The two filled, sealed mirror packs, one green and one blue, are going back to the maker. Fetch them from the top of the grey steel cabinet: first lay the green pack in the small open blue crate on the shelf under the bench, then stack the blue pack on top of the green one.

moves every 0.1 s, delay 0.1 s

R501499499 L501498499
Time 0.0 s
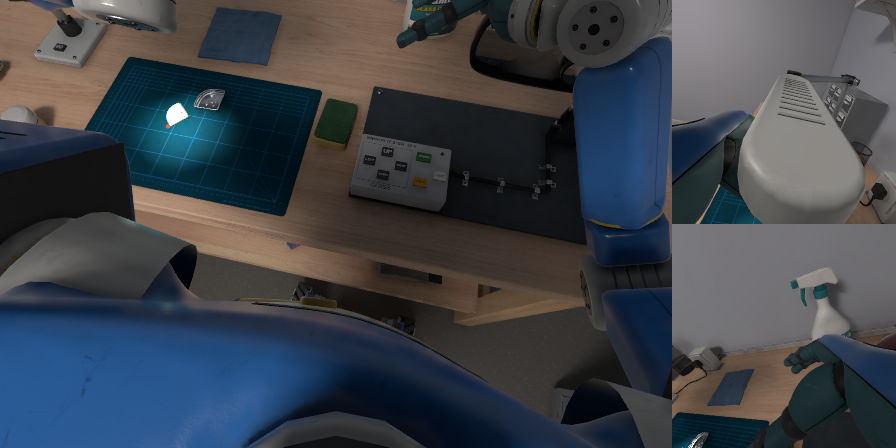C569 R525573354414549518529516594096t515488623i521606624m504606625e591602267 L426563356484558580599504516096t515512623i521394624m504394625e388508301 E518569

E493489
E477464
E457432
E443410
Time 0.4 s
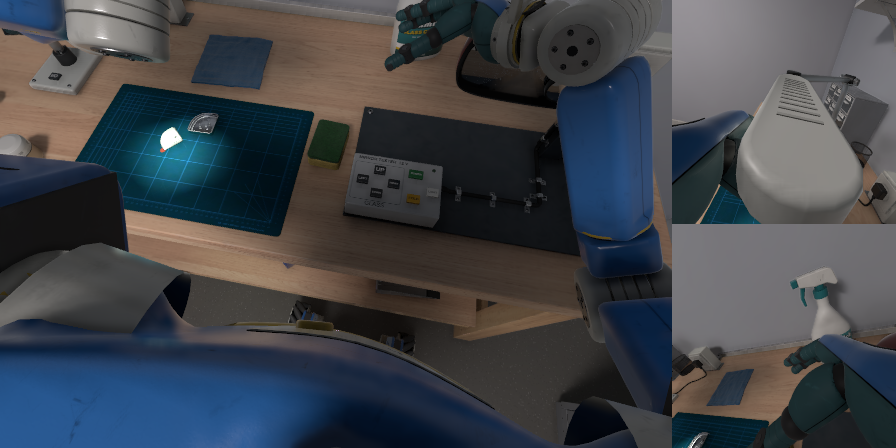C561 R516575353413549510521517596096t515488623i521606624m504606625e588603272 L417564348478558578597504524096t515512623i521394624m504394625e383510289 E514561

E440405
R501498498 E451423
hold
hold
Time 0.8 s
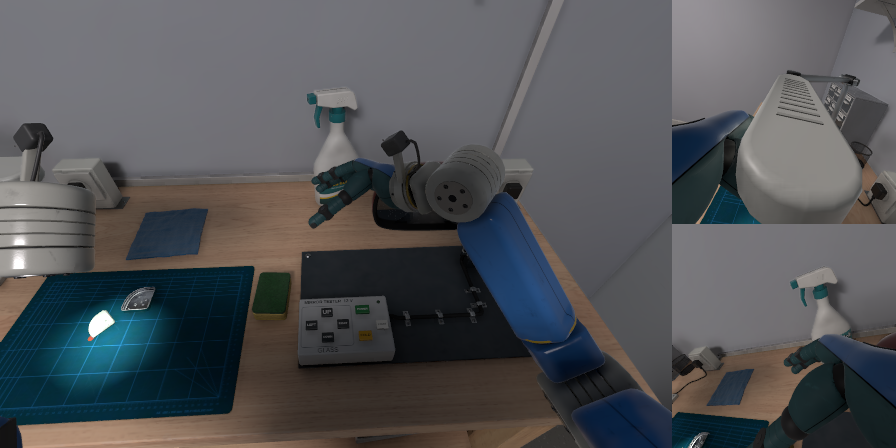C541 R489581349413549491499517599096t515488623i521606624m504606625e578610286 L394570321461558571589504545096t515512623i521394624m504394625e374516257 E501541

hold
hold
hold
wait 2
B498499500
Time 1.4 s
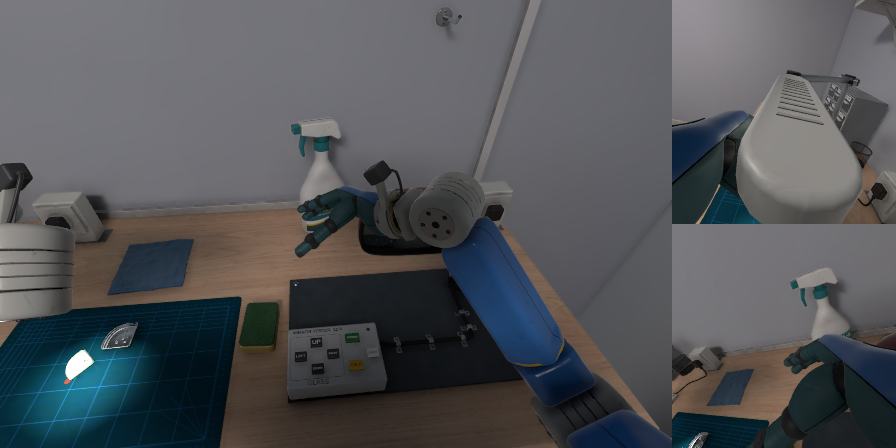C540 R487581348413549489497517599096t515488623i521606624m504606625e577610287 L393571319460558571588504546096t515512623i521394624m504394625e373517254 E500540

B488496500
B473492500
L503496494 B460488500
B452485500
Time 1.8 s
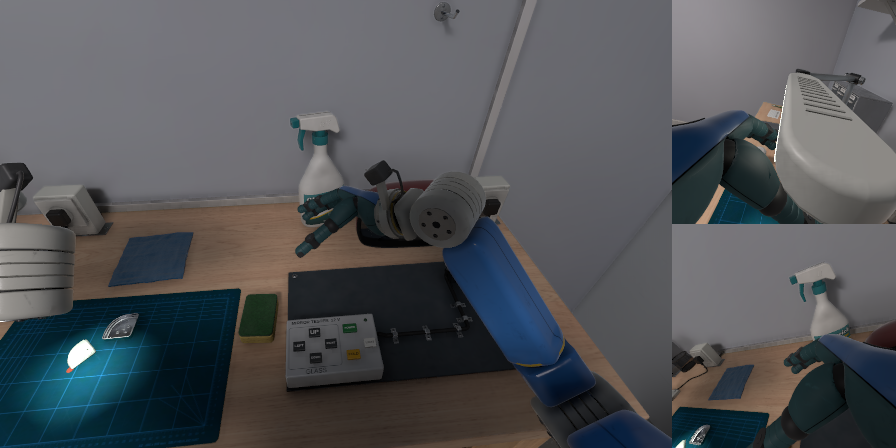C540 R488582348414549489497517599096t515488623i521606624m504606625e577610288 L393571319460558571588504546096t515512623i521394624m504394625e374516256 E500540

L504495493 B449484500
B450485500
B459488500
R498501503 B472492500
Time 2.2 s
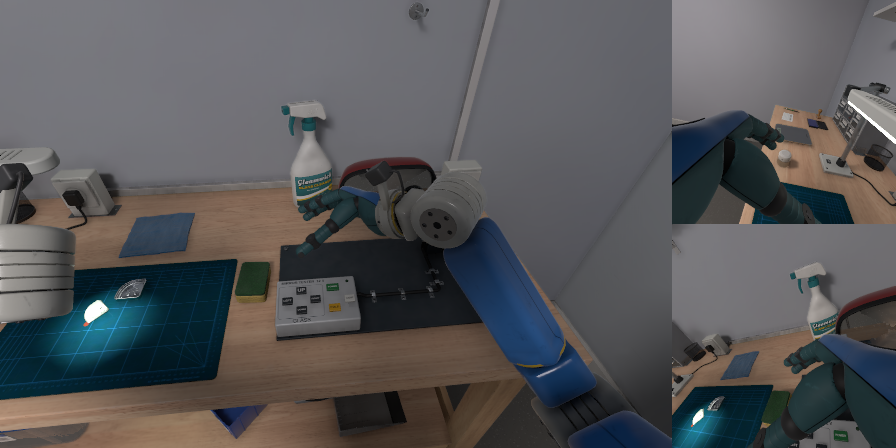C540 R487581349413549490497516599096t515488623i521606624m504606625e575610290 L392570320460558571588504546096t515512623i521394624m504394625e372517257 E500540

B487497499
B497499497
B501497492
B500495485
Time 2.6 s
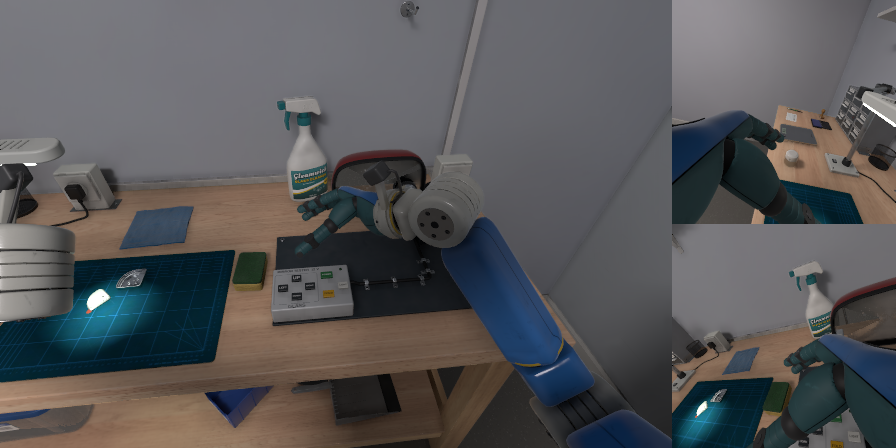C540 R487582348414549489497517599096t515488623i521606624m504606625e577610287 L393572319460559571589504546096t515512623i521394624m504394625e374516253 E500540

B499492477
B498489470
B497487464
B497486458
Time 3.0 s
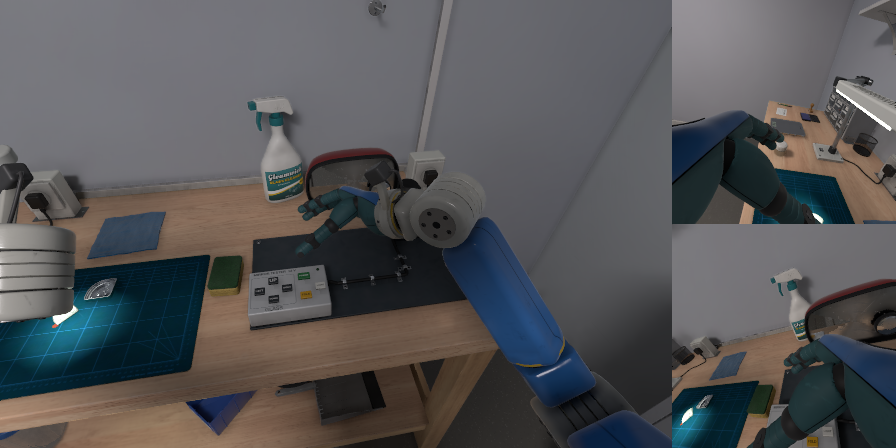C540 R488581348413549489497517599096t515488623i521606624m504606625e576610288 L393571319460558571588504546096t515512623i521394624m504394625e373516253 E500540

B497484452
B496482445
B496481440
B495480436
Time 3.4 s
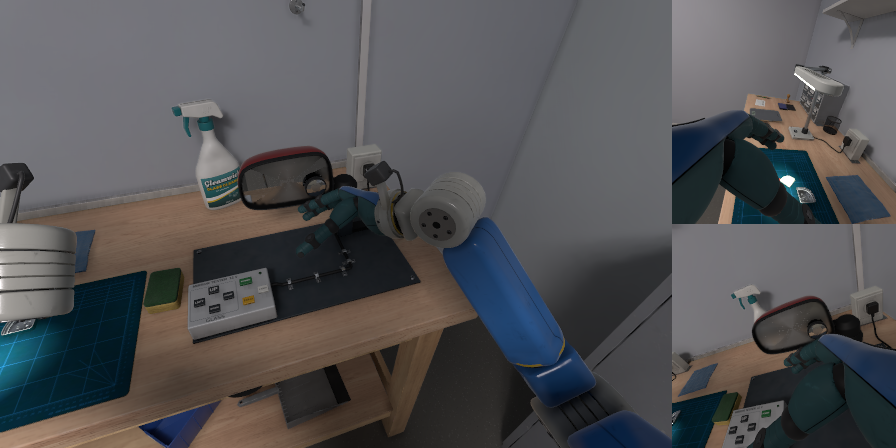C540 R488581348413549489497517599096t515488623i521606624m504606625e578610287 L393571319460558571588504546096t515512623i521394624m504394625e374516254 E500540

B495477432
B494476428
B494475424
B494474421
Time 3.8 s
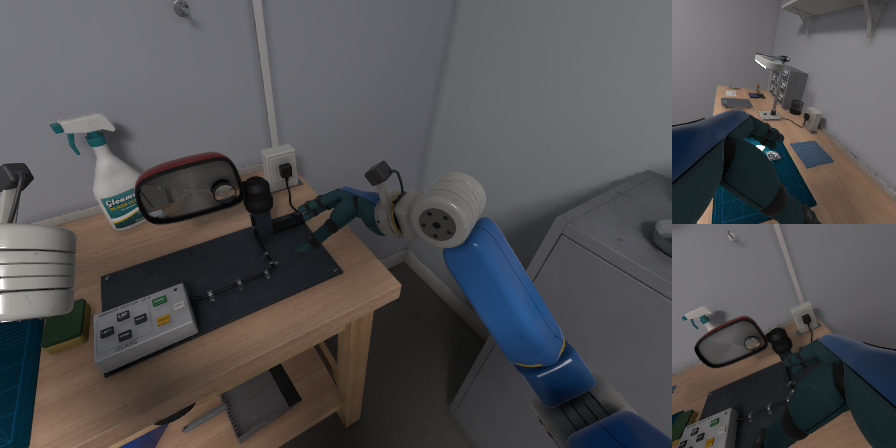C540 R488582348413549489497517599096t515488623i521606624m504606625e577610286 L393571319460558571588505546096t515512623i521394624m504394625e374516254 E500540

B494473419
B493474419
B493473417
B494473417
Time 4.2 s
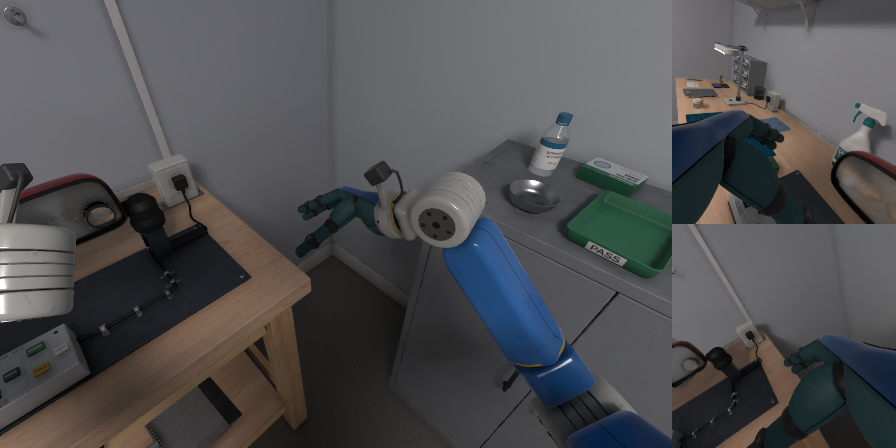C540 R487581348413549489497517599096t515488623i521606624m504606625e573610289 L393571319460558571588505547096t515512623i521394624m504394625e371516251 E500540

B494473418
B493473418
B493473419
B494475423
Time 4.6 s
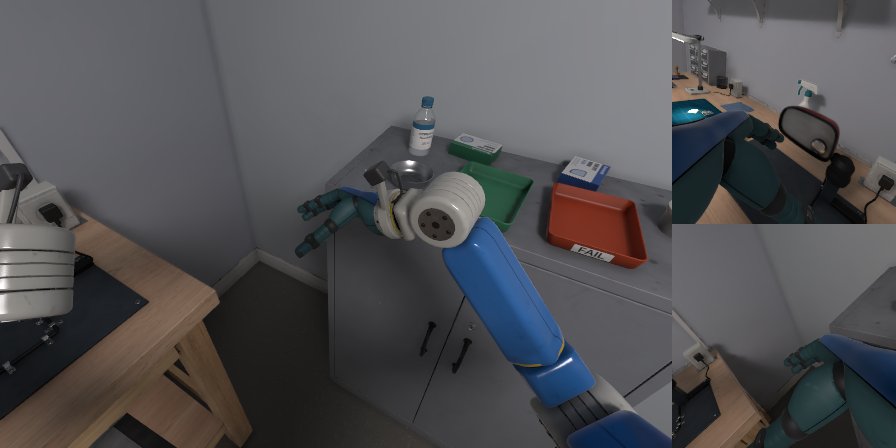C540 R487581348413549489497517599096t515488623i521606624m504606625e573610289 L392571319460558571588505547096t515512623i521394624m504394625e371517250 E500540

B494475425
B495477429
B495478432
B495479436
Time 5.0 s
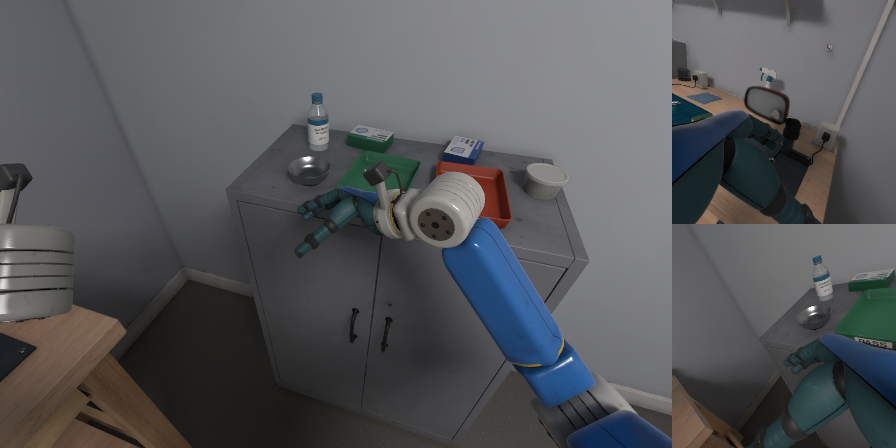C540 R487581348413549489497517599096t515488623i521606624m504606625e574610289 L392571319460558571588505547096t515512623i521394624m504394625e371517251 E500540

B496481443
B496483448
B497485453
B497487459
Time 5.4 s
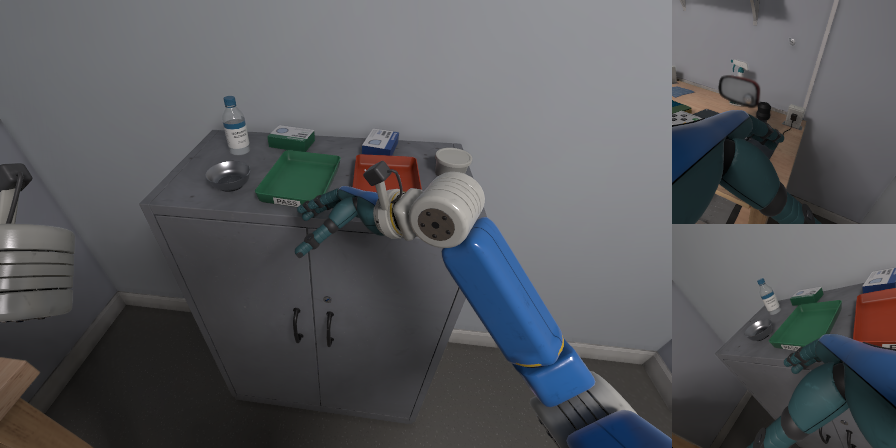C540 R487581348413549489497517599096t515488623i521606624m504606625e576610287 L392571319460558571588505547096t515512623i521394624m504394625e373517254 E500540

B498489466
B498491473
B499493480
B499495487
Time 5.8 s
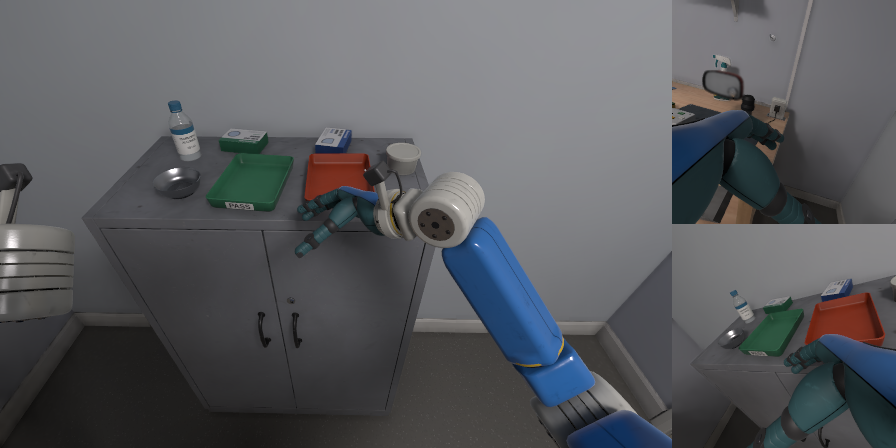C540 R487581348413549489497517599096t515488623i521606624m504606625e575610287 L392571319460558571588505546096t515512623i521394624m504394625e372517254 E500540

B500498493
hold
hold
hold
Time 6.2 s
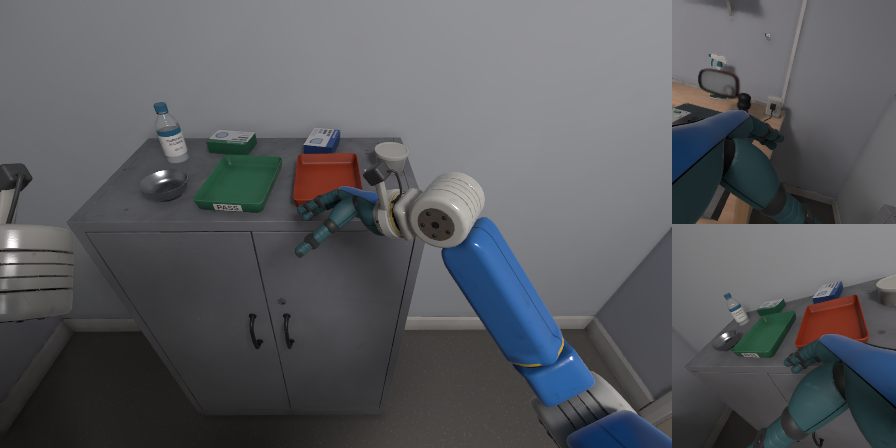C540 R487581348413549489497517599096t515488623i521606624m504606625e577610287 L392571319460558571588504546096t515512623i521394624m504394625e373517254 E500540

hold
hold
hold
Li500499500
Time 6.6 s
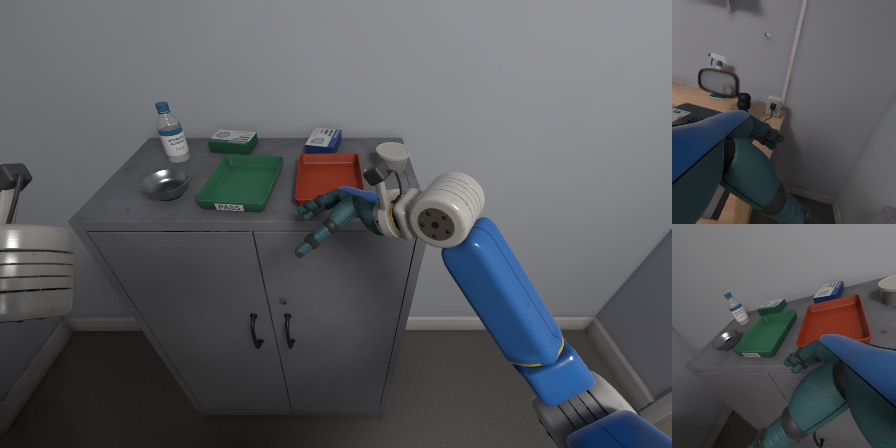C540 R487581348413549489497517599096t515488623i521606624m504606625e577610287 L392571319460558571588504546096t515512623i521394624m504394625e373517254 E500540

Lt500505498i500494497m500497498
Lt499512494i500488494m500490494
Lt499519489i500481488m500482489
Lt501520485i500480486m500482487
Lt498513489m500489491
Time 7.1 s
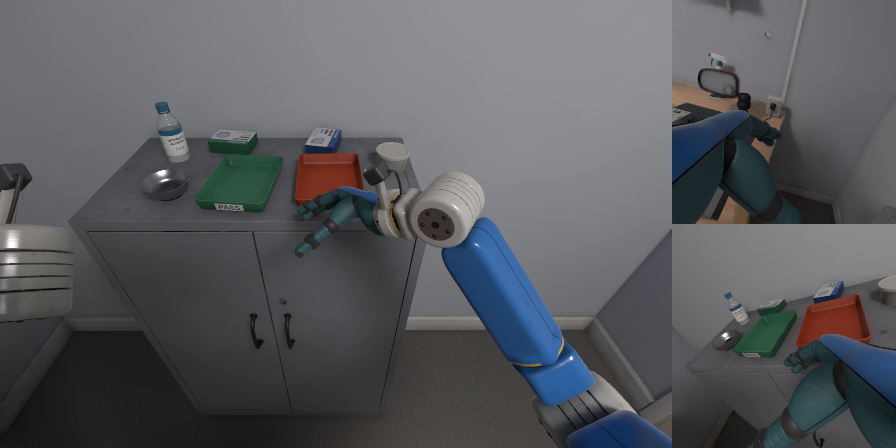C540 R487581348413549489497517599096t515488623i521606624m504606625e577610287 L392571319460558571588504546096t515530613i521378615m504378615e373517254 E500540

Lt500506493i500492492m500492493
Lt500502497
hold
Ri500501500
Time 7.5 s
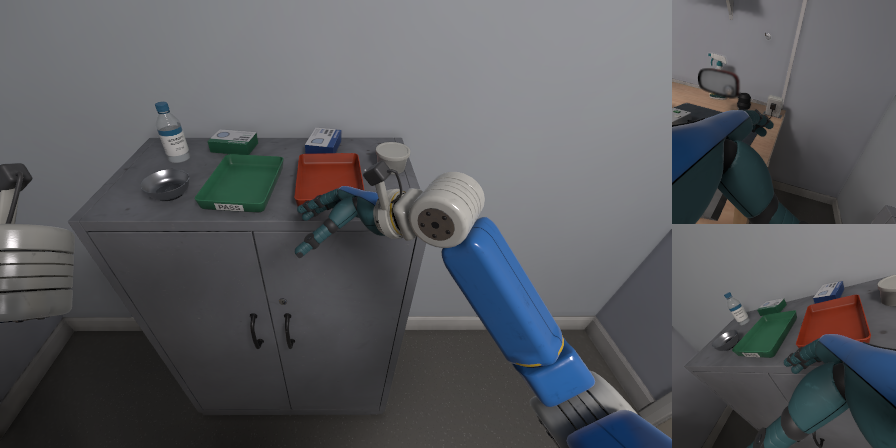C540 R487581348413549489497517599096t515488623i521606624m504606625e577610287 L392571319460558571588504546096t515536606i521370607m504370608e373517254 E500540

Rt500495498i500506497m500503498
Rt499488494i500514492m500510494
Rt499481489i500520488m500516490
Rt501480485i500521485m500517488
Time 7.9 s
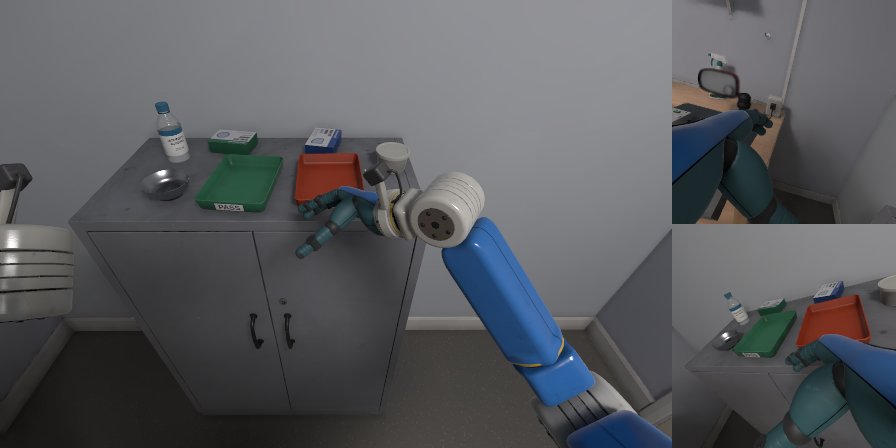C540 R487581348413549489497517599096t514473616i521619618m504618618e577610287 L392571319460558571588504546096t515536606i521370607m504370608e373517254 E500540

Rt498487489
Rt500494493i500509491m500509492
Rt500498497i500503495
hold
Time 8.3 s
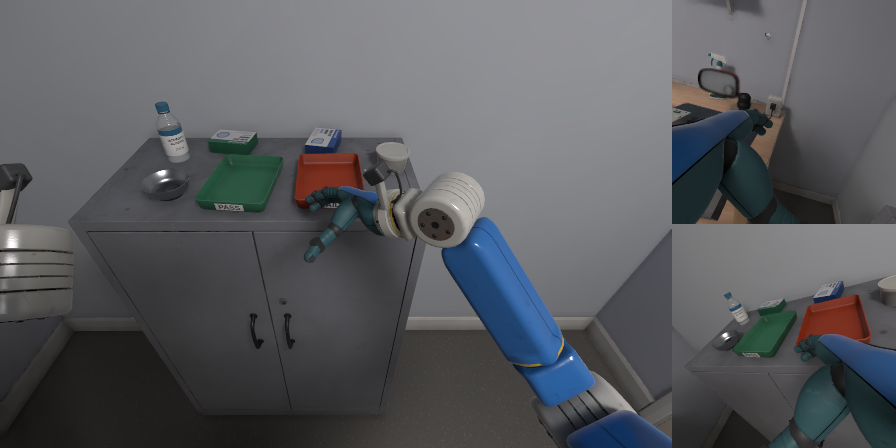C540 R487581348413549489497517599096t515464606i521630607m504629609e577610287 L392571319460558571588504546096t515536606i521370607m504370608e373517254 E500540

hold
hold
L500499499500498499500
L498499499500497497500
L497500499500495496500
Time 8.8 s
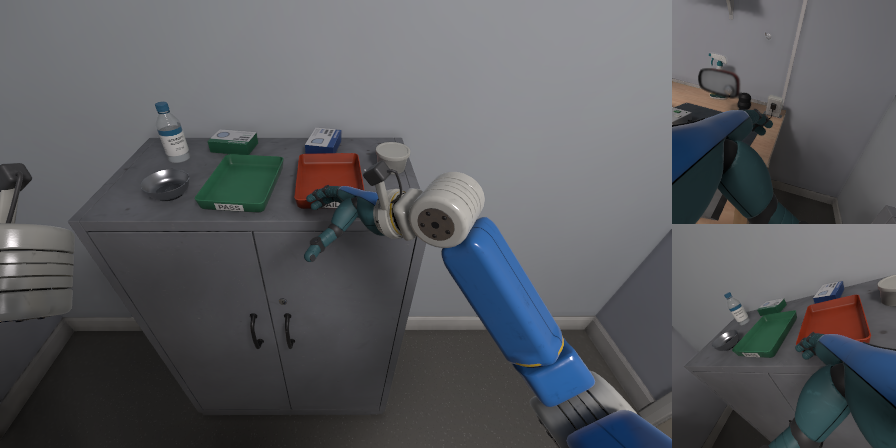C540 R487581348413549489497517599096t515464606i521630607m504630608e577610287 L392571319459559570588504548096t515536606i521370607m504370608e373517254 E500540

L496500498500493495500e500497499
L495500498500492493500e502495498
L494500498500490491500e501495496
L494500497500488490500e500495496
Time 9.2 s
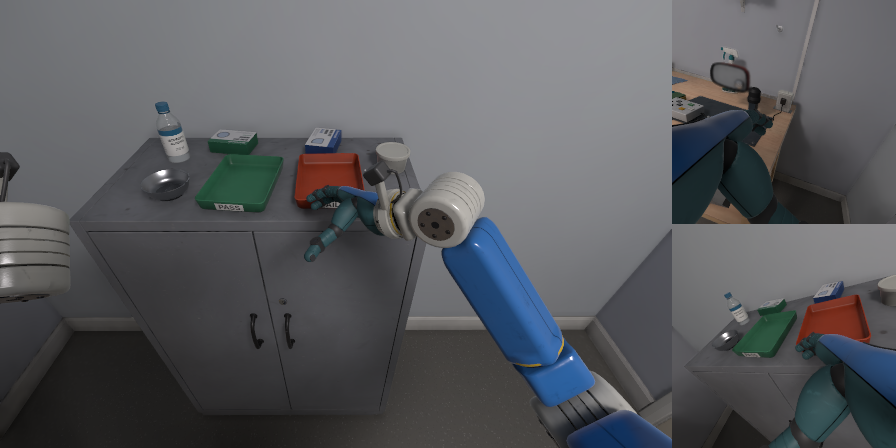C540 R487581348413549489497517599096t515464606i521630607m504630608e577610287 L390572319458562566583496556096t515536606i521370607m504370608e374515253 E500540

L495500496501486488500e501495497
L496499497502485486500e501495496
L498499497502484484500e501495495
L500497497502482482500e501495494
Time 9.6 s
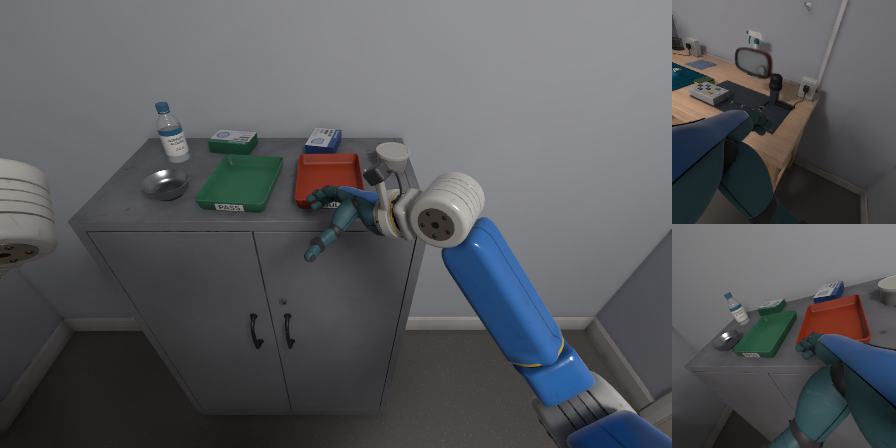C540 R487582348413549489497517599096t515464606i521630607m504630608e577610287 L388573318458569559569482570096t515536606i521370607m504370608e374514251 E500540

L503496497503481480500e501495494
L507499500503484477500e500497492
L513510505501494472500e496502490
L520520512501506468500e492510488
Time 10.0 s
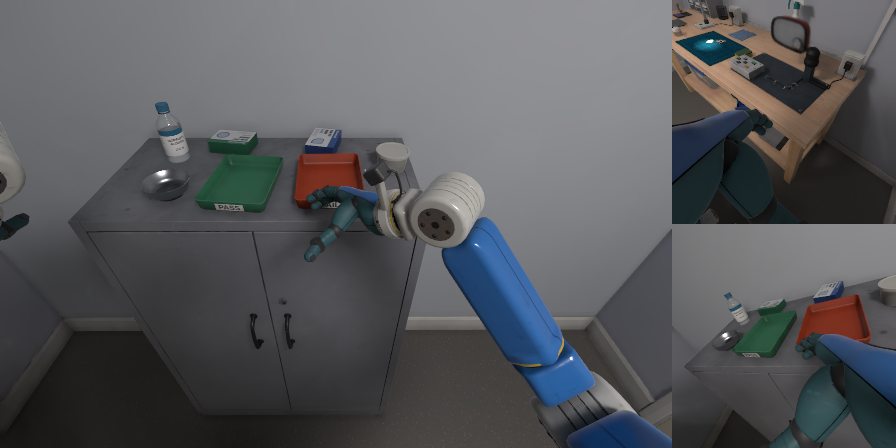C540 R487581348413549489497517599096t515464606i521630607m504630608e577610287 L390574318471580552541461583096t515536606i521370607m504370608e373513248 E500540

L527524518504514466500e490515489
L532520523508516466500e489518490
L537513528512517465500e489520493
L540507532516518466500e489522496
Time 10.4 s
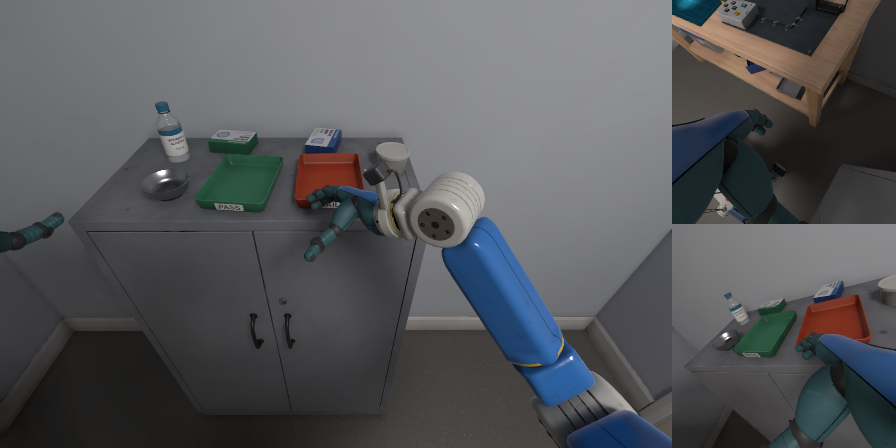C540 R487581348413549489497517599096t515464606i521630607m504630608e577610287 L405583328522577560532437570096t515536606i521370607m504370608e369520244 E500540

L543501535520520468500e489525499
L543495538525519469500
L547486544530519469500e490530508
L543481546533516473500e492531514
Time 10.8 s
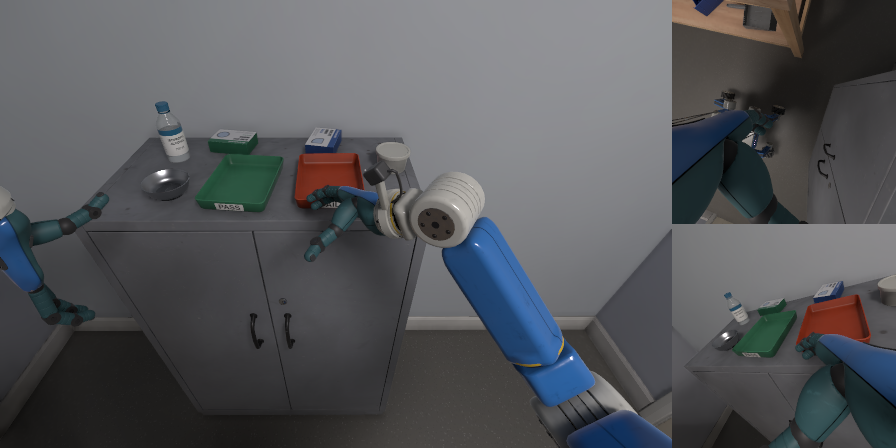C540 R487581348413549489497517599096t515464606i521630607m504630608e577610287 L423580343564538566512409541096t515536606i521370607m504370608e365530245 E500540

L537478544533511478500e495527518
L531476542533507481500e498523521
L528475542533503485500e500521525
L524477542532499489500e502518528
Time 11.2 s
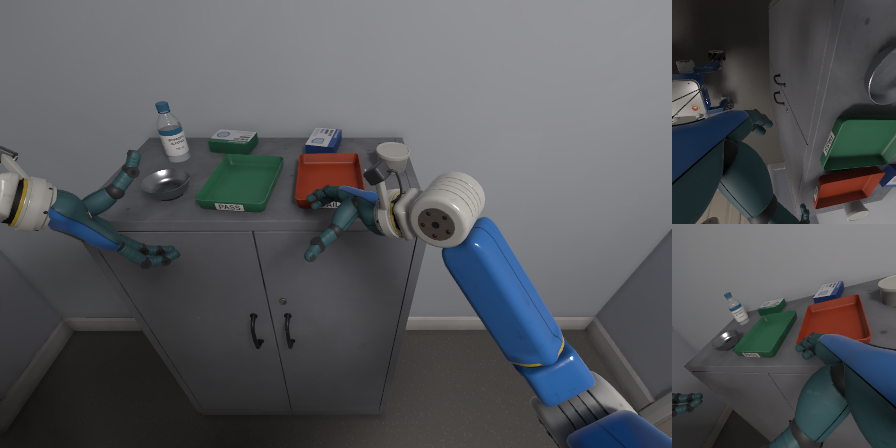C540 R487581348413549489497517599096t515464606i521630607m504630608e577610287 L435571358576494565490401503096t515536606i521370607m504370608e364539253 E500540

L520480541531495493500e504516530
L516485539528492498500e506512531
L514489536525489503500
L513494534523487507500e511503534
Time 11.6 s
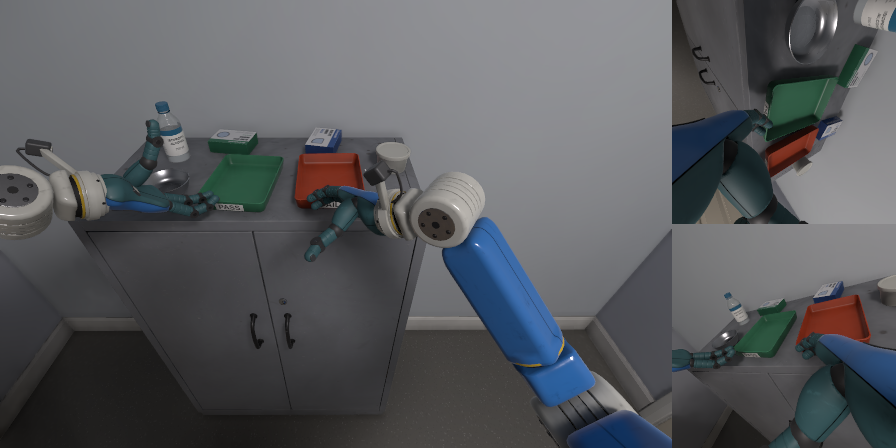C540 R487582348413549489497517599096t515464606i521630607m504630608e577610287 L443563376569461561485410459096t515536606i521370607m504370608e367545266 E500540

L512498531520485511500e513499534
L509503529517483516500e516495535
L506505526514483520500
L504507523512482524500
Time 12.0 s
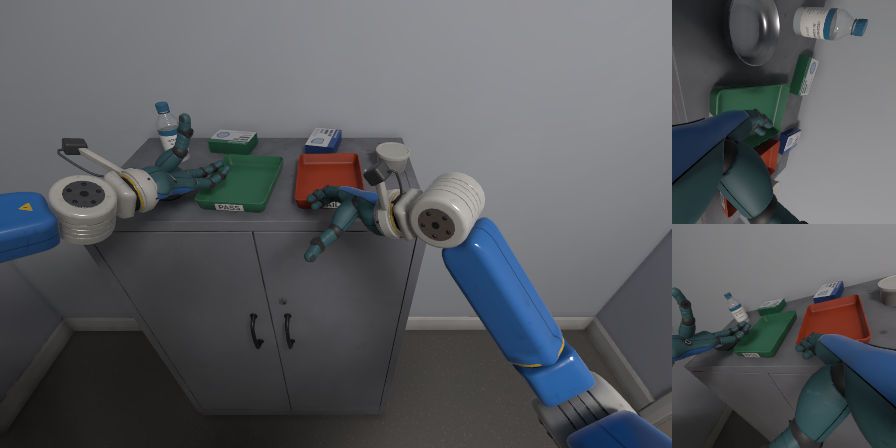C540 R487582348413549489497517599096t515464606i521630607m504630608e577610287 L446563387564457563508422438096t515536606i521370607m504370608e373543279 E500540

L501506519510482527500e521482530
L497505516508482529500e522479528
L493502513507482530500e521479524
L489500511505481532500e522478522
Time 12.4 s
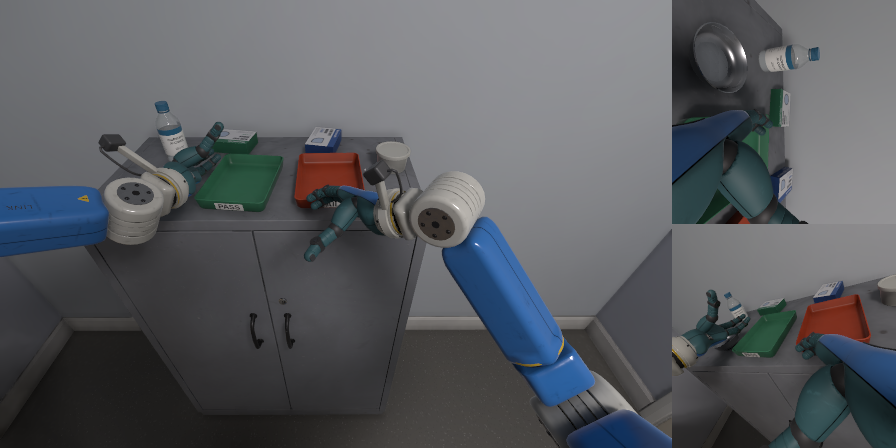C540 R487581348413549489497517599096t515464606i521630607m504630608e577610287 L446566396561470573550442435096t515536606i521370607m504370608e381535289 E500540

L485497508504481532500e522478519
L482493506504482533500e522475516
L480489503503482532500e522476514
L478485501503482531500e521476511
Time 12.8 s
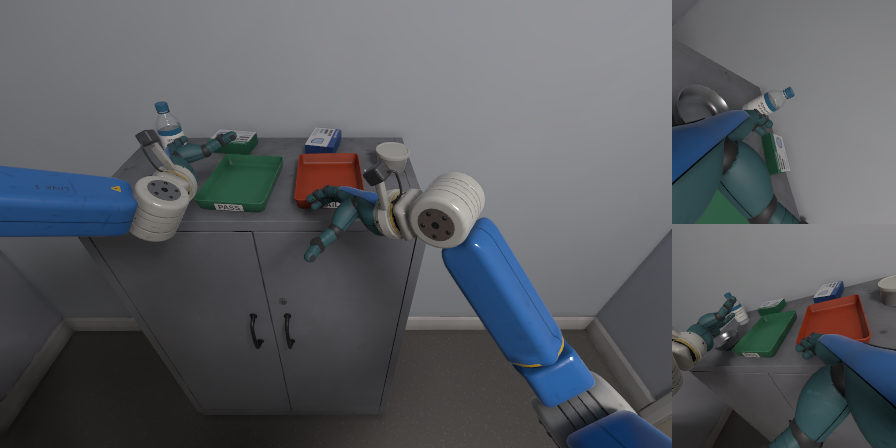C540 R487582348413549489497517599096t515464606i521630607m504630608e577610287 L439566400550490586583477449096t515536606i521370607m504370608e389526295 E500540

L477482499502482529500e520478509
L477479497502483527500e519478507
L479478495502483524500e518480505
L480478494502484522500e516482504
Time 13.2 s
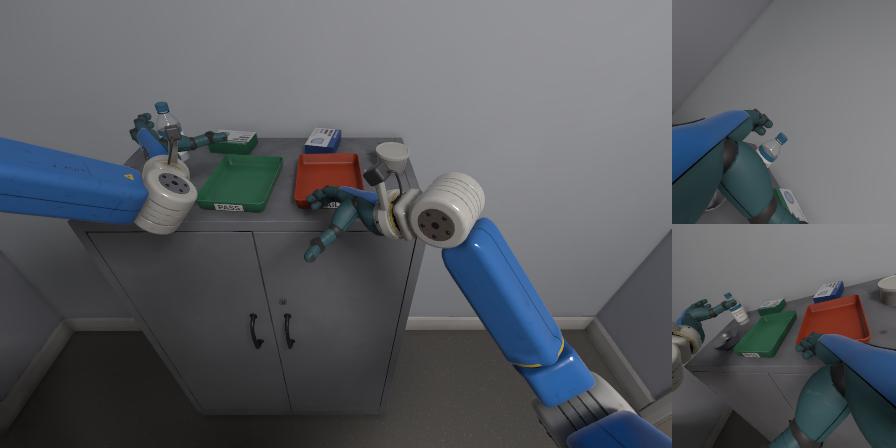C540 R487582348413549489497517599096t515464606i521630607m504630608e577610287 L428560400529503596595514471096t515536606i521370607m504370608e396517297 E500540

L482478494501486520500e514485503
L483478494501488517500e512486501
L486481494501489514500e511489501
L489483494501491511500e509492501
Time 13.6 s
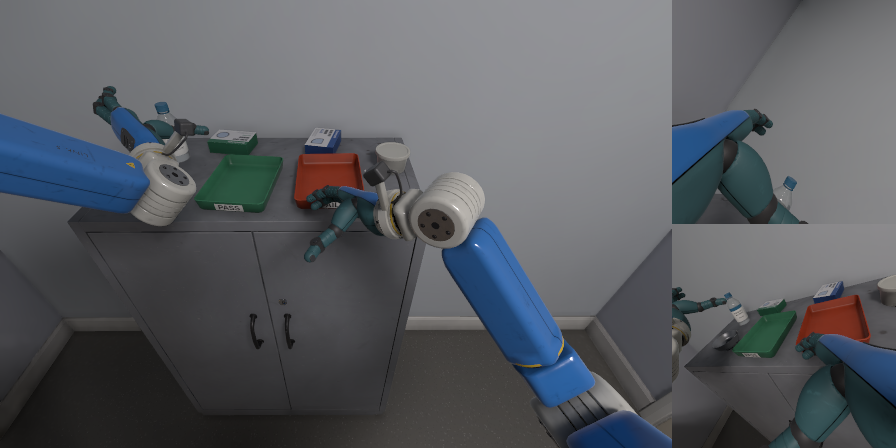C540 R487581348413549489497517599096t515464606i521630607m504630608e577610287 L420552398509506599591540489096t515536606i521370607m504370608e401510297 E500540

L492487495501493508500e507494502
L495491496501495505500
L498494498501497503500
hold
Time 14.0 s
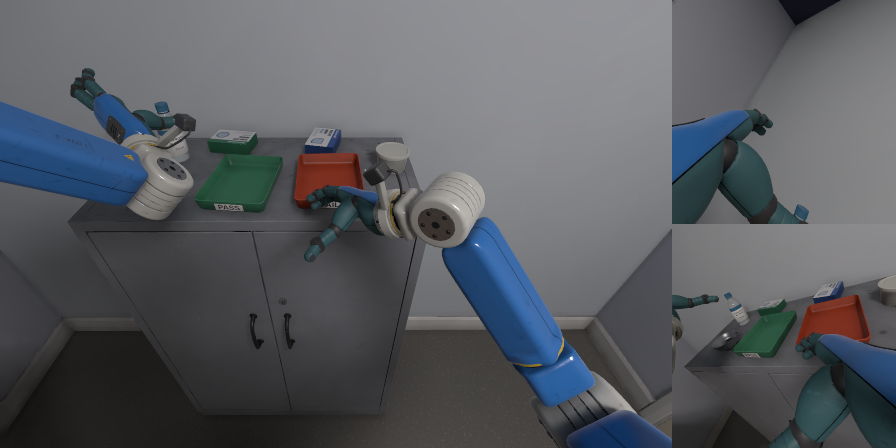C540 R487581348413549489497517599096t515464606i521630607m504630608e577610287 L416548397499505600587549498096t515536606i521370607m504370608e403508297 E500540

hold
hold
L501499498
Rt500503504i500495505m500496505 Lt500497503i500505504m500505504
R500497503500501498500t500511509i500488510m500488510 L503499501499502500500t500496505i500506505
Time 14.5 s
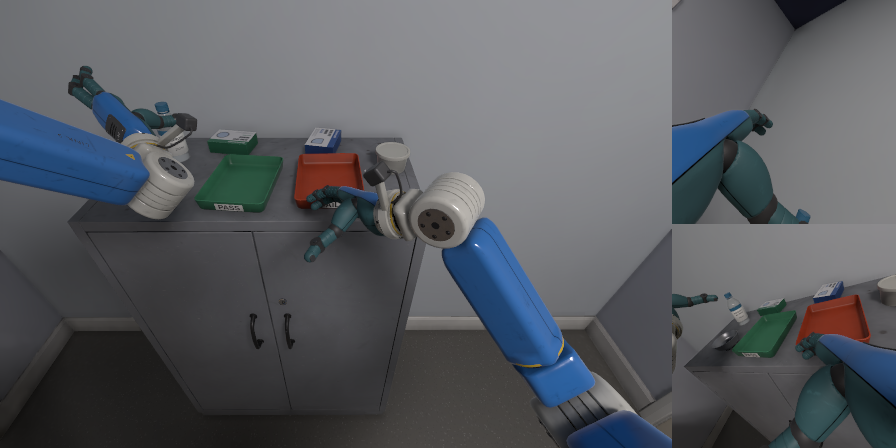C540 R487582348413549489497517599096t515464606i521630607m504630608e577610287 L416548397499505600587549499096t515536606i521370607m504370608e403508297 E500540

R500494509501501496500t500511509 L506500506497504500500m500505504
R500491519502502492500t500506506i500499501m500499500 L511502512495507499500t500497504i500505504m500504504
R500488528502503488500t500507504i500496502m500498500 L517504518494510499500t500497503m500504504
R499486537502504484500t500498499i500497502m500498502 L522506523492513498500t500496502m500503502
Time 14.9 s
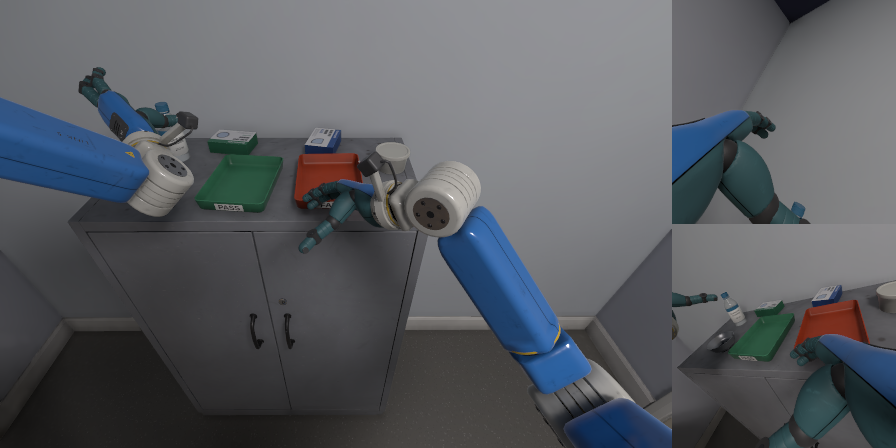C540 R487579355419558492501515599096t515475616i521621614m504622615e575603294 L421549402508510599587548488096t515531612i521378614m504377615e403508298 E500540

R499484542503505482500t500499498i500496503 L525508527490515498500t500498500m500501500
R502486545504506481500t500499499 L527508529489516498500t500494503i500505503m500503501
R505490546504506481500t500503501i500498501m500498500 L527507529489516499500t500499501i500501500m500500501
R509496547504506480500t500512506i500491504m500494502 L528506529489517499500t500496502i500504502m500502501
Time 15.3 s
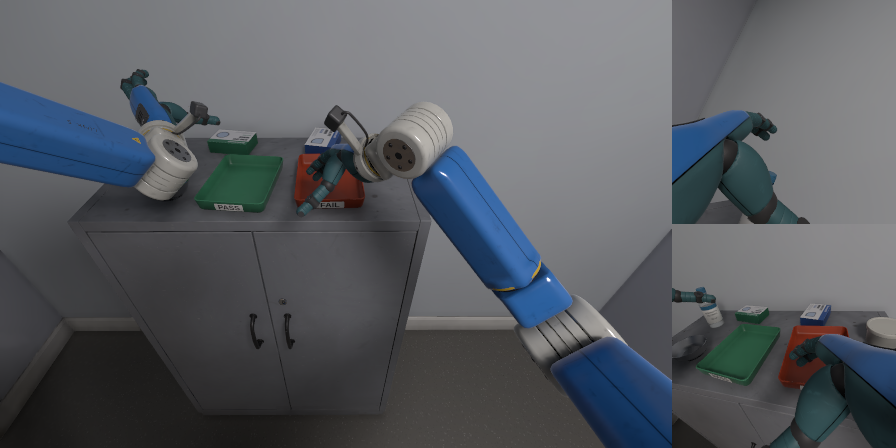C540 R489575373436577500512510599096t515475616i521617617m504618618e570586307 L432553413529524593583543463096t515526615i521382616m504379616e406509300 E500540

R512500547503506481500t500502501i500499500m500499500 L528506529489517498500t500503499i500497499m500499500
R514503544503505482500t500498500i500503499m500501500 L526505528489516497500t500502499
R514505538503504485500t500495498i500505498m500503499 L524502525488514496500
R511504528503503488500 L520497521487513495500
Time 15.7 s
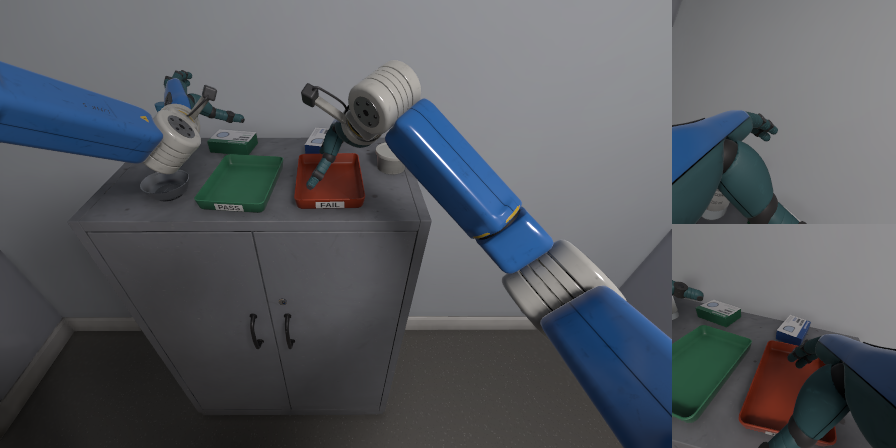C540 R494577390454589505519504598096t515478618i521616618m504616619e565573314 L442557423547534581575534443096t515528614i521379615m504379616e410511303 E500540

R508502518502503492500 L518492516487511493500
R504500508 L516488511486510492500
L515486509485509492500
L514485509485509492500
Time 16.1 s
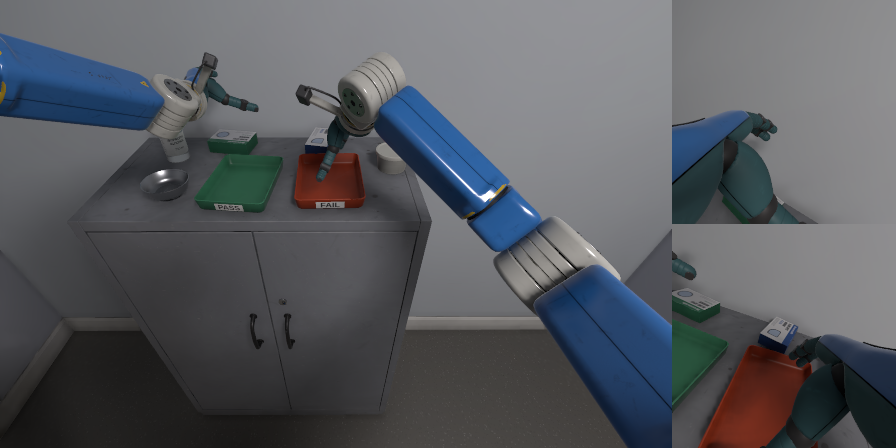C540 R497579397464593508522500597096t515477617i521617618m504617618e563570315 L449555429562543565567515427096t515528614i521379615m504379616e416509305 E500540

L515486509486508492500
L512487506487505493500e528498508
L508489502488502495500e520500506
L500493496490496499500e512496501
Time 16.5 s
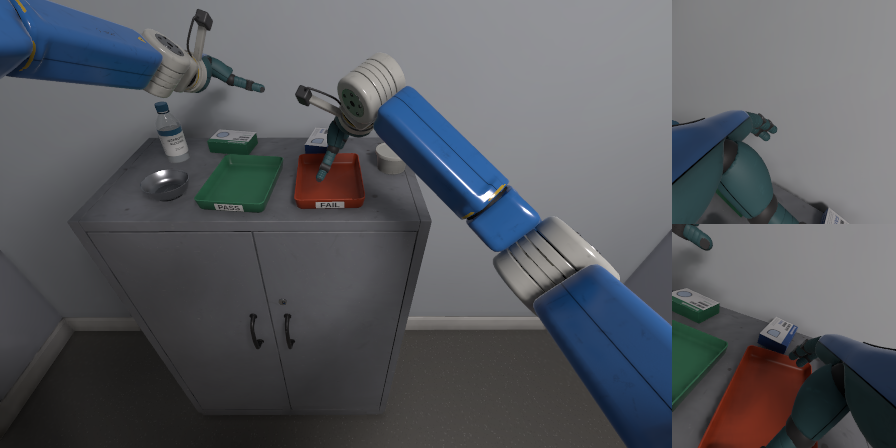C540 R496579397463593508522500597096t515477617i521617618m504617618e563570315 L454550432572548550560493420096t515528614i521379615m504379616e425507307 E500540

L495495491492492501500e507492497
L493496488494490503500e503489494
L493497487496489504500e501489493
R501498499 L493497488497488504500e500490494
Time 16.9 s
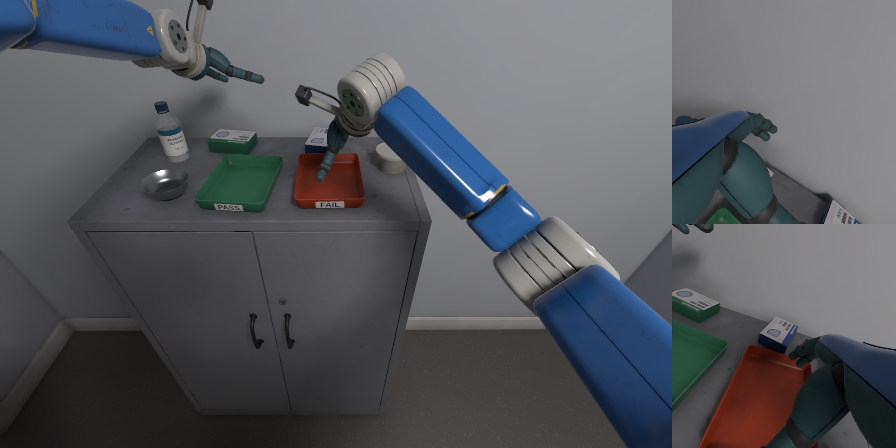C540 R496578397463593508522500597096t515477617i521617618m504617618e563570315 L452549429564555553569487429096t515528614i521379615m504379616e427502304 E500540

L492497488497488504500e500491494
L489497486496485506500e502491494
L487497483496483507500e505490493
L487497482496482507500e508491495
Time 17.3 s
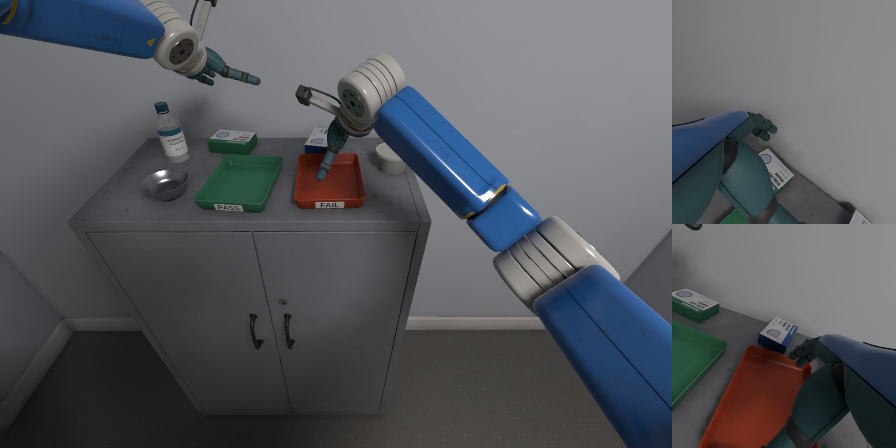C540 R497579397463593508522500597096t515477617i521617618m504617618e563570315 L447549425551562560581489443096t515528614i521379615m504379616e428497301 E500540

L488497483496482507500e510493497
L488497483496482507500e510495499
L488498484495483507500e508499501
L489498485496485506500e505501502
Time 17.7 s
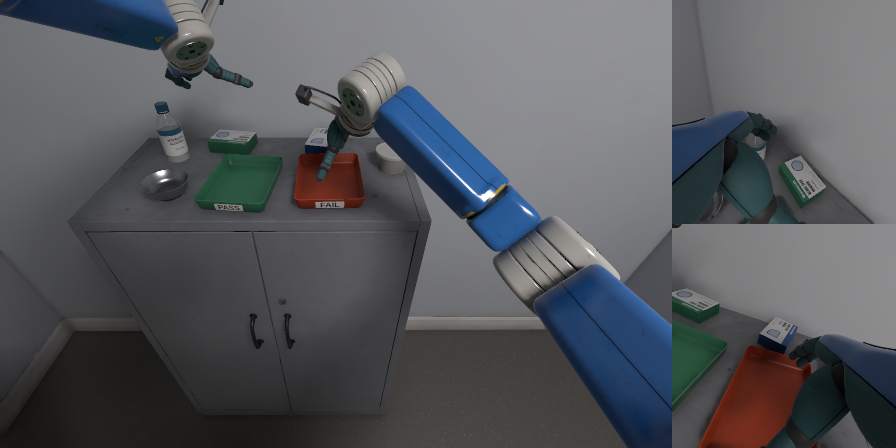C540 R496578397463593508522500597096t515477617i521617618m504617618e563570315 L441549419529569567593495465096t515528614i521379615m504379616e431493299 E500540

L491499488496488505500e502504504
L494499491497491504500e501505504
L496499494498494502500e500505504
Le500504503
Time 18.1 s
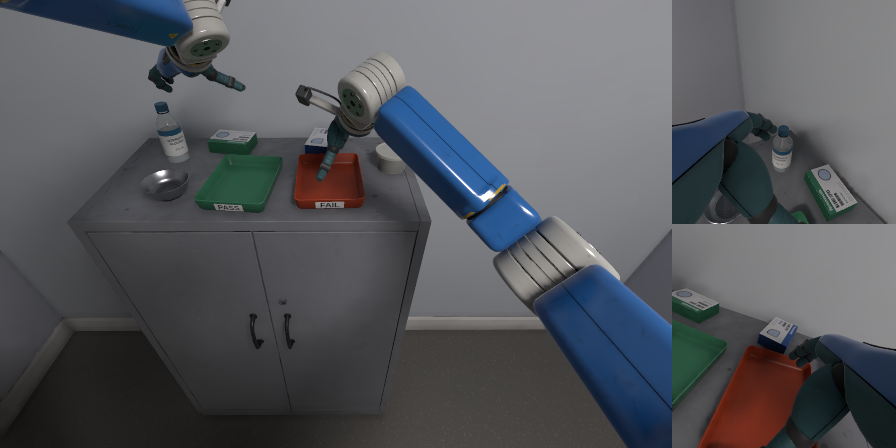C540 R497578397463593508522500597096t515477617i521617618m504617618e563570315 L437549415514573567598500480096t515528614i521379615m504379616e431494300 E500540

L499498498
hold
hold
hold
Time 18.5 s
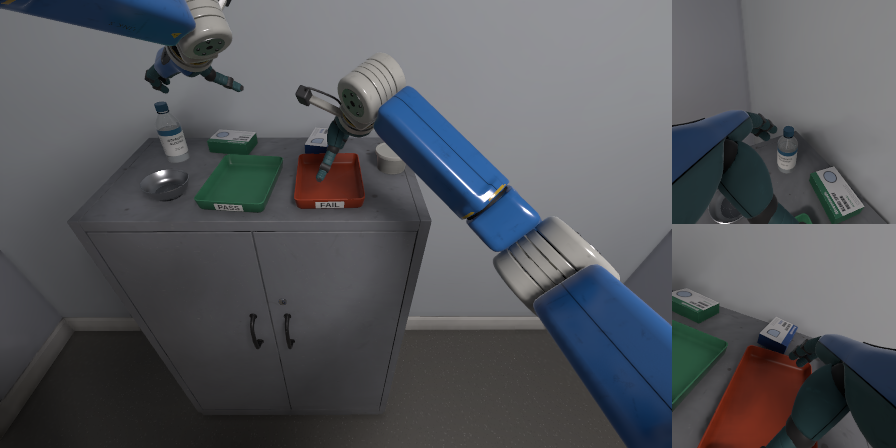C540 R496578397463593508522500597096t515477617i521617618m504617618e563570315 L437549414513574566598499481096t515528614i521379615m504379616e431494300 E500540

hold
L501498498
R500497498 L501497498
L501497498
hold
L501498498
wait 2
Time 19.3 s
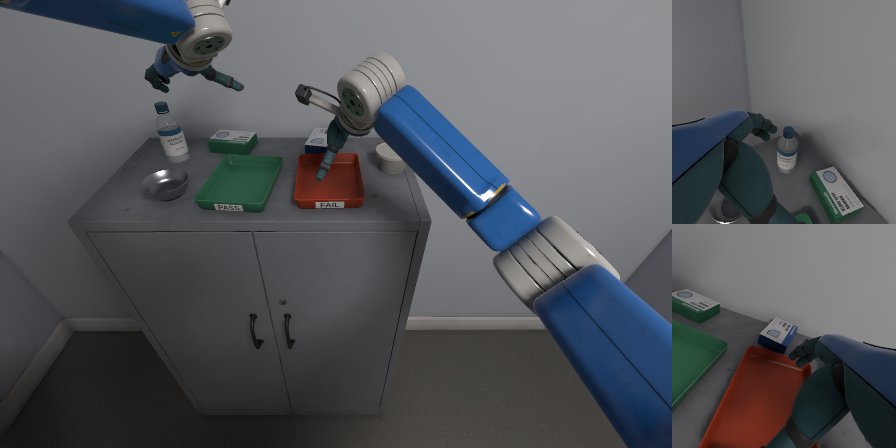C540 R496578397463593508522500597096t515477617i521617618m504617618e563570315 L437548414513574566598499481096t515528614i521379615m504379616e431494299 E500540

B507501500
B520501500
B534502500
B546503500
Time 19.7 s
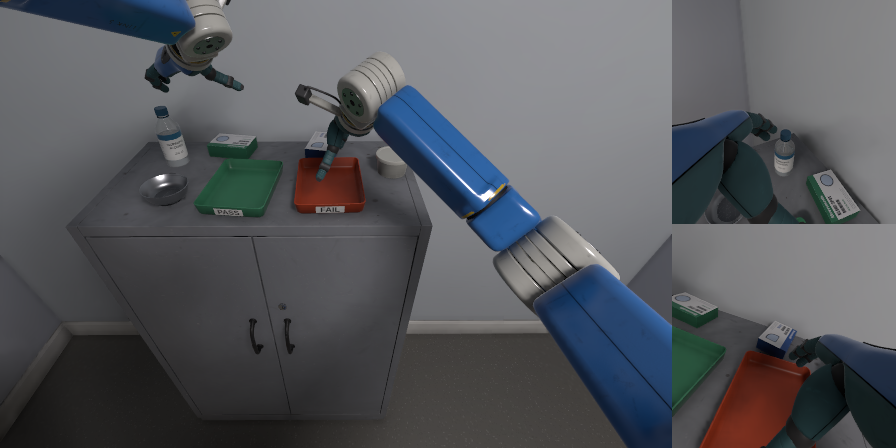C539 R496577397463593509522500597096t515477617i521617618m504617618e563570317 L437547415513573567598500481096t515528614i521379615m504379616e431494302 E500540

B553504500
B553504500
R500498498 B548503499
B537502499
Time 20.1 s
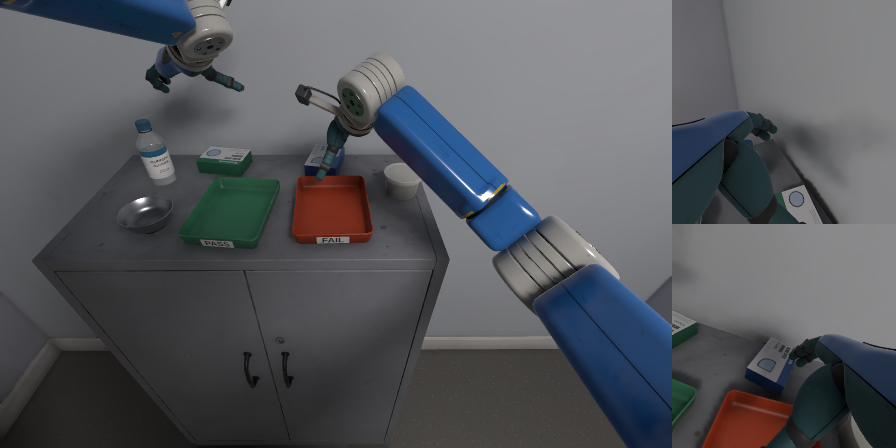C540 R497579396463593508522501597096t515477617i521617618m504617618e563570311 L437549414513574566598499481096t515528614i521379615m504379616e432494295 E500540

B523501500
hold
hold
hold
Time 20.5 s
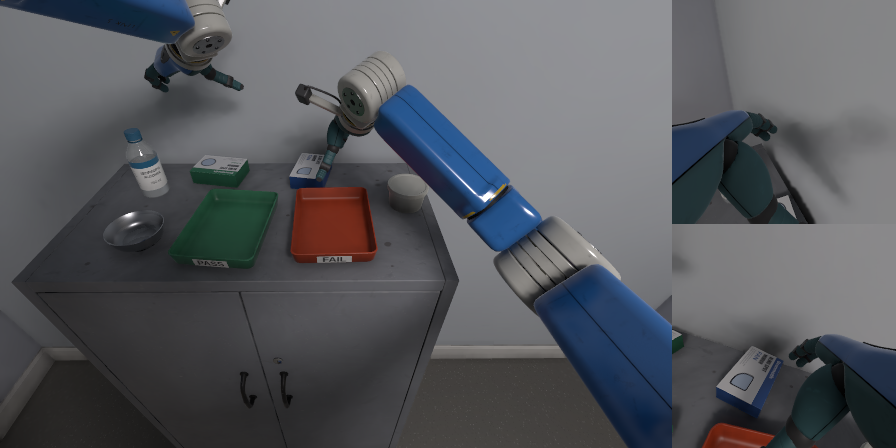C540 R496578396463593508522501597096t515477617i521617618m504617618e563570314 L437549414513574566598499481096t515528614i521379615m504379616e431493298 E500540

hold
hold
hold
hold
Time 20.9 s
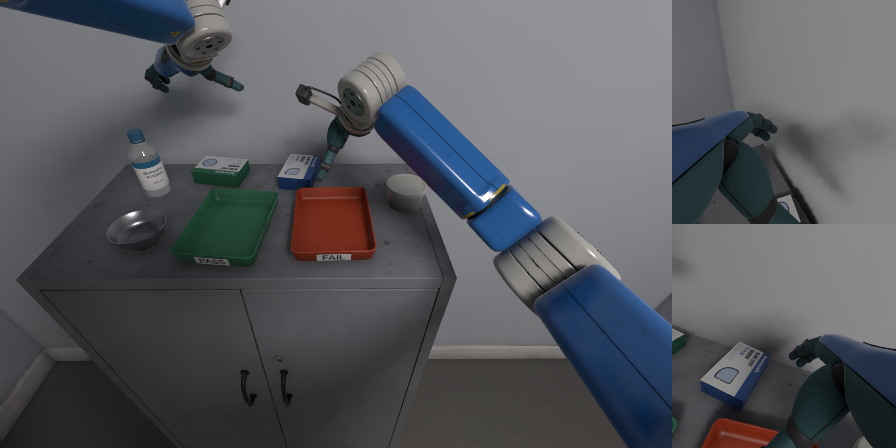C540 R497578396463593508523500597096t515477617i521617618m504617618e563570314 L437549414513574566598499481096t515528614i521379615m504379616e431494299 E500540

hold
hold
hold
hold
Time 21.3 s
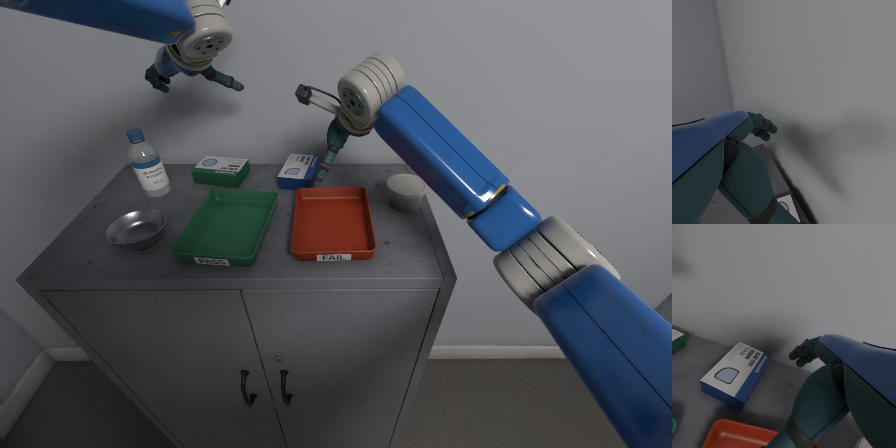C540 R496578397463593508522500597096t515477617i521617618m504617618e563570315 L437548414513573567598499481096t515528614i521379615m504379616e431494299 E500540

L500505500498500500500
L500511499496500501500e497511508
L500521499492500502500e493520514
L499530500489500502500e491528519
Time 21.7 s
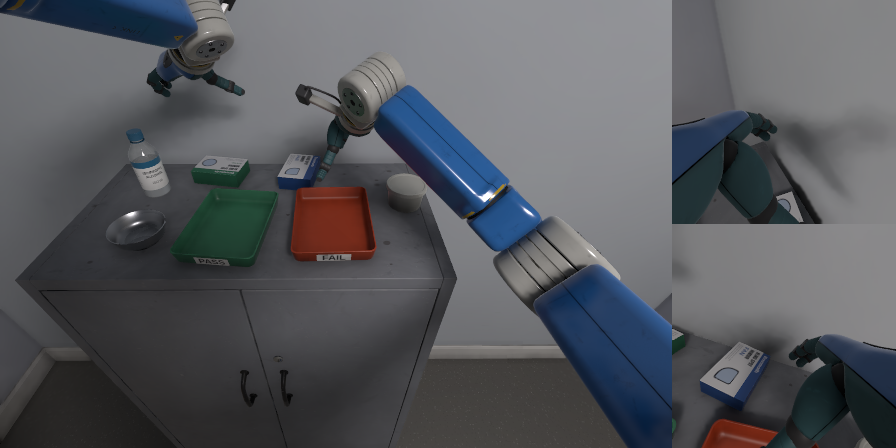C540 R496578397463593508522500597096t515477617i521617618m504617618e563570315 L437553414512577562598500481096t515528614i521379615m504379616e429497302 E500540

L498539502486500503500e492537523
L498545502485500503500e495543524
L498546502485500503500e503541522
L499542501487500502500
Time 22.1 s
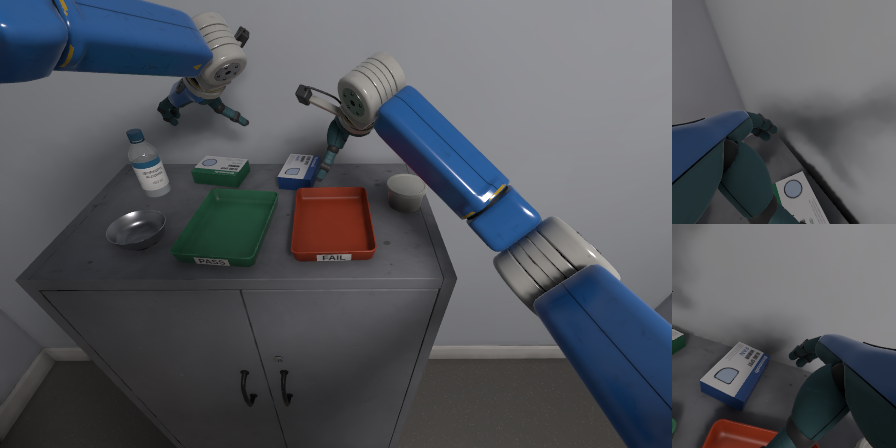C540 R497578396463593508522500597096t515477617i521617618m504617618e563570315 L436571415509589546598500481096t515528614i521379615m504379616e428511310 E500540

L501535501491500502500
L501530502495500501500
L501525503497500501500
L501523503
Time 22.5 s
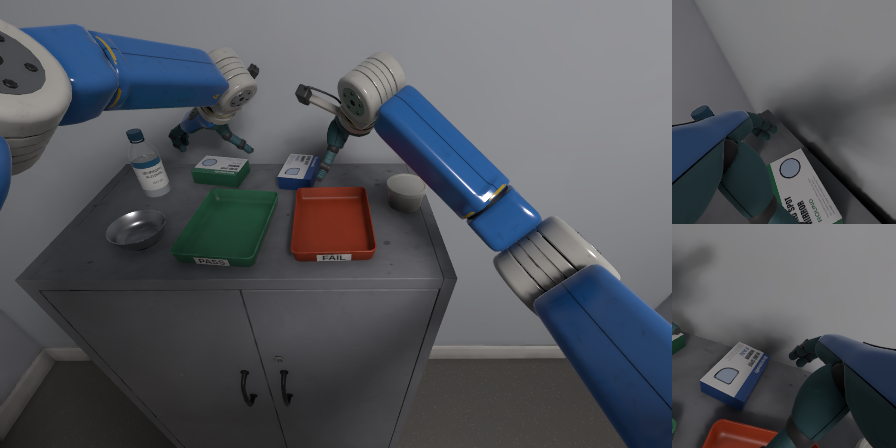C540 R496578396463593508522500597096t515477617i521617618m504617618e563570315 L436586416507593536598500481096t515528614i521379615m504379616e431521315 E500540

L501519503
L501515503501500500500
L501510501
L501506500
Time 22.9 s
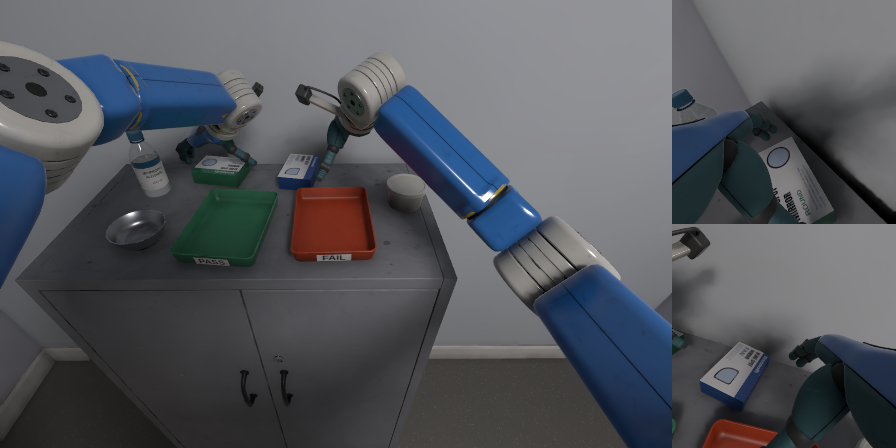C540 R497578396463593508522500597096t515477617i521617618m504617618e563570315 L436592417507593537598500481096t515528614i521379615m504379616e433526316 E500540

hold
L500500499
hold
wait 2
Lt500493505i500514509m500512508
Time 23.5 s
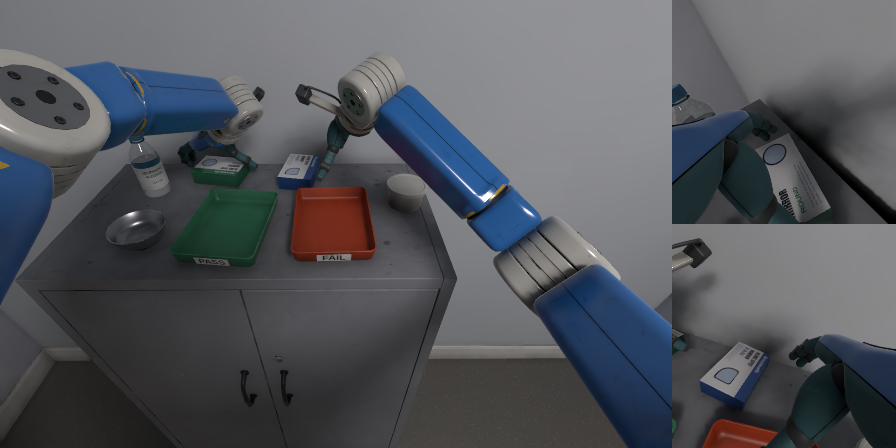C540 R496578396463593508522500597096t515477617i521617618m504617618e563570315 L436593418507593537598500481096t515528614i521379615m504379616e433527317 E500540

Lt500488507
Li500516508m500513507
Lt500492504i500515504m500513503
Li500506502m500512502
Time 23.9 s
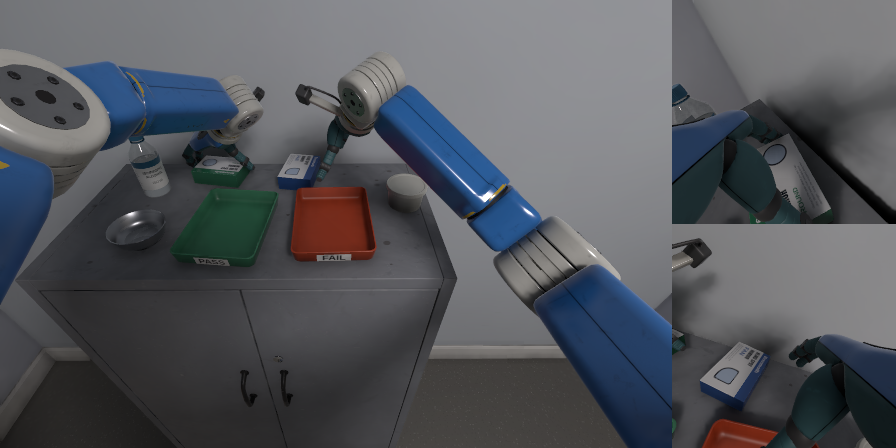C540 R496578396463593508522500597096t515477617i521617618m504617618e563570315 L436593418507593537598500481096t515517621i521396624m504394624e433527317 E500540

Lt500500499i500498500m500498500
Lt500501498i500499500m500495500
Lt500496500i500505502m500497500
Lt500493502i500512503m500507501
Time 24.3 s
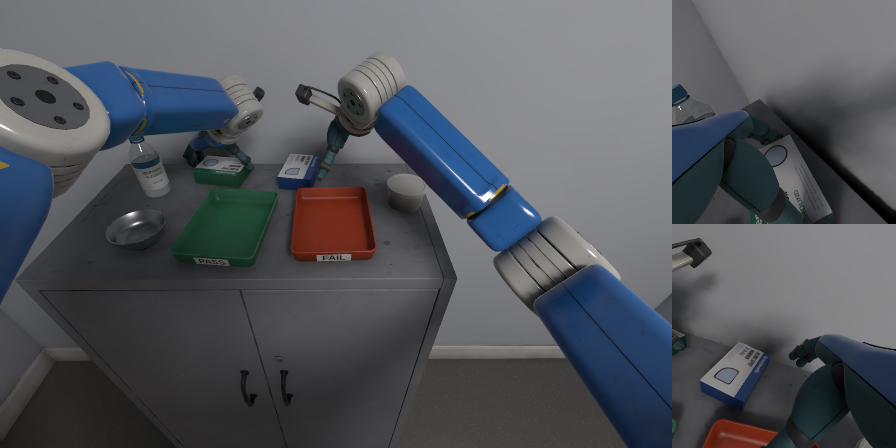C540 R496578396463593508522500597096t515477617i521617618m504617618e563570315 L436593418507593537598500481096t515516620i521397625m504394625e433527317 E500540

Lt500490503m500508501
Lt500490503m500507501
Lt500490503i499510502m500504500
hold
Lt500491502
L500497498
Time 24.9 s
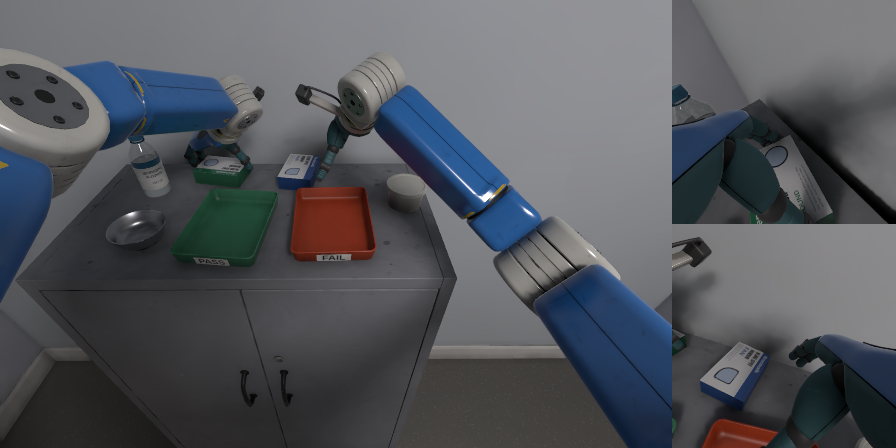C540 R496578396463593508522500597096t515477617i521617618m504617618e563570315 L436592418507593537598500481096t515514622i521399626m504400625e433527317 E500540

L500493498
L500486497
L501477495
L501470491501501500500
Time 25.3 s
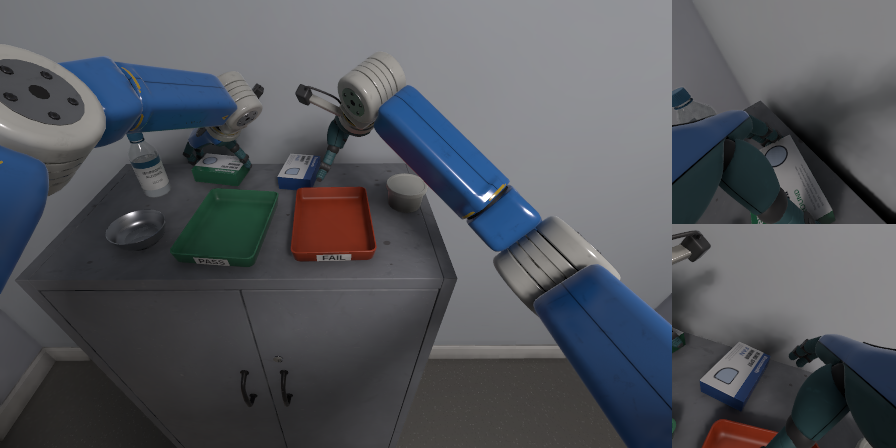C540 R496578396463593508522500597096t515477617i521617618m504617618e563570314 L436589417507593537598500481096t516513622i521398625m504399625e432524316 E500540

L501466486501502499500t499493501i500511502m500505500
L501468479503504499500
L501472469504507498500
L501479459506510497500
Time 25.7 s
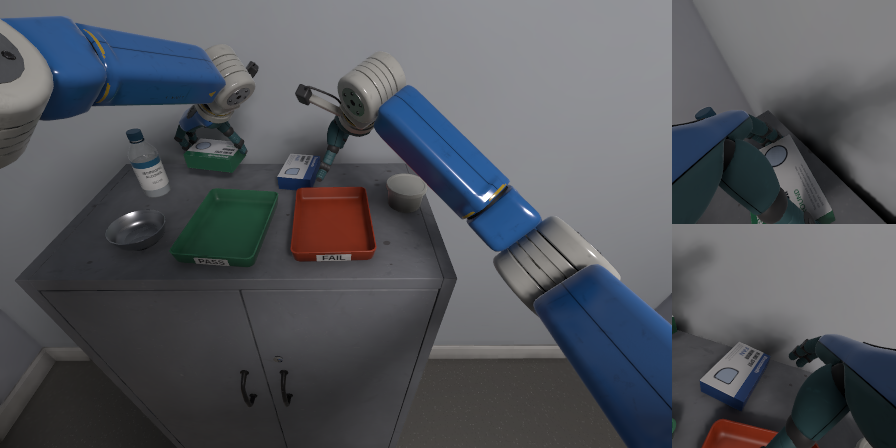C540 R496578396463593508522500597096t515477617i521617618m504617618e563570315 L436576410510591540597500476096t516513622i521399625m504399625e424511309 E500540

L501484450508512496500e449472462
R498498500 L502487445509514495500
R494498504 L502487444509516495500
R486499511500499500500 L500486446509516495500t498494501m500505501e446498453
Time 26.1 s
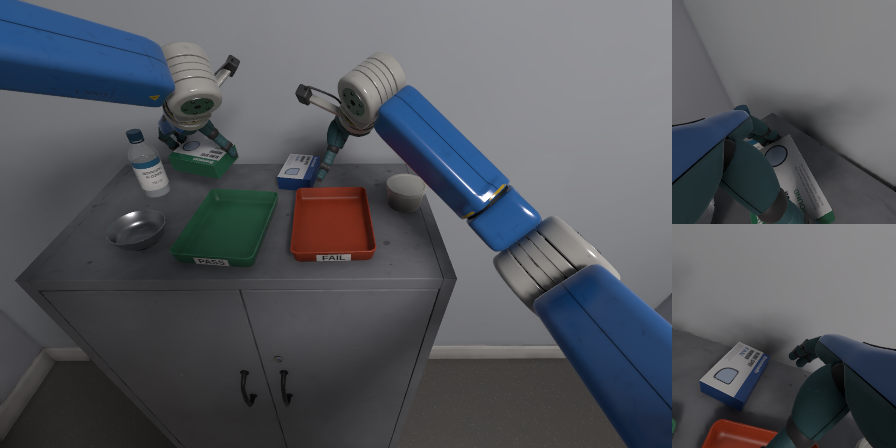C540 R496578397463593508522500597096t515477617i521617618m504617618e562569315 L437571393522586547592498461096t516513622i521399625m504399625e403501292 E500540

R479499518500498500500 L497484448509515495500e445510450
R474499524501497500500 L493482453509515495500e450515449
R472499525 L491481460508513496500
R476498521501498500500 L492483469506510497500
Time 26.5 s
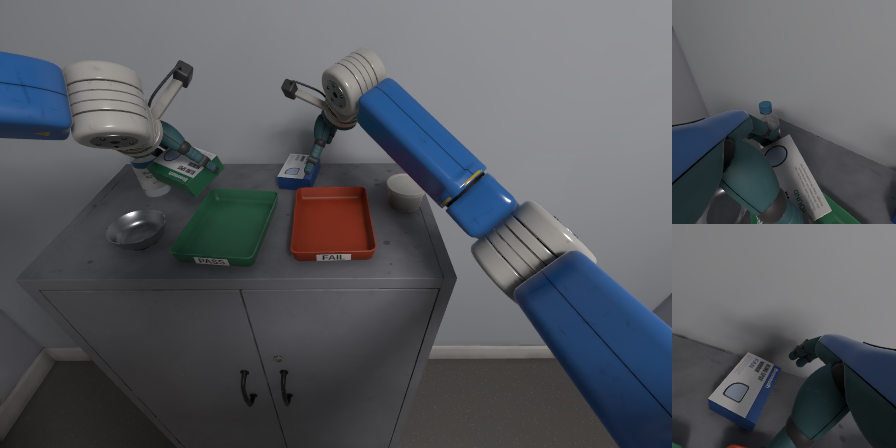C540 R486578406463593507519500598096t515477617i521617618m504617618e550562317 L435563372539576552581499441096t515513622i521399625m504399626e383505272 E500540

R484498515 L496487479504507498500
R492498510 L499491488503505499500
hold
hold
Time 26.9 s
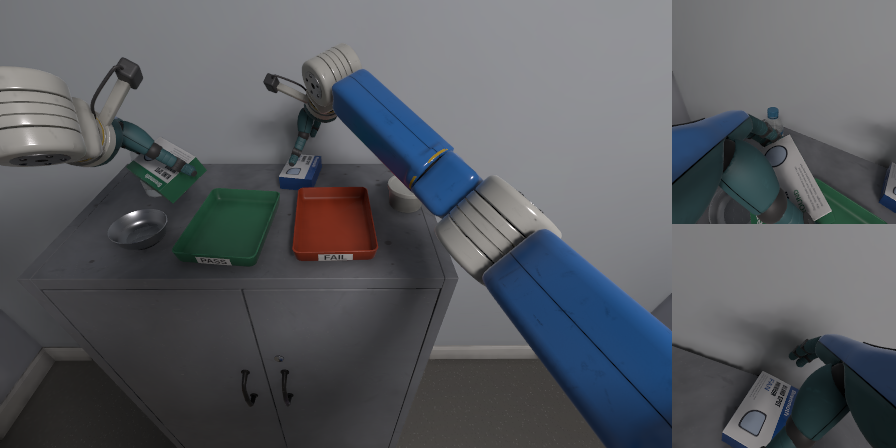C540 R481578411463593506518500598096t515477617i521617618m504617618e542557317 L434560366545573552576500435096t515513622i521399625m504399626e377509264 E500540

L502498499
hold
hold
hold
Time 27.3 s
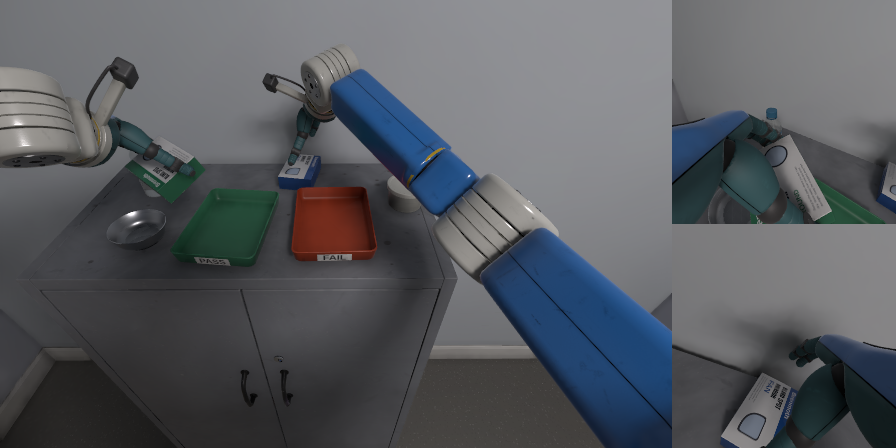C540 R481578411463593507518500598096t515477617i521617618m504617618e542557317 L434560366544573552576500435096t515513622i521399625m504399626e377509264 E500540

hold
R502498498
Lt499495501
hold
R501498498
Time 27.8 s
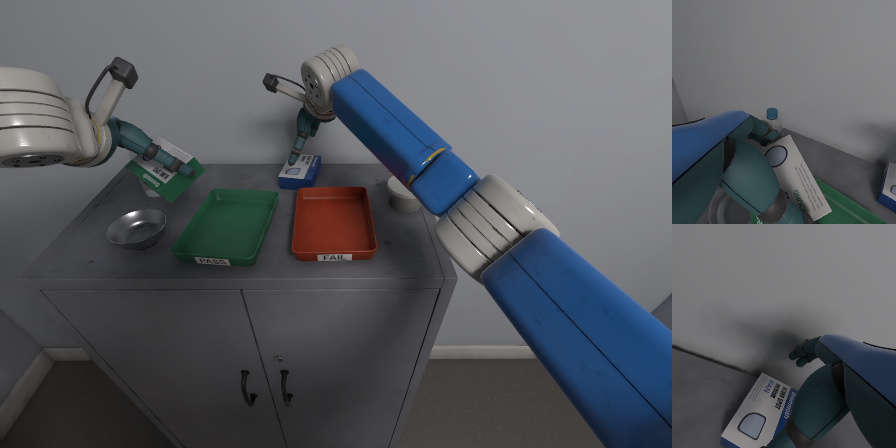C540 R482578411463593507518500598096t515477617i521617618m504617618e542557317 L434560366544573552576500435096t515513622i521399625m504399626e377509264 E500540

hold
R501499498
R500502498
R500505499
R498510499
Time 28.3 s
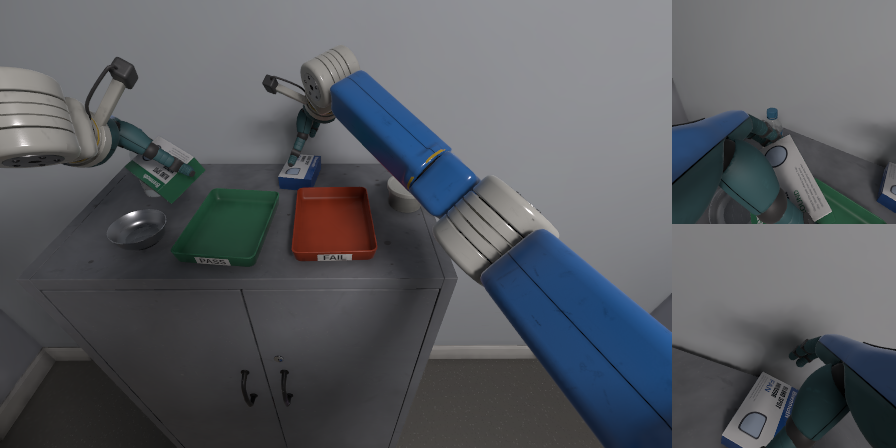C540 R481579411463593507518500598096t515477617i521617618m504617618e542558317 L434560366544573552576500435096t515513622i521399625m504399626e377509264 E500540

R498514500
R496519500
R496521500
R496519499
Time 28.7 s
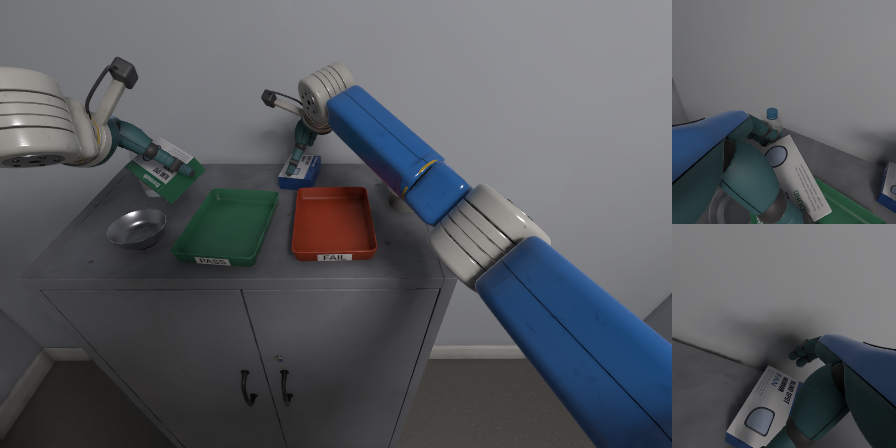C540 R479587412463593507518500598096t515477617i521617618m504617618e540561317 L434560366544573552576500435096t515513622i521399625m504399626e377509264 E500540

R498516499
R499511499
R500507498
R500502498
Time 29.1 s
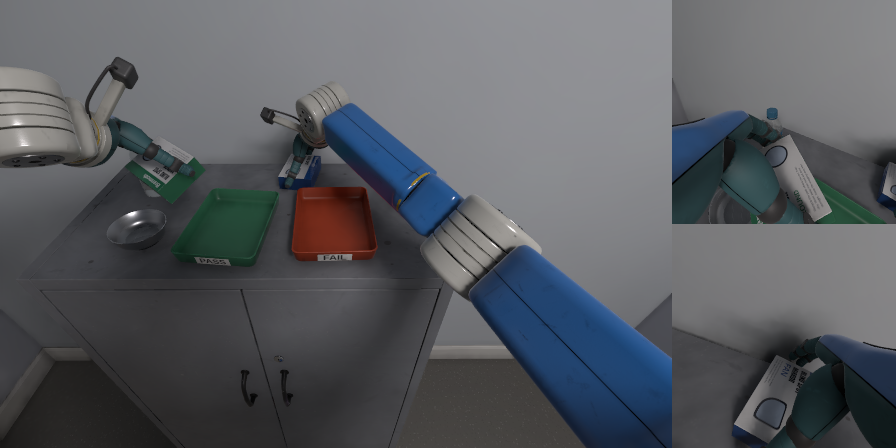C540 R478592412463593507518500598096t515477617i521617618m504617618e539563316 L434560366544573552576500435096t515513622i521399625m504399626e377509264 E500540

hold
hold
hold
Rt500509505i500488507m500489507
Rt500512506
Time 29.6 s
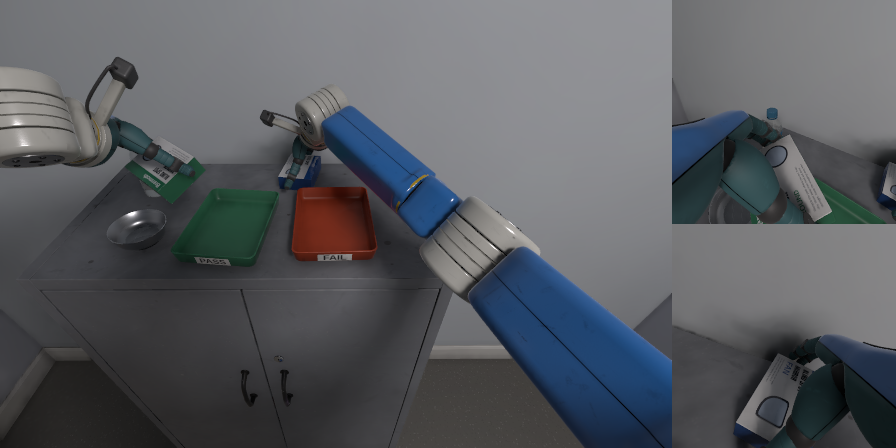C540 R478593412463593507518500598096t515480619i521613621m504613622e539563316 L434560366544573552576500435096t515513622i521399625m504399626e377509264 E500540

Ri500486506m500488505
Rt500510504i500498501m500488502
Rt500501500i500498501m500500499 Lt500494501m500505501
Rt500506501i500496502m500501500
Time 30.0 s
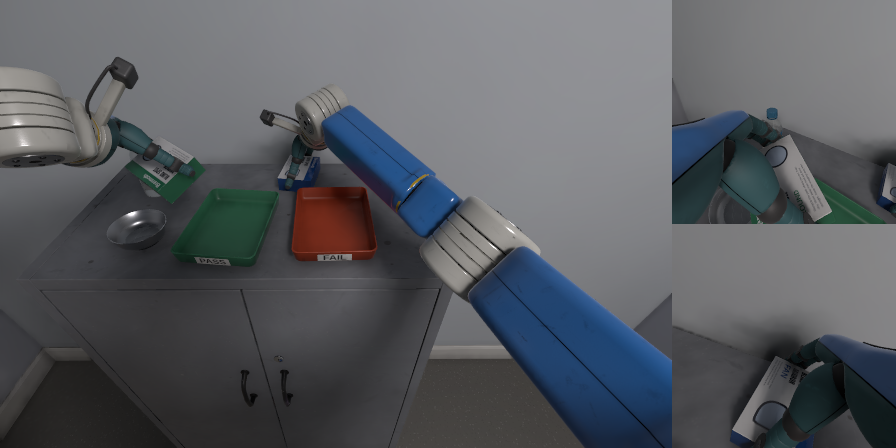C540 R478593412463593507518500598096t515486622i521608623m504604625e539563316 L434560366544573552576500435096t515513622i521399625m504399626e377509264 E500540

Rt501510502i500490503m500499500
Rt501511502i500490503m500497501
Rt501511503i499490503m500496501
Rt500511503
Ri499490503
hold
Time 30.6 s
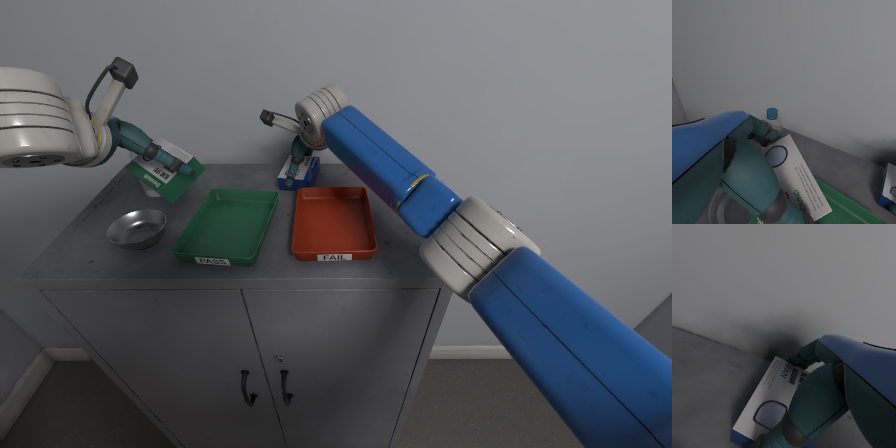C540 R478592412463593507518500598096t515488622i521606624m504604625e539563316 L434560366544573552576500435096t515513622i521399625m504399626e377509264 E500540

hold
hold
R501497498
R501493497
R501485496
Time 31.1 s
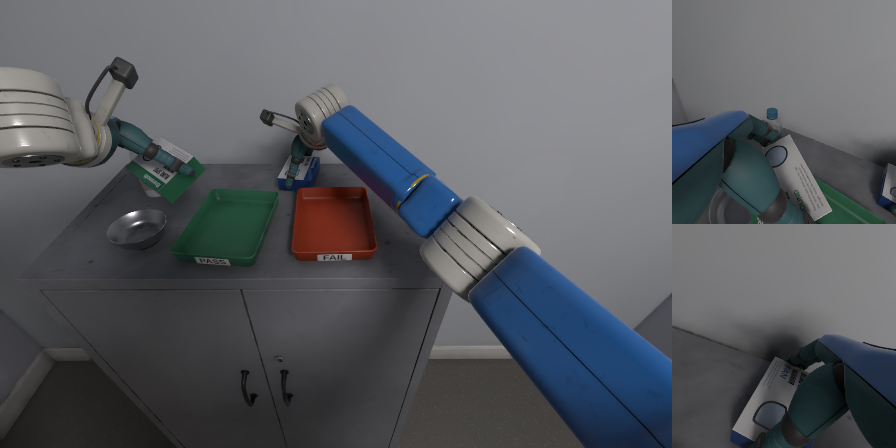C540 R478592412463593507518500598096t515487622i521605624m504603625e540563316 L434560366544573552576500435096t515513622i521399625m504399626e377509264 E500540

R501476495
R503470492
R507467488500500501500
R514468482500500502500
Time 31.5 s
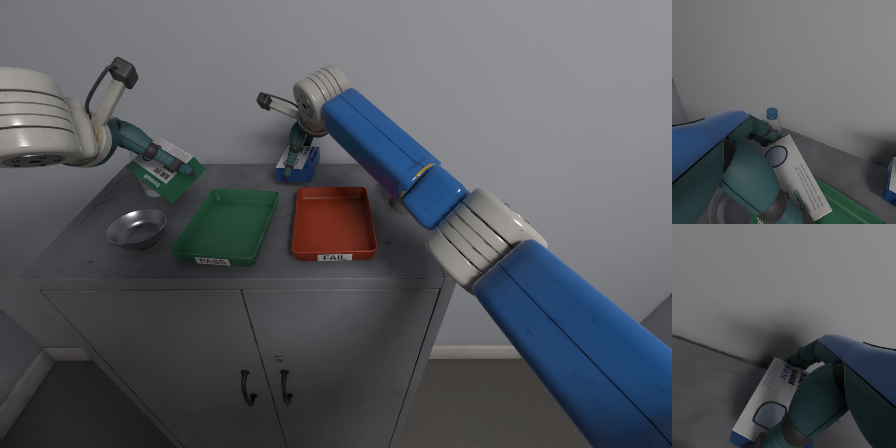C540 R479582409463593507518500598096t515487622i521605624m504603625e542560317 L434560366544573552576500435096t515513622i521399625m504399626e377509264 E500540

R522474474501501504500e536512502
R531482467501501505500
R538488461501501507500
R541490457501501508500
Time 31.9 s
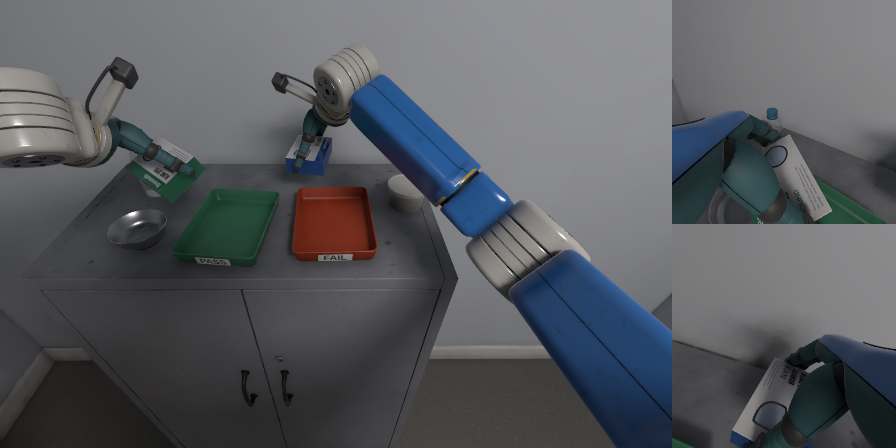C540 R491574395456589510520499598096t515487622i521605624m504603625e559569316 L434560366545573552576500435096t515513622i521399625m504399626e377509264 E500540

R542491456501502508500
R542491456501502507500
R541492456501502507500
R540492456501501507500
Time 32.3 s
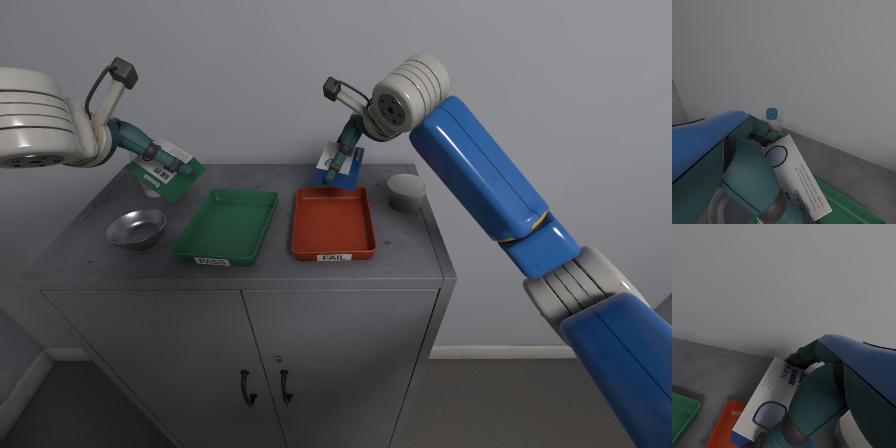C540 R506570378447584514523499597096t515487622i521605624m504603625e577580308 L434560366544573552576500435096t515513622i521399625m504399626e377509264 E500540

R541492457501501507500
R542491456500501508500
R542491457500502508500
R539492459501502507500
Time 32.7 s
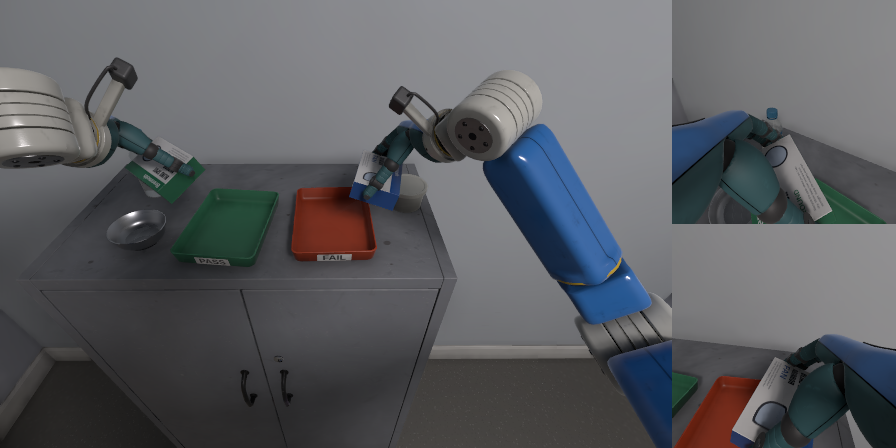C540 R520567364440579516525500597096t515487622i521605624m504603625e591589297 L433560366544573552576500435096t515513622i521399625m504399626e376509264 E500540

R535493463501501506500
R528494471500501505500
R520495479500501503500
R511497488500500502500e511503489 Li500511502
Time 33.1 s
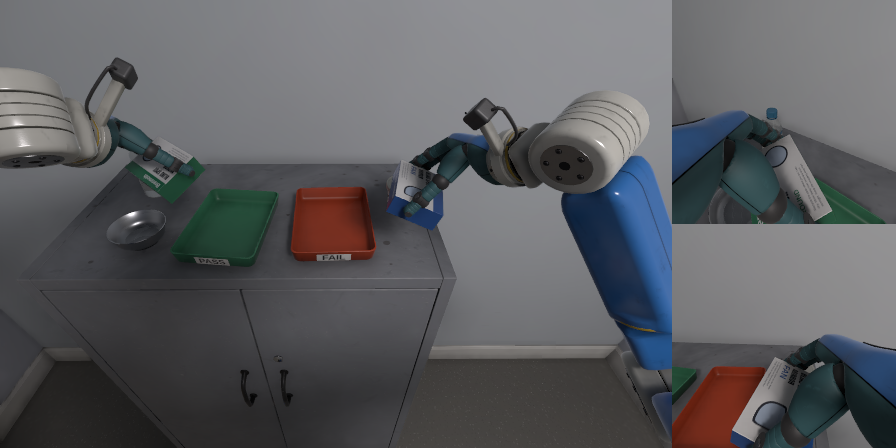C540 R531565351435574518527500596096t515487622i521605624m504603625e599594288 L433560366544573552576500435096t515513622i521399625m504399626e376509264 E500540

hold
L500499499
R500498499
hold
hold
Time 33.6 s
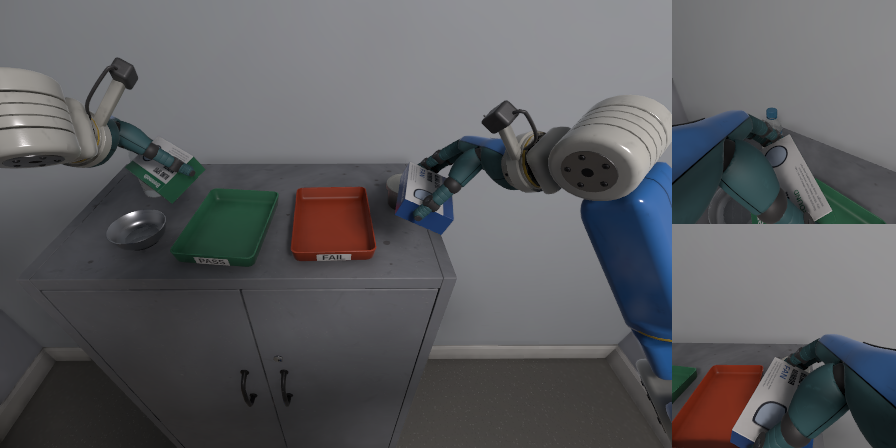C540 R531565351435574518526500596096t515487622i521605624m504603625e601593286 L433560366544573552576500435096t515513622i521400625m504399626e376509264 E500540

Le497506502
Le494513503
Le493517504
Le494517504
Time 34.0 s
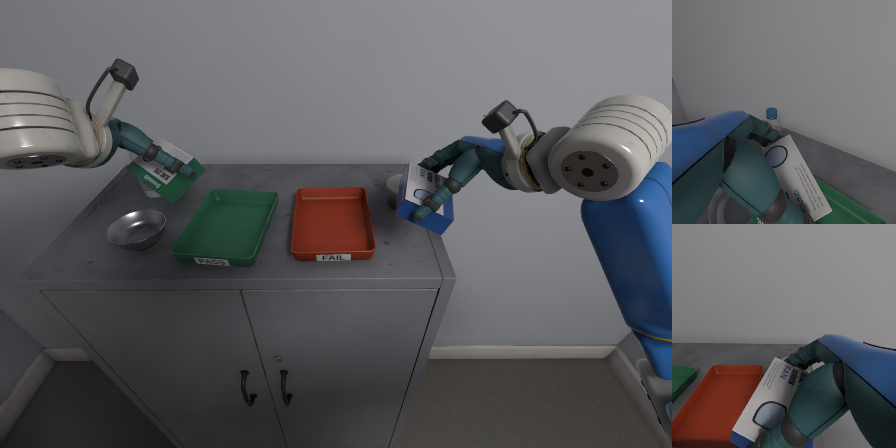C540 R531565351435574518526500596096t515487622i521605624m504603625e601593286 L433560366544573552576500435096t515513622i521400625m504399626e375514265 E500540

Le494517504
Le495517504
Le495516504
L500498499e495516504
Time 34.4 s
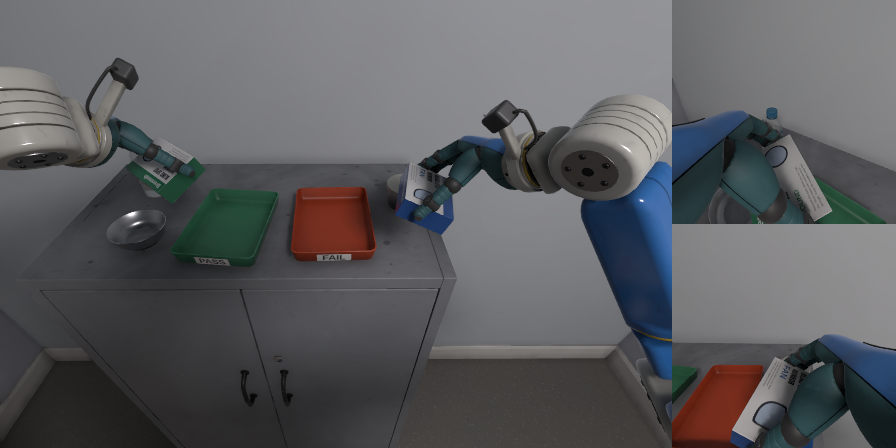C540 R531565351435574518526500596096t515487622i521605624m504603625e601593286 L433560366544573552576500435096t515513622i521400625m504399626e372520266 E500540

Le495517504
Le496518505
Le497517505
Le497517505
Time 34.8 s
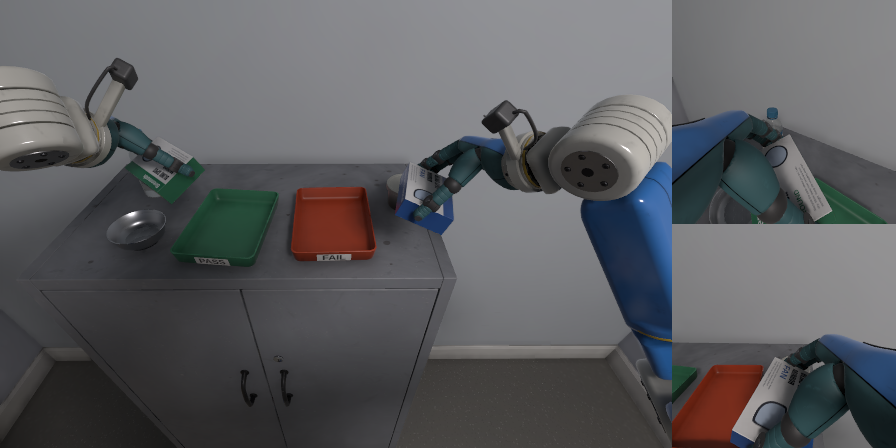C540 R531565351435574518526500596096t515487622i521605624m504603625e601593286 L433560366544573552576500435096t515513622i521400625m504399626e371527267 E500540

Le497520506
Le497523507
Le498522507
Le499524508
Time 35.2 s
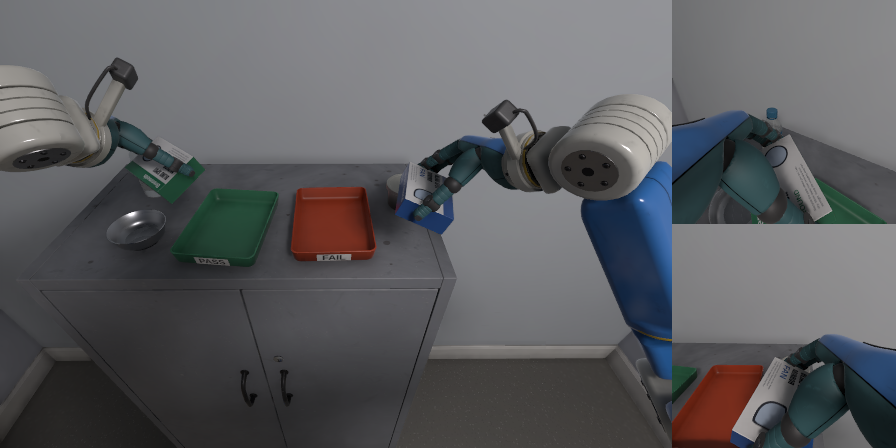C540 R532565351435574518526500596096t515487622i521605624m504603625e601593286 L433560366544573552576500435096t515513622i521400625m504399626e369535269 E500540

Le499530509
Le501533511
Le503535513
Re500500500 L501498499e505539514
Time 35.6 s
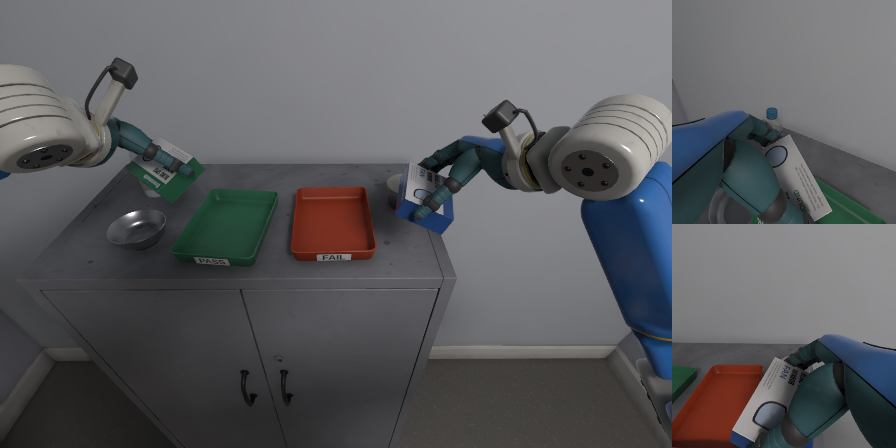C540 R531565351435574518526500596096t515487622i521605624m504603625e601593286 L433560366544573552576500435096t515513622i521400625m504399626e369545272 E500540

Le509551518
Le512554518
Le516546517
Le520545518
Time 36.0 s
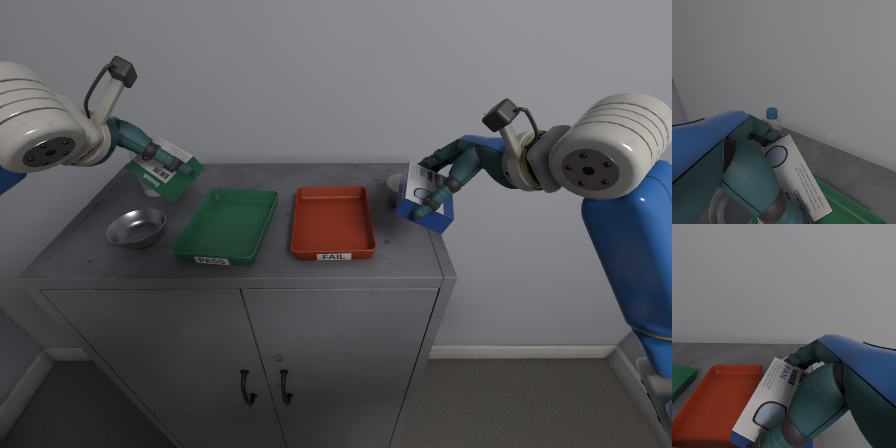C540 R532565351435574518526500596096t515487622i521605624m504603625e601593286 L433560366545573552576500435096t515513622i521400625m504399626e373564278 E500540

R501499498 Le525545519
Le522536515
hold
hold
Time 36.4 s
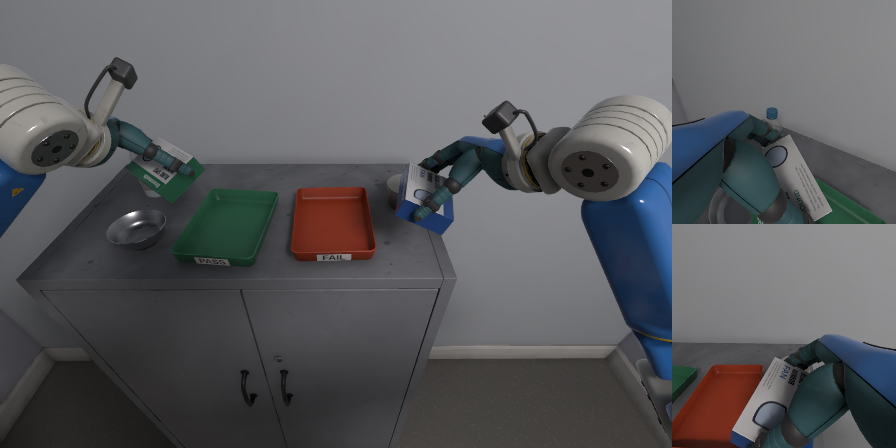C540 R532565350435574518526500596096t515487622i521605624m504603625e601594286 L433560366544573552576500435096t515513622i521400625m504399626e381578283 E500540

L500498498
hold
Rt501512503i499492503m501498501
B499500501
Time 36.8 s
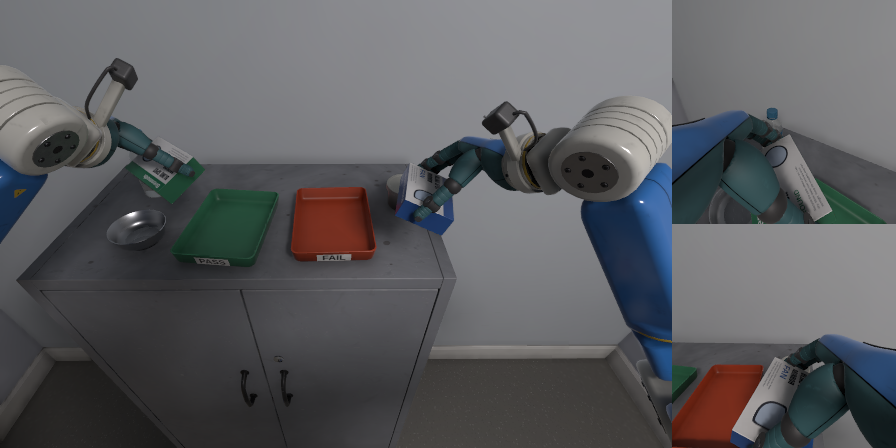C540 R532565350435574518526500596096t515487622i521605624m504603626e601594286 L433560366544573552576500435096t515513622i521400625m504399626e381578283 E500540

B496501505
B490504513
L499498497500500500500 B483506521
B476507529
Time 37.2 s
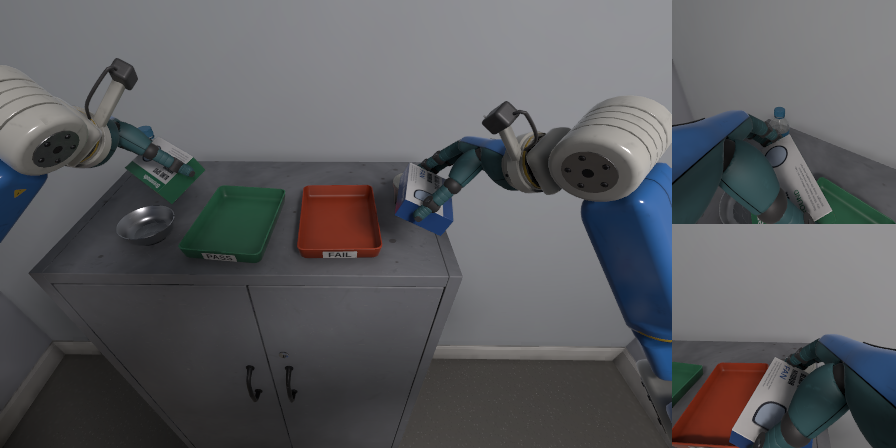C540 R531566350434573517526501596096t515487622i521605624m505603626e600593285 L433560366544573552576500435096t515513622i521400625m504399626e379578282 E500540

B470509536
L498497496 B465511543
B459512551
B453513558
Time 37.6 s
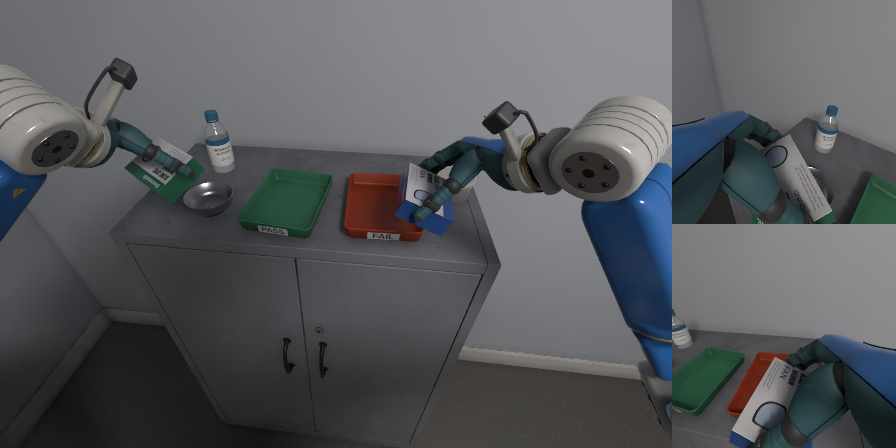C540 R531565350435574517526500596096t515487622i521605624m505603626e601593285 L433560366544573552576500435096t515513622i521400625m504399626e380578282 E500540

B449514562
B446515567
B441516573
B439516575
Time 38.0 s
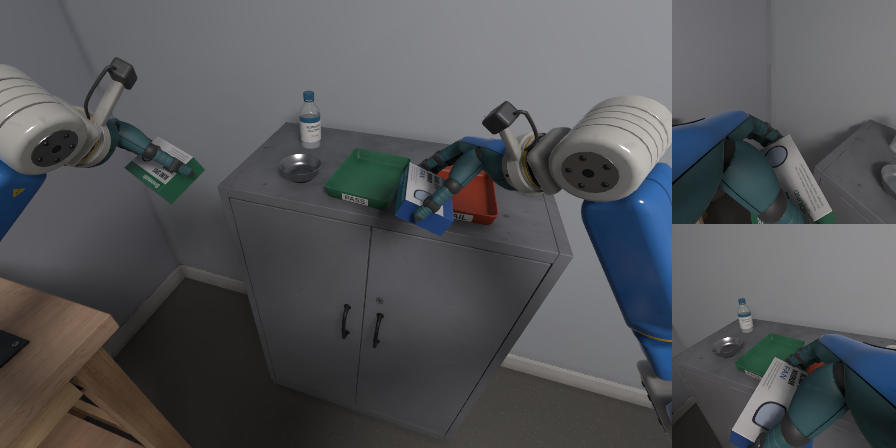C540 R532565350435574518526500596096t515487622i521605624m505603626e605593286 L433560366545573552576500435096t515513622i521400625m504399626e384578290 E500540

B437517578
B435517580
B434517581
B433517582
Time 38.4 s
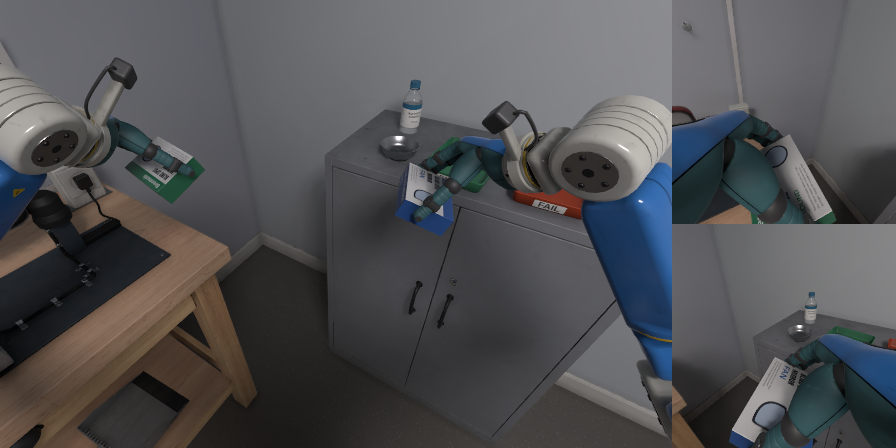C540 R532565350435574518526500596096t515487622i521605624m505603626e605594286 L434560366545573552576500435096t515513622i521400625m504399626e385578290 E500540

B435517581
B435517581
B437517578
B439517575
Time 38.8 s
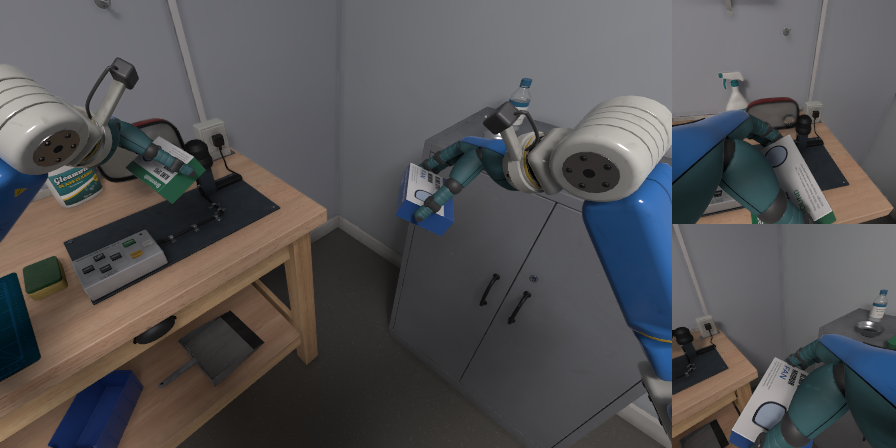C540 R532565350435574518526500596096t515487622i521605624m505603626e605594286 L434560366545573552576500435096t515513622i521400625m504399626e385578290 E500540

B442516571
B446515567
B449514562
B454513556
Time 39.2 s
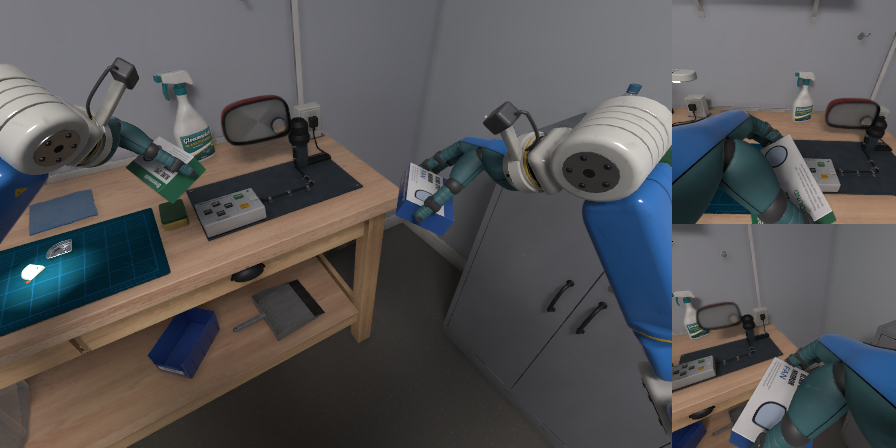C540 R532565351435574518526500596096t515487622i521605624m505603626e602594286 L434560366545573552576500435096t515513622i521400625m504399626e382578284 E500540

B460511550
B466510543
B473508534
B478507527
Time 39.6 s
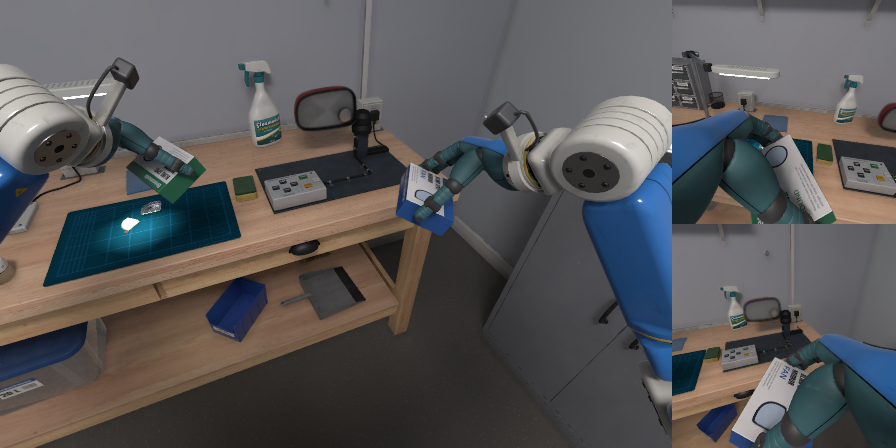C540 R532565351435574518526500596096t515487622i521605624m505603626e602594287 L434560367545573552576500435096t515513622i521400625m504399626e382578284 E500540

B484505520
B491503512
hold
hold
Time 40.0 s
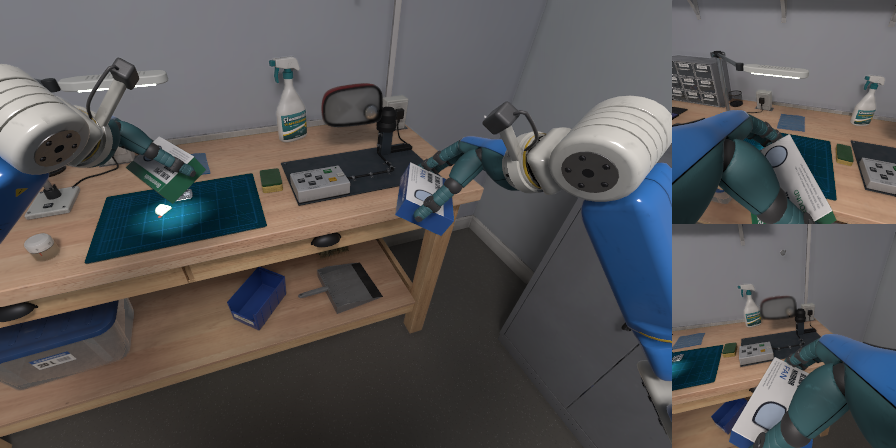C540 R532565351435574518526500596096t515487622i521605624m505603626e602594287 L434560367545573552576500435096t515513622i521400625m504399626e382578284 E500540

Rt501513503m499499500
R501500499 L501499499
R500501497e500503501 L500501497e500504500
R500505497e500507501 L500505497e500508500
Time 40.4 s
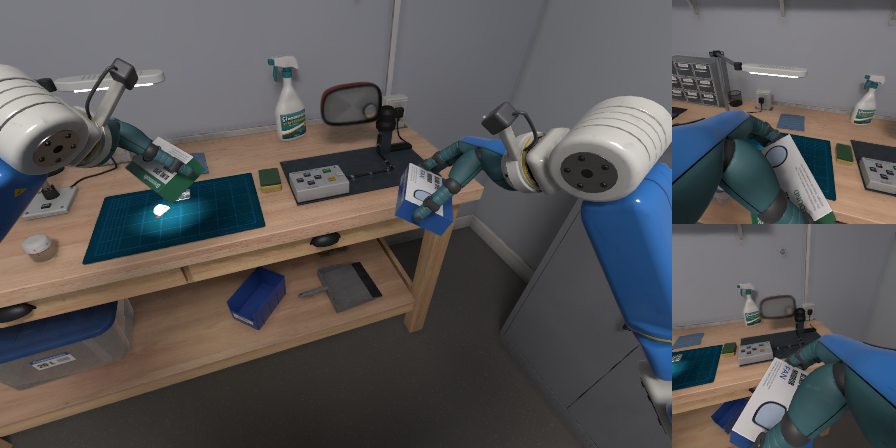C540 R532565351435574518526500596096t515487622i521605624m504603626e601593286 L433560366544573552576500435096t515513622i521400625m504399626e381577284 E500540

R500509498e500511501 L500509498e500511501
R500513500e499514501 L500512500e501514501
R501516500e499518500 L500516499e501518501
R501519499e500521500 L501519499e501521500
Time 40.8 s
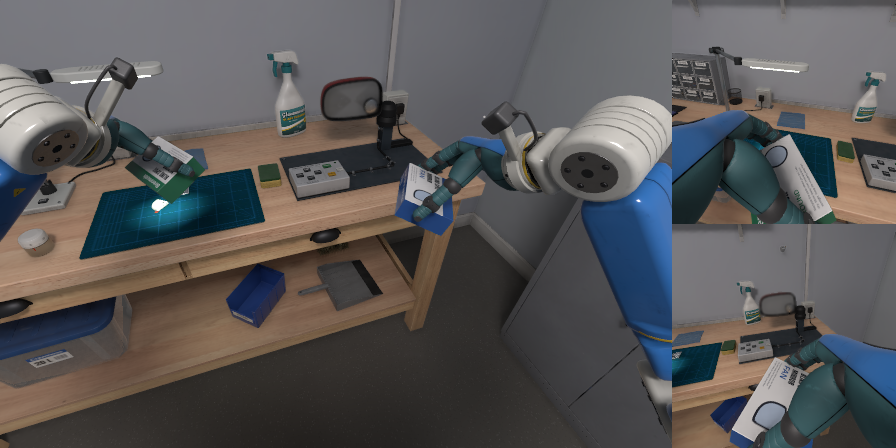C540 R532565351435574518526500596096t515487622i521605624m504603626e601593286 L433560366544573552576500435096t515513622i521400625m504399626e381577283 E500540

R500522498e500523499 L501522498e500523499
R500526498e500525497 L501526499e500525498
R500524499e500524498 L500524499e500524498
R501523499e500523499 L500523499e500523499
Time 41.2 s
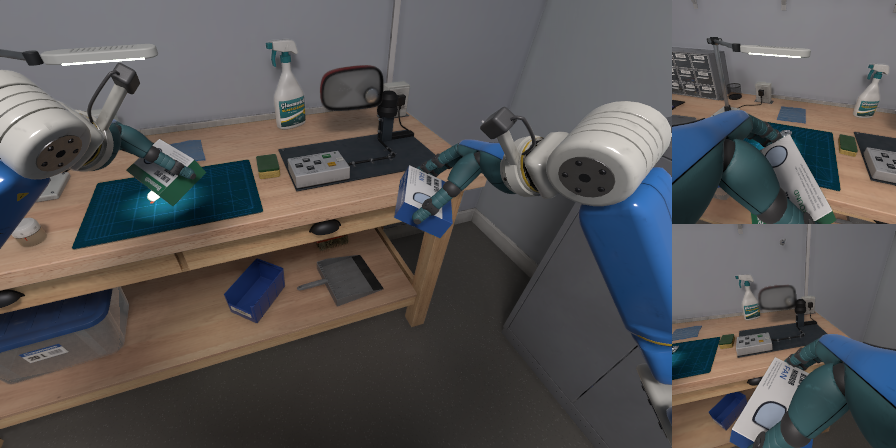C540 R532567350435574518526500596096t515487622i521605624m504603626e601595285 L433562366544573552576500435096t515513622i521400625m504399626e381579283 E500540

R501521499e500522501 L500520499e500522500
R501522499e500523500 L500521499e500523500
R500521499t499512503i500491503m501498500e499523500 L501521499e500523500
R500520499e499522501 L501520498e501522501
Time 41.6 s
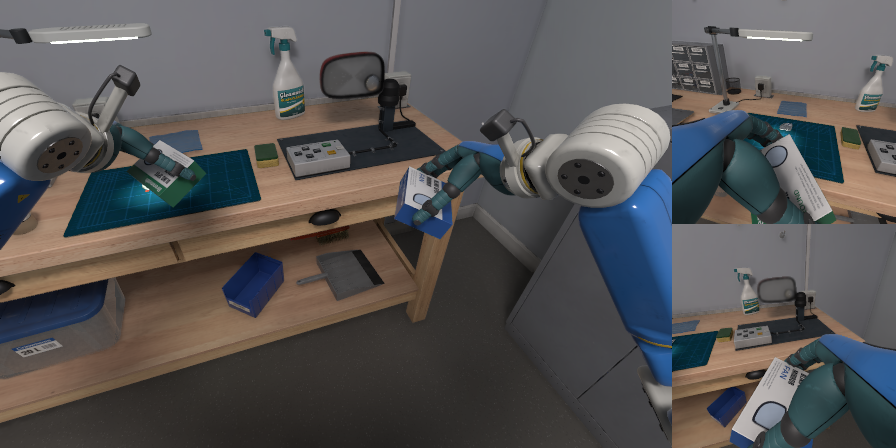C540 R532567351435574518526500596096t515487622i521605624m504603626e601594285 L433562366544573552576500435096t515513622i521400625m504399626e380578282 E500540

R500520498e500521501 L501520498e500522501
R501521499e500523501 L500521499e500523501
R500522499e500524500 L500522499e500524500
R500521499t501513503i500492502e499523500 L500521499e501523501
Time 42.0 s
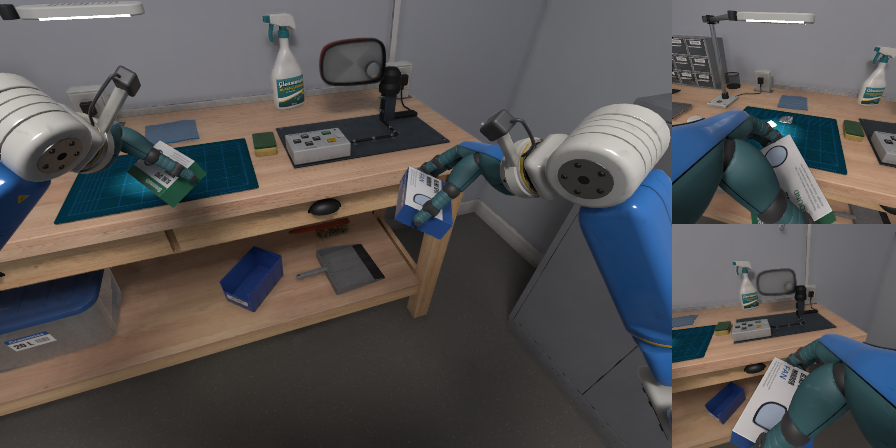C540 R531567351435574518526500596096t514487622i521605625m504603626e601594285 L433562366544573552576500435096t515513622i521400625m504399626e380578283 E500540

R500520499e500521500 L500519499e501522501
R501520499e500521500 L500519499e500521501
R501520499e500522501 L501519499e500522501
R500522499e500523500 L501522499e500523500
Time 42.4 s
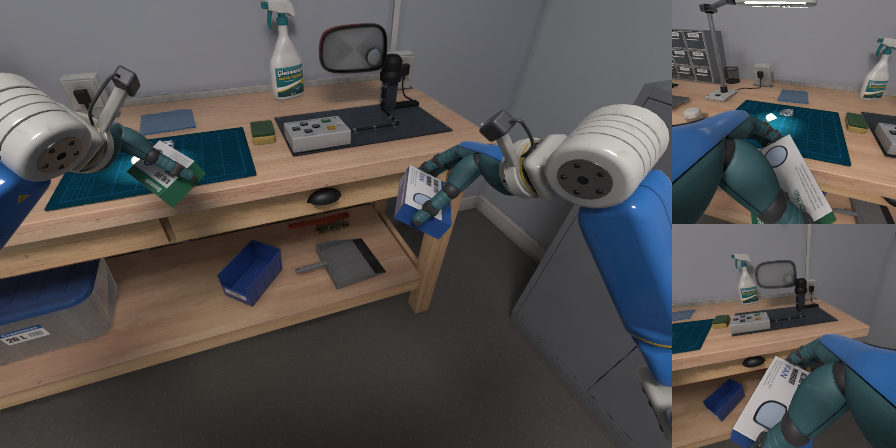C540 R532567351435574518526500596096t514488623i522605624m505604626e601594285 L433562366544573552576500435096t515513622i521400625m504399626e381577283 E500540

R500521499e500523500 L500522499e500523500
R500520499e500522500 L500521499e500523500
R501520498e500522501 L500520498e500522501
R500522499e500523500 L501521499e500523501
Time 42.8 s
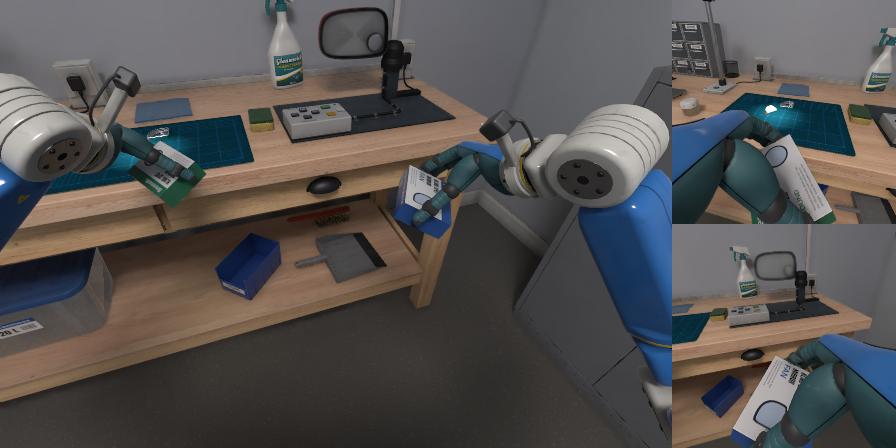C540 R532567351435574518526500596096t514488623i522605624m505604626e601593285 L433562366544573552576500435096t515513622i521400625m504399626e380578283 E500540

R500521499t502511503i499491503m499497501e499523500 L501521499e500523501
R500521499e499522500 L500520499e501522500
R501519499e500521500 L500519499e500521500
R501520499e500521500 L500519499e500522500
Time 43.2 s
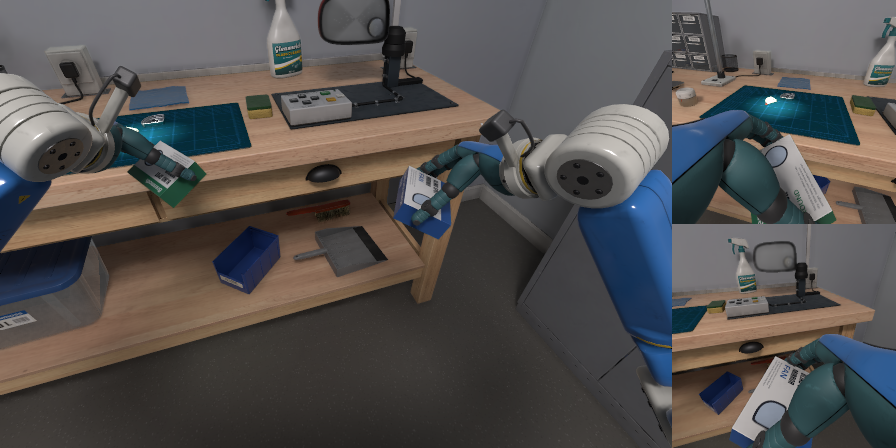C540 R532567351435574518526500596096t516487623i521605624m504603626e601594285 L433562366544573552576500435096t515513622i521400625m504399626e380578283 E500540

R501519499e500521501 L500519499e500522501
R500521499e500522501 L500521499e500523500
R500521499t500513503m500499500e500523500 L500521499e500523500
R500521499e499523500 L501521499e500523501
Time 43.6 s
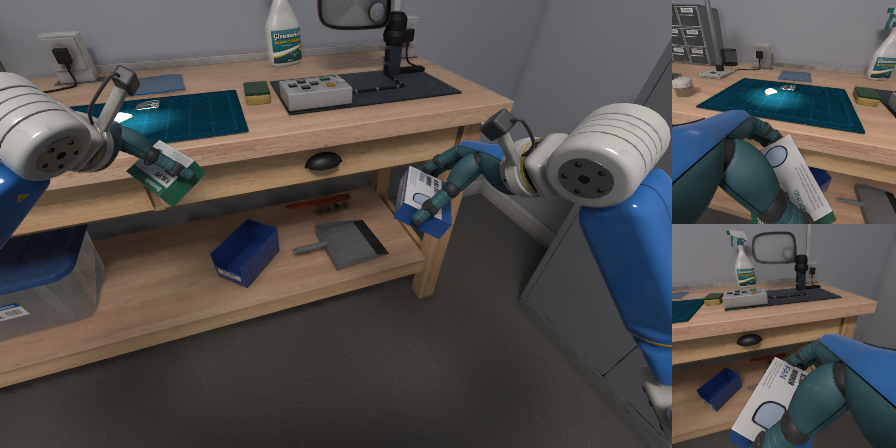C540 R532567351435574518526500596096t516487623i521605624m504603626e601595285 L433562366544573552576500435096t515513622i521400625m504399626e380579283 E500540

R500520499e499522501 L501520499e501522501
R500520499e500522501 L501520499e500522501
R500521499e500523500 L500521499e500523500
R501521499e500522500 L500520499e500522500
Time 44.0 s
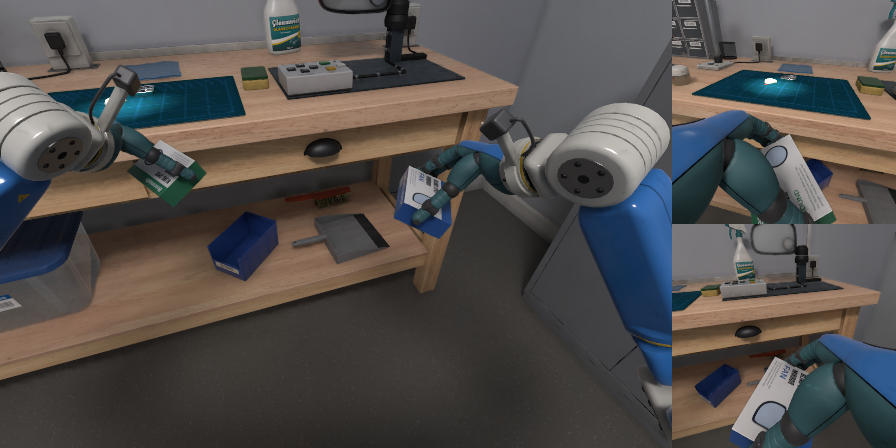C540 R531567351435574518526500596096t515487623i521605624m504604626e601595285 L433562366544573552576500435096t515513622i521400625m504399626e380579283 E500540

R500521499e500522500 L500521499e500523500
R500520499e500522501 L500520499e500522501
R500522499e500523501 L500522499e500524500
R501523499t499512503m500498500e500525500 L500522499e500525500
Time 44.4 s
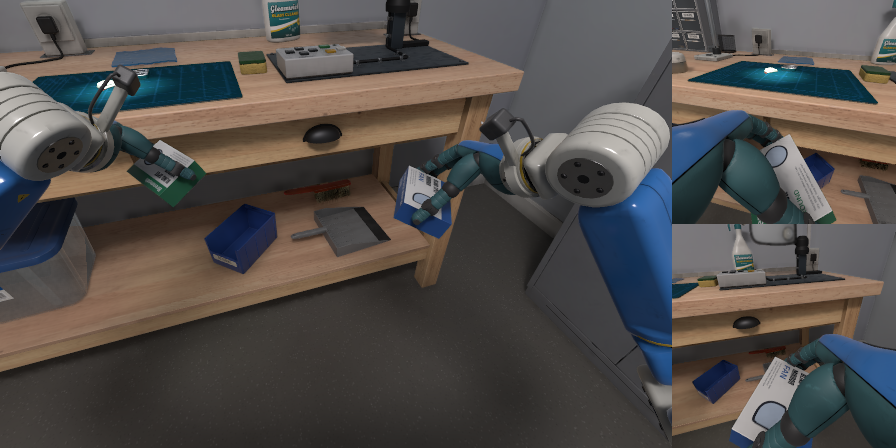C540 R531567351435574518526500596096t515487623i521605624m504604626e601594285 L433562366544573552576500435096t515513622i521400625m504399626e380578283 E500540

R501523499e499524500 L500522499e501525500
R500520499e499522501 L501520499e501523501
R500517499e499519503 L501517499e501520502
R500513499e499516504 L500513499e501517503
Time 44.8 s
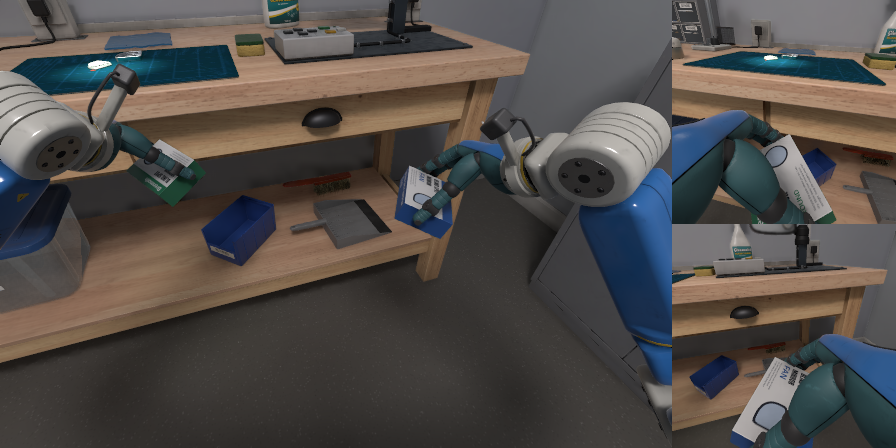C540 R532566351435574518526500596096t514487622i521605624m504603626e601593286 L433561366544573552576500435096t515513622i521400625m504399626e381577283 E500540

R501509499e500512503 L500510499e500513502
R500505499e500508501 L500506499e500508501
R500503499
hold
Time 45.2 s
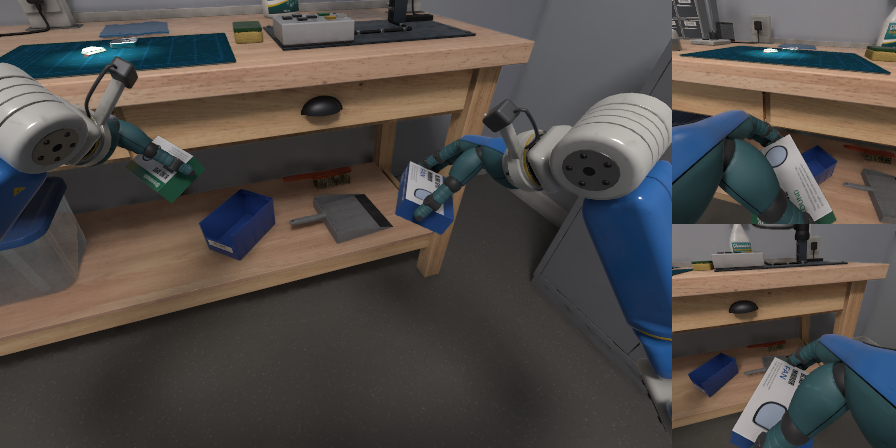C540 R532565351435574518526500596096t514487622i521605624m504603626e601593287 L433560366544573552576500435096t515513622i521400625m504399626e381578284 E500540

hold
hold
R501505498 L503504499500502501500
R501513497500501500500 L506510498500505501500
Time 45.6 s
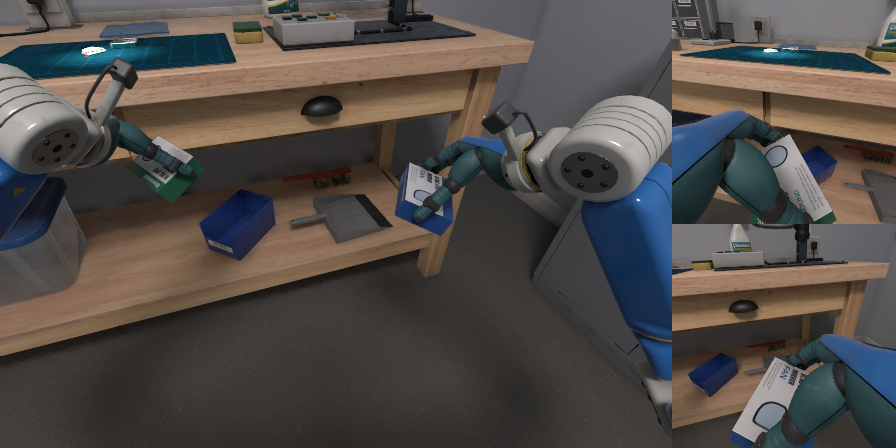C540 R532566350435574518526500596096t514487622i521605624m504603626e601594286 L434561366544573551575500434096t515513622i521400625m504399626e381578283 E500540

R501526495500503500500 L510519496500509502500
R501537493501504500500 L514526495499512503500
R502548490501504500500 L518534494499515505500e499518485
R502554489501505500500t501513503 L521539493499518505500e499520483
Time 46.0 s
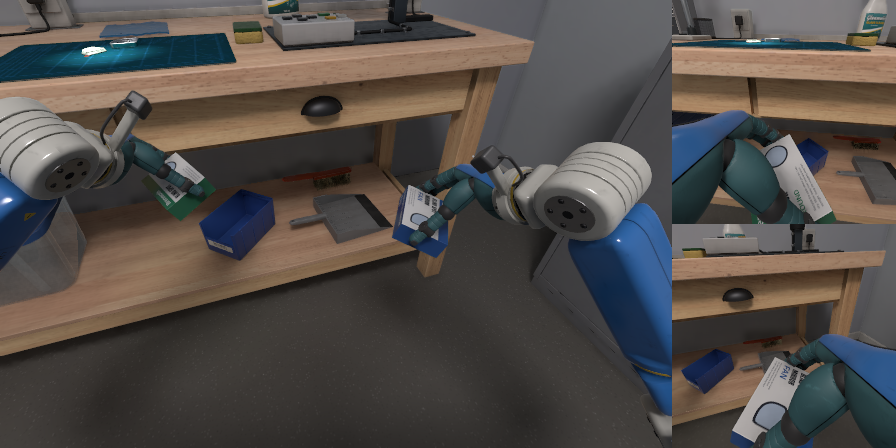C540 R532582348436573522531499595096t514487622i521605624m504603626e602603276 L440573364549576542562503422096t515513622i521400625m504399626e380583279 E500540

R502558488500505500500 L523543492499520505500e499520481
R502559489500505500500 L522543492499520505500e500517483
R502559489500505500500 L523543493499519506500
R502558489501506500500 L523542493499519506500
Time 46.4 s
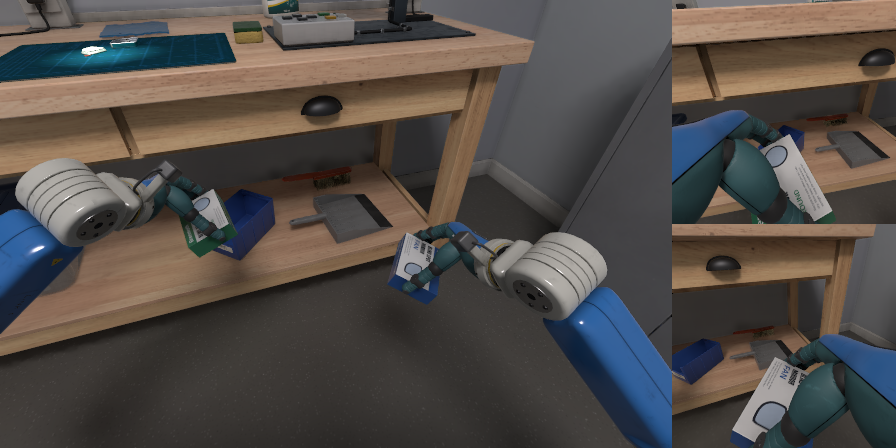C540 R533603344437573526537499593096t515487622i521605624m504603626e601614256 L448588361552580529541506409096t515513622i521400625m504399626e379590272 E500540

R502559488501506500500 L525541493499519505500
R502558488501505500500 L527540493499518505500
R502558489500505500500e488512457 L532539493499518505500e511514502
R502557490500505500500e486510462 L536538494499518505500
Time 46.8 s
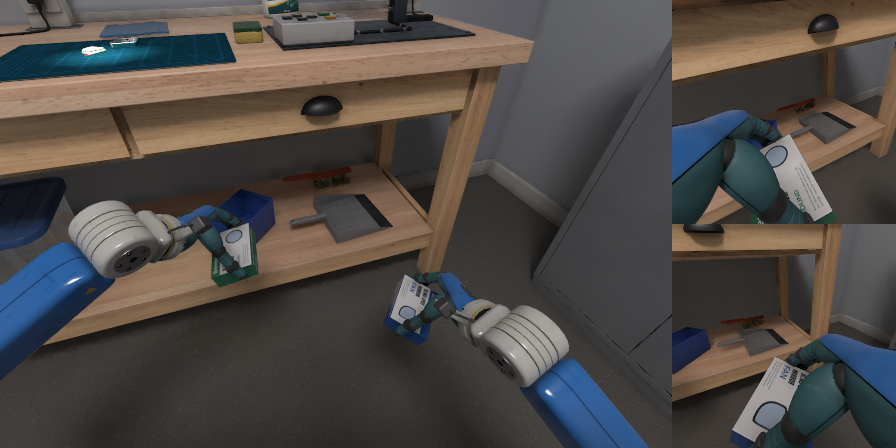C540 R534630340440573532545498589096t515487622i521605624m504603626e596621237 L461607357551585512513506401096t515513622i521400625m504399626e381594271 E500540

R501552490500505500500e485508467 L541537494499517504500
R501545491501504500500e485507472 L544536494499516504500
R501532493501503499500e488505481 L545535494500516505500
R501521495500502499500 L545535494500516505500
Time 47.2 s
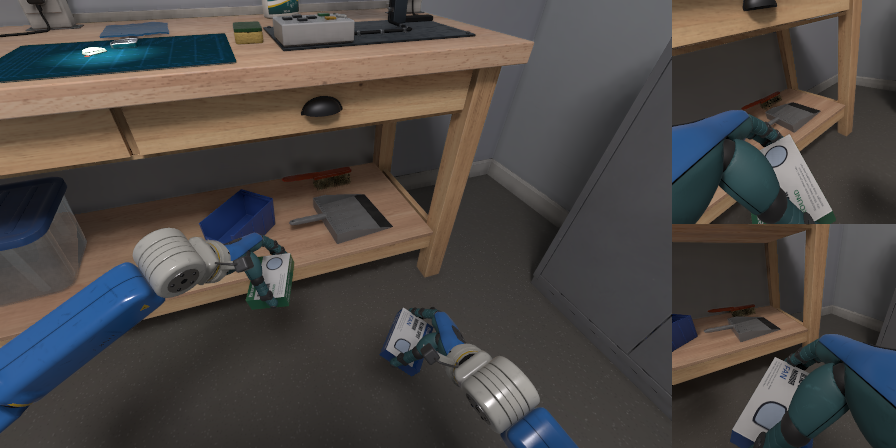C540 R534647337442573535549498587096t515487622i521605624m504603626e590624226 L478623355547588500490506401096t515513622i521400625m504399626e389600276 E500540

R501509498 L545535494499516505500
L545535494499516504500
L545535494499516504500
R500499500 L544535493499516505500
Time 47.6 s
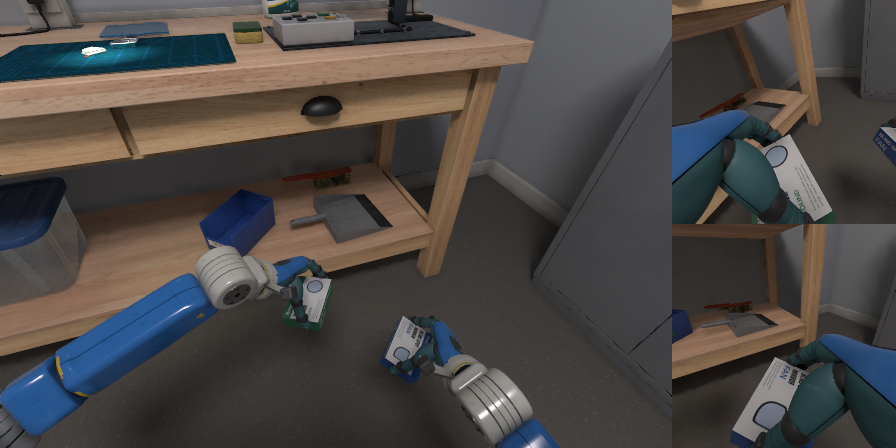C540 R534648337442573535550498587096t515487622i521605624m504603626e589625225 L494636352541591490470503405096t515513622i521400625m504399626e400603283 E500540

L540531494500515504500e530508517
L535526495500513503500e528507513
L525519496500509502500
L516512498500505502500
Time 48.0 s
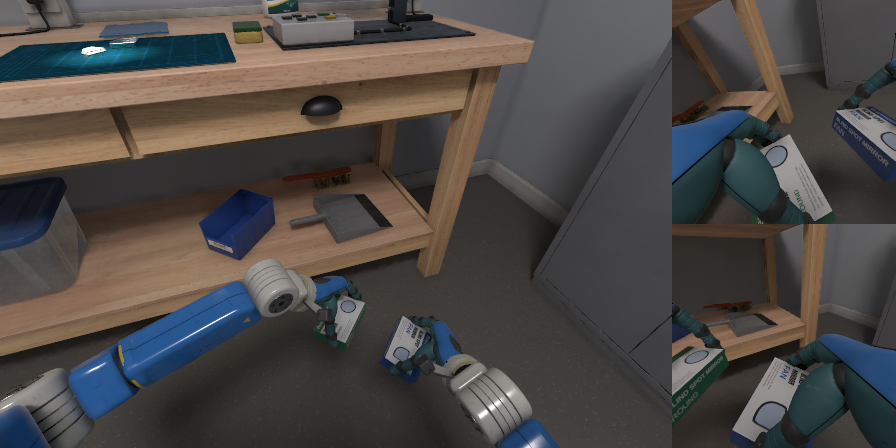C540 R534649337442573535550498587096t515487622i521605624m504603626e589625225 L508648349534592483453501412096t515513622i521400625m504399626e410606289 E500540

L508505499500502501500
hold
hold
hold
hold
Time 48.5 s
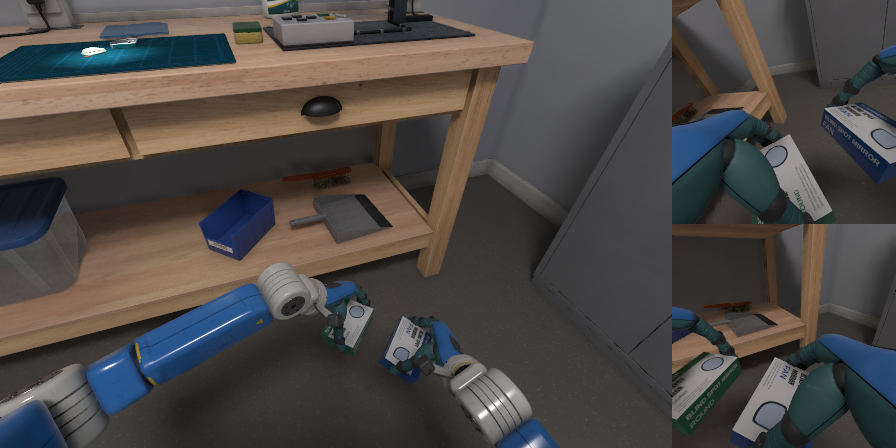C540 R534649337442573535550498587096t515487622i521605624m504603626e589625225 L509649349533593482452500412096t515513622i521400625m504399626e412606290 E500540

hold
R499499500 L498499500
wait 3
B500500501
B504501502
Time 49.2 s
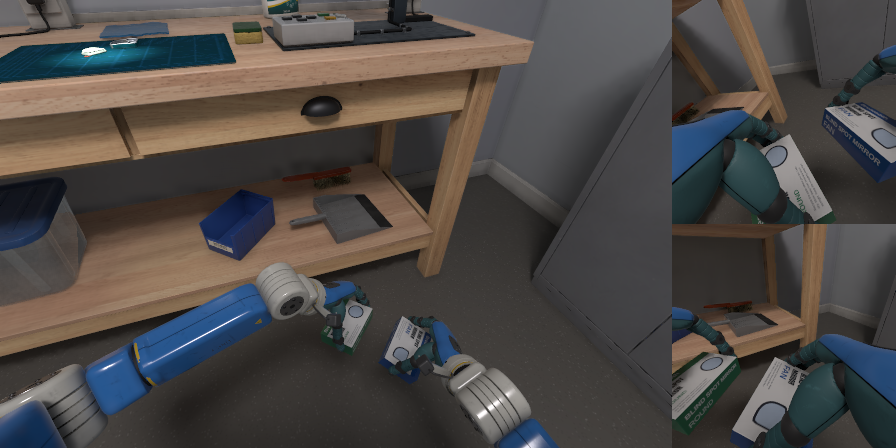C540 R534649337442573535550498587096t515487622i521605624m504603626e589625225 L509649349533593482452500412096t515513622i521400625m504399626e412606290 E500540

B511502505
B520504508
R499499501 B529506511
L499499500 B536508514
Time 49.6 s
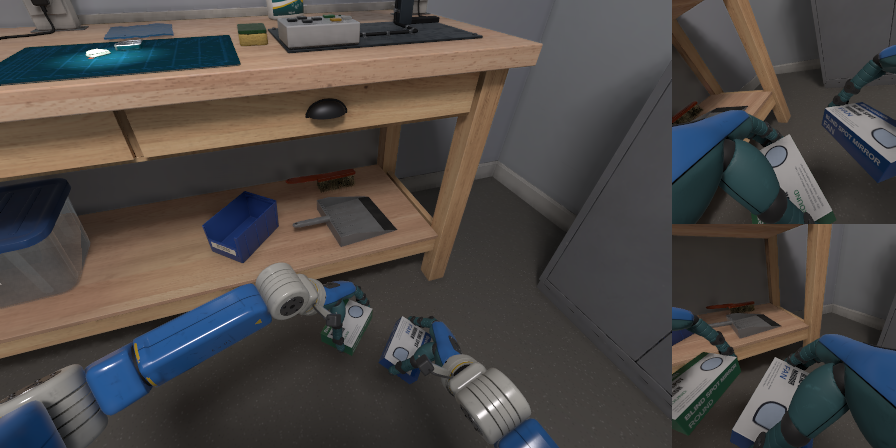C540 R533649337442573535550498587096t515487622i521605624m504603626e588625228 L509649350533593482452500412096t515513622i521400625m504399626e411606292 E500540

R499499500 B543509517
B549510519
B555511521
B559513523
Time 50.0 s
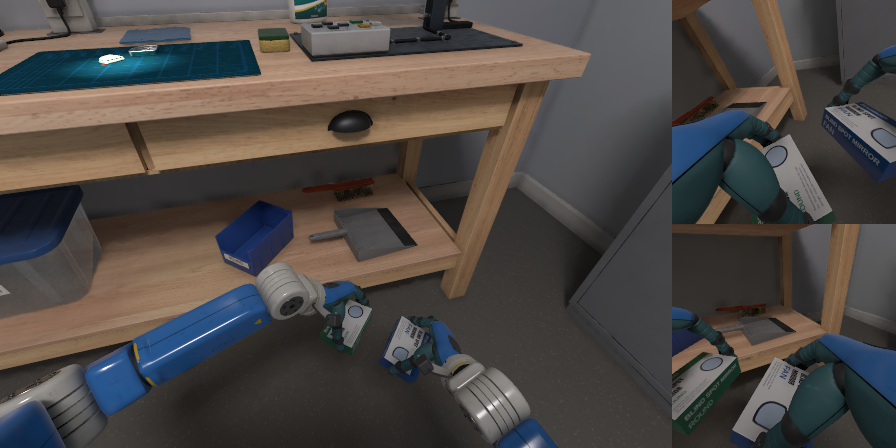C540 R533649337442573535550498587096t515487622i521605624m504603626e588625225 L509649349533593482452500412096t515513622i521400625m504399626e411606290 E500540

B563514525
B566514526
B566514526
B568515527
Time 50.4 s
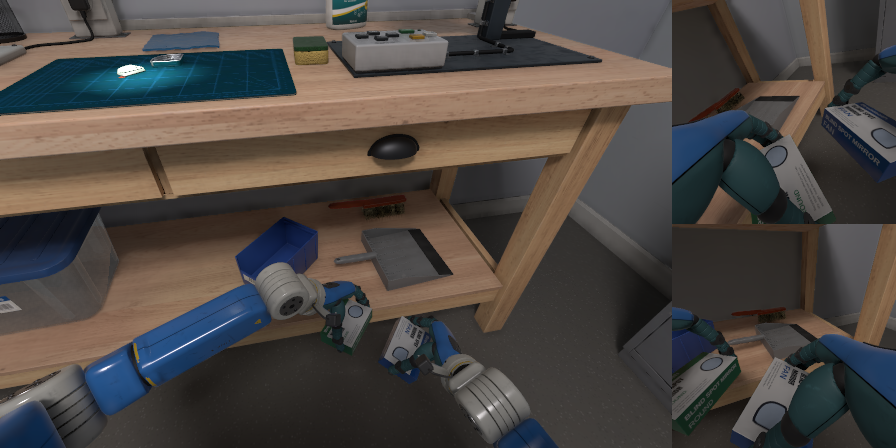C540 R533649337442573535550498587096t515487622i521605624m504603626e588625225 L509649350533593482452500412096t515513622i521400625m504399626e411606290 E500540

B568515527
B566514526
B564513525
B560513524
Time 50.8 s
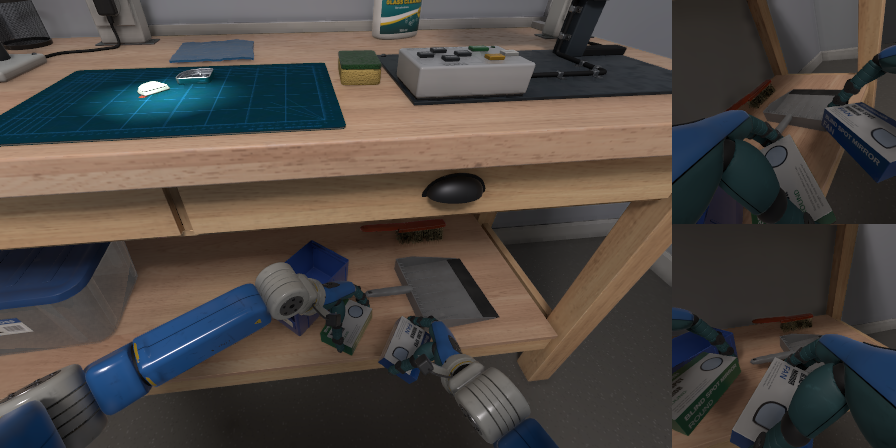C540 R533649337442573535550498587096t515487622i521605624m504603626e589625225 L509649349533593482452500412096t515513622i521400625m504399626e412606290 E500540

B554512522
B550510519
B544509517
B537508515
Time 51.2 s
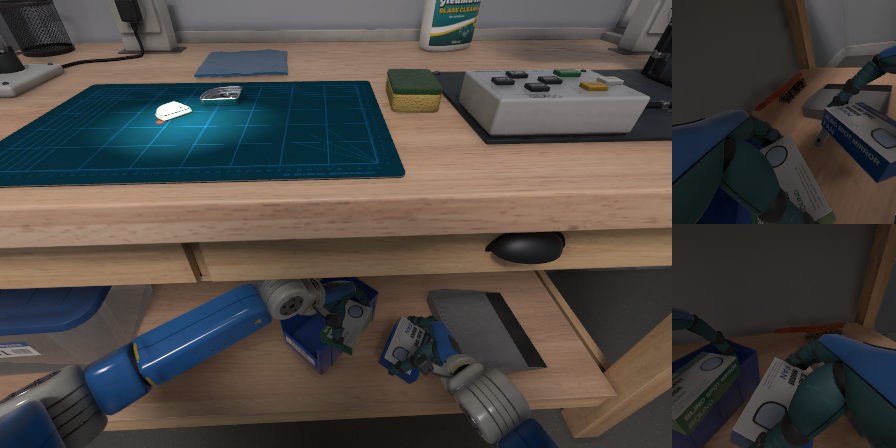C540 R534649337442574535550498587096t515487622i521605624m504603626e589625225 L509649349533593482452500412096t515513622i521400625m504399626e412606289 E500540

B529506511
B521504508
B513502506
B505501502
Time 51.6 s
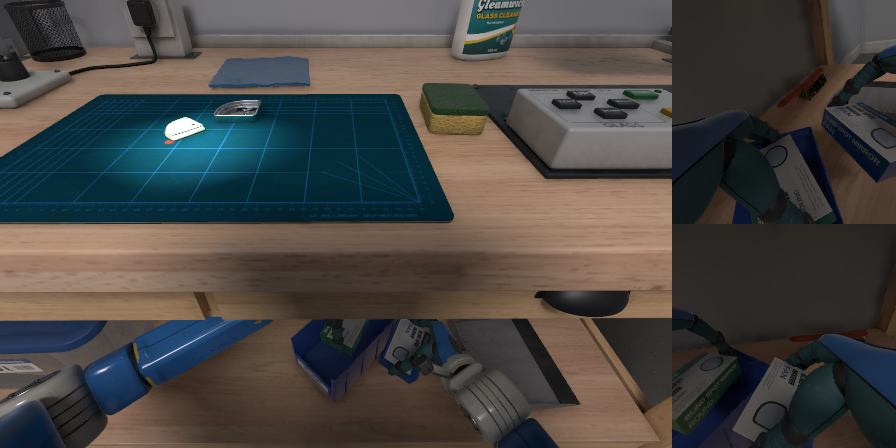C540 R534649337442574535550498587096t515487622i521605624m504603626e589625225 L509649349533593482452500412096t515513622i521400625m504399626e412606289 E500540

hold
hold
hold
hold
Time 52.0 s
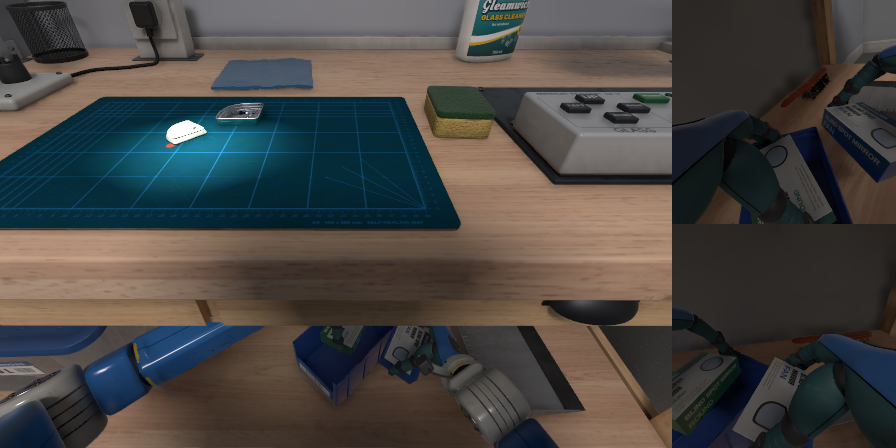C540 R534649337442573535550498587096t515487622i521605624m504603626e589625225 L509649349533593482452500412096t515513622i521400625m504399626e412606290 E500540

L501500500501502501500
L502502501501504501500
L503508502501505502500
L503514503501506502500
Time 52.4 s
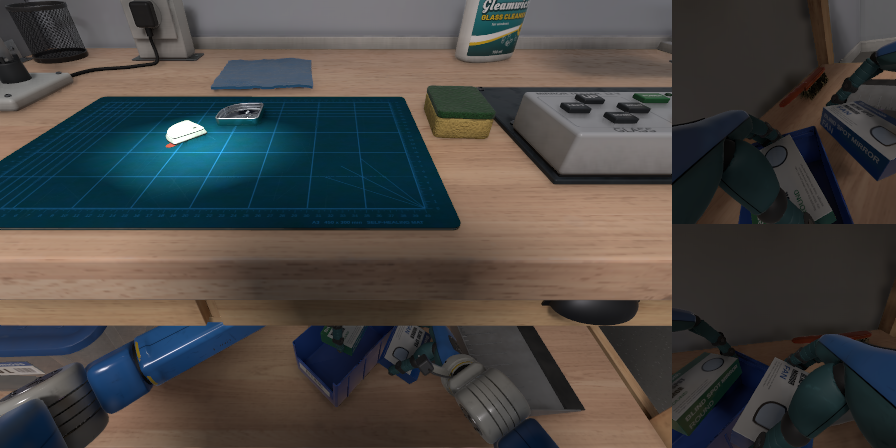C540 R534649337442573535550498587096t515487622i521605624m504603626e589625225 L509651350531593482448500414096t515513622i521400625m504399626e413605291 E500540

L503522502501506502500
L502529502501505502500
L501535500
L500536500
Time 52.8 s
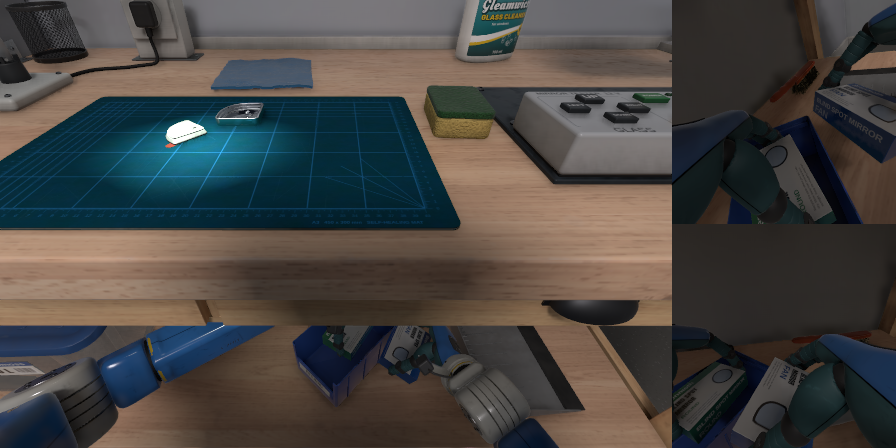C540 R534649337442573535550498587096t515487622i521605624m504603626e589625225 L510660351527594481443500418096t515513622i521400625m504399626e416606292 E500540

L499537499
L500534500e508503501
L500529499e506497506
L499523500e505494508
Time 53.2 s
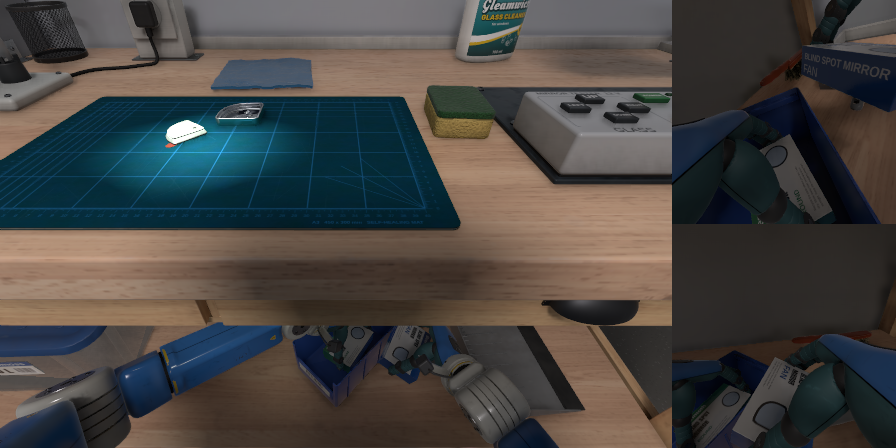C540 R534649337442573535550498587096t515487622i521605624m504603626e589625225 L510675351527594481443500418096t515513622i521400625m504399626e419608292 E500540

L499516500e505497505
L500510500
L500506500
L500504499
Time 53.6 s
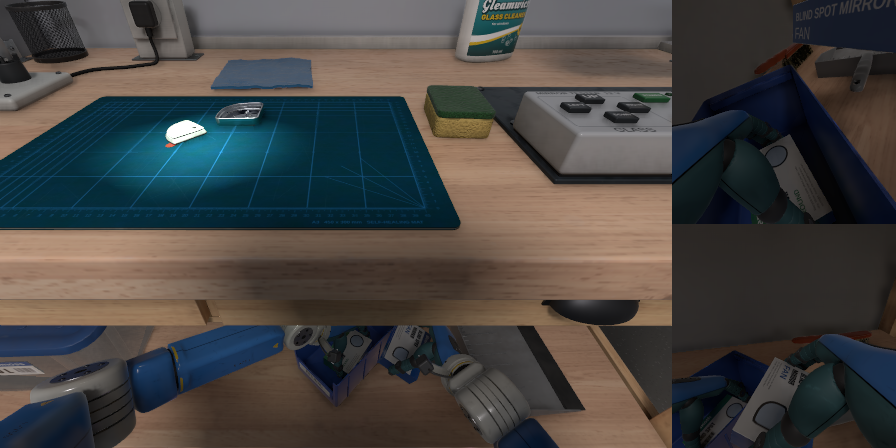C540 R534648337442573535550498587096t515487622i521605624m504603626e589625225 L510681351527594481443500418096t516514622i521400625m504400626e421607293 E500540

hold
hold
Le503506495
Le505513488
Le508519482
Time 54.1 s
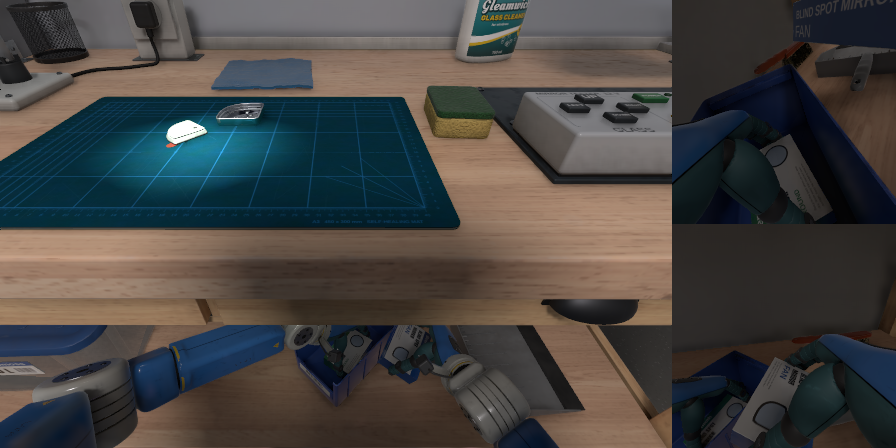C540 R534649337442573535550498587096t515487622i521605624m504603626e589625225 L510681351527594481443500418096t516514621i522400625m504400626e422609292 E500540

Le510520480
Lt497494501e512520479
Le511516483
hold
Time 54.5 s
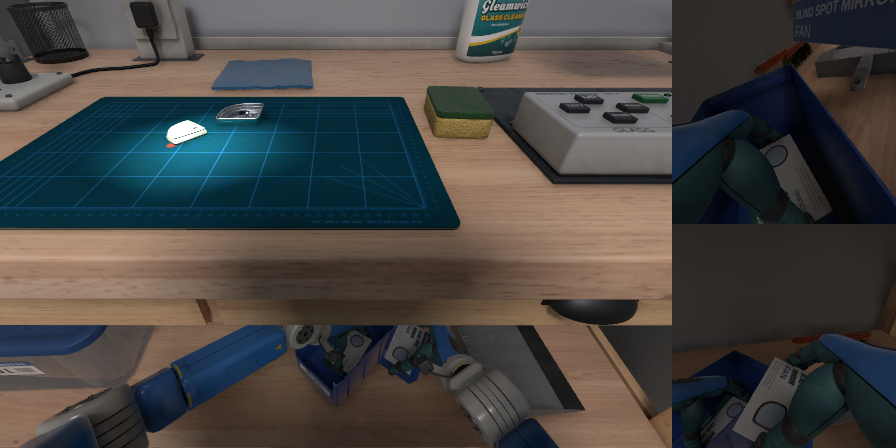C540 R534649337442573535550498587096t515487622i521605624m504603626e589625225 L510681351527594481443500418096t516514621i522400625m504400626e425616285 E500540

hold
hold
L500499500
hold
hold
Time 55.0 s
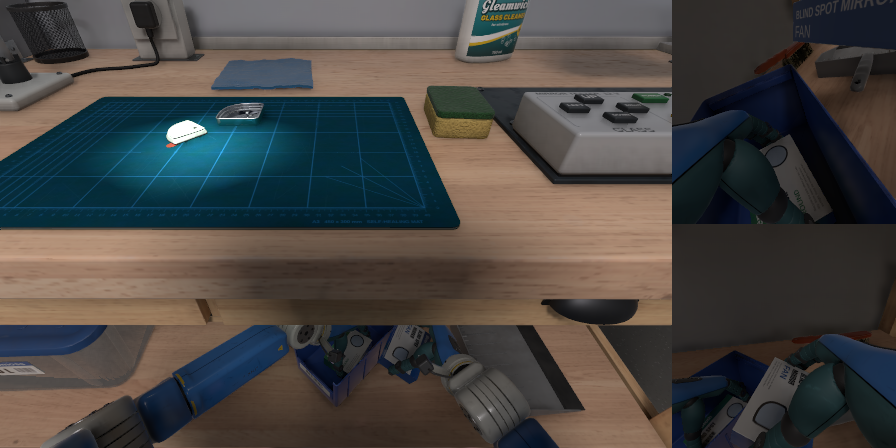C540 R534649337442573535550498587096t515487622i521605624m504603626e589625225 L510681351527594481443500418096t515514621i522400625m504400626e426616284 E500540

hold
L500499500
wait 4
L499502499t499496501i500506501m500502500
L498504498t500499500i500501500m500501500e497498501
Lt500502499i500498500m500498500e496498502
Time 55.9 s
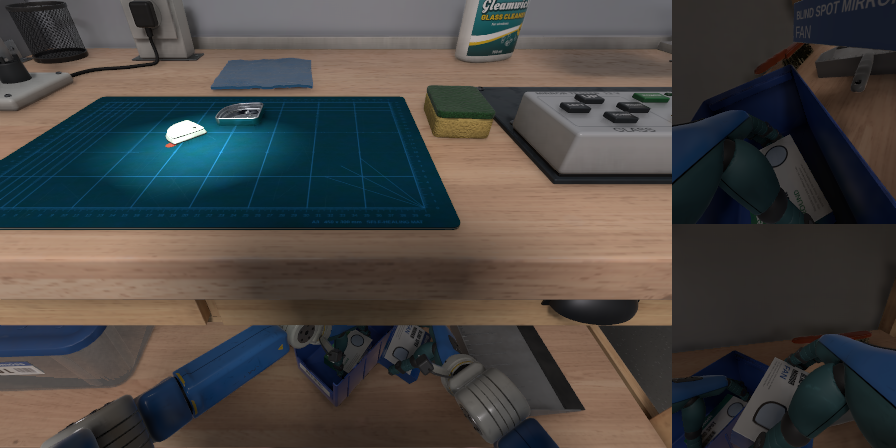C540 R534648337442573535550498587096t515487622i521605624m504603626e589625225 L510681351527594481443500418096t516514621i522399625m504399626e426616285 E500540

L498501498t500504497i500497500m500496500
L499496498t498507497i500491497m500488496
L500489499t499510494i499487493m500487494
L500478500t499507496i499486492
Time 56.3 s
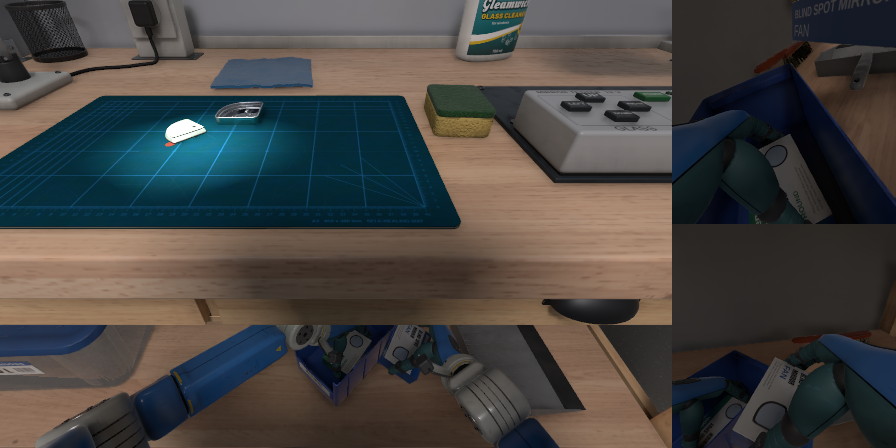C540 R534648337442573535550498587096t515487622i521605624m504603626e589625225 L510679351527594481443500418096t515524617i521389622m504387622e424615285 E500540

L500469500501500500500t501500500i500491495
Rt502513503i499491503m501499500 L499461499t502496502i500495497
L500456499t500497502i500498498e489492503
L498454498500500499500t501498501i500497498e489492503
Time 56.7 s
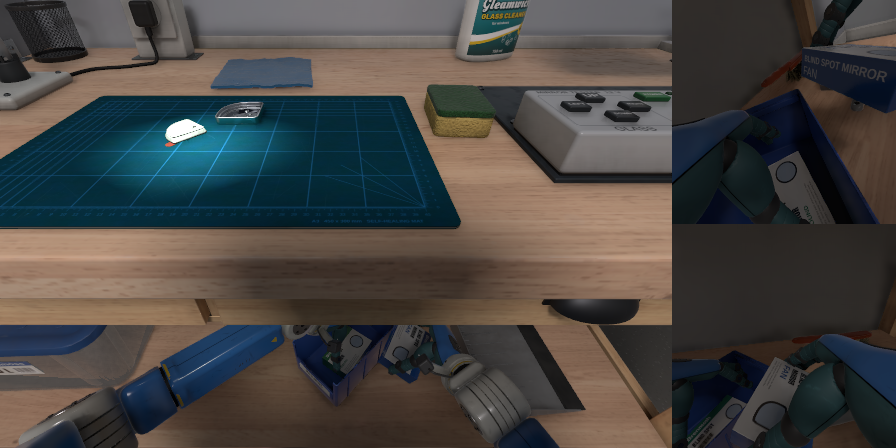C540 R534649337442573535550498587096t516488623i521606624m504604626e589625225 L510664350527594482443501418096t515522618i521386621m504385620e419613286 E500540

L496458496500499499500t502500500e487493502
L487465493499496498500t500499500e481496495
Rt499512502i499489503m500498500 L480473488499493496500t499500500
L469484482499489494500
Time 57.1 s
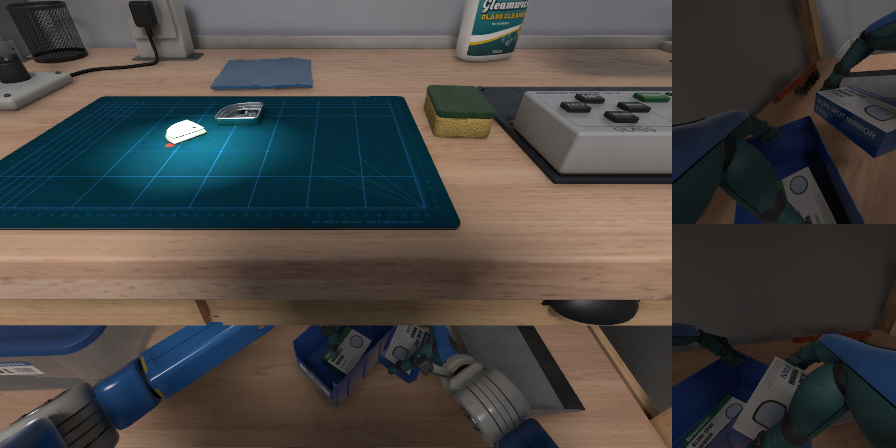C540 R533649337442573535550498587096t516488623i521606624m504604626e589625225 L505652348531594483447502415096t516521618i521387621m504385620e412611284 E500540

L462492478498487492500
L456497474498485491500e465509449
R499498500t499509502m500496500 L455499473498484490500e468508443
R495496504499500498500 L455500473498484491500e471505441
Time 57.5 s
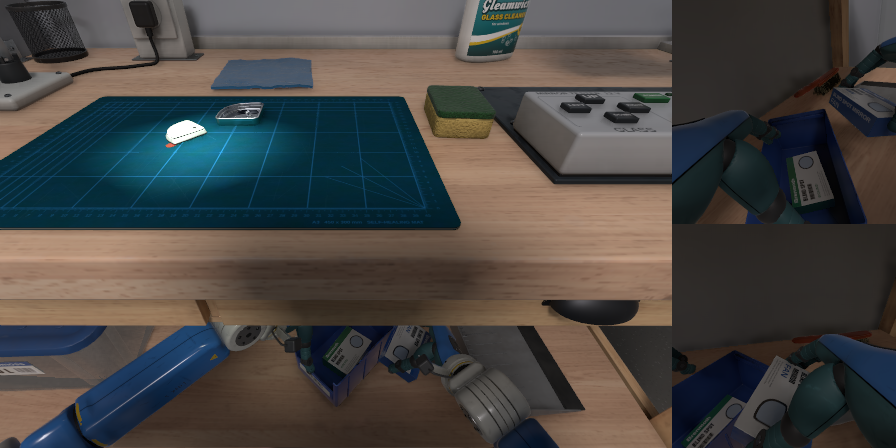C540 R533648337442574535550498587096t515490623i520607624m504605625e589625225 L487650338547588489469505405096t515521618i521387621m504385620e398614265 E500540

R489494509498501497500 L454500473498483491500
R480491516496502494500 L454500473498483491500
R470490522495502491500 L454501472498484491500
R460491527493503488500 L454501472498484491500
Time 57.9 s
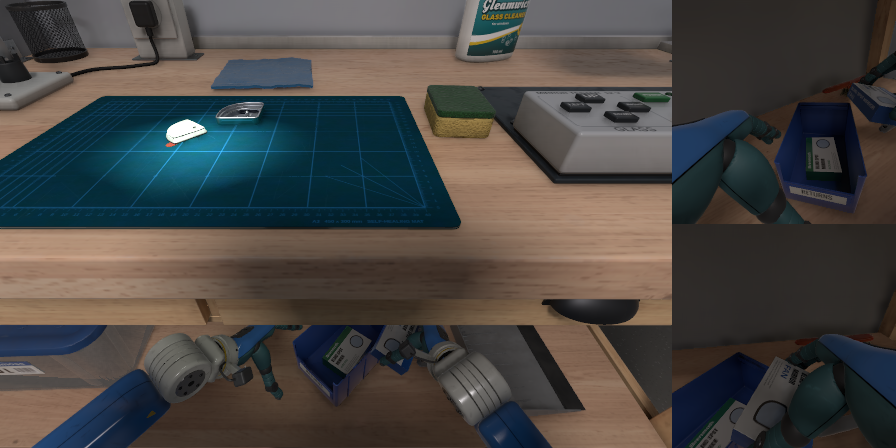C540 R527646343448579533551498586096t515488623i520606624m504604625e582628236 L472650329557582498489505401096t515521618i521387621m504385620e388613242 E500540

R454495527492503487500e454506559 L455501473498484491500e489487440
R454499523492503488500e460499556 L460500475498485492500
R459503517493503489500e473492551 L465500479498487493500
R470504510495502492500e487489541 L475500485499491495500
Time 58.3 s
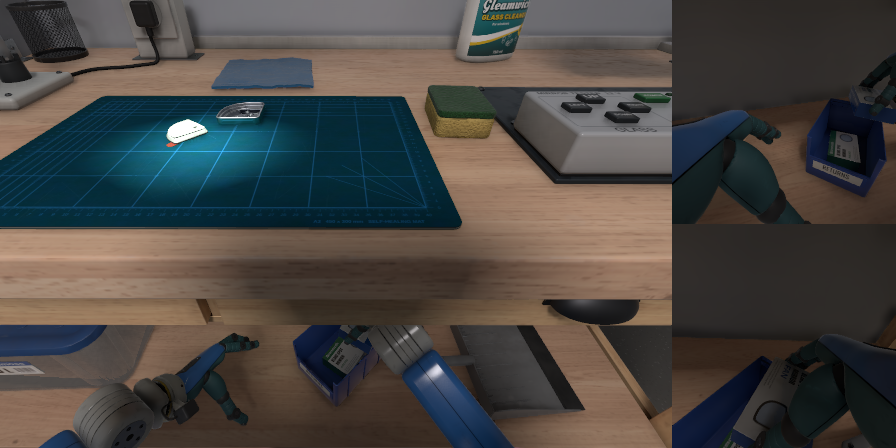C540 R509647353465590524555499583096t515488623i520606624m504604625e567629258 L454651319566575509511502401096t515521618i521387621m504385620e384607220 E500540

R480504506497502495500e496490530 L484500490500494497500
R490502503e500494517 L492499494500497498500
hold
hold
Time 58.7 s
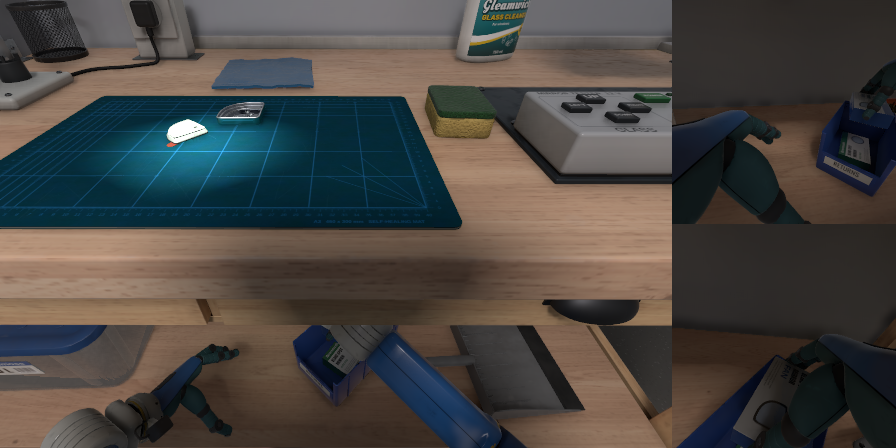C540 R505648354468592523556499583096t515488623i520606624m504604625e566626267 L451651317568573511515501401096t515521618i521387621m504385620e383605215 E500540

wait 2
L501499500
R502499500 L503499501
Ri501490503
hold
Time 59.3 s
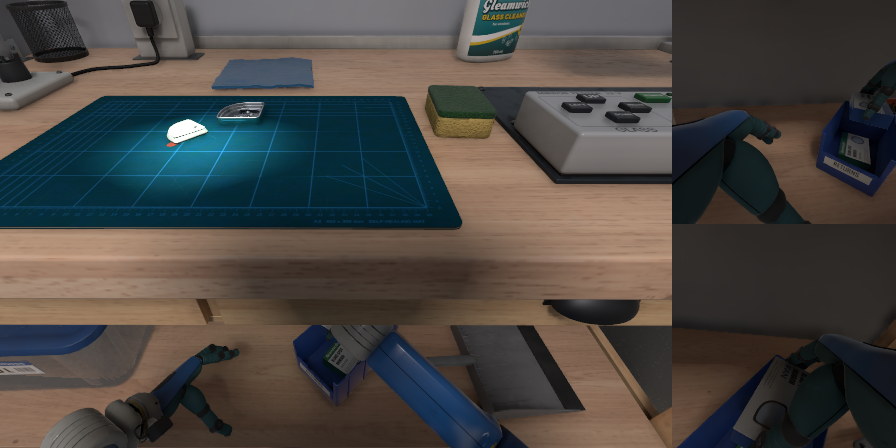C540 R505648354468592523556499583096t515488623i520606624m504604625e566626267 L452651318568573511515501401096t515521618i521387621m504385620e384605215 E500540

hold
R501501499
R501505499500501500500
R500511500500502500500
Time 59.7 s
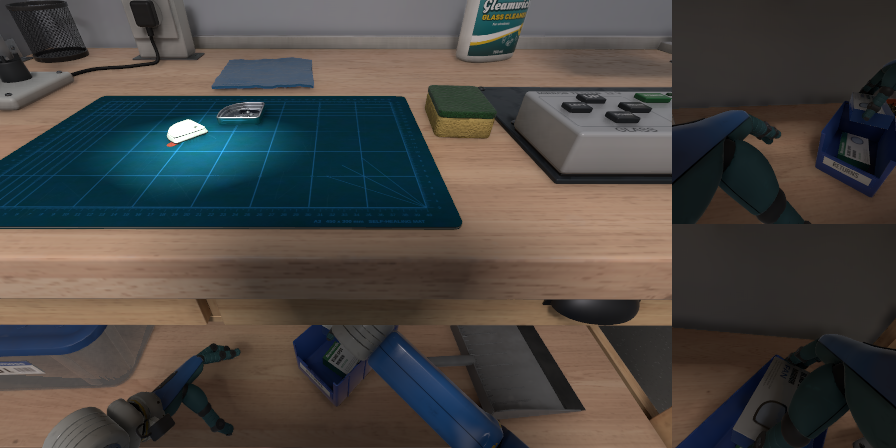C540 R505649354468592523556499583096t515488623i522606624m504604625e566626266 L452651318568573511515501401096t515521618i521387621m504385620e384606215 E500540

R499517500500502500500
R500524500500502500500
R500530499
R500531500
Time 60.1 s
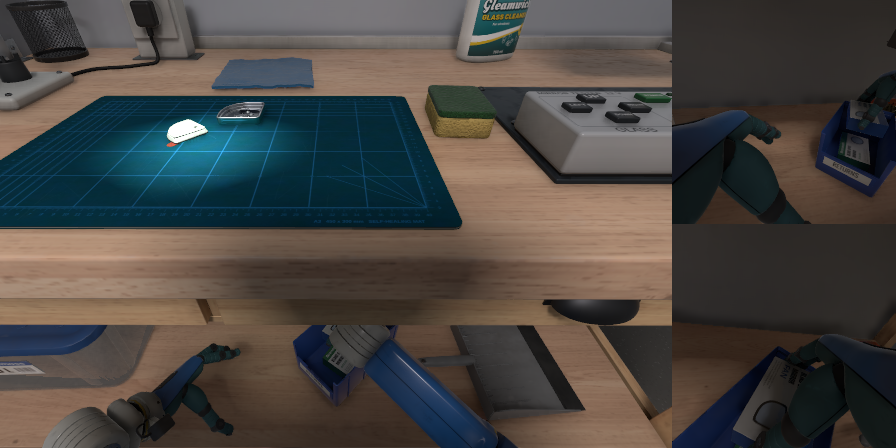C540 R505659354469592524559499581096t515488623i522606624m504604625e565627264 L452651318568573511515501401096t515521618i521387621m504385620e384605215 E500540

R501530500e500501496
R501526500e500501497
R501522499e500501498
R500515499t501511502i499489503m500497501e501500500
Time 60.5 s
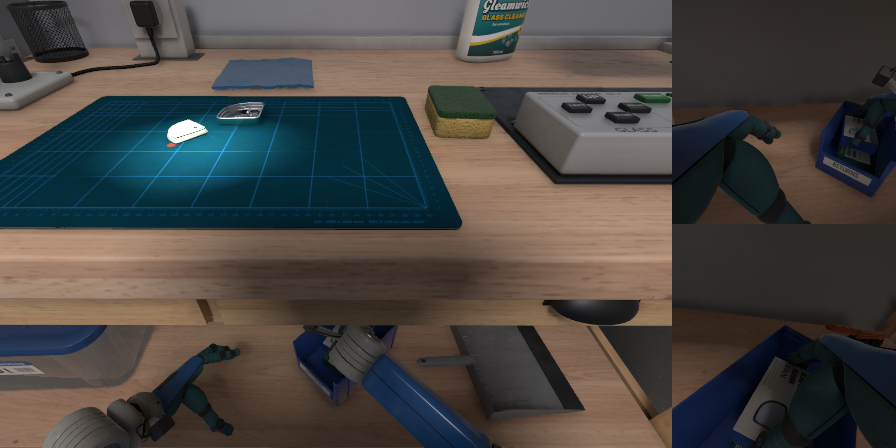C540 R505669354469592524559499581096t514488623i522606624m504604625e564628262 L452651318568573511515501401096t515521618i521387621m504385620e384606215 E500540

R501509499e504498503
R501505500e503498504
hold
R500501500
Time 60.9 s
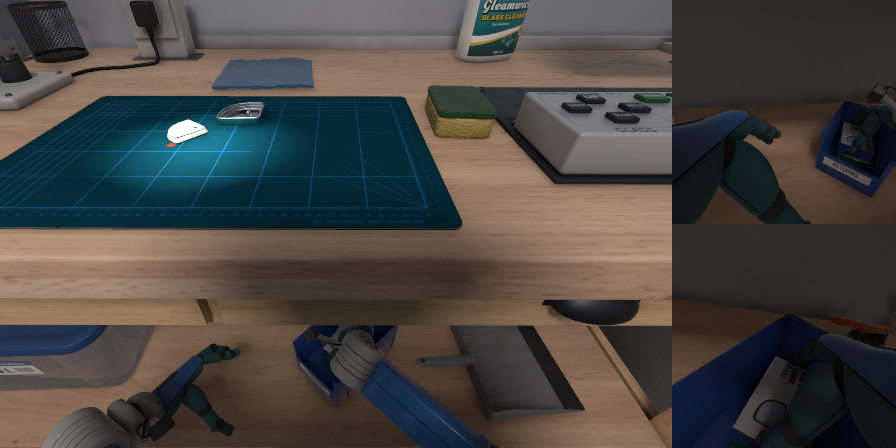C540 R505673354469592524559499581096t516490623i521606624m504605626e565627263 L452651318568573511515501401096t515521618i521387621m504385620e384606215 E500540

hold
Rt499508502m500496501
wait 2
R501500499t499505501i500495502m500498500
R501499499t500502501i500501500m500501500
R501498499t500499500i500503498m500503499
R500496499t500498500i500504498m500505498
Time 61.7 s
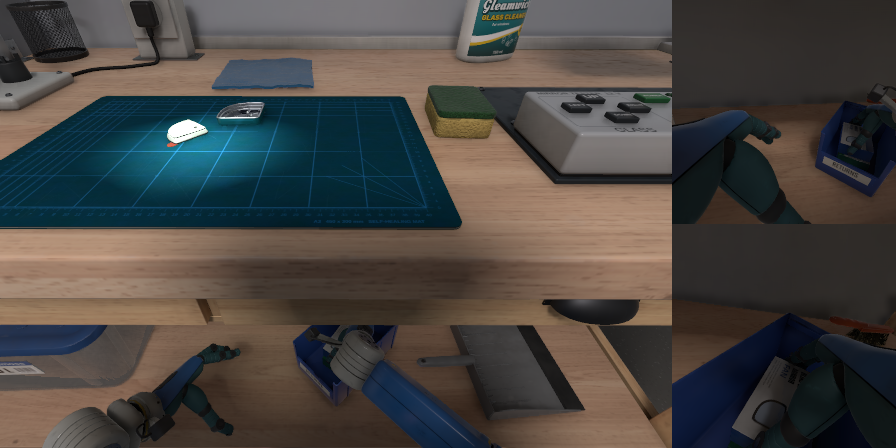C540 R505673355469592524559499581096t516486622i522608623m504605626e566627263 L452651318568573511515501401096t515521618i521387621m504385620e384606215 E500540

R500493499t500494497i500510493m500511494
R500488500t499490493i499514491m500508495
R500479500t499492495i500512492
R500470500t499498498i500500499
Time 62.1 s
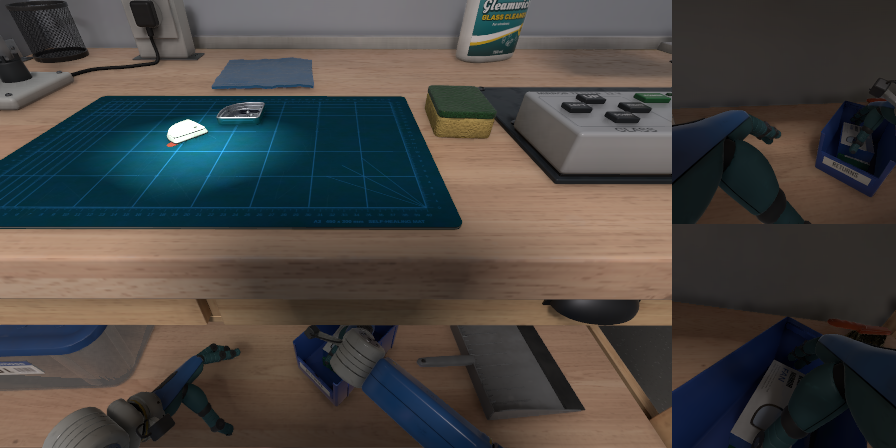C540 R505667354469592524559499581096t515476618i521621615m504615620e566627263 L452651318568573511515501401096t515521618i521387621m504385620e384606215 E500540

R500463499i500495503e504497507
R502459498501499500500t500501500e506496507
R508462493501498501500t500501500e513497501
R515471487501496503500t501501500
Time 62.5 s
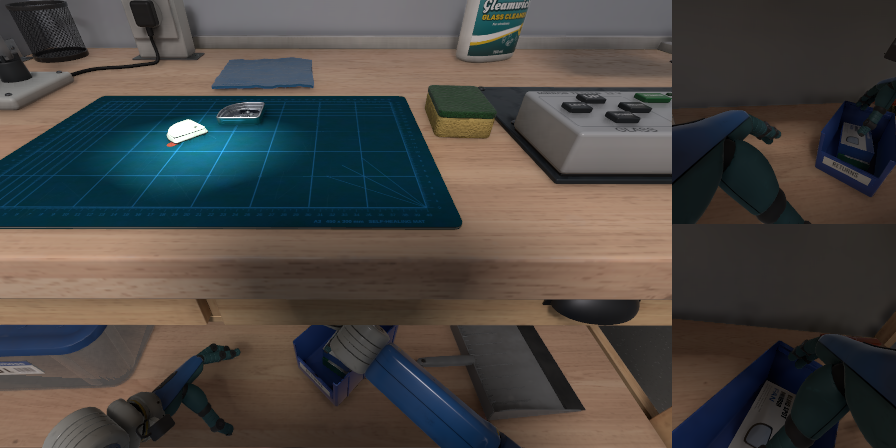C540 R506654353468592524558498582096t515478618i521615619m504615620e569626265 L452651318568573511515501401096t515521618i521387621m504385620e384605215 E500540

R524481479502494505500
R532489474503492507500t500501500
R539495469503490508500t499500500
R542498466504488508500e559485452
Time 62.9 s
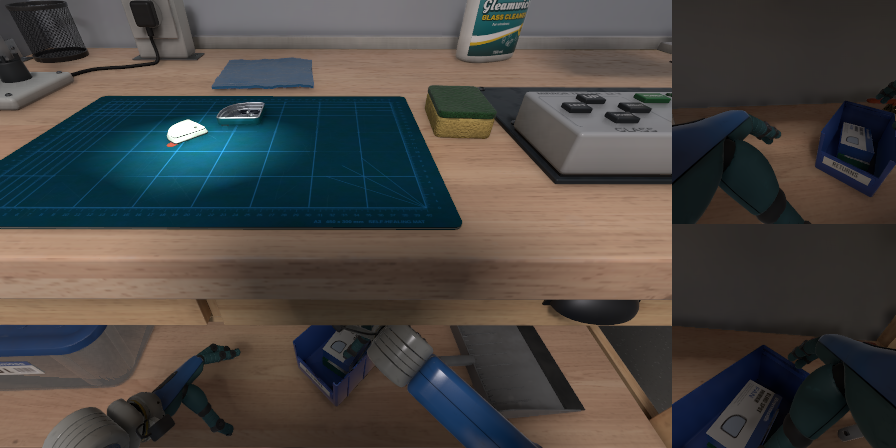C540 R518649343458588523549500587096t515480618i521615619m504615620e584625252 L452651318568573511515501401096t515521618i521387621m504385620e384605215 E500540

R541500465504488509500e560476451
R542500464504488509500e559468451
R542500464504489509500e555460453
R542500465504489509500
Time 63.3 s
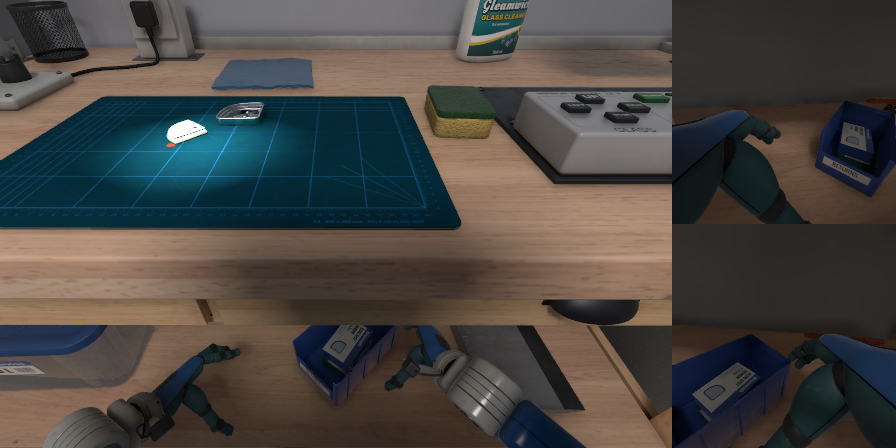C540 R533649329445581520534499594096t515479618i521615619m504615620e607613233 L452651318568573511515501401096t515521618i521387621m504385620e384605215 E500540

R537499469503490508500
R532499473503491507500
R523499480502493505500
R516500487502495503500
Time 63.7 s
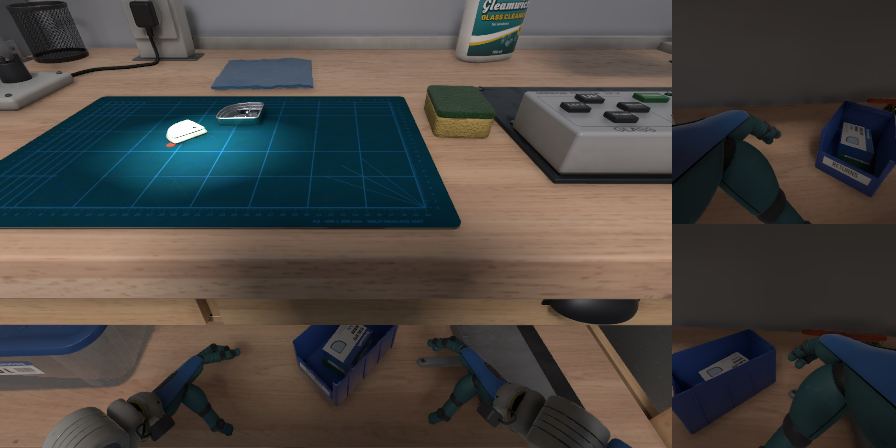C540 R546649317435574516521498598096t515479618i521615619m504615620e621595222 L451651318568573511515501401096t515521618i521387621m504385620e384605215 E500540

R508499494501498502500
hold
hold
hold
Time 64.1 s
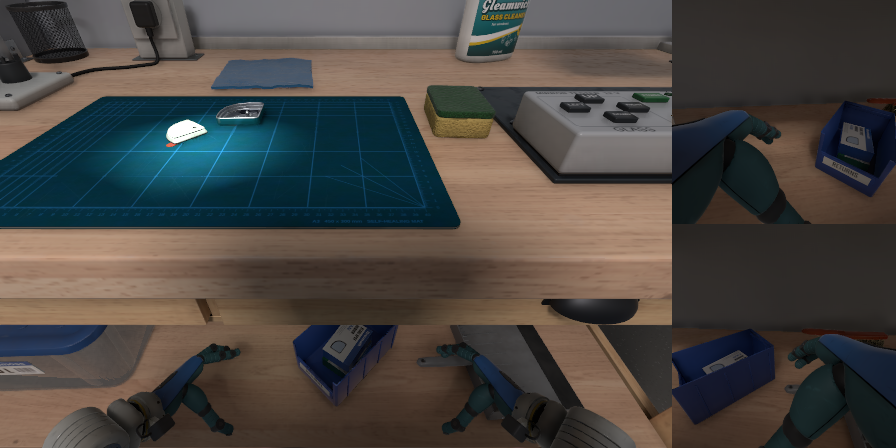C540 R547649316434573515520498598096t515479618i521615619m504615620e623592220 L452651318568573511515501401096t515521618i521387621m504385620e384606215 E500540

hold
hold
R499499500
hold
R499499500
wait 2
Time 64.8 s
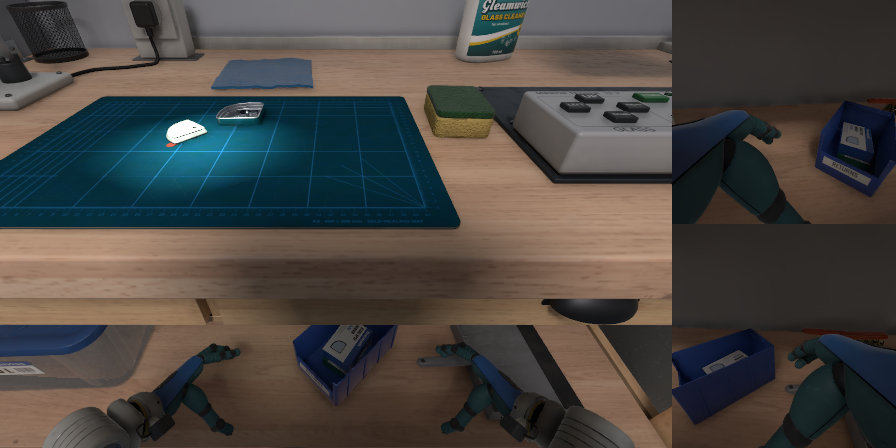C540 R547649316434573515520498598096t515479618i521615619m504615620e622593221 L452651318568573511515501401096t515521618i521387621m504385620e384606215 E500540

hold
hold
hold
hold
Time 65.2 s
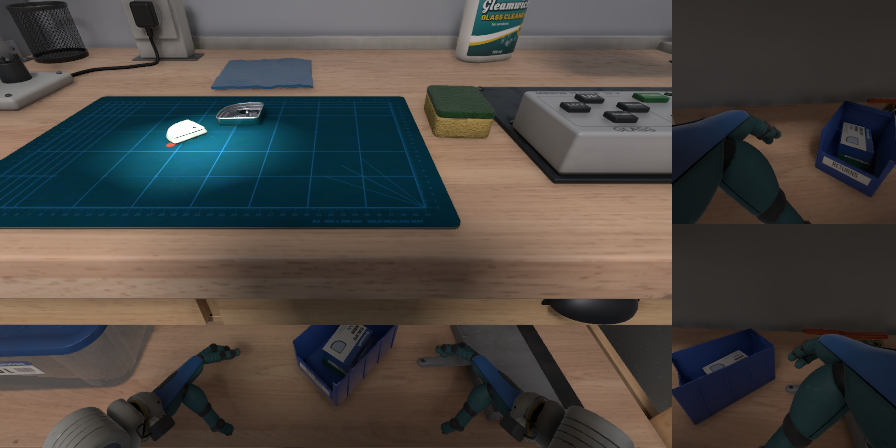C540 R547649316434573515520498598096t515479618i521615619m504615620e622593221 L452651318568573511515501401096t515521618i521387621m504385620e384606215 E500540

hold
hold
hold
hold
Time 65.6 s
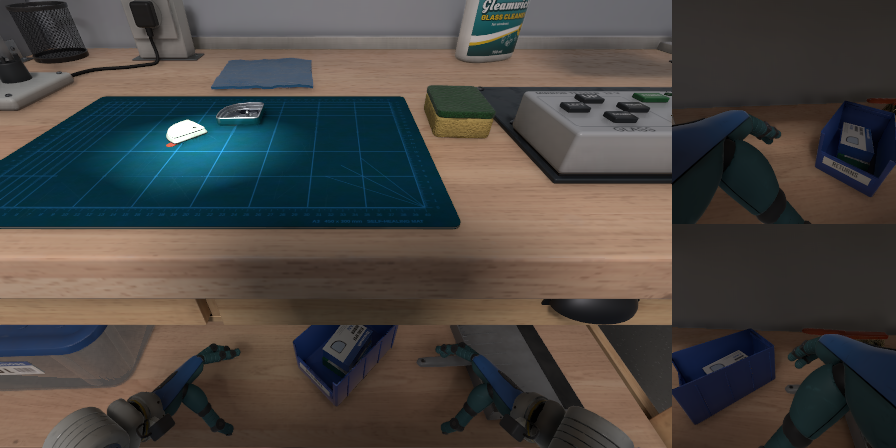C540 R547649316434573515520498598096t515479618i521615619m504615620e622593221 L452651318568573511515501401096t515521618i521387621m504385620e384606215 E500540

done
